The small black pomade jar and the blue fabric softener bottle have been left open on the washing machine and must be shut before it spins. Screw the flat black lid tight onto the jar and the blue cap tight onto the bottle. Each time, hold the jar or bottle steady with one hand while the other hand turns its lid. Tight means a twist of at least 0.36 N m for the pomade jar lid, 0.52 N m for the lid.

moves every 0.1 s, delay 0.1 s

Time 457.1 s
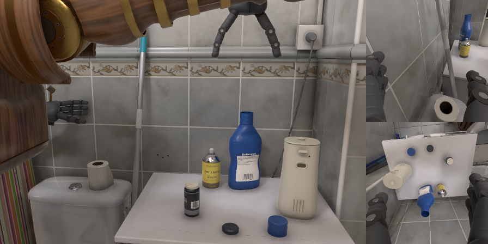C512 R538495449500600500401500513126t500425645i523574647m500574647r477574647e539467369 L405553544596513526523517404126t500576645i523426647m500426647r477426647e339559445

hold
R500497500e500497500 L500497500
R500491500e500491500 L500491500e500491500
R500483499e500483500 L500483499e500484500
R499476499e498471498 L500476499e500480500
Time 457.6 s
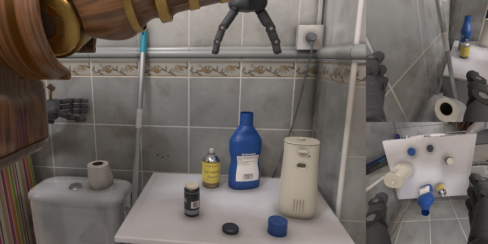C512 R538491449500600500401500513126t500425645i523574647m500574647r477574647e539463369 L405549544596513526523517404126t500576645i523426647m500426647r477426647e339555446

R499473499e496465497 L499473499e500478501
R499476500e498471498 L499476499e500479501
R500478500e499476499 L500478500e500480500
R501480500e500480500 L500481500e500480500
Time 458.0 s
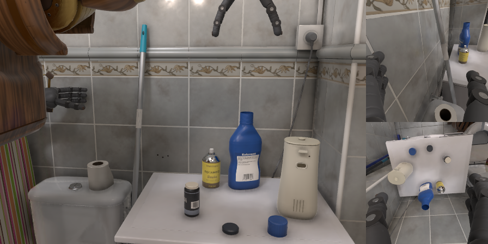C512 R538480449500600500401500513126t500425645i523574647m500574647r477574647e538449368 L405538544596513526523517404126t500576645i523426647m500426647r477426647e339546446

R501481500e501482500 L500481500e500480500
R500484500e503490502 L500484500e500480499
R499490500e505502504 L500490500e500484499
Re503506503
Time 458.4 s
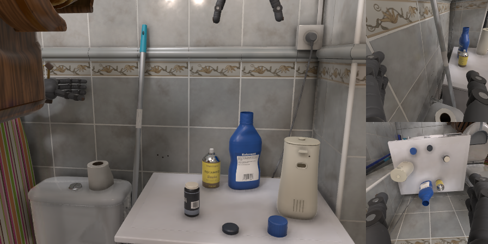C512 R538474449500600500401500513126t500425645i523574647m500574647r477574647e539445369 L405531544596513526523517404126t500576645i523426647m500426647r477426647e339538446

hold
hold
hold
R499500500t500501500i500499500m500499500r500499500 L500499499t500499500i500501500m500501500r500501500
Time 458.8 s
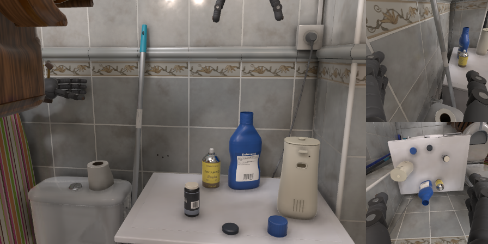C512 R538474450500600500401500513126t500425645i523574647m500574647r477574647e539446369 L405532545596513525523517404126t500576645i523426647m500426647r477426647e339537445

R498507504501499502500t500509500i500491500m500491500r500491500 L501501498t500491500i500509500m500509500r500509500
R496515510502498505500t500512500i500488500m500488500r500488500 L503505497500501500500t500488500i500512500m500512500r500512500
R494524517503496509500t500511500i500489500m500489500r500489500 L506508496499502501500t500489500i500511500m500511500r500511500
R493531522505495511500t500509499i500490499m500490499r500490499 L508510495499502501500t500491500i500511500m500511500r500511500
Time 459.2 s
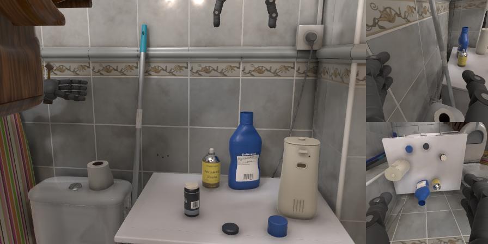C512 R536480454492600503401492510109t500435646i523562647m500562647r477562647e540449371 L406533543596514524522516404110t500565645i523437647m500437647r477437647e339538445

R492537527507495514500t500507499i500489499m500489499r500489499e503525509 L508512494499503500500t500493500i500511500m500511500r500511500
R491541530509495517500t500506500i500489500m500489500r500489500e501513506 L509513494500503500500t500494500i500511500m500511500r500511500
R492539528510496517500t500506500i500488500m500488500r500488500e500514504 L511514493500504501500t500494500i500511500m500511500r500511500
R492535525511497515500t500507500i500494500m500494500r500494500e501526505 L512517491499504501500t500493500i500504500m500504500r500504500
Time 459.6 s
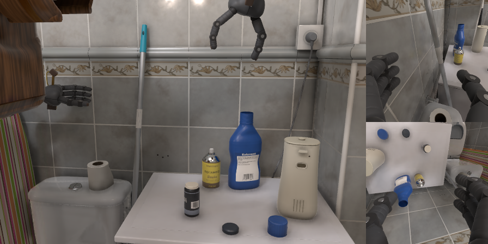C512 R532496465472595511404471502092t500441645i523551647m500551647r477551647e541456374 L410539541597514520518516403093t500559646i523448647m500448647r477448647e341538444

R493533522511498514500t500508500i500495500m500495500r500495500e501525504 L512519490499504501500t500492499i500504500m500504500r500504500
R493532519510499513500t500509500i500497500m500497500r500497500e500506499 L514521489500505502500t500491499i500503500m500503500r500503500
R493531516511500512500t500501500i500498500m500498500r500498500e500495499 L515521489500505502500t500499500i500502500m500502500r500502500e505497500
R491533516512500511500t500510500i500492500m500492500r500492500e500512499 L514521489499505501500t500490500i500508499m500508499r500508499e509501500
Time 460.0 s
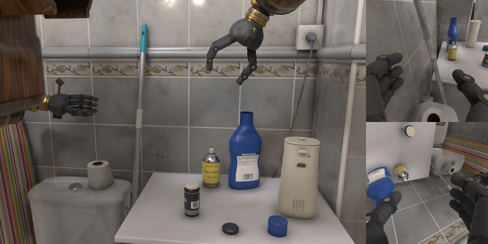C512 R528512475450583526414450492078t500449645i523545647m500545647r477545647e541463375 L417549536598517512510515402079t500551645i523454647m500454647r477454647e346537444

R487538516514501512500t500504499i500499500m500499500r500499500 L513521489498504501500t500497500i500501500m500501500r500501500
R484543517516502513500t500502499 L513519490499504502500t500490500i500505500m500505500r500505500
R482547515518505513500t500501500 L513520489499504502500t500500499i500497500m500497500r500497500
R480549513520507512500t500501500 L514520488499504502500t500501500
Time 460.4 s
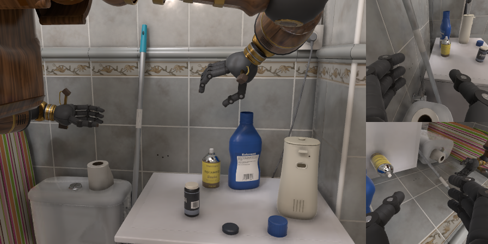C512 R521531482437563546424438481073t500453645i523543647m500543647r477543647e539480373 L423558531598519506503513401069t500545645i523457647m500457647r477457647e349537444

R478548510520511510500 L514519488499504501500
R475546507520515507500 L513520487499504501500
R477540503519517504500 L513521487498504502500
R481533500516519501500 L514520487498504502500
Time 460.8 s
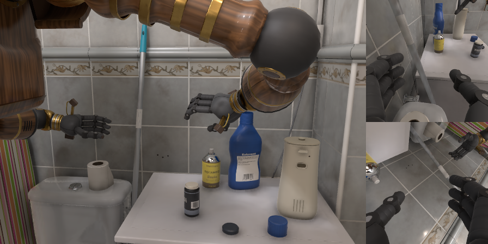C512 R511550486443538573427436477072t500454645i523543647m500543647r477543647e532499364 L429568525598521499497511401074t500547645i523455646m500455646r477455646e353536444

R486526498511521497500 L514520487499504502500
R489520495507521495500 L514521486499504502500
R492514494504516495500 L511516489500503502500
R496507496501510497500 L506509494500502501500
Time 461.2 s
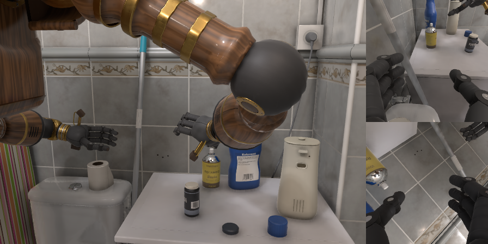C512 R507559485469530590419442491072t500454645i523543647m500543647r477543647e526507354 L435576520597523494491510401075t500547645i523455646m500455646r477455646e356535445

R498503497499506498500 L503505496
R499502498499504498500 L503504497500501501500
R500502498500504498500 L503505497
R499503497499504498500 L503504497
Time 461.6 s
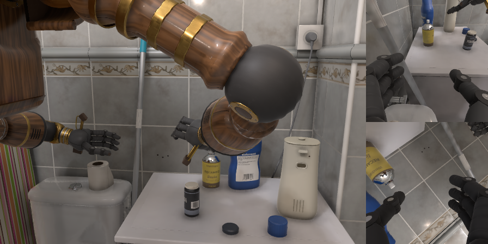C512 R507561484477531592417445498072t500454645i523543647m500543647r477543647e524508352 L436579518597524492489510401075t500547645i523455646m500455646r477455646e357534446

R498504496498504498500 L503504497499501500500
R498503497499504498500 L503504497
R498500499500505498500 L503503497500501501500
R499499498500505497500 L503504496500501501500
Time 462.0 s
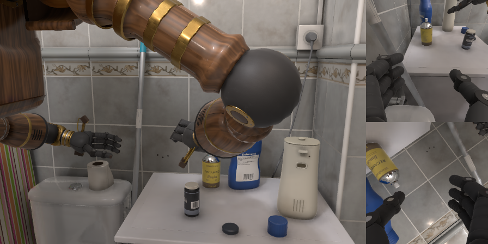C512 R506562483485534593415447505072t500454645i523543647m500543647r477543647e523509350 L438580517596525491488509401075t500547645i523455646m500455646r477455646e358533447

R499501495498505497500e499499496 L503504496e502498501
R499503494497505497500 L503504496500501501500
R499503495497504497500 L503505496
R499501496497504498500 L503504497
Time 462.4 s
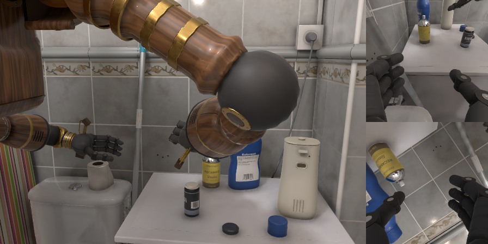C512 R506563481493537592413452513072t500454645i523543647m500543647r477543647e522509349 L439582515596525489487509401075t500547645i523455646m500455646r477455646e359532447

R499502496497505498500 L503505497499501500500
R498503492495507496500 L504506495499501501500
R498505486490509493500 L506508493499501502500
R497506482486510491500 L507509491499501502500
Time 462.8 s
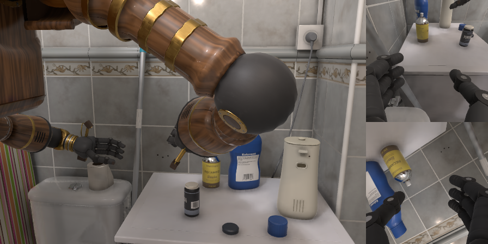C512 R506565477505546589413459526072t500454645i523543647m500543647r477543647e521510347 L441586513596527488485507401075t500547645i523455646m500455646r477455646e360531448

R496506479483509491500 L507508493499500502500
R496507477481508492500 L506507494
R497508476479507493500 L505505496499499501500
R498510475477506495500 L503504497
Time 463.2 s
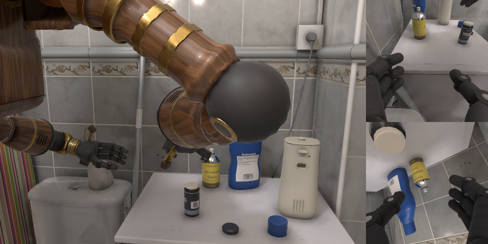C512 R505569467522567571413480546072t500454645i523543647m500543647r477543647e517514345 L444589510595528488486505401075t500547645i523455646m500455646r477455646e361531447

R499513475476505497500 L501502499499500501500
R498516478477504500500 L500500500
R497518482480504503500 L500499501500500500500
R497517487485503504500
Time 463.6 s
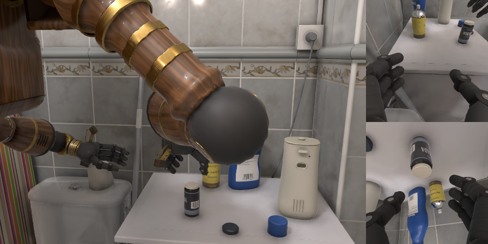C512 R504576457526586544416498554072t500454645i523543647m500543647r477543647e511522348 L444589510595529487486504401075t500547645i523455646m500455646r477455646e362531447

R496515492489503504500 L500499500
R497510495493502503500
hold
hold
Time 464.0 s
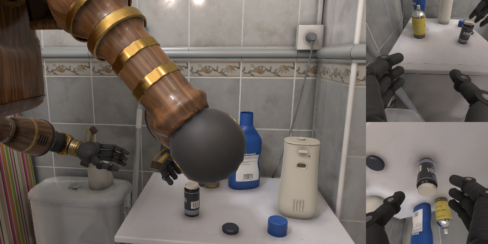C512 R502581454523591533417500556072t500454645i523543647m500543647r477543647e507527351 L444589510595529487486504401075t500547645i523455646m500455646r477455646e362531447

hold
R501506502t500505500i500495500m500495500r500495500
R502513504
R503518505t500505500i500495500m500495500r500495500
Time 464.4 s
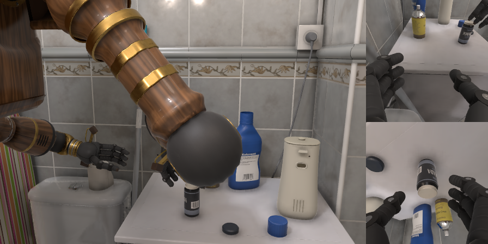C512 R503584455523591533418500557066t500457645i523541647m500541647r477541647e504530351 L444589510595529487486504401075t500547645i523455646m500455646r477455646e362531447

R504519506t500505500i500495500m500495500r500495500
R504517505t500501500i500499500m500499500r500499500
R503513504t500507500i500497500m500497500r500497500
R503510504t500503500
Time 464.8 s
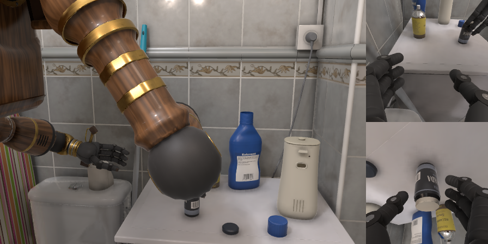C512 R505591457523591533418500557060t500460645i523537647m500537647r477537647e499534352 L444589510595529487486504401075t500547645i523455646m500455646r477455646e362531447

R502508503t500506500i500497500m500497500r500497500
R501505501t500501500i500499500m500499500r500499500
R500501500t500499500
hold
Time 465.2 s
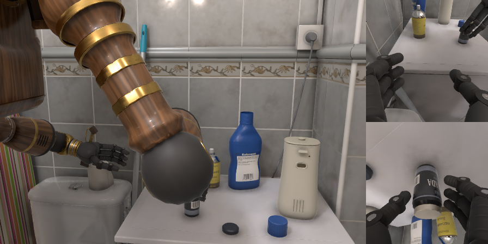C512 R505594458523591533418500557055t500463645i523535647m500535647r477535647e497536353 L444589510595529487486504401075t500547645i523455646m500455646r477455646e362531447

Rt500499500
Rt500505500i500496500m500496500r500496500
Rt500512500i500488500m500488500r500488500
Rt500512500i500488500m500488500r500488500
Rt500512500i500488500m500488500r500488500
Rt500500499i500488500m500500499r500488500
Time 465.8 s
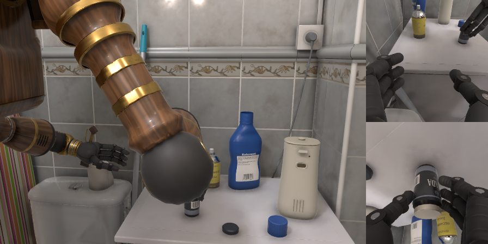C512 R505594458523591533418500557040t500470645i523525647m500528647r477525647e497536353 L444589510595529487486504401075t500547645i523455646m500455646r477455646e362531447

Rt500499499i500488500m500500499r500488500
Rt500505498i500500499m500496498r500500499
Rt500512498i500502499m500493499r500501499
R500499500t500516497i500502499m500493499r500501498
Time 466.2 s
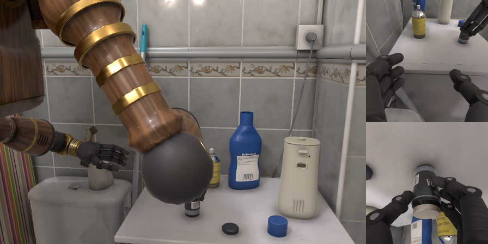C512 R505594458523591533418500557041t500469645i523517647m500527646r477520647e497536353 L444589510595529487486504401075t500547645i523455646m500455646r477455646e362531447

R500494500t500513497i500499499r500498499
R500489500m500490498r500495498
R498490501i500498499r500494498
R496492503500498500500m500488497
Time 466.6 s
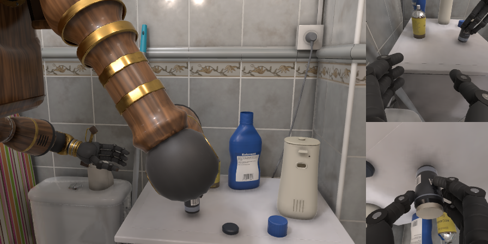C512 R505591458523591533418500557039t500473645i523518646m500530647r477522647e499535353 L444589510595529487486504401075t500547645i523455646m500455646r477455646e362531447

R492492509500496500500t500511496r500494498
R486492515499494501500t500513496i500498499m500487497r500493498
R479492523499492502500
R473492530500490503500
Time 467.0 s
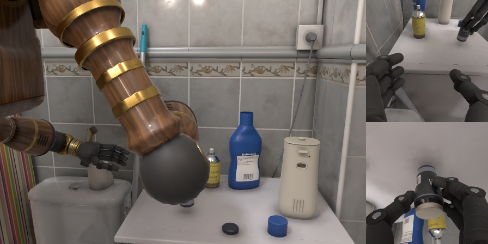C512 R500588463520592534414500551038t500473645i523518645m500529647r477522646e496538357 L444589510595529487486504401075t500547645i523455646m500455646r477455646e362531447

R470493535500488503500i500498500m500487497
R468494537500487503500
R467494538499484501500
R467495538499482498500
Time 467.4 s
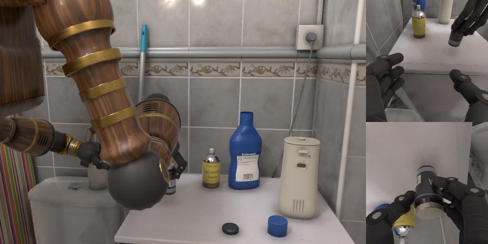C512 R485585481508593536405497530038t500473645i523518646m500529647r477522646e476549376 L444589510595529487486504401075t500547645i523455646m500455646r477455646e362531447

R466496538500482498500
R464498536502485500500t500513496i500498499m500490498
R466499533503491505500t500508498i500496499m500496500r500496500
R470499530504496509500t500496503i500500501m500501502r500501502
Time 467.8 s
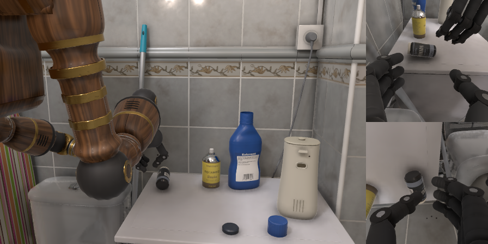C512 R469584497499592539400495508014t500486641i523516645m500518645r477515645e460552392 L444589510595529487486504401075t500547645i523455646m500455646r477455646e362531447

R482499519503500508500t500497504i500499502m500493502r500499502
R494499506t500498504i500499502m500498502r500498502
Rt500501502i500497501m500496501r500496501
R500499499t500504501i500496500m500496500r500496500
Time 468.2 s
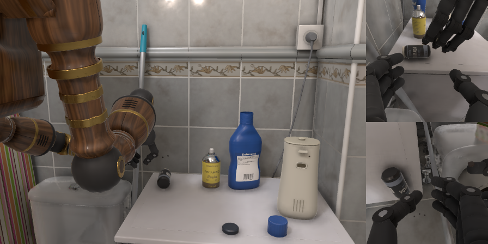C512 R465584502492591541401488508013t500484645i523514647m500515647r477514647e458551396 L444589510595529487486504401075t500547645i523455646m500455646r477455646e362531447

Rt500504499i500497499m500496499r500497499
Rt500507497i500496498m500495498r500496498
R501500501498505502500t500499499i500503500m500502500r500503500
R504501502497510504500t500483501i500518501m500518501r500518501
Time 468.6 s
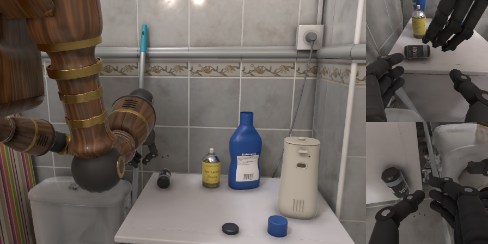C512 R465584502493591540402487511004t500489643i523511646m500510646r477510646e458551396 L444589510595529487486504401075t500547645i523455646m500455646r477455646e362531447

R506501503496516507500t500469502i500525502m500524502r500524502
R507502504494522509500t500469501i500528500m500528500r500528500
R509502505492529510500i500520499m500521499r500520499
R511502506491534511500m500513499
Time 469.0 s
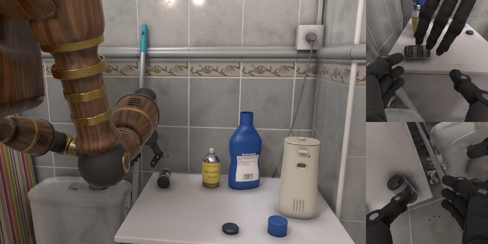C512 R468585504493594535413477544061t500460646i523539647m500538647r477538647e461550401 L444589510595529487486504401075t500547645i523455646m500455646r477455646e362531447

R511502507491536511500
R511502507491538511500
R512502506491539510500r500501500
R512502506490540510500
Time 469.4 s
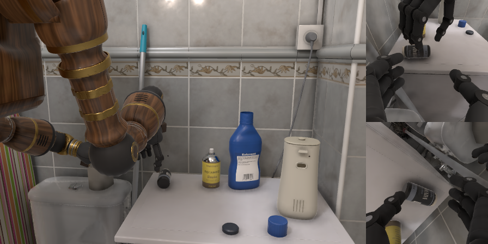C512 R473586507494597525456476586071t500455645i523544646m500544647r477543647e464547409 L444589510595529487486504401075t500547645i523455646m500455646r477455646e362531447

R512502506491540509500
R512502505491540507500
R512502505491540506500
R512502506491540505500
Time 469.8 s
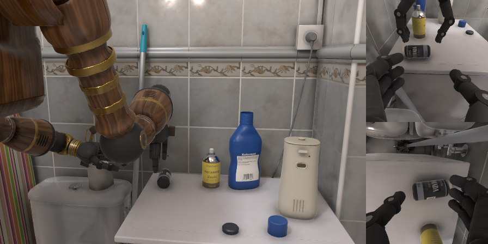C512 R479588509495599514517487598071t500455645i523544646m500544647r477544647e468543417 L444589510595529487486504401075t500547645i523455646m500455646r477455646e362531447

R511502506491541504500
R510502507491541502500
R508502507491540501500
R506503508491540500500
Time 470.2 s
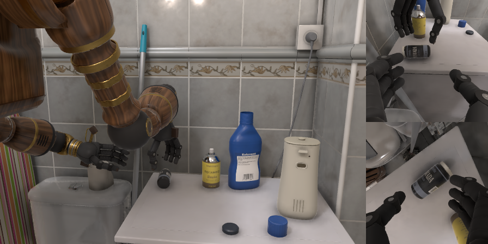C512 R483589512495600503571501570071t500455645i523544646m500544647r477544647e470537426 L444589510595529487486504401075t500547645i523455646m500455646r477455646e362531447

R503504509491539498500
R501504509491537496500
R499503508493532496500
R499503507494527496500
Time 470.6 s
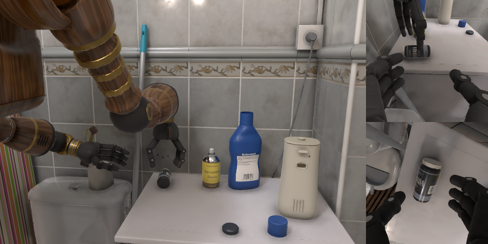C512 R484591516498600491598504521071t500455645i523544646m500544647r477544647e468530437 L444589510595529487486504401075t500547645i523455646m500455646r477455646e362531447

R499502505495520496500
R499501504497514497500
R499500502499508498500
R500500500
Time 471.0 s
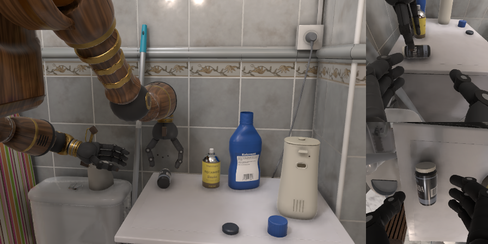C512 R484592517499599486600501498071t500455645i523544646m500544647r477544647e467526441 L444589510595529487486504401075t500547645i523455646m500455646r477455646e362531447

hold
hold
R500505499t500502500i500497500m500498500r500497500
R500511498t500505500i500495500m500495500r500495500
R500516498i500495500
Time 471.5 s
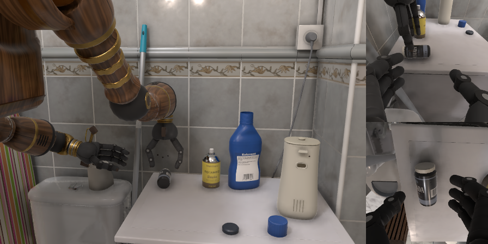C512 R484594517500599486600500498070t500455645i523543646m500543647r477543647e467526442 L444589510595529487486504401075t500547645i523455646m500455646r477455646e362531447

R500517498t500505500i500495500m500495500r500495500
R499514498t500502500i500499500m500499500r500499500
R499511498t500506499i500497500m500497500r500496500
R500509499t500502500i500499500m500499500r500499500
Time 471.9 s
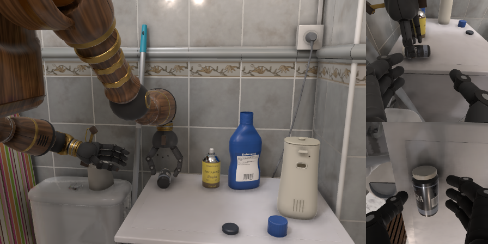C512 R484600516500599486600500498062t500460645i523539646m500539647r477538647e467525442 L444589510595529487486504401075t500547645i523455646m500455646r477455646e362531447

R500508499t500507499i500496500m500496500r500496500
Rt500499500i500499500m500499500r500501500
R500501499t500499500r500501500
Rr500501500
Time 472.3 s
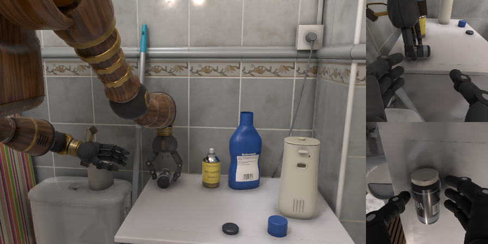C512 R484603516500599486600500498056t500463645i523536646m500537647r477537647e467525443 L444589510595529487486504401075t500547645i523455646m500455646r477455646e362531447

hold
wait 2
Rt500508500i500492500m500492500r500492500
Rt500512500i500488500m500488500r500488500
Rt500512500i500488500m500488500r500488500
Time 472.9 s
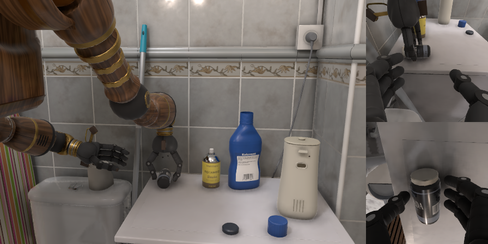C512 R484603516500599486600500498047t500467645i523531646m500531647r477532647e467525442 L444589510595529487486504401075t500547645i523455646m500455646r477455646e362531447

Rt500512500i500488500m500488500r500488500
Rt500501500i500499500m500499500r500498500
Rt500506498i500499499m500498499r500498499
Rt500512496i500497498m500496498r500496498
Rt500515495i500494498m500493498r500494498
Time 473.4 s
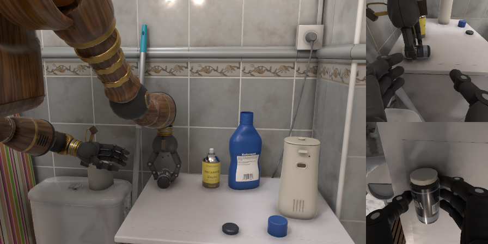C512 R484603516500599486600500498040t500470645i523527647m500527647r477527647e467525442 L444589510595529487486504401075t500547645i523455646m500455646r477455646e362531447

R500496500
R500490500i500492498m500492498r500492498
R500486500501501500500t500513497
R501486499503501499500
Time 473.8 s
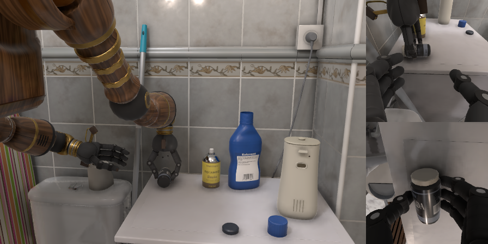C512 R484601516500599486600500498039t500471644i523527646m500527647r477527647e467526441 L444589510595529487486504401075t500547645i523455646m500455646r477455646e362531447

R502490497506501499500
R503494495509502499500
R504496494513503498500
R504495492516503498500
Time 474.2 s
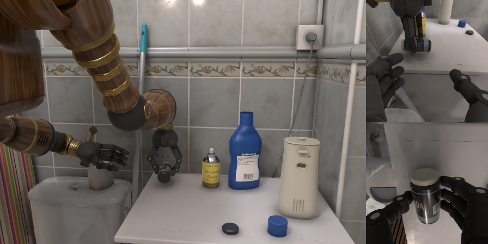C512 R485597515501600498600499495039t500471645i523527646m500527647r477527647e467535430 L444589510595529487486504401075t500547645i523455646m500455646r477455646e362531447

R505494489518503497500
R506492487520503497500
R505491485522502497500
R505490484524501497500
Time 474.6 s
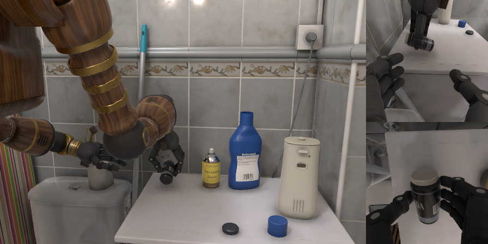C512 R487594511506596526599496489039t500471645i523527646m500527647r477527647e469546408 L444589510595529487486504401075t500547645i523455646m500455646r477455646e362531447

R504491482524501497500
R504493481523501497500
R502495481521500498500
R502498481519500498500
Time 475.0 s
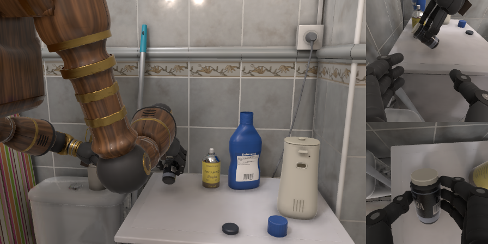C512 R489591504511581558599496487039t500471645i523527646m500527647r477527647e473550382 L444589510595529487486504401075t500547645i523455646m500455646r477455646e362531447

R502500482517500498500
R501502484516499498500
R501502485515499498500
R502502486513500499500
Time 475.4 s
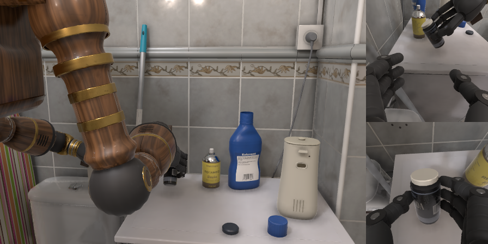C512 R490590497513563576599496487039t500471645i523527646m500527647r477527647e474549365 L444589510595529487486504401075t500547645i523455646m500455646r477455646e362531447

R502502488512499499500
R501502489512499499500
R502502490511499499500
R502502491510499499500
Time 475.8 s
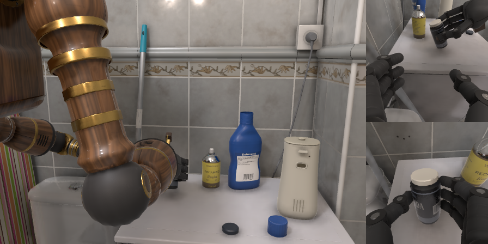C512 R490591492512548587599497487039t500471645i523527646m500527647r477527647e475547357 L444589510595529487486504401075t500547645i523455646m500455646r477455646e362531447

R502502491510499500500
R502502492510499500500
R502502492509499500500
R502501493508499500500
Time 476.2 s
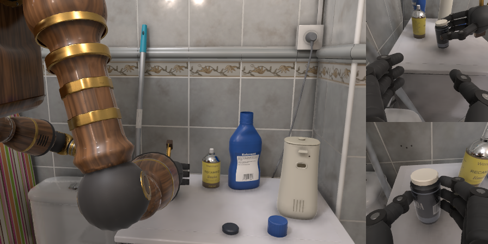C512 R491592488511535593599499489039t500471645i523527646m500527647r477527647e475545352 L444589510595529487486504401075t500547645i523455646m500455646r477455646e362531447

R501502493507498500500
R501502494507498499500
R502502494506499499500
R502502495506499500500
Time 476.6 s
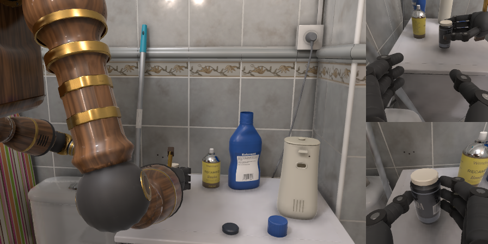C512 R492593486509524597600499491039t500471645i523527646m500527647r477527647e476545351 L444589510595529487486504401075t500547645i523455646m500455646r477455646e362531447

R502502495506499500500
R501502496505499500500
R501502496504499500500
R501502497503499500500
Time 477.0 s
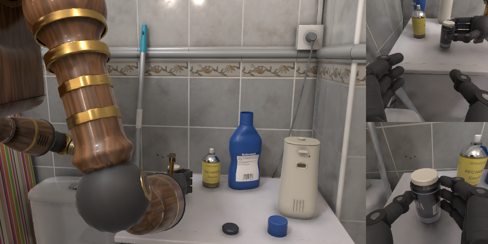C512 R493594484507516598600500493039t500471645i523527646m500527647r477527647e476545351 L444589510595529487486504401075t500547645i523455646m500455646r477455646e362531447

R501503498
R500504500501500500500
R500505500
R500506499
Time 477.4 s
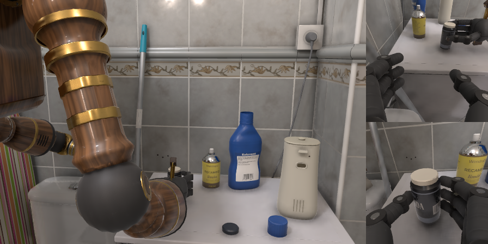C512 R493595483507514599600500493039t500471645i523527646m500527647r477527647e475545352 L444589510595529487486504401075t500547645i523455646m500455646r477455646e362531447

R500505499
R500503500
R500502500
hold
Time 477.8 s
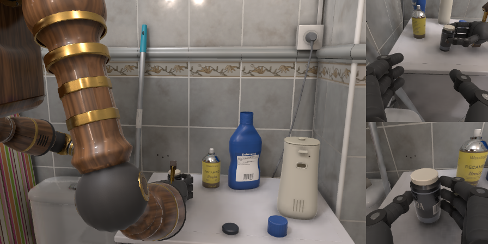C512 R493597483507513599600500493039t500471645i523527646m500527647r477527647e475546353 L444589510595529487486504401075t500547645i523455646m500455646r477455646e362531447

hold
Rt500510498i500495500m500494499r500495499
Rt500503500i500498500m500498500r500498500
Rt500499500i500501500m500501500r500501500
Rt500498500i500502500m500502500r500502500
R500501500t500497500i500503500m500503500r500503500
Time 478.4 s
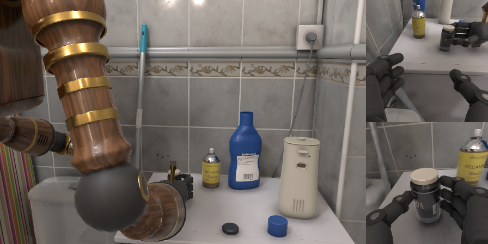C512 R493597483507514599600500493042t500469645i523529647m500529647r477528647e475546353 L444589510595529487486504401075t500547645i523455646m500455646r477455646e362531447

Rt500496500i500504500m500504500r500504500
Rt500488500i500512500m500512500r500512500
Rt500487500i500513500m500514500r500514500
Ri500511500
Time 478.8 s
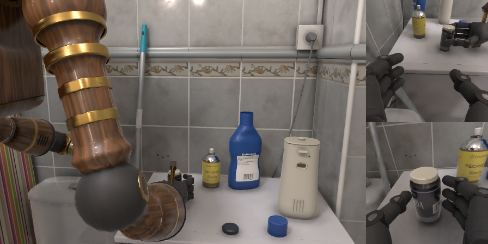C512 R493597483507514599600500493060t500461645i523538647m500538647r477538647e475546353 L444589510595529487486504401075t500547645i523455646m500455646r477455646e362531447

hold
hold
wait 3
R500499499
hold
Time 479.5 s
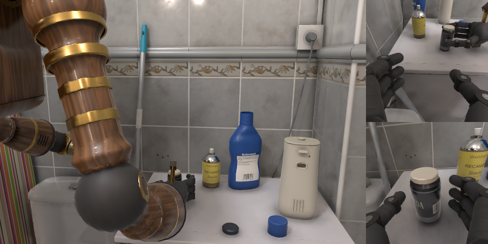C512 R493597483507514599600500493071t500455645i523543647m500544647r477544647e475546353 L444589510595529487486504401075t500547645i523455646m500455646r477455646e362531447

R500497499
R499492496
R499487492
R499481488
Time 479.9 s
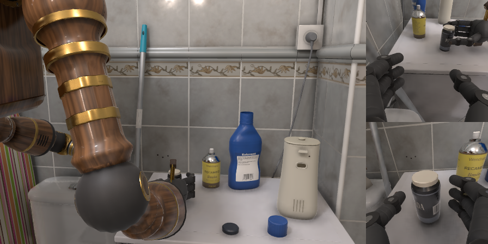C512 R493594481507514599600500493071t500455645i523543647m500544647r477544647e476544350 L444589510595529487486504401075t500547645i523455646m500455646r477455646e362531447

R499478487
R499479487
R499482489499499497500
R499488494494494484500
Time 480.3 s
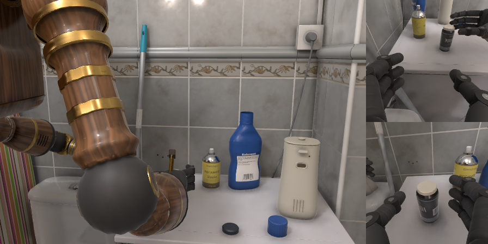C512 R493586476507514599600499493071t500455645i523543647m500544647r477544647e479540343 L444589510595529487486504401075t500547645i523455646m500455646r477455646e362531447

R498495499489490470500
R498499501488488464500
R498501501487487462500
R499500500487487462500
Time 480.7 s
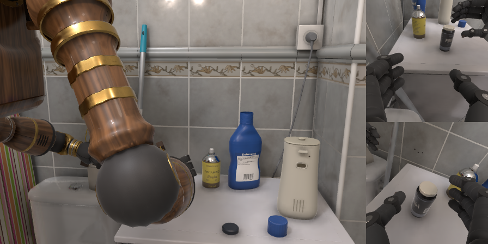C512 R491585476501531595585450515071t500455645i523543647m500544647r477544647e487536340 L444589510595529487486504401075t500547645i523455646m500455646r477455646e362531447

R500499500487486464500
R500498500487485464500
R499497501487484464500
R498497502486483465500
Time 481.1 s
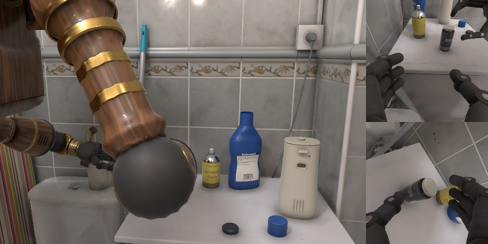C512 R491585476502546589548421540071t500455645i523543647m500544647r477544647e490534341 L444589510595529487486504401075t500547645i523455646m500455646r477455646e362531447

R498496503485482466500
R498496504484481469500
R498497503483481471500
R498497503483480473500
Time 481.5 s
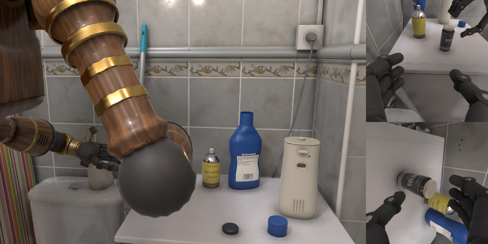C512 R491584477508566575486426566071t500455645i523543647m500544647r477544647e490538348 L444589510595529487486504401075t500547645i523455646m500455646r477455646e362531447

R499497503483479475500
R500496503482477475500
R500495503482475476500
R500495503482473478500
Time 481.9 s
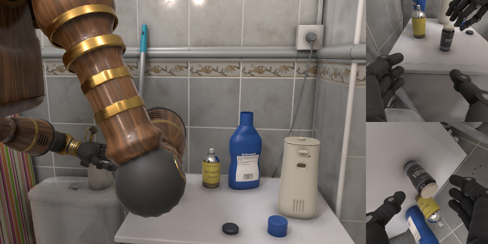C512 R491583478512580559439459568071t500455645i523543647m500544647r477544647e487543358 L444589510595529487486504401075t500547645i523455646m500455646r477455646e362531447

R500495503482473480500
R500496502484476484500
R499497502486480488500
R499498502489485492500
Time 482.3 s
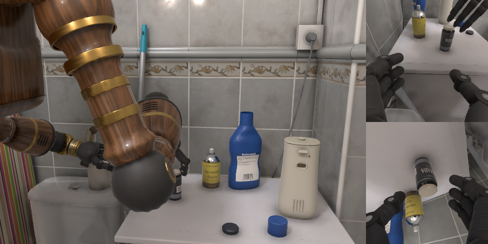C512 R491581478514589543411492546071t500455645i523543647m500544647r477544647e483547369 L444589510595529487486504401075t500547645i523455646m500455646r477455646e362531447

R499498502493489495500
R500498501496494497500
hold
R500500499
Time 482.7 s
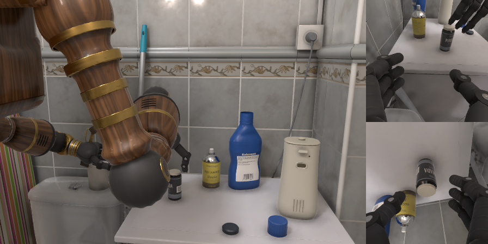C512 R490581479515591538407500536071t500455645i523543647m500544647r477544647e481548373 L444589510595529487486504401075t500547645i523455646m500455646r477455646e362531447

hold
R500500500t500503500i500497500m500497500r500497500
R501505502t500505500i500495500m500495500r500495500
R502512504
R503518506t500505500i500495500m500495500r500495500
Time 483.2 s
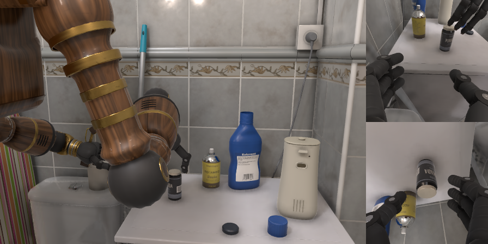C512 R491583480515591538407500537065t500458645i523540647m500540647r477540647e480548374 L444589510595529487486504401075t500547645i523455646m500455646r477455646e362531447

R504520507t500501500i500499500m500500499r500499500
R503517507t500504500i500498500m500498500r500498500
R502513505t500502500i500498500m500497500r500497500
R502511504t500504500m500498500r500498500
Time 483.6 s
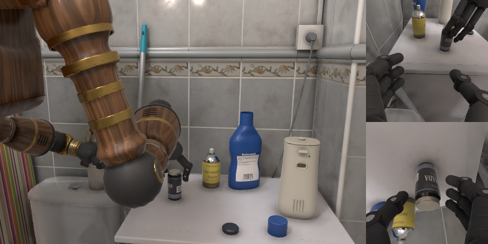C512 R492591483515591538407500537059t500461645i523538647m500538647r477538647e478549376 L444589510595529487486504401075t500547645i523455646m500455646r477455646e362531447

R501509503t500502500i500498500m500498500r500498500
R501505502t500505500i500498500m500498500r500498500
Rt500500499i500499500m500499500r500499500
Rt500499500
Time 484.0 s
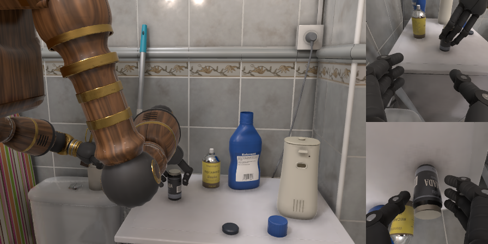C512 R493594484515591538407500537055t500464645i523536647m500536647r477536647e477549377 L444589510595529487486504401075t500547645i523455646m500455646r477455646e362531447

hold
Rt500503500i500496500m500497500r500496500
Rt500512500i500488500m500488500r500488500
Ri500488500m500488500r500488500
Rt500512500i500487500m500488500r500487500
Rt500503500i500487500m500500499r500487500
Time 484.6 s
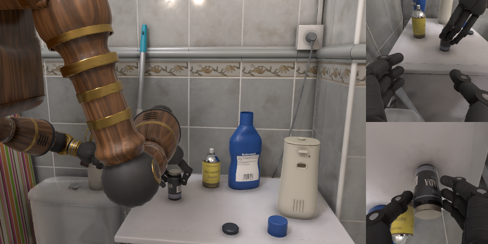C512 R493594484515591538407500537040t500471645i523526647m500528647r477526647e477549377 L444589510595529487486504401075t500547645i523455646m500455646r477455646e362531447

Rt500499500i500487500r500487500
Rt500505498i500500499m500495498r500500499
Rt500511497i500502499m500492499r500500498
Rt500517495i500501498m500491499r500499497
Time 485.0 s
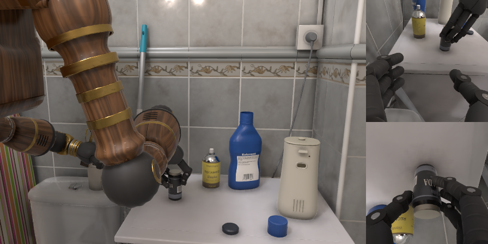C512 R493594484515591538407500537040t500470645i523518647m500528646r477520648e477549377 L444589510595529487486504401075t500547645i523455646m500455646r477455646e362531447

Rt500517496i500498499r500496498
Rt500514496i500496498m500490498r500494498
R499494500m500488498r500493498
R499489500
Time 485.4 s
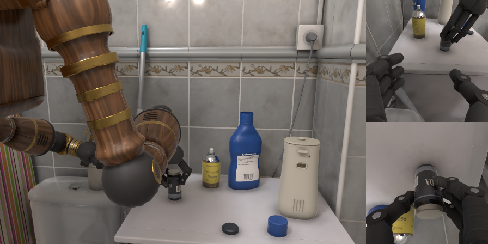C512 R493594484515591538407500537038t500473645i523519646m500529647r477522647e478549377 L444589510595529487486504401075t500547645i523455646m500455646r477455646e362531447

R500491500i500498499m500488497
hold
hold
R494497504499499502500
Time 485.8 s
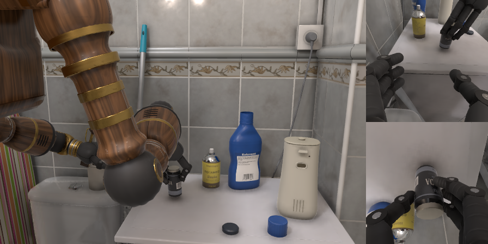C512 R493591484515591538407500537038t500473645i523518645m500529647r477522647e478549377 L444589510595529487486504401075t500547645i523455646m500455646r477455646e362531447

R488496509497497504500
R482495513496495503500
R476493516497493502500
R470491520498488502500
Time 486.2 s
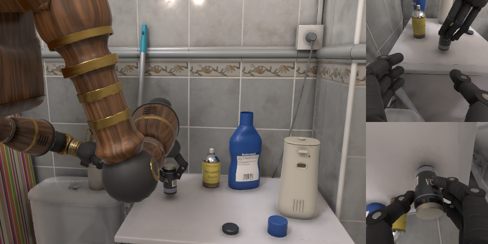C512 R487589488509593535405497531038t500473645i523518645m500529647r477521647e472550385 L444589510595529487486504401075t500547645i523455646m500455646r477455646e362531447

R466491524499483502500
R464491527500481501500i500499501m500487497
R464492527501483501500
R468494523504494508500
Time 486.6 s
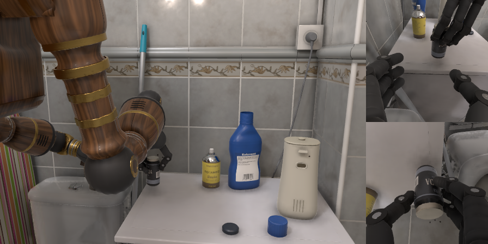C512 R471586499498594534400496507038t500473645i523518646m500529647r477521647e460550398 L444589510595529487486504401075t500547645i523455646m500455646r477455646e362531447

R474496518505506515500
R480496511504509514500
R484496505502507509500
R482495503501504505500
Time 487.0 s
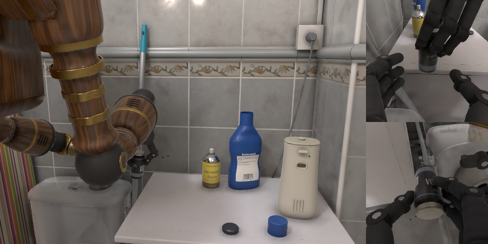C512 R460584506485590540403478511038t500473645i523518646m500529647r477521647e458550400 L444589510595529487486504401075t500547645i523455646m500455646r477455646e362531447

R479495503
R481495502
R485496501
R488497501
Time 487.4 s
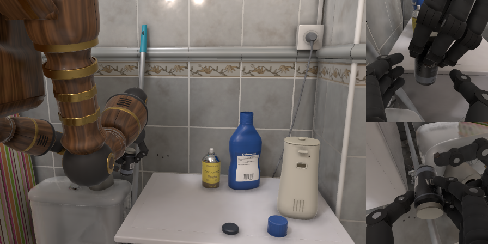C512 R452582508483590541404476514038t500473645i523518646m500529647r477521647e450550401 L444589510595529487486504401075t500547645i523455646m500455646r477455646e362531447

R489497501
hold
R498498500
hold
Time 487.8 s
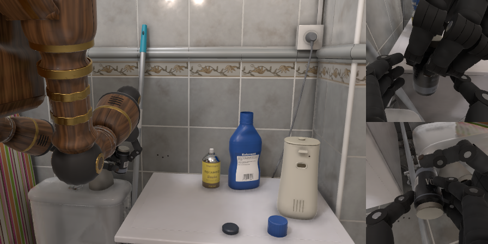C512 R448582508483590541404476514038t500473645i523518646m500529647r477521647e446550402 L444589510595529487486504401075t500547645i523455646m500455646r477455646e362531447

hold
Lt500496499i500505500m500505500r500505500
Lt500489499i500512500m500512500r500512500
Lt500488500i500512500m500512500r500512500
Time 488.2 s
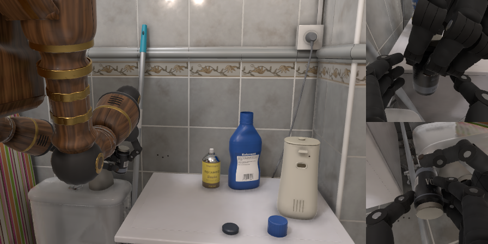C512 R448582508483590541404475513038t500473645i523518646m500529647r477521647e446550402 L444589510595529487486504401071t500546645i523457646m500457646r477457646e362531447

L500500500t500488500i500512500m500512500r500512500
Lt500488500i500512500m500512500r500512500
Rt500512497m500486496 Lt500488500i500512500m500512500r500512500
Lt500488500i500512500m500512500r500512500
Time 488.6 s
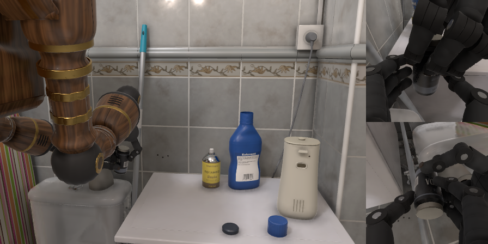C512 R448582508483590541404476514038t500473645i523518646m500529647r477521647e446550402 L444589510595529487486504401043t500532645i523471647m500471647r477471647e362531448

Lt500497500i500501500m500501500r500501500
Lt500489496i500505498m500504498r500504498
Lt500478492i500510496m500510496r500509496
Lt500471488i500516495m500515495r500515495
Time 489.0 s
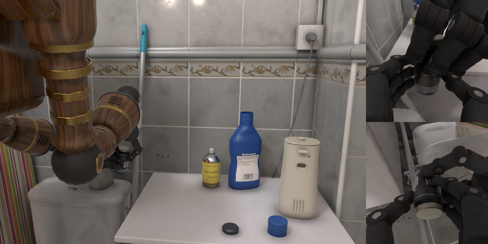C512 R448582508483590541404476513038t500473645i523518646m500529647r477521647e446550402 L444589510595529487486504401039t500530645i523473647m500473647r477473647e362531448

L501500499m500516496
Lt500472489i500517495m500517495r500516496
L501499500
hold
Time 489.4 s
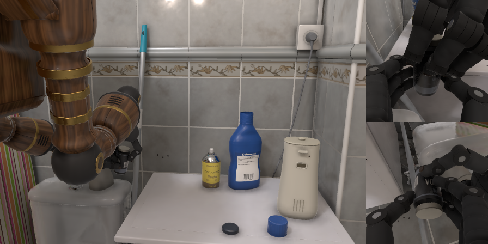C512 R449582508483590541404476514038t500473645i523518646m500529647r477521646e447550402 L445589510595529488486504401037t500528644i523473646m500473646r477473646e362531448

L501500500
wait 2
R499499499
hold
Rt500513496i500501500r500495498
Rt500510497m500490497r500496499
Rt500503499i500501500m500497499r500499500
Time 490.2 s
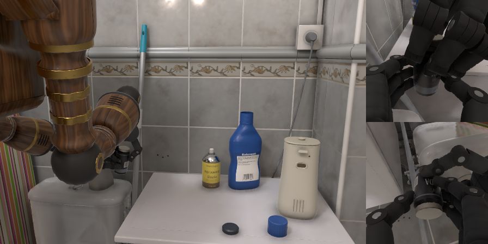C512 R448582508483590541404476514040t500472645i523519646m500529647r477521647e446550402 L445590510595529487486504401037t500528644i523473646m500473646r477473646e362530448

Rt500499500m500501500r500501500
Rt500498500i500502500m500502500r500502500
Rt500497500i500503500m500503500r500504500
Rt500496500i500505500m500505500r500505500
Rt500488500i500517500m500512500r500515500
Rt500482499i500522500m500516500r500519500
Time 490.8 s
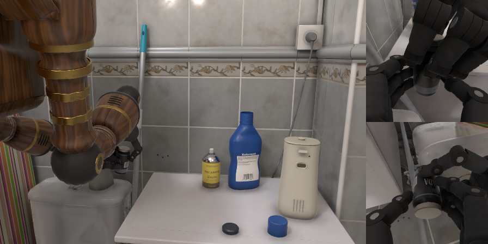C512 R448582508483590541404475514046t500468645i523521646m500532647r477524647e446550402 L445590510595529487486504401037t500528644i523473646m500473646r477473646e362530448

Rt500487500i500519500m500511500
Rt500493500m500504500r500510500
hold
hold
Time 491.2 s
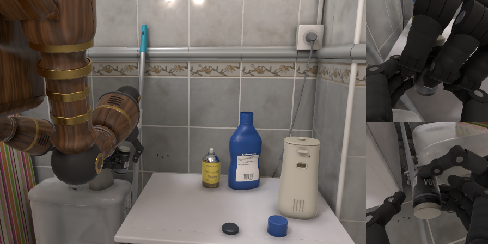C512 R448582508483590541404475513072t500454645i523543647m500544647r477543647e446550402 L445590510595529487486504401037t500528644i523473646m500473646r477473646e362530448

hold
hold
R500499500
hold
hold
R500499499
hold
hold
R500499500
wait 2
R501492498
R503483496
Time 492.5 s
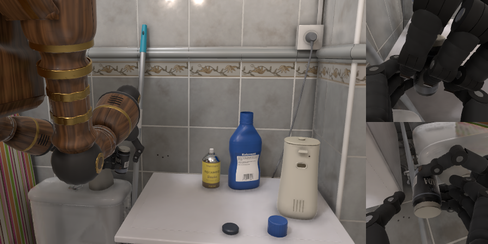C512 R448581508483590541404475514072t500454645i523543647m500544647r477544647e447550402 L445590510595529487486504401037t500528644i523473646m500473646r477473646e362530448

R504478495 L500499499
R505477495
R506482495500499499500
R509489493500498499500
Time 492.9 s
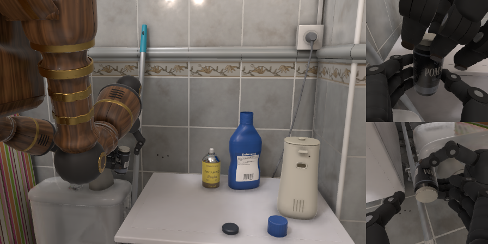C512 R451572506483590541404476513072t500454645i523543647m500544647r477544647e449550403 L445590510595529487486504401037t500528644i523473646m500473646r477473646e362530448

R516493488500496498500
R524496481500494497500
R531499474499491495500
R537502469498489494500
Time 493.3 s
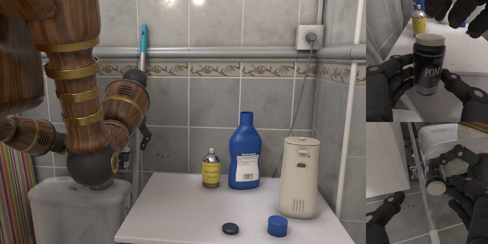C512 R459569500484590540402480506072t500454645i523543647m500544647r477544647e461551397 L445590510595529487486504401037t500528644i523473646m500473646r477473646e362530448

R539507465497487494500
R540511464496487494500
R540512465495487493500
R540513466495487493500
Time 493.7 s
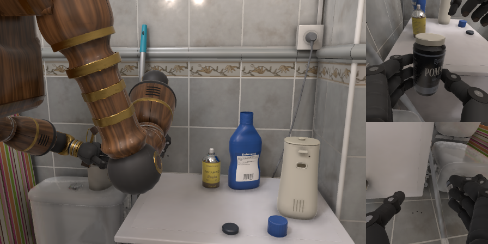C512 R476573484486594532401489488072t500454645i523543647m500544647r477544647e486546383 L445590510595529487486504401037t500528644i523473646m500473646r477473646e362530448

R540514467495488494500
R540514467495489494500
R540513466494490494500
R540512466494490494500
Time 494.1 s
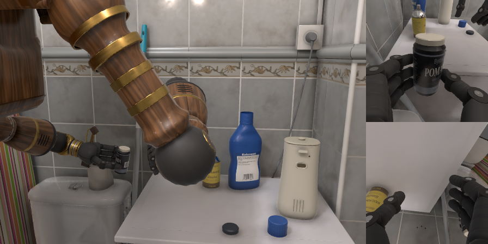C512 R494579469490597523404497471072t500454645i523543647m500544647r477544647e507533370 L445590510595529487486504401037t500528644i523473646m500473646r477473646e362530448

R540511465494490495500
R539510464494490495500
R539510463493491496500
R537511464493492497500
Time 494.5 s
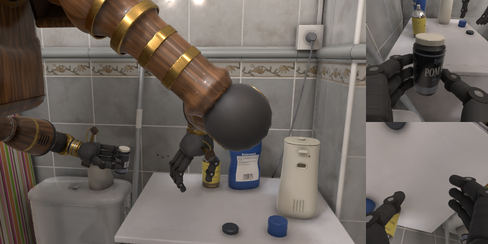C512 R512584453495599512410501456072t500454645i523543647m500544647r477544647e524512361 L445590510595529487486504401037t500528644i523473646m500473646r477473646e362530448

R535510468493494497500
R531509473494496497500
R525509479495498498500
R518508485497499499500
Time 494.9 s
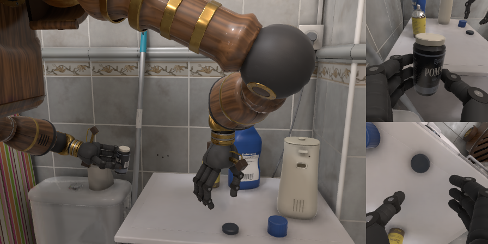C512 R525588441499600503414500449072t500454645i523543647m500544647r477544647e531499359 L445590510595529487486504401037t500528644i523473646m500473646r477473646e362530448

R510508492
R504508497499500499500
R501509499
R500509499
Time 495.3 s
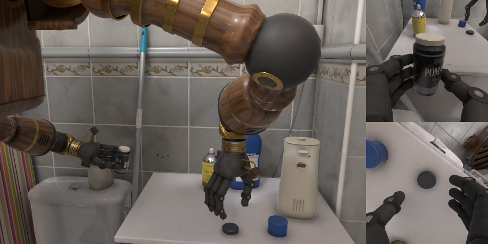C512 R530593437500600500414500449072t500454645i523543647m500544647r477544647e530501358 L445590510595529487486504401037t500528644i523473646m500473646r477473646e362530448

R499506500
hold
hold
hold
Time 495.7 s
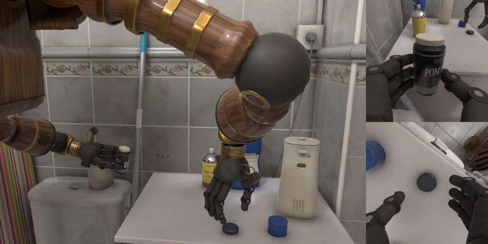C512 R530595437500600500414500449072t500454645i523543647m500544647r477544647e529503358 L445590510595529487486504401037t500528644i523473646m500473646r477473646e362530448

hold
R500507499t500504500i500496500m500496500r500496500
R500516499i500495500
R500519500t500504500i500495500m500495500r500495500
R500518499t500504500i500495500m500495500r500495500
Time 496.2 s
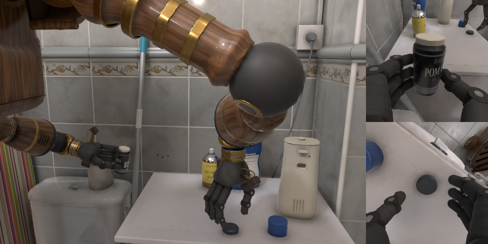C512 R530600437500600500414500449067t500457645i523540647m500541647r477541647e524511357 L445590510595529487486504401037t500528644i523473646m500473646r477473646e362530448

R500514499t500505500m500495500r500495500
R500511500
R500506500r500498500
Rt500507499i500496500m500496499r500496499
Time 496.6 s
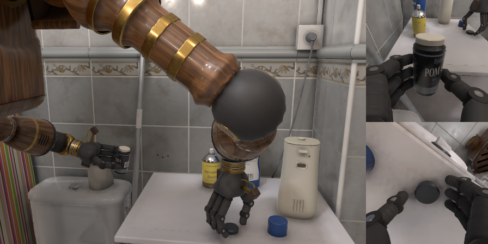C512 R531605437500600500414500449059t500460645i523537647m500537647r477536647e521516357 L445590510595529487486504401037t500528644i523473646m500473646r477473646e362530448

Rt500502500i500499500m500499500r500500499
hold
Rm500501500r500502500
Rt500499500m500501500
Rt500509500i500491500m500491500r500492501
Rt500512500i500488500m500488500r500488500
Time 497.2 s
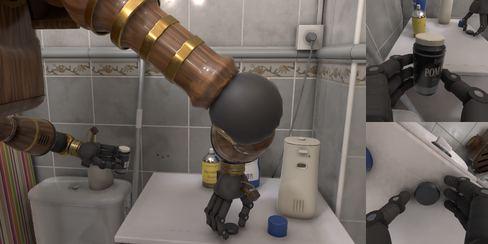C512 R531606436500600500414500449054t500463645i523535647m500535647r477536646e520516357 L445590510595529487486504401037t500528644i523473646m500473646r477473646e362530448

Rt500512500i500488500m500488500r500488500
Rt500513500i500488500m500487500r500488500
Rt500499499i500488500m500500499r500488500
Ri500488500r500488500
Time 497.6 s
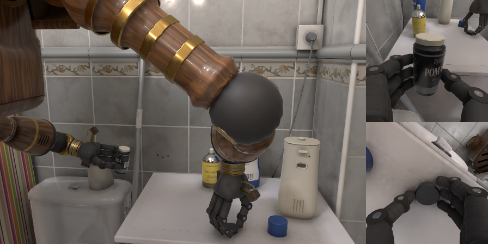C512 R531606436500600500414500449039t500471646i523519647m500528648r477520647e520516357 L445590510595529487486504401037t500528644i523473646m500473646r477473646e362530448

Rt500509497i500499499m500493498r500500499
Rt500522493i500498497m500488497r500498497
Rt500528491i500497497m500486497r500496497
Rt500524492i500495497m500484496r500493497
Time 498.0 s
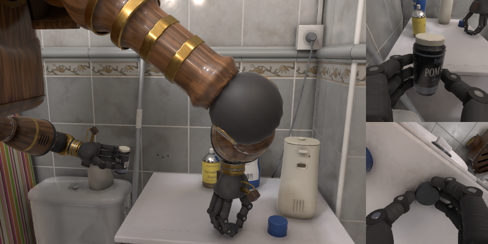C512 R531606436500600500414500449038t500474645i523515645m500529647r477521646e520516357 L445590510595529487486504401037t500528644i523473646m500473646r477473646e362530448

R500496500m500482495r500491497
R500491500i500495498m500480495r500490497
R498489501500499500500
R495491503500498501500
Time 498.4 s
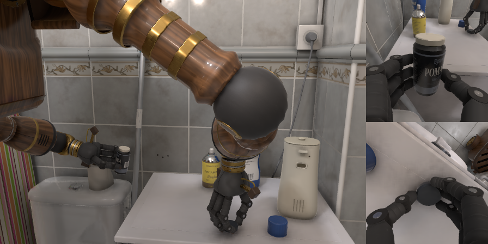C512 R530603437500600500414500448038t500475645i523515644m500530647r477521646e522513357 L445590510595529487486504401037t500528644i523473646m500473646r477473646e362530448

R490491507501496501500
R484489513502493501500
R476486520502490501500
R469484527503487502500
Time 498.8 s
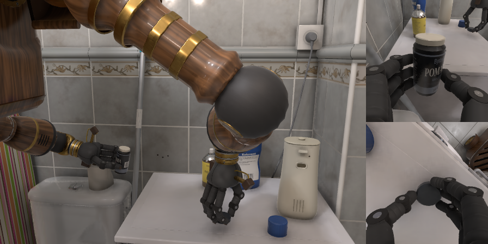C512 R525599441499600502419500441038t500475645i523514644m500530647r477521646e522514358 L445590510595529487486504401037t500528644i523473646m500473646r477473646e362530448

R465483533503486502500
R463482536504487502500
R462482537504489502500i500497499m500479494r500489496
R461482536504490502500
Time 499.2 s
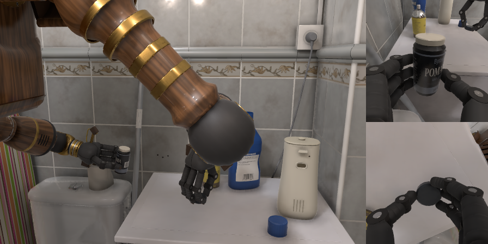C512 R507591458494600507434502425038t500475645i523514644m500530647r477521646e510530368 L445590510595529487486504401037t500528644i523473646m500473646r477473646e362530448

R461482536504490502500
R461481535504491503500
R460480534504492503500
R460479533504492502500
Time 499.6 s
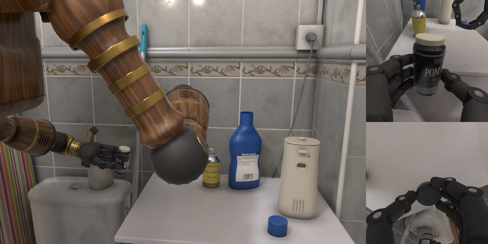C512 R490582474489599512445504417038t500475645i523514644m500530647r477520646e493542383 L445590510595529487486504401037t500528644i523473646m500473646r477473646e362530448

R460479533505491502500
R461478533505491502500i500498500
R461478533505491501500
R461479533505492501500
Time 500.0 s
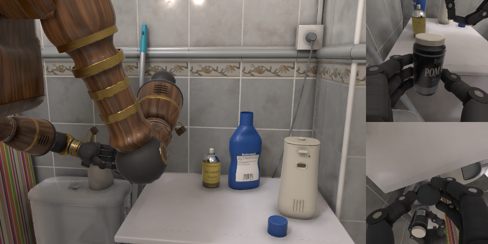C512 R475574487485597517455508411038t500475645i523515645m500530647r477520646e480547395 L445590510595529487486504401037t500528644i523473646m500473646r477473646e362530448

R463481531505492501500
R467483528504493500500t500520493i500498500r500490497
R472487523502494500500
R478491517501495501500
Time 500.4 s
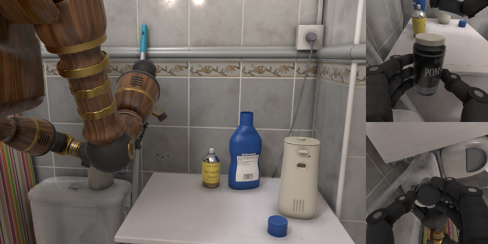C512 R458566502482596520466514407038t500475645i523515645m500530647r477520646e458546413 L445590510595529487486504401037t500528644i523473646m500473646r477473646e362530448

R484495512501497501500
R490498507501499500500
R494500503501499500500
R497500502
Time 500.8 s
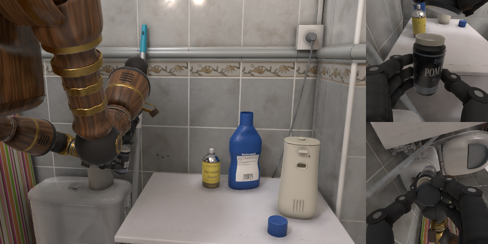C512 R453565505481596521470514406038t500475645i523515645m500530647r477520646e453545416 L445590510595529487486504401037t500528644i523473646m500473646r477473646e362530448

R498501501
R498504500
R499505500
hold
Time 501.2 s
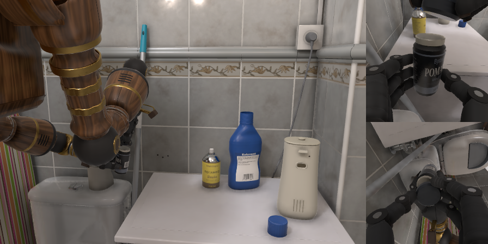C512 R452566506481596521470514406038t500475645i523515645m500530647r477520646e452545416 L445590510595529487486504401037t500528644i523473646m500473646r477473646e362530448

hold
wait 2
R500503501
R501507503
R501508503
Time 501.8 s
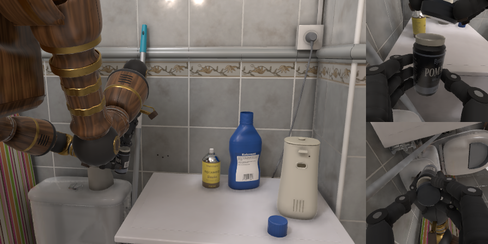C512 R452567506481596521470515406038t500475645i523515645m500530647r477520646e453545416 L445590510595529487486504401037t500528644i523473646m500473646r477473646e362530448

R499506501
R498506500t500520494i500499500m500479493
R498505500
R499503500
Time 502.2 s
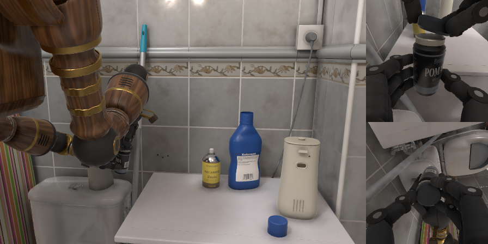C512 R452571507481596521470514406038t500474645i523515645m500529647r477520646e452545416 L445590510595529487486504401037t500528644i523473646m500473646r477473646e362530448

R500501501
R501500503
R501500503
R500500502497499500500
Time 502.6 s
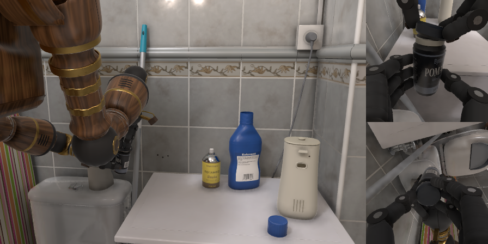C512 R452571508481596521470514406038t500474645i523515645m500529647r477520646e452545416 L445590510595529487486504401037t500528644i523473646m500473646r477473646e362530448

R499500502495499500500
R499500502494499500500
R499501501494499500500
R500501501494499500500
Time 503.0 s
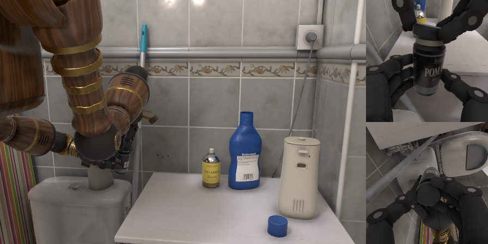C512 R452572509480597513471507405037t500474645i523515645m500529647r477520646e452543421 L445590510595529487486504401037t500528644i523473646m500473646r477473646e362530448

R500501499494499500500t500519493i500498500m500478493r500491497 Lt500473490r500516495
R499502498
R499503498498501500500t500516495i500499500m500479494r500492498
R499504499498508500500t500510496i500500499m500491499r500497499
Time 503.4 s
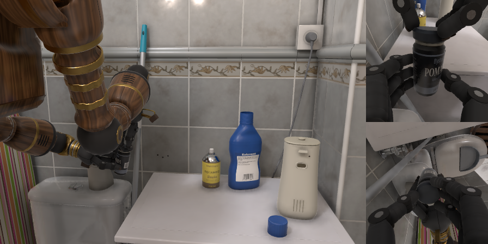C512 R452572509480598508472502404026t500481643i523513646m500524645r477517645e453541423 L445591510595529488486503401037t500528644i523473647m500473646r477474646e362530448

R499504499496518501500i500500499r500497499
R499504498493529502500t500510496i500499499r500496499
R500504498492538503500t500512496i500498499m500488498r500494498
R499505498491545504500
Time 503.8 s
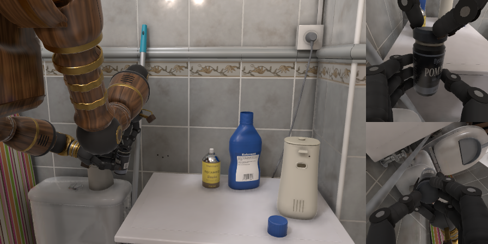C512 R452572509481598507442494419026t500482643i523513645m500526646r477518646e452541423 L445590510595529487486504401037t500528644i523473647m500473646r477474646e362530448

R499505498490549504500
R499505498490550503500
R498505498490550503500t500513495i500497499m500487497r500493498
R498505498490550504500
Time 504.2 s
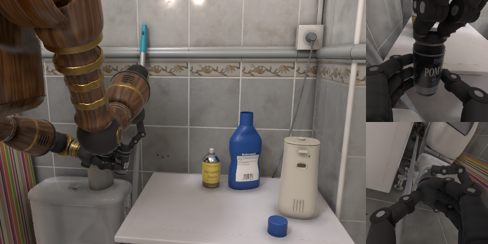C512 R452572508481598507404483479026t500482643i523513644m500525646r477518646e452542423 L445590510595529487486504401037t500528644i523473647m500473646r477474646e362530448

R498505499490550504500
R498505499490550504500t500514495r500492498
R498505499490550504500t500515494i500496499m500486497
R498505499490550504500
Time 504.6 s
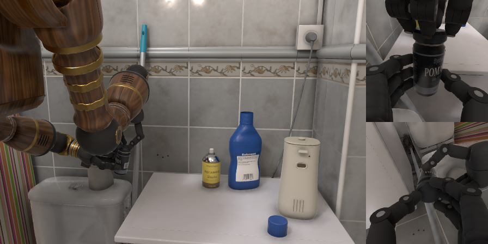C512 R451572508481598507417480553026t500482643i523513644m500525646r477518646e452542423 L445590510595529487486504401037t500528644i523473647m500473646r477474646e362530448

R498505499490550504500t500517493m500485497r500491497
R498505499490550503500
R498505500490550503500t500518492i500495498m500484496
R498505500491550504500t500519492i500494498r500490496
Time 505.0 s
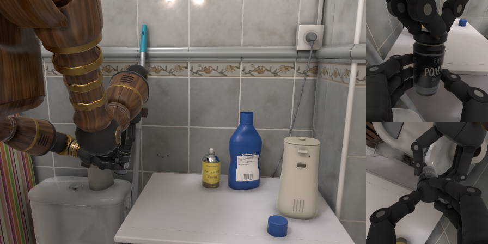C512 R451572508481598507468487594025t500482643i523513644m500525647r477517646e452541423 L445590510595530487486504401037t500528644i523473647m500473646r477474646e362530448

R498505500491550504500
R498505500491550503500t500520491m500483496r500489496
R498505500491550503500t500521490i500493497m500483495
R499505501491550503500
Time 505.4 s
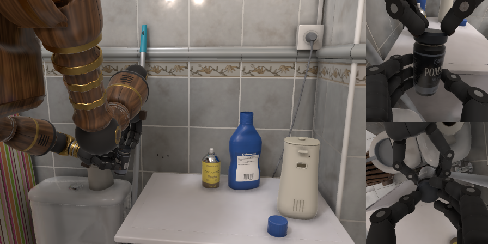C512 R450572508480598506549504587025t500482643i523513645m500525647r477518646e451541423 L445590510595530488486505401037t500528644i523473647m500473646r477473646e362530448

R500505501491550503500t500522489i500492496m500482494r500488495
R500506501491550503500
R500506500491550503500
R500505500491547503500
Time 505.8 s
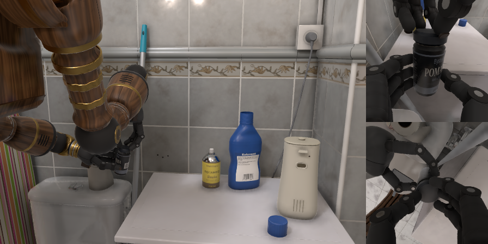C512 R450572509480598506594517529025t500482643i523513645m500525647r477518646e452541424 L445590510595529487486504401037t500528644i523473647m500473646r477473646e362530448

R500505500492541502500
R500506500494532501500
R499506499496523501500 Li500519494
R499505499498513501500
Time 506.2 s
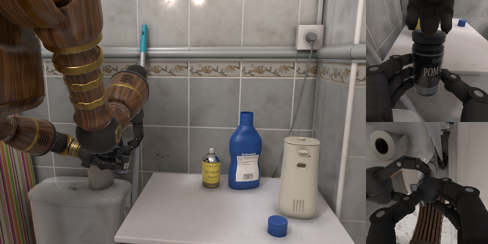C512 R451572509480598507594521474025t500484642i523506641m500526647r477516645e452541424 L445590510595529487485504401037t500528644i523472647m500473647r477474646e362530449

hold
hold
R500503500t500519492i500501501m500481495
R500501500t500510496i500508503m500487497r500498498
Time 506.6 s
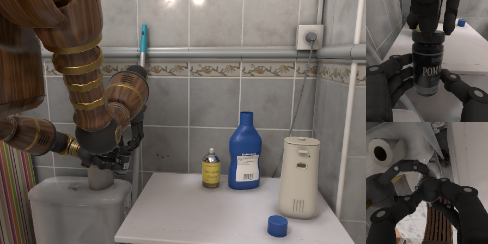C512 R451572509480598507592521468025t500485642i523505641m500527647r477516645e452541424 L445590510595530486485503401037t500528644i523472647m500473647r477473646e362529449

R500500499t500491502i500522505m500500499r500512501
R500500499t500477504i500526505m500510500r500520502
R500500499t500474503i500523504m500512500r500522502
R500500499t500473502i500519501m500512500
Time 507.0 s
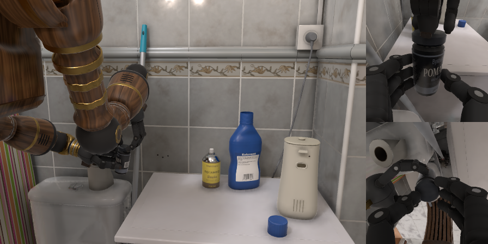C512 R451571509480598507592521467045t500471644i523528647m500533647r477531647e452541424 L445589510595529487485504401037t500528644i523473647m500473647r477474646e362530448

Rt500484501i500510500m500505500r500507500
Rt500495500
Rt500501500
Rt500503500
hold
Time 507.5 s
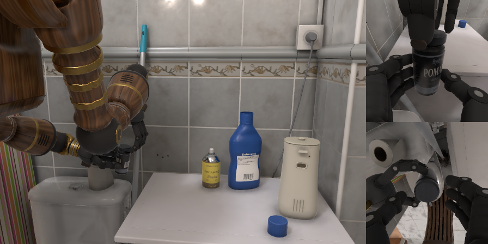C512 R451571509480598507592521467062t500459645i523538647m500538647r477538647e452541424 L445590510595529487486504401037t500528644i523473647m500473647r477474646e362530448

hold
hold
R500498499
hold
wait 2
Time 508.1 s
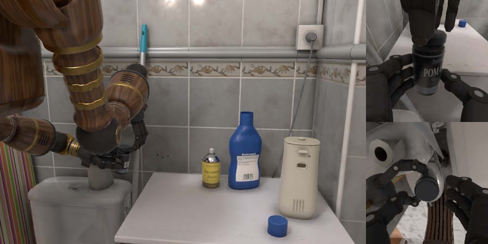C512 R451571509480598507592521467061t500460645i523538647m500538647r477538647e452541424 L445590510595529487486504401037t500528644i523473647m500473647r477474646e362530448

R499503500499500499500t500502500i500499500m500499500r500499500
R498506501498500499500t500506499i500497499m500497499r500496499
R498507501t500503500i500498500m500499500r500498500
R499506501499500499500t500508499i500495500m500496500r500495500
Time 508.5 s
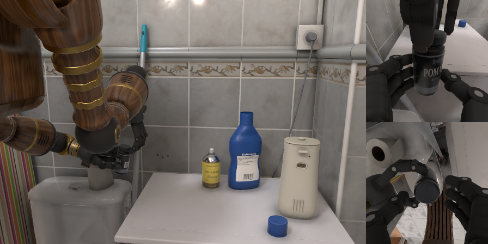C512 R450573509481598505592520467056t500463645i523536646m500537646r477536646e451541424 L445590510595529487486504401037t500528644i523473647m500473647r477474646e362530448

Rt500499500i500500501m500499500r500501500
Ri500501500r500501500
Ri500502500
Rt500498500
R500500500t500504500i500495500m500496500r500496500
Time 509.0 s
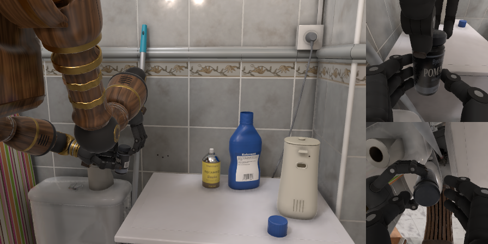C512 R450574509482598505592519466055t500463645i523536647m500536646r477536647e451541425 L445590510595529487486504401037t500528644i523473647m500473647r477474646e362530448

Rt500512500i500488500m500488500r500488500
Ri500488500r500488500
Rt500512500i500487500m500488500r500488500
Rt500499500i500487500m500501500r500488500
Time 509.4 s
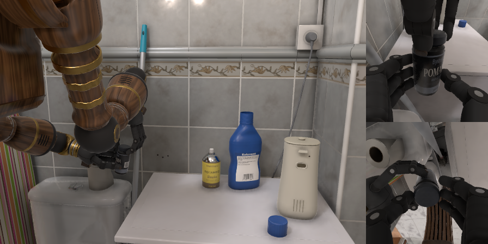C512 R450574509482598505592519466040t500471645i523524647m500528647r477525647e451541425 L445590510595529487486504401037t500528644i523473647m500473647r477474646e362530448

Ri500487500r500488500
Rt500506498i500498499m500496499r500499499
Rt500519495i500497498m500489498r500497498
Rt500529490i500493496m500484496r500493496
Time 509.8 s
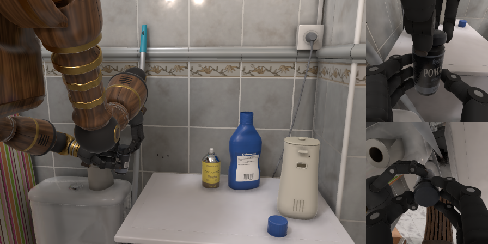C512 R450574509482598505592519466039t500471645i523517647m500528647r477518646e451541425 L445590510595529487486504401037t500528644i523473647m500473647r477474646e362530448

Rt500530488i500489495m500482495r500489495 Lt500474491i500519494r500515497
R500499499499501500500t500529488i500488495m500480494r500487495
R500499499498508501500m500479494
R500499500497515501500
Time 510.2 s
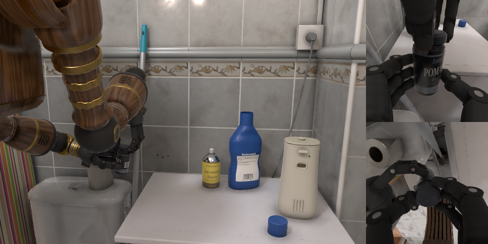C512 R450574509481598504591519462037t500474644i523516646m500529647r477518646e451541425 L445590510595529487485504401038t500529645i523473647m500473647r477474646e362530448

R500500499497518501500
R500499499497517501500
R499499500498510501500
R499499500499504501500
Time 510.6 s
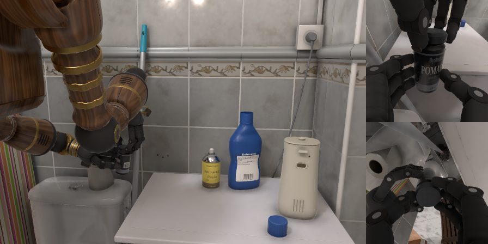C512 R451574509482598504580517443037t500474644i523516645m500529647r477518646e451541425 L445590510595529487485504401036t500528644i523473647m500474646r477475647e362530449

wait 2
Lt500480494i500514496m500512497r500511497
Lt500493499i500505499m500504499r500504499
Lt500501500i500499500m500499500r500499500
Lt500502500i500498500m500498500r500498500
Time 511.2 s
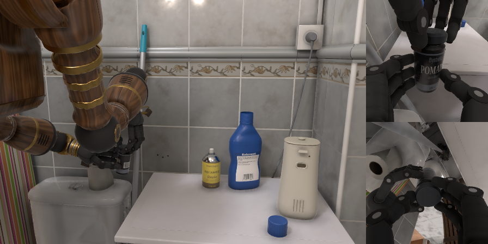C512 R451574509482598504580517442037t500474644i523516645m500529647r477518646e451540425 L445590510595529487485504401037t500529645i523473647m500474646r477475647e362530449

Lt500503500i500497500m500497500r500497500
Lt500504500i500496500m500496500r500496500
Lt500507500i500494500m500492500r500490500
Lt500508500m500494500r500493500
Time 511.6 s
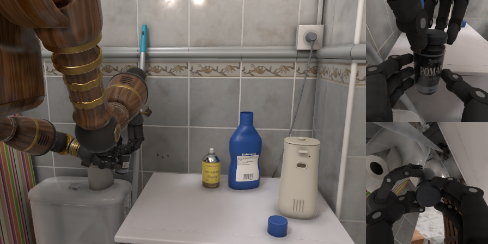C512 R450574509481598504580518442037t500474644i523516645m500529647r477517646e451541425 L445589510595529487485504401045t500532645i523469647m500470647r477471647e362530448

Lt500504500
Lt500501500
hold
R500499500i500490496m500478493r500489496
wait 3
R499499500
R497498501
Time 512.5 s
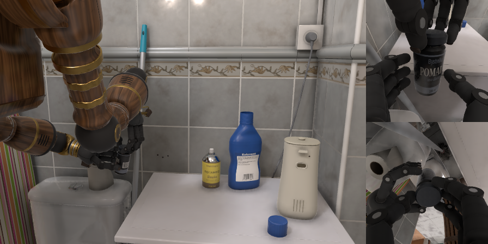C512 R450574509481598504579518442037t500474644i523516646m500529647r477517646e451540425 L445590510595529487486504401054t500537645i523465647m500465647r477465647e362530448

hold
hold
hold
Lt500492500i500509499m500508500r500509499
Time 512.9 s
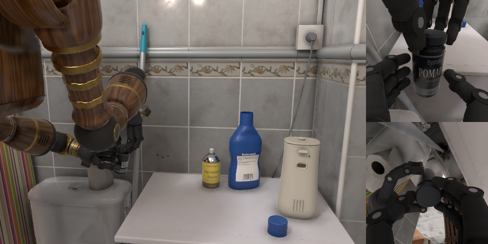C512 R449574510481598504579518442037t500474644i523516646m500529647r477517646e451540425 L445590510595529487486504401054t500537645i523465647m500465647r477465647e362530448

Lt500488500i500512499m500512500r500513499
Lt500488500i500512500m500512500r500513500
Lt500488500i500504500m500512500r500512500
Lt500495498m500502499r500502499
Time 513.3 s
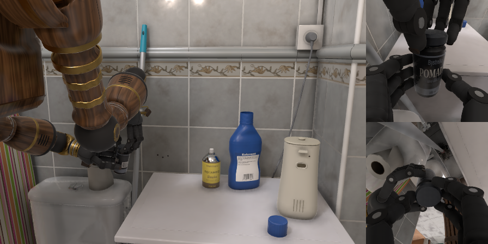C512 R450574509481598504579518442037t500474644i523516646m500529647r477517646e451540425 L445590510595529487486504401040t500531645i523473647m500473647r477474647e362530448

Lt500483494i500508497m500507497r500506497
R500499500 Lt500473489i500514495m500512495r500512495
Lt500471488i500515495m500515495r500515495
Li500516496m500516496r500516496
hold
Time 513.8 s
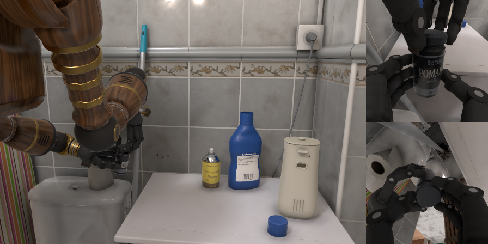C512 R450574510481598504579518442037t500474644i523516646m500529647r477517646e451540425 L445590510595529487486504401037t500528644i523473646m500473646r477474646e362530448

Ri500490497m500477493
Lr500516495
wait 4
L499498499
hold
L500499500
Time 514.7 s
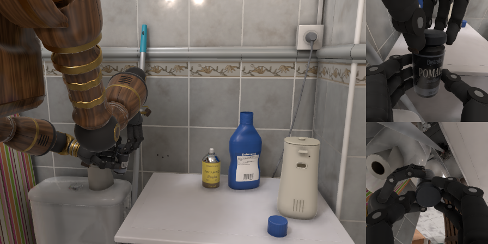C512 R450574509481598504579518442037t500474644i523517646m500529647r477517646e451540425 L445589510595529488486504401037t500528644i523473647m500473647r477474646e362531447

hold
R500500500500501500500
R500500500499505500500
R500500499498509501500
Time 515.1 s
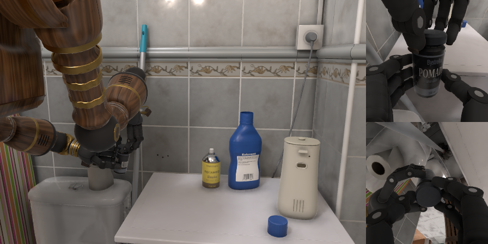C512 R450574510481598504577518439037t500474644i523516646m500529647r477517646e451540425 L445590510595529487486504401037t500528644i523473647m500473647r477474646e362530448

R500499499498511501500
R500500499498510500500 Lt500473490i500518495m500517495
R500500499499507500500
hold
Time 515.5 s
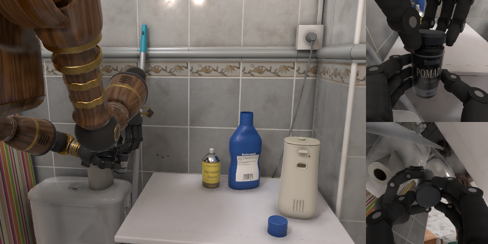C512 R450574510480598504569517429037t500474644i523516646m500529647r477518646e451540425 L445589510595529486485504401037t500527644i523472647m500472647r477473647e362530448

hold
R500500500499506500500
R500500500498509501500t500527489i500491497m500476492r500489497
R500500499498507501500
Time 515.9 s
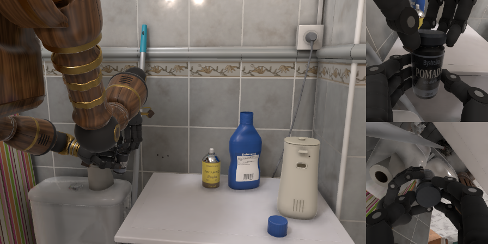C512 R449574510480598504564517425037t500474644i523516646m500529647r477518646e451540425 L445589510595529486485504401037t500527643i523472647m500473647r477473647e362530449

hold
Lt500475491i500518494m500518494r500518494
hold
R500500499499502499500
R500500500498507500500
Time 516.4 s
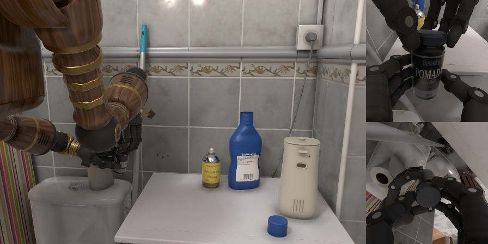C512 R449574509480598504562516423037t500474644i523516646m500529647r477518646e451540425 L445589510595529486484504401036t500527643i523473647m500473647r477473647e362530449

R500500500498511501500
R501500499499509500500
hold
hold
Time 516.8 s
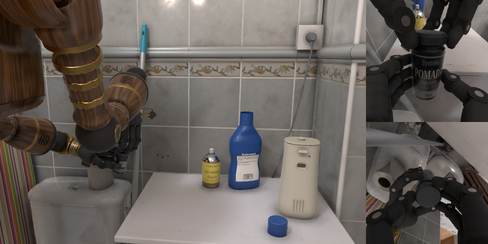C512 R449574509479598505554515418037t500474644i523516646m500529647r477518646e451541425 L445589510595529486484504401036t500527643i523473647m500473647r477473647e362530449

R500500500
Lt500481494i500513496m500513496r500514496
R500500500499501500500 Lt500493499i500505499m500505499r500505499
R500499499500500500500 Lt500501500i500499500m500499500r500499500
R501499499500499499500 Lt500502500i500498500m500498500r500498500
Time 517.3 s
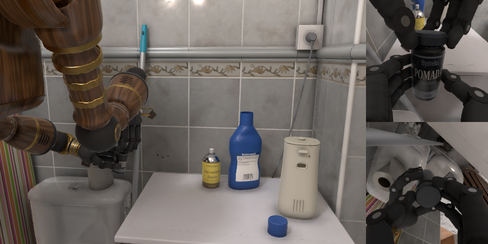C512 R449574510479598504555515418037t500474644i523516646m500529647r477517646e451540425 L445589510595529486485504401038t500528644i523473647m500473647r477473647e362530449

R501499499500499499500 Lt500503500i500496500m500496500r500496500
R500498500500499500500 Lt500503500i500495500m500495500r500495500
R501498500500498500500 Lt500513501i500488500m500488500r500488500
R507498499 Lt500524500i500481500m500481500r500481500
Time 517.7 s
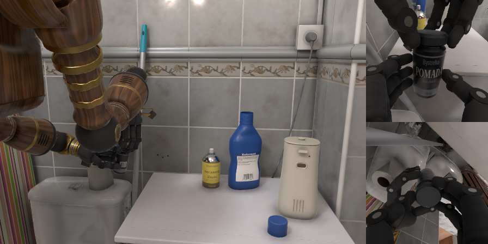C512 R450574509480598504557515419037t500474644i523516646m500529647r477517646e452540425 L445589510595529487486504401049t500533644i523467647m500467647r477467647e362530448

R515499498 Lt500526500i500475499m500475499r500476499
R521499496 Lt500520500i500481499m500481499r500481499
R525499495
R524500494499503497500 Lr500495500
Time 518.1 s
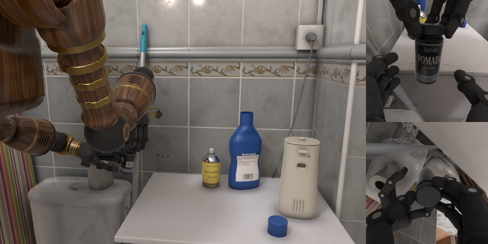C512 R457574508480598504557515419037t500474644i523516646m500529647r477517646e456540425 L445589510595529487486504401094t500556645i523444647m500445647r477445646e362530448

R521502491498506493500
R524504485497510489500
R531505479497513487500 L499499499
R537506473498512490500
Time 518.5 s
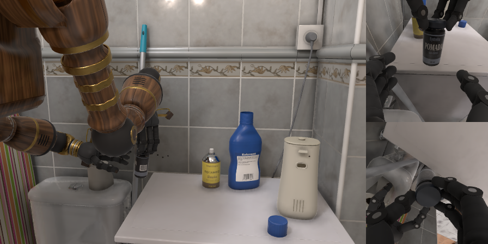C512 R470576502495600502546504411037t500474644i523516646m500529647r477517646e462543419 L445589510595529487486504401099t500559645i523442647m500442646r477442647e362531448

R541505468500509494500
R541502464500506498500i500491497m500476490r500490496
R537500461
R532501458498501501500
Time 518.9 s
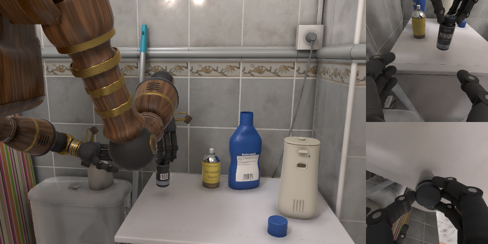C512 R488577486500600502538502407037t500474644i523516646m500529646r477517646e478545404 L445589510595529487486504401099t500559645i523442647m500442646r477442647e362531448

R528502456
R526503458498500500500
R524506461497501499500
R521507467
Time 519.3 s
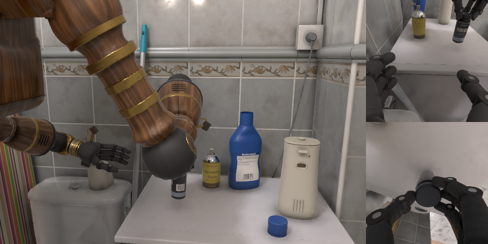C512 R499579468500600499537499407037t500474644i523516646m500529646r477517646e497540385 L445589510595529487486504401099t500559645i523442647m500442646r477442647e362531448

R518506474
R512504482
R507503489500501500500
R504503494
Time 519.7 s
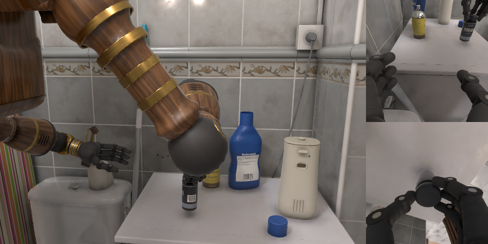C512 R505582459500600498536498407037t500474644i523516646m500529646r477517646e506534375 L445589510595529487486504401099t500559645i523442647m500442646r477442647e362531448

R502503497500500500500
R501503499
R500503499
R500505500
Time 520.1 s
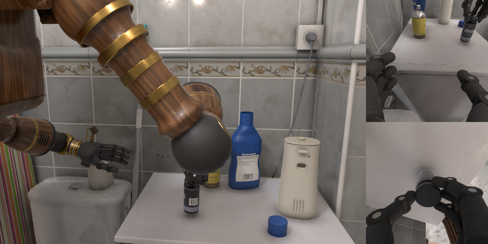C512 R506583458500600498536498407037t500474644i523516646m500529646r477517646e506534374 L445589510595529487486504401099t500559645i523442647m500442646r477442647e362531447

R500507500
R499505500
hold
hold
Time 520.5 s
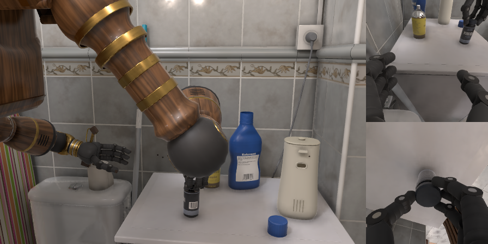C512 R506586459500600498536498407037t500474644i523516646m500529646r477517646e505535374 L445589510595529487486504401099t500559645i523442647m500442646r477442647e362531447

hold
R500500499t500514496i500495499m500487497r500495499
Rt500499500i500499500m500499500r500499500 L499500499
Rt500498500i500502500m500501500r500501500 L498501498
Rt500498500i500503500m500503500r500503500 L497501498500501500500
R500499500t500498500i500504500m500504500r500504500 L496501498
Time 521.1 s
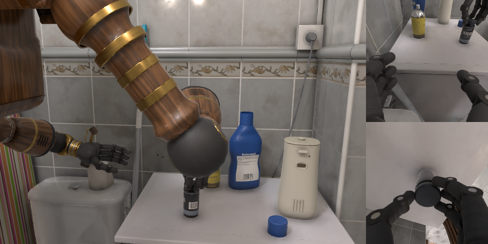C512 R506586458500600498536498407042t500471645i523518646m500531646r477519646e505535374 L444590509595529487485504401099t500559645i523442647m500442646r477442647e362531447

R500497500t500493500i500513500m500508500r500514500 L495502497500501501500
R500491500t500483500i500527499m500516500r500520500 L494502496
R500484500t500484500i500524500r500523500 L494502495500502500500
R501483501500499500500t500489500i500515500m500508500r500515500 L493503494500502500500
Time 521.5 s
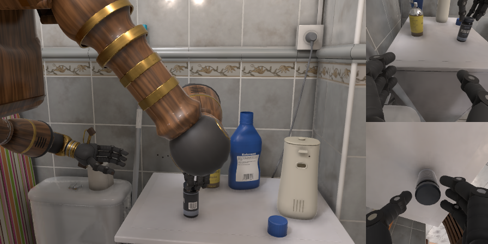C512 R506582458500600498536498407066t500460645i523539646m500544647r477536646e507533374 L442591508594530485483504402099t500559645i523442647m500442646r477442647e361533446

R503485502500497500500m500501500 L493503495500502501500
R508484505500492501500t500498500m500498500 L492504494500502501500
R514482510501486501500 L491504494500502500500
R522479516502479501500 L491505493500502500500
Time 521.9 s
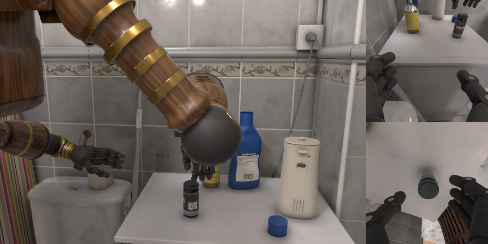C512 R508576460500600498544499410072t500455645i523544647m500545646r477544646e511530376 L439592506594531483481504402099t500559645i523442647m500442646r477442647e359534444

R529476520502473502500 L491504493500503501500
R534472523503469503500 L490504494500503501500
R537470525505469503500 L490504494500502501500
R538468525506472503500 L490505493499502501500
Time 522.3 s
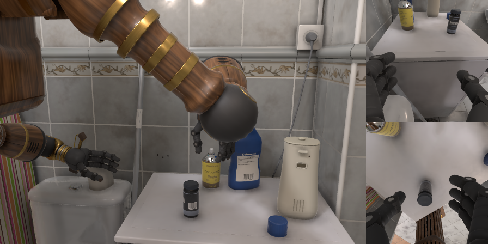C512 R524563471495600503580505441072t500455645i523544647m500544646r477544646e521520385 L434595502592532479477504403099t500559645i523442647m500442646r477442647e357536442

R538467523507476503500 L490504492499503500500
R538467521507479502500 L490503493500503500500
R539467520508481501500 L490504493500502501500
R538468520509481501500 L490504493500502501500
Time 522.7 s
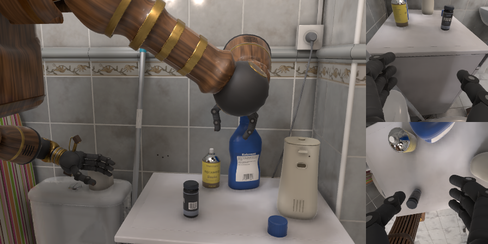C512 R541548481489599511595513472072t500455645i523544647m500544646r477544646e526511394 L430597499591533476473503404099t500559645i523442647m500442646r477442647e355538441

R537469521510478500500 L491505493500502501500
R531473521511474499500 L492504495500502500500
R525477521512471498500 L493503495500502500500
R518481522513469497500 L493503495500502501500
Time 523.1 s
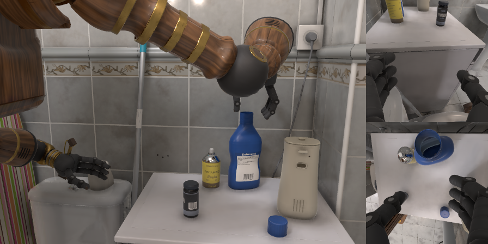C512 R555536490483596521598515512072t500455645i523544647m500544646r477544646e527504405 L426599497590533473470503405099t500559645i523442647m500442646r477442647e353539439

R512485522514469496500 L493503495500502501500
R506490521513471496500 L494502496
R502494519512475495500 L495502496500501500500
R500499513508484496500 L496502497
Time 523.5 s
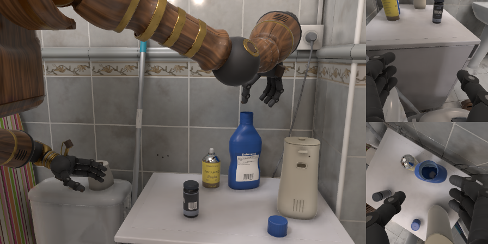C512 R558532500476592531584503554072t500455645i523544647m500544646r477544646e525501414 L423600495589534471468503405099t500559645i523442647m500442646r477442647e352540438

R499503507504493498500 L497501498500501500500
R498508504 L498500498
R497510503 L499500499500501500500
R498507502500500500500 L499500499
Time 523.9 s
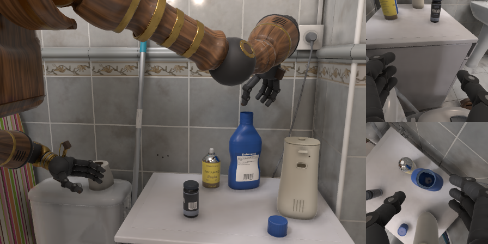C512 R557535503476591533580500560072t500455645i523544647m500544646r477544646e524502415 L422600494589534470467502406099t500559645i523442647m500442646r477442647e351540439

hold
hold
hold
R497505501t500504500i500496500m500496500r500495500
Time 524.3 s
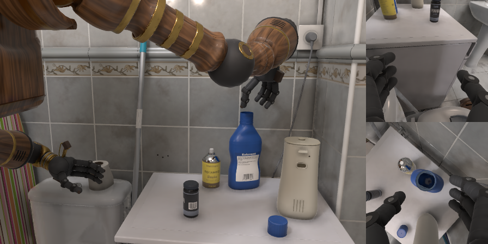C512 R557535503476591533580500560072t500455645i523544647m500544646r477544646e524502416 L422600494589534470467502406099t500559645i523442647m500442646r477442647e351540439

R495512504t500505500i500495500m500495500
R494518507i500495500m500495500r500495500
R494519508t500505500i500495500m500495500r500495500
R494517507t500501500i500499500m500499500r500499500
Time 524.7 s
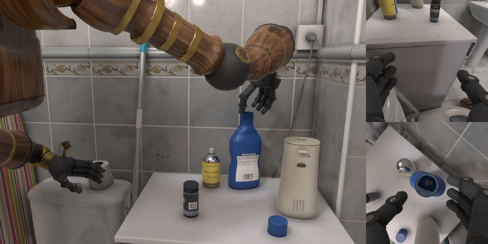C512 R555542506476591532580500560062t500459645i523539647m500539646r477539646e521505417 L422600494589534470467502406099t500559645i523442647m500442646r477442647e351540439

R496513505t500507499i500496500m500496500r500496500
R496510503t500503500i500498500r500498500
R497507502t500506499i500496500r500497500
R499504501t500500501i500499500m500499500r500500501
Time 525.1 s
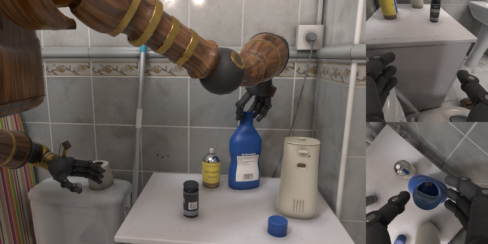C512 R553547507476591533580500560056t500463645i523536647m500536646r477536646e520507418 L422600494589534470467502406099t500559645i523442647m500442646r477442647e351540439

Rt500499500r500499500
hold
hold
Rt500509500i500491500m500492500r500492500
Rt500512500i500488500m500488500r500488500
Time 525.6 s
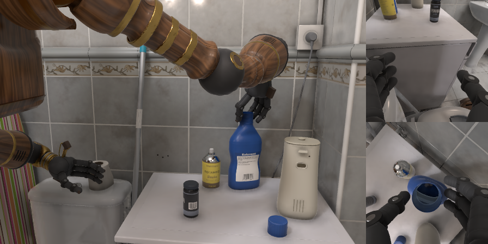C512 R553548508476591533580500560054t500464645i523534647m500535647r477534646e519507419 L422600494589534470467502406099t500559645i523442647m500442646r477442647e351540439

Rt500512500i500488500m500488500r500488500
Rt500512500i500488500m500488500r500488500
Rt500499500i500488500m500501500r500488500
Ri500488500r500488500
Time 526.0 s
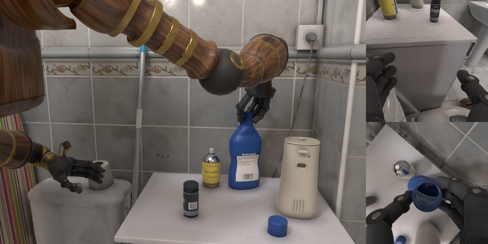C512 R553548508476591533580500560040t500471646i523519647m500529648r477520647e519507418 L422600494589534470467502406099t500559645i523442647m500442646r477442647e351540439

Rt500508497i500499499m500494498r500500499
Rt500522493i500497497m500488497r500497497
Rt500532488i500493496m500483496r500492496
Rt500531487i500490495m500482495r500488495
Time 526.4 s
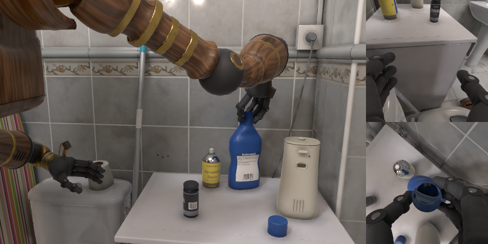C512 R553548508476591533580500560038t500473645i523518646m500528647r477520646e519507418 L422600494589534470467502406099t500559645i523442647m500442646r477442647e351540439

R500496500t500529488i500489496m500481495
R500491500r500486495
R500488500m500480494
hold
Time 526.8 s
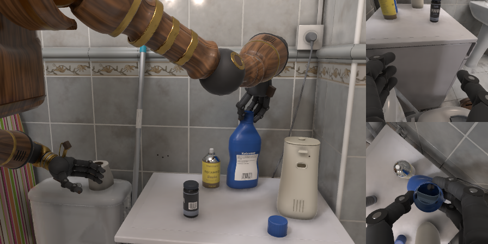C512 R553546508476592532580500560037t500474644i523518646m500529647r477520646e519507419 L422600494589534470467502406099t500559645i523442647m500442646r477442647e351540439

R499493499
hold
hold
hold
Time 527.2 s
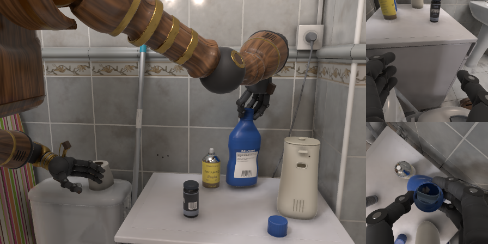C512 R553545508476591532580500560037t500474644i523518646m500529647r477520646e520506419 L422600494589534470467502406099t500559645i523442647m500442646r477442647e351540439

R498497495500498499500
R496495489500496498500
R493493484500495497500
R489492480500494497500
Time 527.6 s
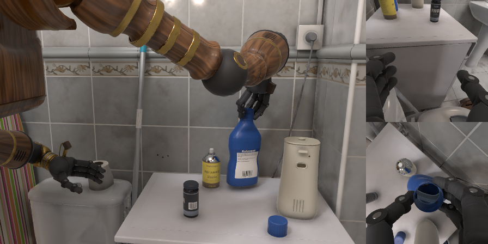C512 R552544504477592531577498564037t500474644i523518646m500529647r477520646e521508414 L422600494589534470467502406099t500559645i523442647m500442646r477442647e351540439

R484491476500493497500
R478490473499493497500
R469490473498495498500
R460490474497497499500
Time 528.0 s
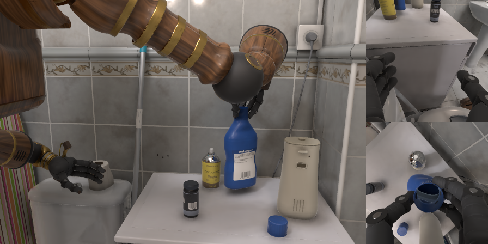C512 R542541493479594528571495570037t500474644i523518646m500529647r477520646e526509399 L422600494589534470467502406099t500559645i523442647m500442646r477442647e351540439

R453491479497499501500
R449492484497501503500
R448494490498502503500
R448496495499502503500
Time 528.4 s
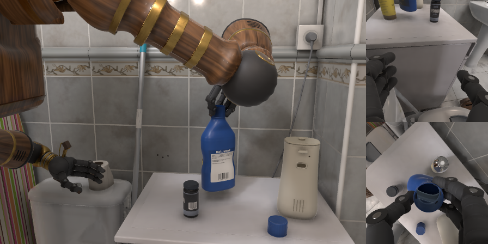C512 R521538486478594525571498570037t500475644i523518646m500529647r477520646e528509390 L422600494589534470467502406099t500559645i523442647m500442646r477442647e351540439

R448496498500501503500
R447495499501500503500
R447494500502500502500
R447493500503501502500
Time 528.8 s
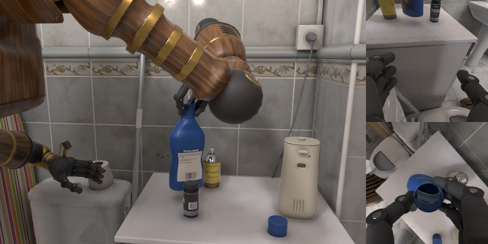C512 R498537486475593526572500569037t500474644i523518646m500529647r477520646e519520393 L422600494589534470467502406099t500559645i523442647m500442646r477442647e351540439

R447492500503501502500
R448493499504502502500
R448494498504505502500
R449496496504507504500t500527489m500479493
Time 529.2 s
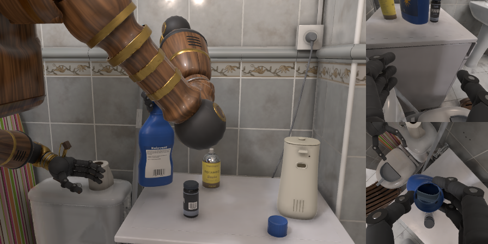C512 R475535486474591533575498566037t500474644i523517646m500529647r477520646e501535400 L422600494589534470467502406099t500559645i523442647m500442646r477442647e351540439

R453502494504511506500
R458509493503515507500
R467516493501518509500
R475524494499520510500
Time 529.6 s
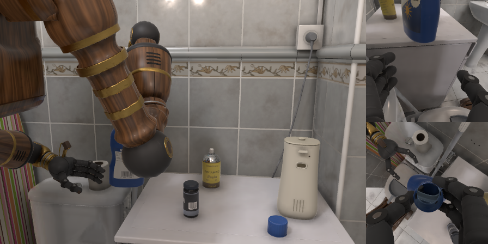C512 R456540484473587542588504548037t500474644i523518646m500529647r477520646e476548397 L422600494589534470467502406099t500559645i523442647m500442646r477442647e351540439

R482535496498521509500
R486544497498521509500
R489547499499519507500 L501500499
R490547500499515505500 L503501498
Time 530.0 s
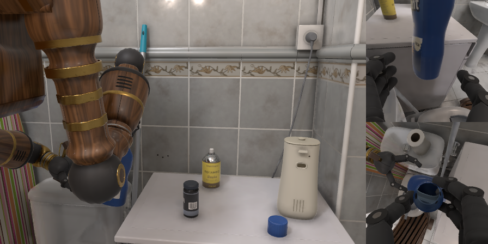C512 R450556483475585546596516522037t500474644i523517646m500529647r477520646e460552386 L422600494589534470467502406099t500559645i523442647m500442646r477442647e351540439

R490542501499510503500 L507502497
R490536502500506502500 L510503497
R490527502500503501500 L512504496
R491520502 L513504495
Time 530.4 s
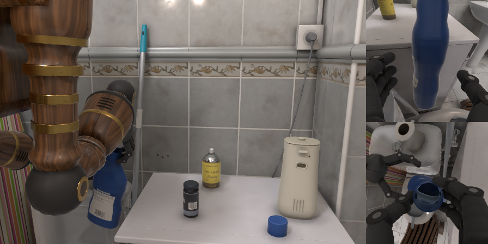C512 R445575484479585548598520508037t500474644i523517646m500529647r477520646e444552376 L426602493589534470467502406099t500559645i523442647m500442646r477442647e354539439

R492514502 L513504495
R493511502 L513504495
R493509502 L512504496
R494507501 L510504496
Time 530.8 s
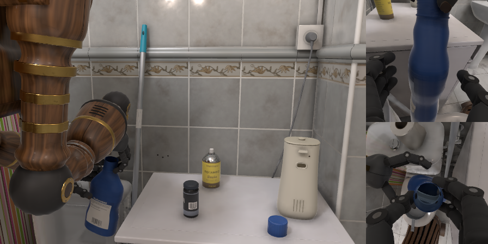C512 R442582486479585548598520508037t500474644i523517646m500529647r477520646e439552376 L432604491589534470467502406099t500559645i523442647m500442646r477442647e357537441

R497503500501501501500 L507502497
L505501498
hold
hold
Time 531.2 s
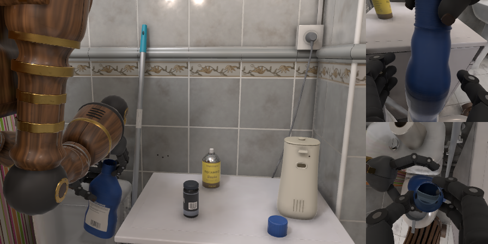C512 R441583486479585548598520507037t500474644i523517646m500529647r477520646e438552375 L434605490589534470467502406099t500559645i523442647m500442646r477442647e358536441

hold
Lt500490500i500508500m500509500r500509500
Lt500487500i500512500m500512500r500512500
Li500512500m500512500r500512500
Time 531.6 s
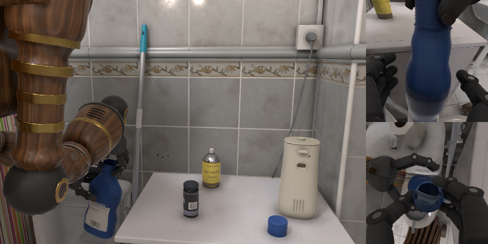C512 R441583486479585548598520507037t500474644i523517646m500529647r477520646e438552375 L434605490589534470467502406092t500556645i523446647m500446646r477446647e358536441

Li500512500m500512500r500512500
Lt500496500i500512500m500512500r500512500
Lt500496500i500512500m500512500r500512500
Lt500494500i500512500m500512500r500512500
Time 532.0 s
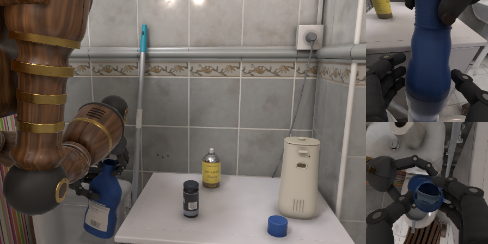C512 R441583486479585548598520507037t500474644i523517646m500529647r477520646e438552375 L434605490589534470467502406069t500547645i523460647m500461646r477460647e358536441

Lt500492500i500512500m500499500r500503500
Lt500495500i500512500m500497500r500497500
Li500501499m500503499r500503499
Lt500484498i500507498m500511499r500511498
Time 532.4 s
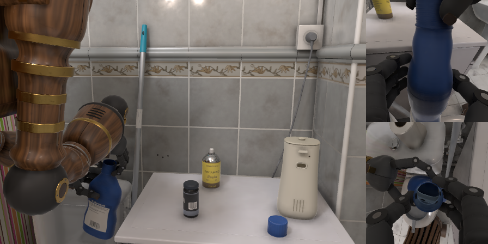C512 R441583486479585548598520507037t500474644i523517646m500529647r477520646e438552375 L434605490589534470467502406064t500544645i523467647m500463647r477464647e358536442

Lt500473494i500514496m500517497r500516497
Lt500470493i500517496m500516497r500516497
Rt500527490i500490496m500478493 L501500499t500469493i500518496m500517497r500517497
L501500498m500518497r500518497
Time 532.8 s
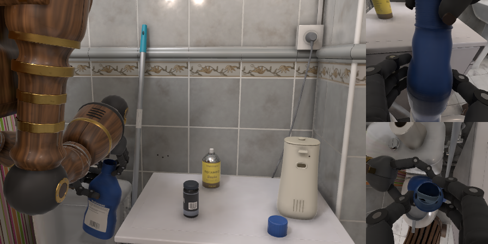C512 R441583486479585548598520507037t500474645i523517646m500529647r477520646e438552376 L435605490589534470467502406059t500542645i523468647m500465646r477466646e358536442

hold
hold
hold
hold
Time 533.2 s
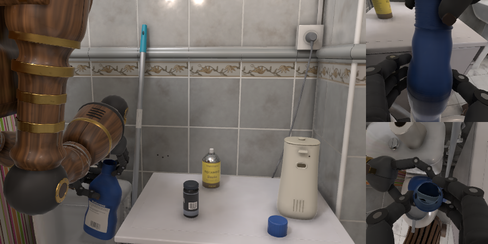C512 R441583486479585548598520507037t500474645i523517646m500529647r477520646e438552375 L435605490589534470467502406059t500542645i523468647m500466647r477466647e358536441

hold
R499499500501500500500t500514496i500495498m500489497r500493498
Rt500500499i500499500m500499500r500499500
R500499500t500499500i500502500m500501500r500501500
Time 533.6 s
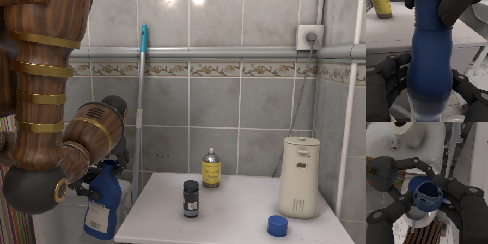C512 R441583486479585548598519507039t500473645i523518646m500529647r477520646e437552376 L435605490589534470467502406059t500542645i523468646m500466647r477466647e358536441

Rt500498500i500503500m500503500r500503500
Rt500498500i500504500m500504500r500505500
Rt500493500i500512500m500508500r500510500
Rt500483499i500521500m500515499r500520500
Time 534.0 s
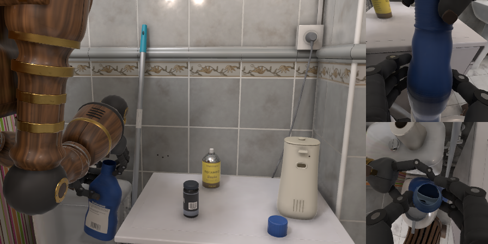C512 R441583486479585549598520507046t500470645i523523647m500533647r477525646e437552375 L435606490589534470467502406059t500542645i523468646m500466647r477466647e358536441

Rt500483499i500521500r500519500
Rt500488500i500515500m500508500
Rm500502500r500506500
Rt500498500m500499500
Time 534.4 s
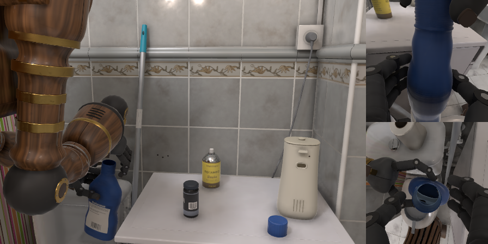C512 R441583486479585548598520507073t500455645i523543647m500545647r477543646e438552375 L435605490589534470467502406059t500542645i523468646m500466647r477466647e358536441

hold
R500499499
hold
hold
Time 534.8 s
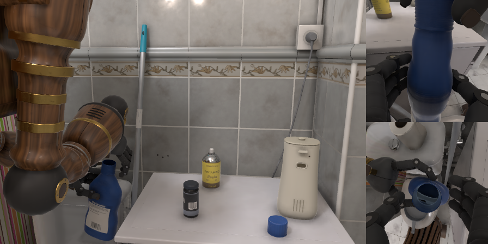C512 R441583486479585548598520507072t500454645i523543647m500544646r477544646e438552375 L435605490589534470467502406059t500542645i523468646m500466647r477466647e358536441

R500498499
R501494498
R502487496
R504481495
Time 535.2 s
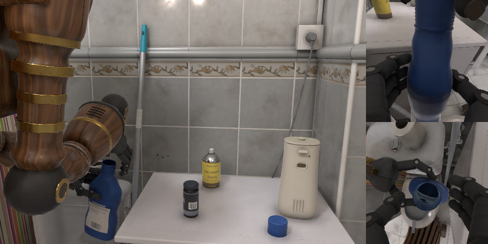C512 R442580485479585548598520507072t500454645i523543647m500544646r477544646e438552375 L435605490589534470467502406059t500542645i523468646m500466647r477466647e358536441

R505480494500499500500
R509482493500495497500
R515485492501489493500
R522489489503480488500
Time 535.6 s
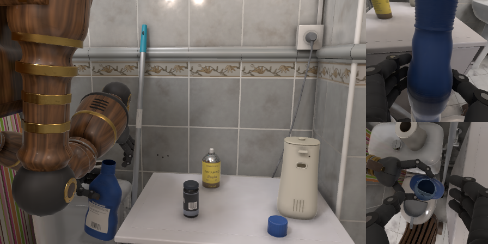C512 R446572482480586547598515516072t500454645i523543647m500544646r477544646e444552375 L435605490589534470467502406059t500542645i523468646m500466647r477466647e358536441

R529492486504471483500
R534495485504465480500
R535497485503462479500
R535498485502461480500
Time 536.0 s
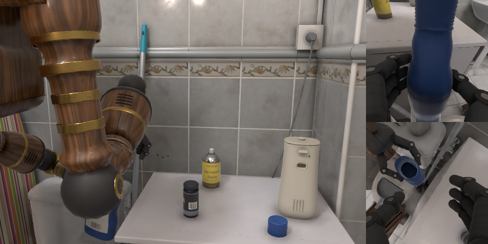C512 R460570476482589543578486561072t500454645i523543647m500544646r477544646e469551372 L435605490589534470467502406059t500542645i523468646m500466647r477466647e358536441

R535499486501461481500 L500499500500500501500
R537501487500461482500 L500499500501500501500
R539501487500460483500
R542501486499460484500
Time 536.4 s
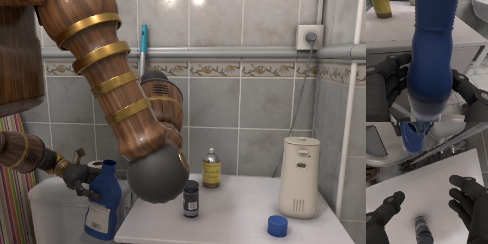C512 R477571470485593533523471593072t500454645i523543647m500544646r477544646e496540369 L435606490589535470467503406059t500542645i523468646m500466647r477466647e358537441

R545501486498461485500 L500498500501500501500
R548501486497462487500
R550501485496463488500 L499498500500500501500
R552502483495465489500 L499498500500500501500
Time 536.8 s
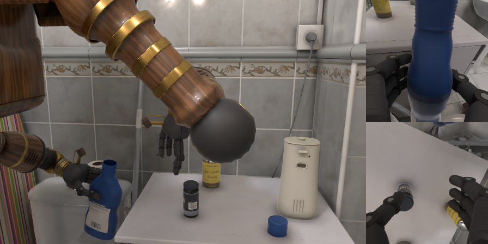C512 R498571463489597521462477589072t500454645i523543647m500544646r477544646e519521367 L435605490588536470467503406059t500542645i523468646m500466647r477466647e359537440

R552504481495467491500 L500499499501500501500
R551506479495467493500 L500499499
R550508477495467494500 L500498499501500501500
R550510477495468494500 L499498500
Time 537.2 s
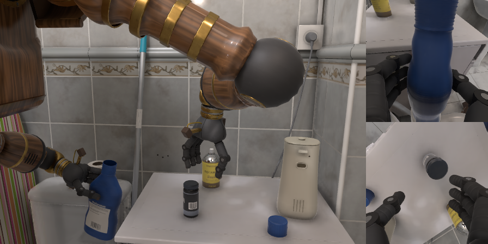C512 R521574454493599508421489560072t500454645i523543647m500544646r477544646e532500365 L435605490588537470467504406059t500542645i523468646m500466647r477466647e359538438

R549511476496468495500
R547513476497468496500
R547514477497468497500
R545514478498470498500
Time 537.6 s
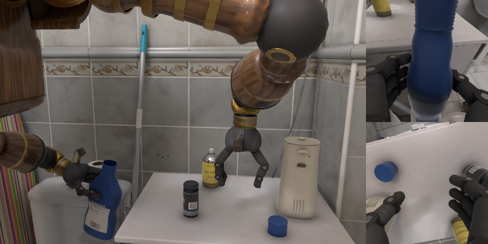C512 R542580444497600500401497516072t500454645i523543647m500544646r477544646e537487365 L435605490588537471467504406059t500542645i523468646m500466647r477466647e359538438

R542513479500474498500
R535512482500479498500
R526511486500485498500
R517510491501490498500
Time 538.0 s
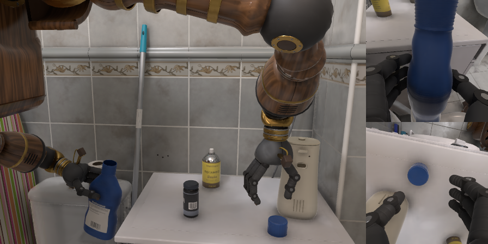C512 R558586436499600500401499484072t500454645i523543647m500544646r477544646e537486365 L435605490588537471467504406059t500542645i523468646m500466647r477466647e359538438

R508508495
R502508498
R500510499
R499508499
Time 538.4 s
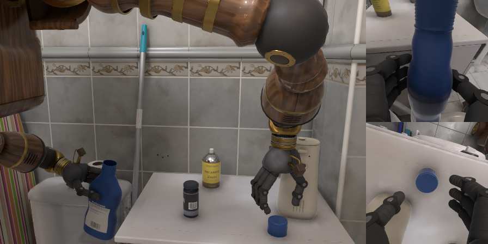C512 R560590435500600500402500479072t500454645i523543647m500544646r477544646e535492363 L435605490588537471467504406059t500542645i523468646m500466647r477466647e359538438

R500503500
R500500500
hold
R499500499500499500500
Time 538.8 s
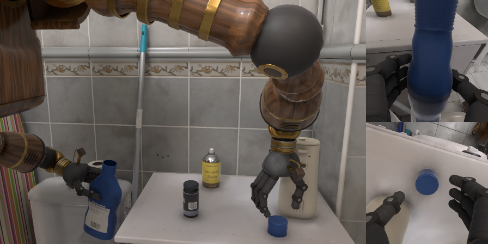C512 R560591435500600500402500480072t500454645i523543647m500544646r477544646e534494363 L435605490588537471467504406059t500542645i523468646m500466647r477466647e359538438

hold
hold
hold
R500504499t500504500i500496500m500496500r500495500
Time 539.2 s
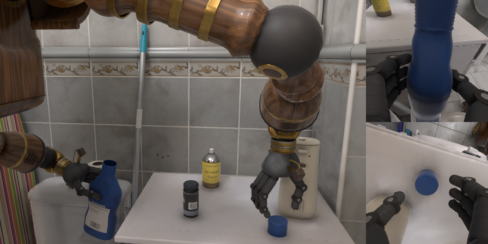C512 R560592435500600500402500479072t500454645i523543647m500544646r477544646e534494363 L435605490588537471467504406059t500542645i523468646m500466647r477466647e359538438

R500511499t500505500i500495500m500495500
R500515499t500505500m500495500
R500516500t500504500i500498500m500498500
R500515500t500510499i500496500m500495500r500495500
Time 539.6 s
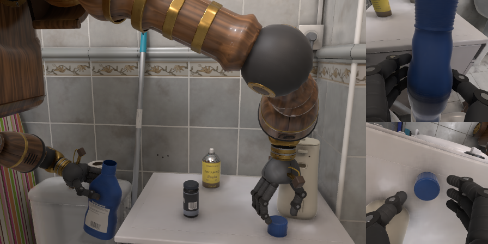C512 R560598435500600500402500479063t500458645i523539647m500539646r477539646e530503363 L435605490588538471467504406059t500542645i523468646m500466647r477466647e359538438

R500512499t500503500i500498500m500499500r500499500
R499509499t500499500i500499500
R499507500t500497500i500501500
R499504500
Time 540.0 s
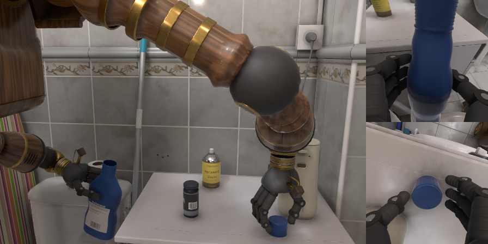C512 R560602435500600500402500479059t500461645i523537647m500538646r477538646e527508364 L435605490588537471467504406059t500542645i523468646m500466647r477466647e359538438

R500501499t500499500
hold
hold
Rt500508500i500491500m500492500r500492500
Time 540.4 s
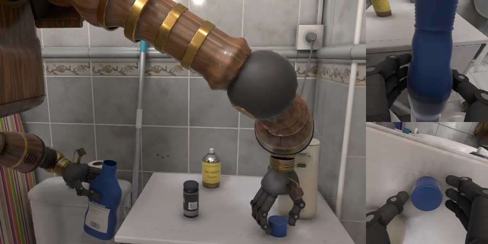C512 R560603435500600500402500479060t500460645i523538647m500538646r477538646e527509364 L435605490588537471467504406059t500542645i523468646m500466647r477466647e359538438

Rt500512500i500488500m500488500r500488500
Rt500512500i500488500m500488500r500488500
Rt500512500i500488500m500488500r500488500
Rt500499500i500487500m500501500r500489500
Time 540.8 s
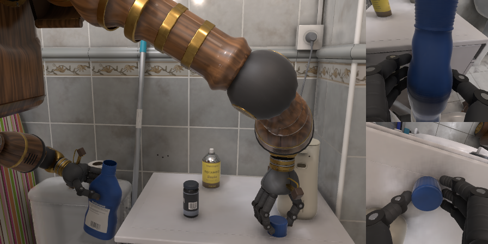C512 R560603435500600500402500479045t500468645i523526647m500531647r477526646e527509364 L435605490588537471467504406059t500542645i523468646m500466647r477466647e359538438

Ri500487500r500489501
Rt500503499i500498500m500497499r500501500
Rt500516496i500499498m500491498r500498498
Rt500528492i500495497m500486497r500494497
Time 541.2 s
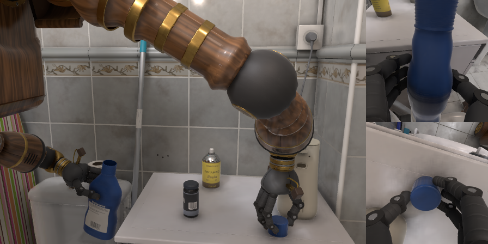C512 R560603435500600500402500479045t500467645i523519647m500530647r477522647e527509364 L435605490588537471467504406059t500542645i523468646m500466647r477466647e359538438

Rt500533488i500489495m500483496r500487495
R500496499t500530488i500488495m500481495
R500490499t500529489i500487495m500480495r500486495
R498487500
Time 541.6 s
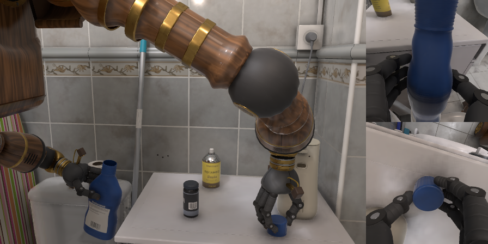C512 R561601435500600500402500479042t500471644i523520646m500531647r477522646e528507364 L435605490588537471467504406059t500542645i523468646m500466647r477466647e359538438

R495487502500498500500
R490486504499494500500
R481483507498490501500
R471479511497485502500
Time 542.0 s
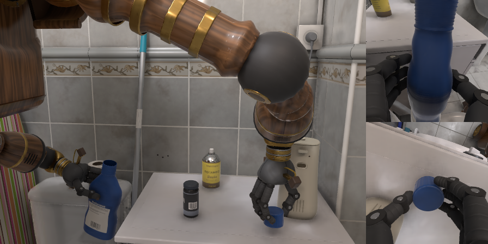C512 R556595437500600499404499470042t500471644i523520646m500531647r477522646e531502363 L435605490588537471467504406059t500542645i523468646m500466647r477466647e359538438

R463476516498480502500
R458474519499477502500
R456473520500475502500
R455473522502476503500
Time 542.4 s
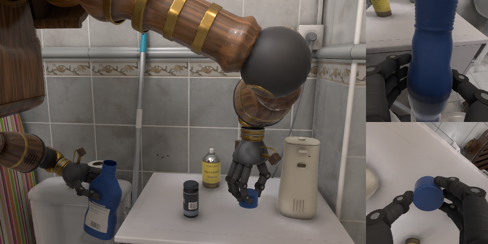C512 R538584445498600496420496440042t500471644i523520646m500531647r477522646e531502365 L435605490588537471467504406059t500542645i523468646m500466647r477466647e359538438

R455473523503477503500
R455475522504478503500
R453478522506480503500
R451482521507482503500
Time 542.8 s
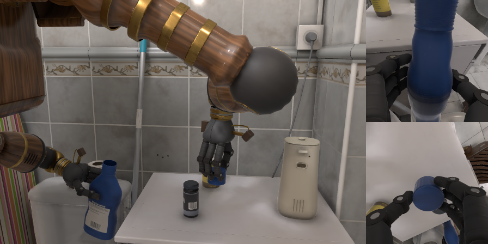C512 R520574454495600500441497419042t500471644i523520646m500531647r477522646e528508368 L435605490588537471467504406059t500542645i523468646m500466647r477466647e359538438

R449487519508483503500
R448491517509485503500 Lm500518496r500518495
R447494516509488503500
R447495515509491503500
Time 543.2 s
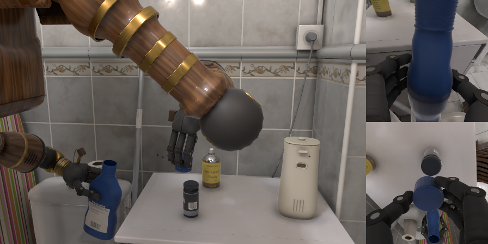C512 R495569464489599513465508407042t500471644i523520646m500531647r477522646e513528373 L435605490588538471467504406059t500542645i523468646m500466647r477466647e359538438

R448496515508493502500
R451497514508496502500
R453497514507498503500
R456497513506499503500
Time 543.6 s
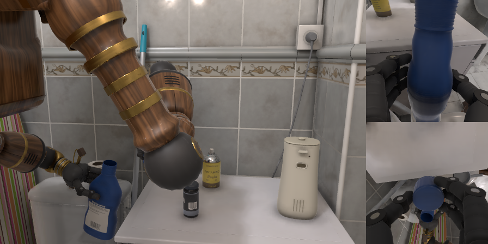C512 R473567471484596523471518406042t500471644i523520646m500531647r477522646e489545378 L435605490588537471467504406059t500542645i523468646m500466647r477466647e359538438

R458497514505500503500
R461497513504501503500
R465497512503501504500
R471498511502500504500
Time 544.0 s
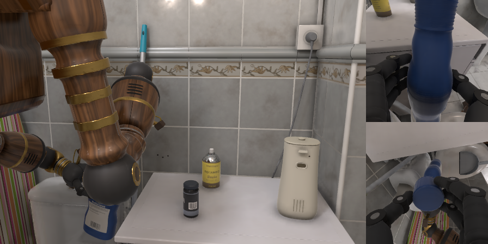C512 R456566477479593529470522407042t500471644i523520646m500531647r477522646e462552384 L435605490588537471467504406059t500542645i523468646m500466647r477466647e359538438

R477499509502500503500
R484500506
R490501504501500501500
R493501502500500501500
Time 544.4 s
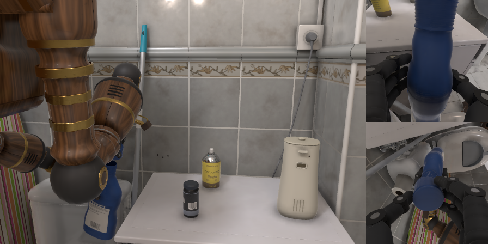C512 R448566480476592531469523408042t500471644i523520646m500531647r477522646e451553387 L435605490588537471467504406059t500542645i523468646m500466647r477466647e359538438

R496501501
R498503500
R498505500
R498504500t500528490i500488496m500479494r500485495
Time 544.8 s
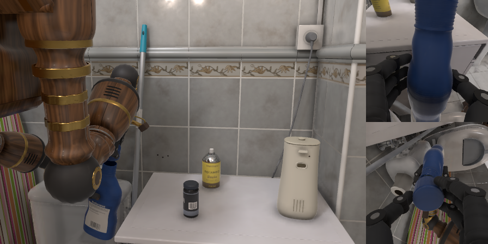C512 R447568481476592531469523408042t500471644i523520646m500531647r477522646e449552387 L435605490588537471467504406059t500542645i523468646m500466647r477466647e359538438

hold
R500500499
hold
hold
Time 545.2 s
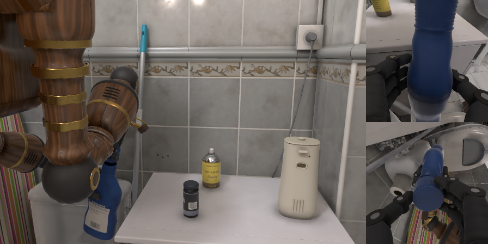C512 R446568481476592531469523408042t500471644i523520646m500531647r477522646e448552387 L435605490588537471467504406059t500542645i523468646m500466647r477466647e359538438

R499503502
R497506504
R497507503
R497506501
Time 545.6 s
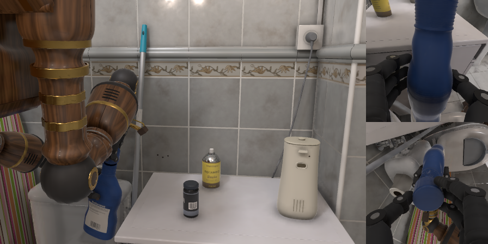C512 R446571482476592531469523408042t500471644i523520646m500531647r477522646e447552387 L435605490588537471467504406059t500542645i523468646m500466647r477466647e359538438

R498506500
R499505500
R499503500
R499501501
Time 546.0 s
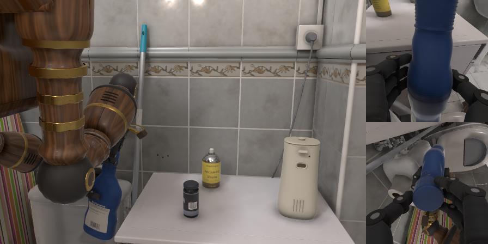C512 R445573483476592531469523408042t500471644i523520646m500531647r477522646e446552387 L435605490588537471467504406059t500542645i523468646m500466647r477466647e359538438

R499500503
R499500504
R499500503498500500500
R499500503495499500500
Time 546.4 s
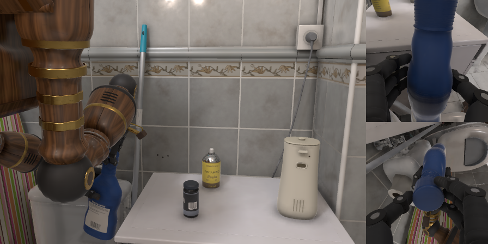C512 R445573484476593529469521407042t500471644i523520646m500531647r477522646e445552389 L435605490588537471467504406059t500542645i523468646m500466647r477466647e359538438

R500501503493498499500
R500501503492498499500
R499502503491498499500
R499503502492498499500
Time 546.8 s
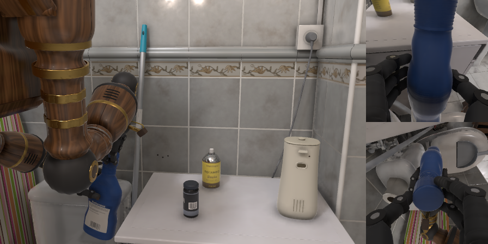C512 R444574485476596517472510404042t500471644i523520646m500531647r477522646e445551397 L435605490588537471467503406059t500542645i523468646m500466647r477466647e359538438

R499505500494499500500
R498507499497499500500
R498508499
R497509500499500500500 L500498500
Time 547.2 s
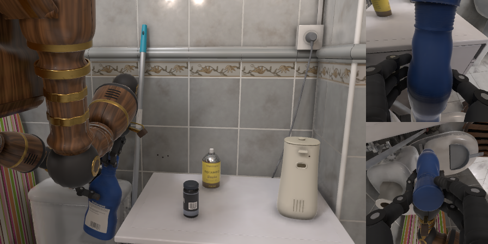C512 R444578485476596511474504404042t500471644i523520646m500531647r477522646e445550399 L435605490588537470467504406059t500542645i523468646m500466647r477466647e359538438

R498507500
R498505500
R499504500
R499503500500502500500
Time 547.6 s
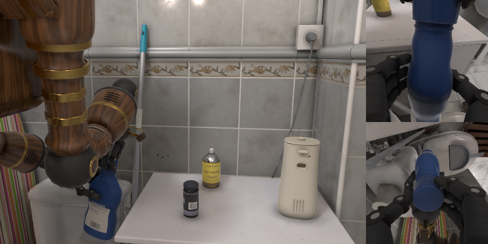C512 R443581486476597510474503404042t500471645i523520646m500531647r477522646e444550399 L435605490588538471467504406059t500542645i523468646m500466647r477466647e359538438

R500501499498509501500
R500501499496519502500
R500501500493531503500
R500501500491539504500
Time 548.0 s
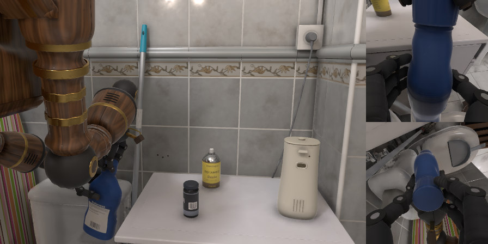C512 R443581486476597510448496415042t500471645i523520646m500531647r477522646e444550399 L435606490588538470467504406059t500542645i523468647m500466647r477466647e359538439

R500501500489545505500
R500501499488549505500
R500501499488551505500
R500501499488551505500
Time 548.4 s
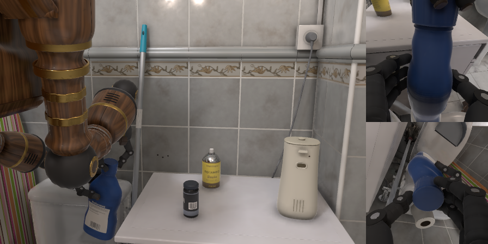C512 R443581486476597510406480472042t500471645i523520646m500531647r477522646e444550399 L435606490588538470467504406059t500542645i523468647m500466647r477466647e359538439

R500501499488550505500
R500501500488550505500
R500501500488551505500
R500501499488551505500
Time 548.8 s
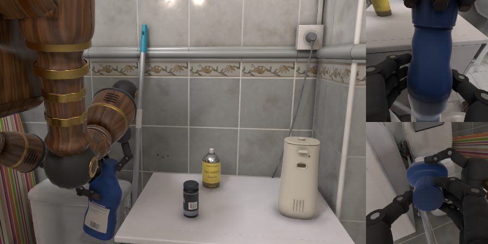C512 R443581486476597510411474538042t500471645i523520646m500531647r477522646e444550399 L435605490588538470467503406059t500542645i523468647m500466647r477466647e359538439

R500501499488550505500
R500501499488550505500
R500501499488551505500
R500501499488551506500
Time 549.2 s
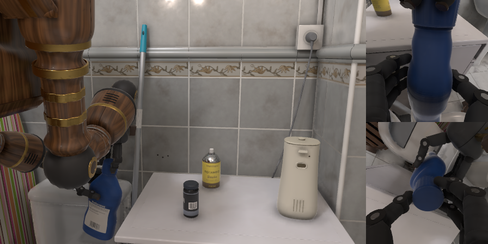C512 R443581485477597511475484595042t500471645i523520646m500531647r477522646e444551398 L435605490588538470467503406059t500542645i523468647m500466647r477466647e359538439

R499501500488550506500
R499501500488550505500
R499501499487550505500
R500501499487551506500
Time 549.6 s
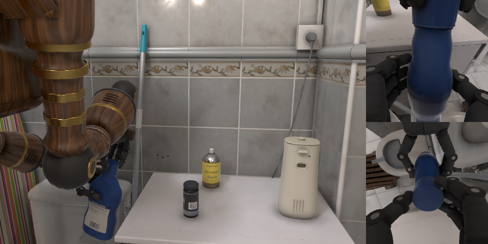C512 R443581485476597510548502588042t500471645i523520646m500531647r477522646e444551398 L435606490588538470467503406059t500543645i523468647m500466647r477466647e359538439

R500501499488551505500
R500501499488550505500
R499501499488550506500
R499501500488550506500
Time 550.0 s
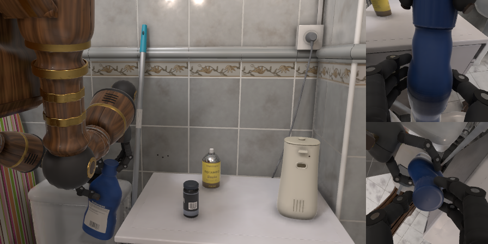C512 R443581485476597511594520528042t500471645i523520646m500531647r477522646e444551398 L435606490588538470467504406059t500543645i523468647m500466647r477466646e359538438

R499500500488547505500
R499500499489542505500
R499501499492533504500t500527491i500490497m500479494r500485495
R499501499494524503500
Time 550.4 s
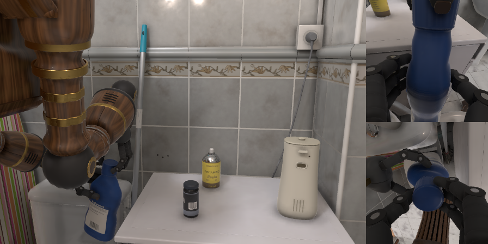C512 R443581486477597510591525468042t500471645i523519646m500531646r477522646e443550398 L435605489587538469465504406059t500542645i523468647m500466647r477466647e359537439

R499500499497514502500
hold
hold
R499501499499503501500t500522493i500495498m500484496r500489496
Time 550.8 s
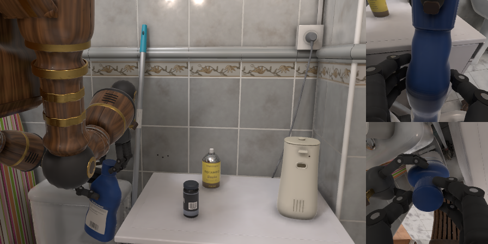C512 R443581486477597511587526458042t500470645i523517646m500530646r477522646e443550398 L435605489587538468464504407059t500542645i523468647m500466647r477466647e359537440

Rt500508498i500498499m500495499r500496499
R499500499t500499500i500501500m500501500r500501500
Rt500498500i500502500m500502500r500502500
Rt500497500i500504500m500503500r500502500
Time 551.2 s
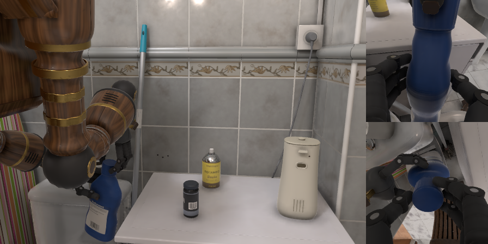C512 R443581486477597510587526457046t500469645i523517645m500532646r477524646e443550399 L435605490587538469465504407059t500543645i523469647m500466647r477467646e359537440

Rt500496500i500506500m500504500r500503500
Rt500488500i500523501m500512500r500516500
Rt500487499i500527500r500517500
Rt500492500i500524500m500506500r500513500
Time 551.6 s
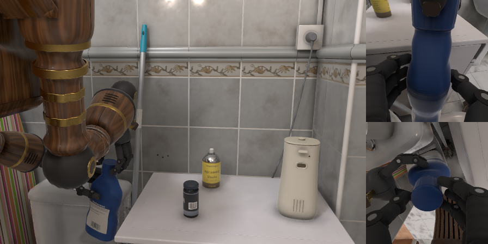C512 R443582485476597510586526456064t500460645i523535647m500541646r477535646e443550398 L435605490588537470466504406059t500543645i523469647m500466647r477467646e359538439

Ri500508500m500500501
Ri500499500m500498500
hold
hold
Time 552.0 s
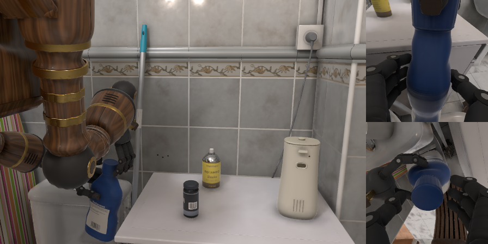C512 R443582485476597510586526456067t500457645i523543646m500542647r477541646e443550398 L435605490588537471467504406059t500543645i523469647m500466647r477467646e359538438

hold
hold
R500499499502498500500
R500499499505496500500
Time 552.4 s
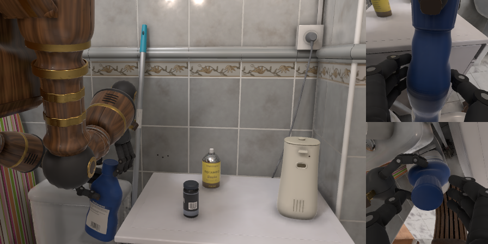C512 R443582486476596511586526457067t500457645i523542646m500541646r477541646e444551398 L435605490588538471467504406059t500543645i523469647m500466647r477467646e359538438

R500499498508494499500
R500500497510492499500
R500500497512490499500
R501501497513489498500
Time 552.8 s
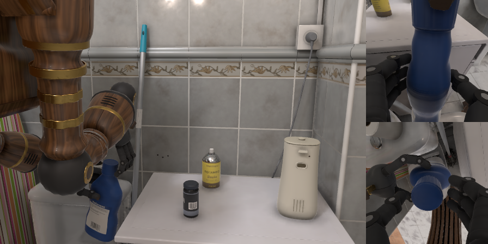C512 R443582485475594522591530472067t500457645i523542646m500541646r477541646e444552391 L435605490588537471467504406059t500543645i523469647m500466647r477467646e359538438

R501501498514488497500
R500501498515488497500
R500501497514489496500
R500501497514490496500
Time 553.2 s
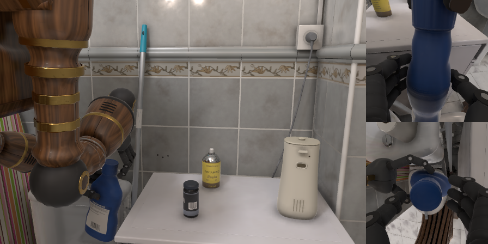C512 R443582485475589537596529495067t500457645i523542646m500541646r477541646e444553381 L435605490588538471467504406059t500543645i523469647m500466647r477467646e359538438

R500501498512491496500
R500500498510493497500
R500500499508495498500
R500500499505497498500
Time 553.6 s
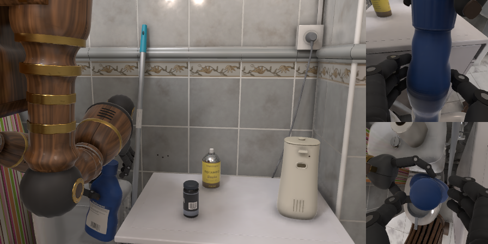C512 R443582484474584548597524510067t500457645i523542646m500541646r477541646e445552374 L435605490588538471467504406059t500543645i523469647m500466647r477467646e359538438

R500500499503498499500
hold
R500499499500500500500
hold
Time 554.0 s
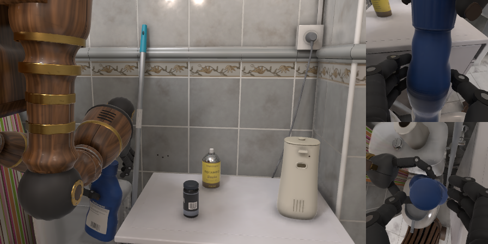C512 R443583484474583550597522512067t500457645i523542646m500541646r477541646e445552372 L435605490588538471467504406059t500543645i523469647m500466647r477467646e359538438

Rt500504500i500496500m500496500r500496500
Rt500512500i500488500m500488500r500488500
Rt500512500i500488500m500488500
Rt500512500i500488500m500488500r500488500
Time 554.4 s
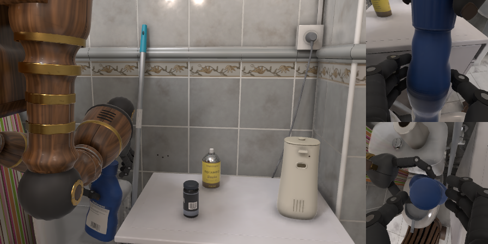C512 R443582484474583550597522512051t500464645i523534646m500533647r477533646e445552372 L435605490588538471467504406059t500543645i523469647m500466647r477467646e359538438

Rt500512500i500488500m500488500r500489500
Rt500500499i500489500m500501500r500489500
Rt500499499i500489500m500501499r500489500
Ri500501500r500489500
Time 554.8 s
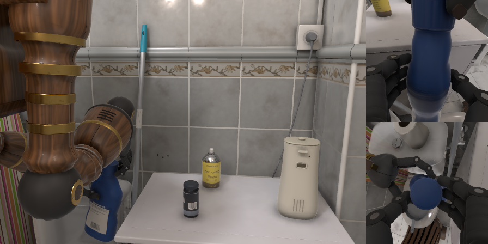C512 R443582484474583550597522512047t500466645i523524647m500531647r477520646e445552372 L435605490588538471467504406059t500543645i523469647m500466646r477467646e359538438

Rt500508498i500499499m500496499r500500499
Rt500521495i500494498m500490499r500497498
R499500500t500530491i500487496m500485497r500492496
Rt500530489i500484495m500483496r500487495
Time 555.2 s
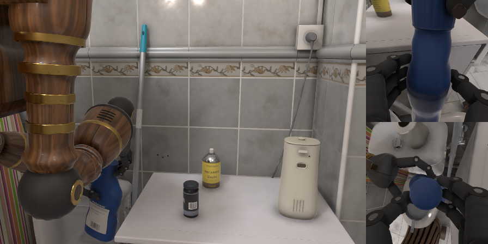C512 R443583484475583549597522512043t500469645i523525647m500530646r477521646e445552373 L435605490588538471467504406059t500543645i523469647m500466646r477467646e359538438

Rt500523493i500487496m500486497r500489496
hold
Rt500525491i500485495m500484496r500487495
Rt500528490i500484495m500482496r500486495
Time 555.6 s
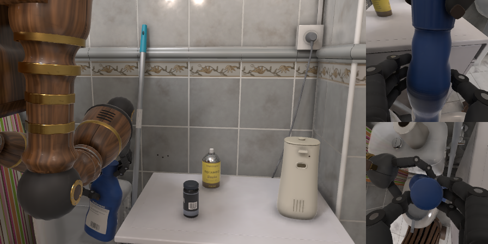C512 R443583484475583549597522512043t500470644i523524646m500530646r477521646e444552373 L435605490588538471467504406059t500543645i523469647m500466646r477467646e359538438

hold
Lt500477496i500512497m500513497r500513497
Lt500492499i500504499m500505499r500504499
Lt500501500i500499500m500499500r500499500
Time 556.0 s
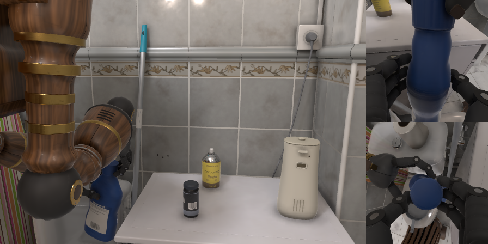C512 R443583484475583549597522512042t500470644i523524646m500530647r477520646e444552373 L435605490588538471467504406060t500543645i523468647m500466646r477467646e359538438

Rt500522493i500487496m500486496r500489496 Lt500502500i500498500m500498500r500498500
Rt500519495i500489497m500487497r500490497 Lt500503500i500497500m500497500r500497500
Rt500522493i500487496m500485496r500489496 Lt500504500i500496500m500496500r500496500
Rt500525492i500486496m500484496r500487496 Lt500512500i500483500m500486500r500485500
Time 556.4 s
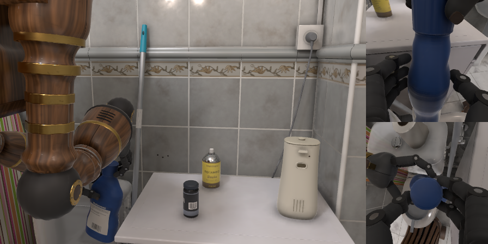C512 R443583484475583549597522512043t500469645i523524646m500530646r477521646e444552373 L435605490588538471467504406066t500546645i523465647m500463646r477464646e359538438

Rt500528490i500484495m500482495r500486495 Lt500516500i500476500m500479500r500478500
Lt500513500i500480500
R500497499 Lt500506500r500489500
hold
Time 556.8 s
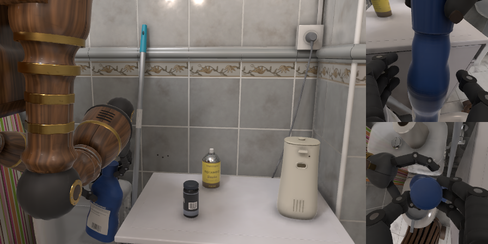C512 R443583484475583549597522512043t500469645i523524646m500530646r477520646e444552373 L435605490588538471467504406099t500560645i523443647m500444647r477443647e359538438

hold
hold
hold
hold
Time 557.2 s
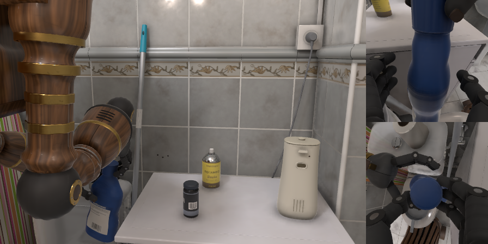C512 R443583484475583549597522512043t500469645i523524646m500530646r477520646e444552373 L435605490588538471467504406099t500559645i523443647m500442647r477442647e359538438

hold
R500497499
hold
R501496499
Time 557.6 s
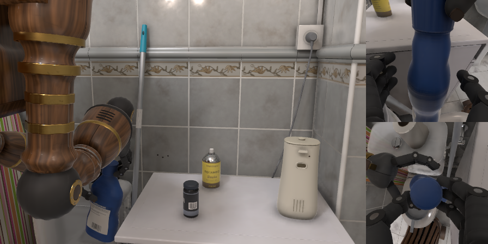C512 R443583484475583549597522512043t500469645i523524646m500530646r477520646e444552373 L435605490588538471467504406099t500559645i523443647m500442647r477442647e359538438

R504491498 L498498500
R507484496 L495497501
R510476495 L491496502
R512470494501499501500 L487495503
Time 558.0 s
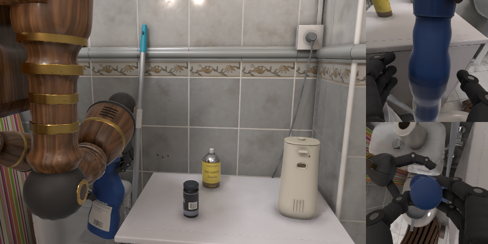C512 R446577483475583549597522512043t500469645i523524646m500530646r477520646e449553373 L433604491588538471467504406099t500559645i523443647m500442647r477442647e358539437

R512462495501496500500 L484493504
R510456496501493499500 L484492505
R508450497502488497500 L485492505
R506447499502484495500 L486494504
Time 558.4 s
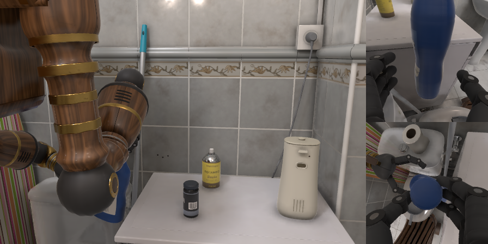C512 R451558481472583548596519523043t500469645i523524646m500530646r477520646e463552379 L426601493588538471467504406099t500559645i523442647m500442647r477442647e354541436

R508446503502479493500 L490496502
R512449505503475491500 L494497501
R519457507503475490500 L497498501
R527466508502476490500
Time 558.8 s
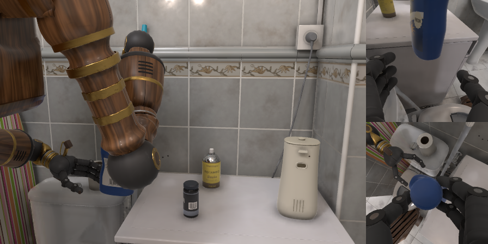C512 R456538483469586541584505555043t500469645i523524646m500530646r477520646e481546397 L423600494588538471467504406099t500559645i523442647m500442647r477442647e352541436

R536475509500479492500
R543482508498482493500
R549490505497485495500
R552497502496489497500
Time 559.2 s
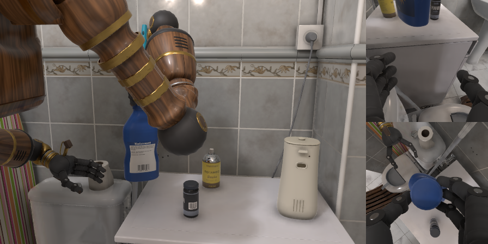C512 R474530487468590529565498576043t500469645i523524646m500530646r477519646e505531403 L423600494588538471467504406099t500559645i523442647m500442647r477442647e352541436

R553501500496494498500
R553503498496497499500
R553504497497499499500
R552504498497501499500
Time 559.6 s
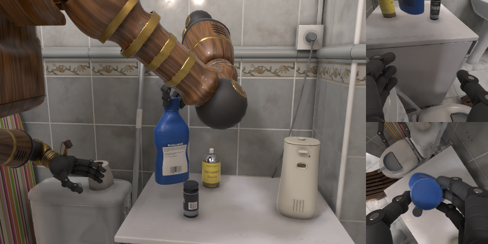C512 R498532486468592521560502580043t500469645i523524646m500530646r477519646e520518397 L423600494588538471467504406099t500559645i523442647m500442647r477442647e352541436

R552504499
R552504501499502499500
R553504503500504499500
R552504506501505498500
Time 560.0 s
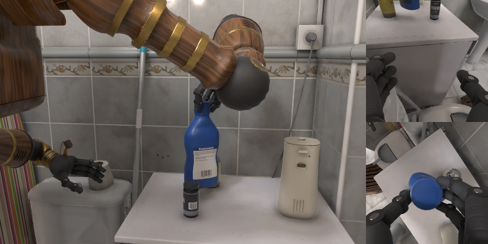C512 R519535486469593520562504579043t500469645i523524646m500530646r477519646e526511395 L423600494588538471467504406099t500559645i523442647m500442647r477442647e352541436

R551504509502505498500
R550503513502506499500
R545504518503506499500
R538504521503506499500r500489496
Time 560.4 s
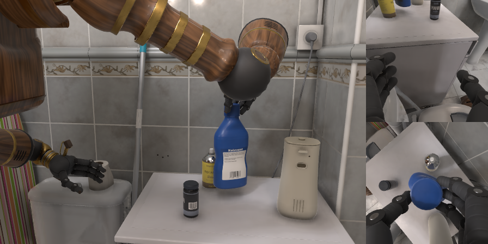C512 R544538493472592526569501573043t500469645i523524646m500530646r477519646e527507402 L423600494588538471467504406099t500559645i523442647m500442647r477442647e352541436

R528504522503505500500
R517503522502504501500
R509503520502503500500
R504502517502502500500
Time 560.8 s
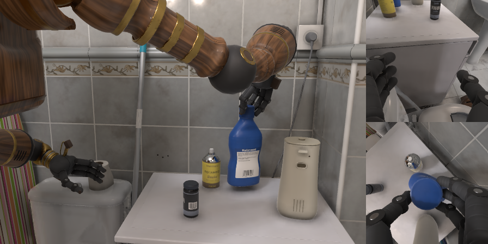C512 R554541502472591530573500568043t500469645i523524646m500530646r477519646e523505414 L423600494588538471467504406099t500559645i523442647m500442647r477442647e352541436

R501501512501502500500
R500501508
R499501504
R499500501
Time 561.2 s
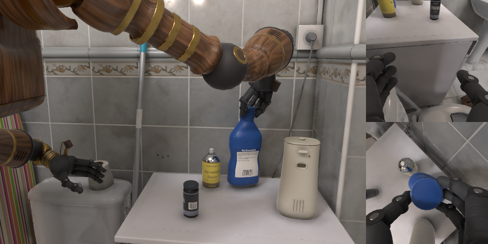C512 R554543506472591531574500567043t500469645i523524646m500530646r477519646e521504419 L423600494588538471467504406099t500559645i523442647m500442647r477442647e352541436

R499501500
R499503500
R499504499 L500499499
R499504499
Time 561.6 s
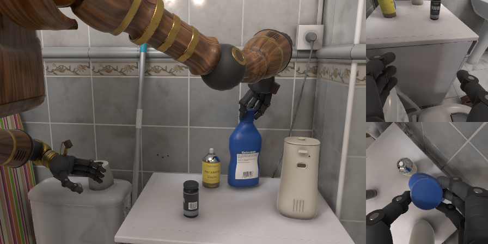C512 R554545506472591531574500567043t500469645i523524646m500530646r477519646e520504420 L423600494588538471467504406099t500559645i523442647m500442647r477442647e352541436

R500503499
R500501499
Rt500527491m500481494
hold
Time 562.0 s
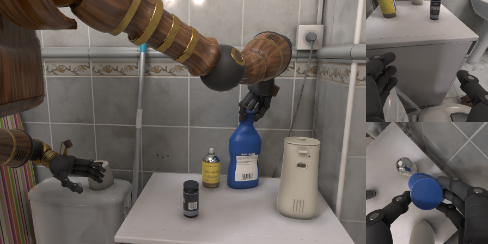C512 R554546506473591531574499567042t500469645i523524646m500530646r477519646e520505420 L423600494588538471467504406099t500559645i523442647m500442647r477442647e352541436

L500500500
R500501499
R500502500t500521494i500488497m500486496r500492498
R500501502t500507498i500496499m500495499r500497499
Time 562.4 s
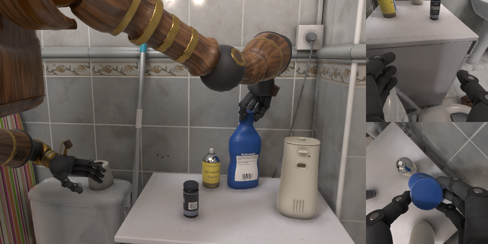C512 R554546506473591531574499567043t500469645i523524646m500530646r477519645e520505420 L423600494588538471467504406099t500559645i523442647m500442647r477442647e352541436

R500501503t500499500i500501500m500501500r500501500
R500501504t500498500i500502500m500502500r500502500
R501500503t500497500i500503500m500503500r500504500
R501499502t500496500i500504500m500504500r500505500
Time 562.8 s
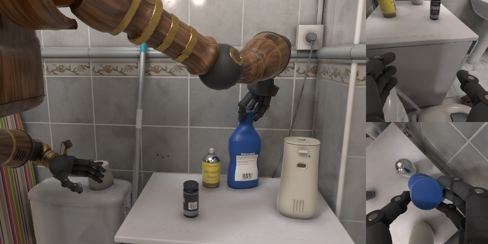C512 R554546508472591531574499567047t500467645i523526647m500532647r477520645e519504421 L423600494588538471467504406099t500559645i523442647m500442647r477442647e352541436

R500497501t500488500i500515500m500512500r500519501
R501491500t500477499i500522500m500519500r500526501
R501485499t500471499i500527500m500525500r500531501
R501482498t500482500m500517500r500523500
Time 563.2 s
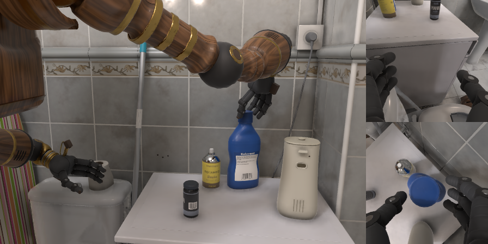C512 R555544508472591531574499567074t500453645i523542647m500545647r477539647e519504422 L423600494588538471467504406099t500559645i523442647m500442647r477442647e352541436

R501482497i500512499
R500485494501501499500t500499500
R497489491502501498500
R493491486503500497500
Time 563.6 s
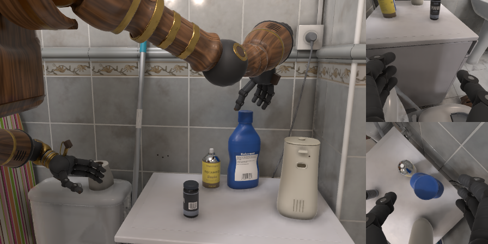C512 R555537506474591533575498566100t500440645i523558647m500558647r477557647e521502420 L423600494588538471467504406099t500559645i523442647m500442647r477442647e352541436

R491490483504501495500r500501500
R489488480504501495500
R488487479504501495500
R488488481504501495500
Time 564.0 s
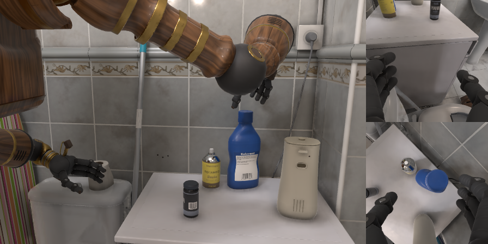C512 R550532498483591539575487565100t500441645i523558646m500558647r477558647e529504399 L423600494588538470467504406099t500559645i523442647m500442647r477442647e352541436

R488490483503501496500
R489491485502501497500
R491492488502501497500
R493494492
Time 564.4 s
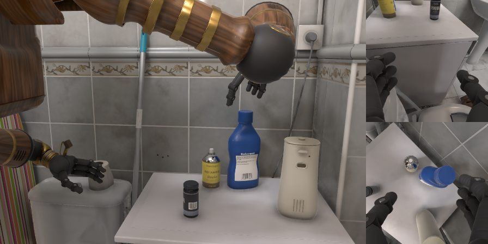C512 R545528491490590542575479563100t500441645i523558646m500558647r477558647e535495385 L423600494588538471467504406099t500559645i523442647m500442647r477442647e352541436

R496495494500500499500
R498497497
hold
hold
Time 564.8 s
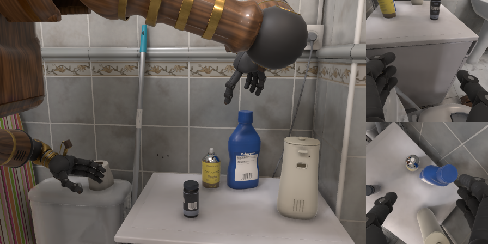C512 R544527490491590542575478563100t500441645i523558646m500558647r477558647e536492382 L423600494588538471467504406099t500559645i523442647m500442647r477442647e352541436

hold
hold
hold
hold
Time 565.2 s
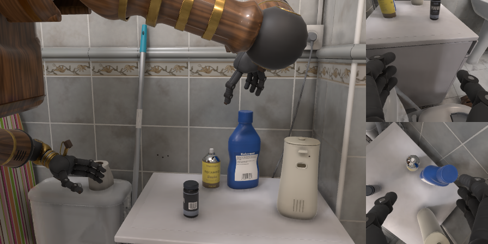C512 R544527490491590542575479563100t500441645i523558646m500558647r477558647e536492382 L423600494588538471467504406099t500559645i523442647m500442647r477442647e352541436

hold
hold
hold
hold
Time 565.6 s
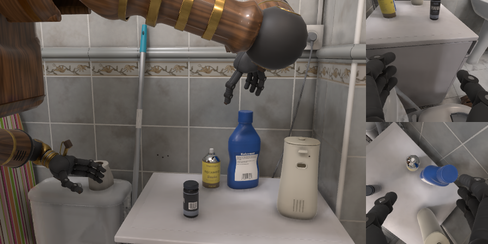C512 R544527490491590542575479563100t500441645i523558646m500558647r477558647e536492382 L423600494588538471467504406099t500559645i523442647m500442647r477442647e352541436

done
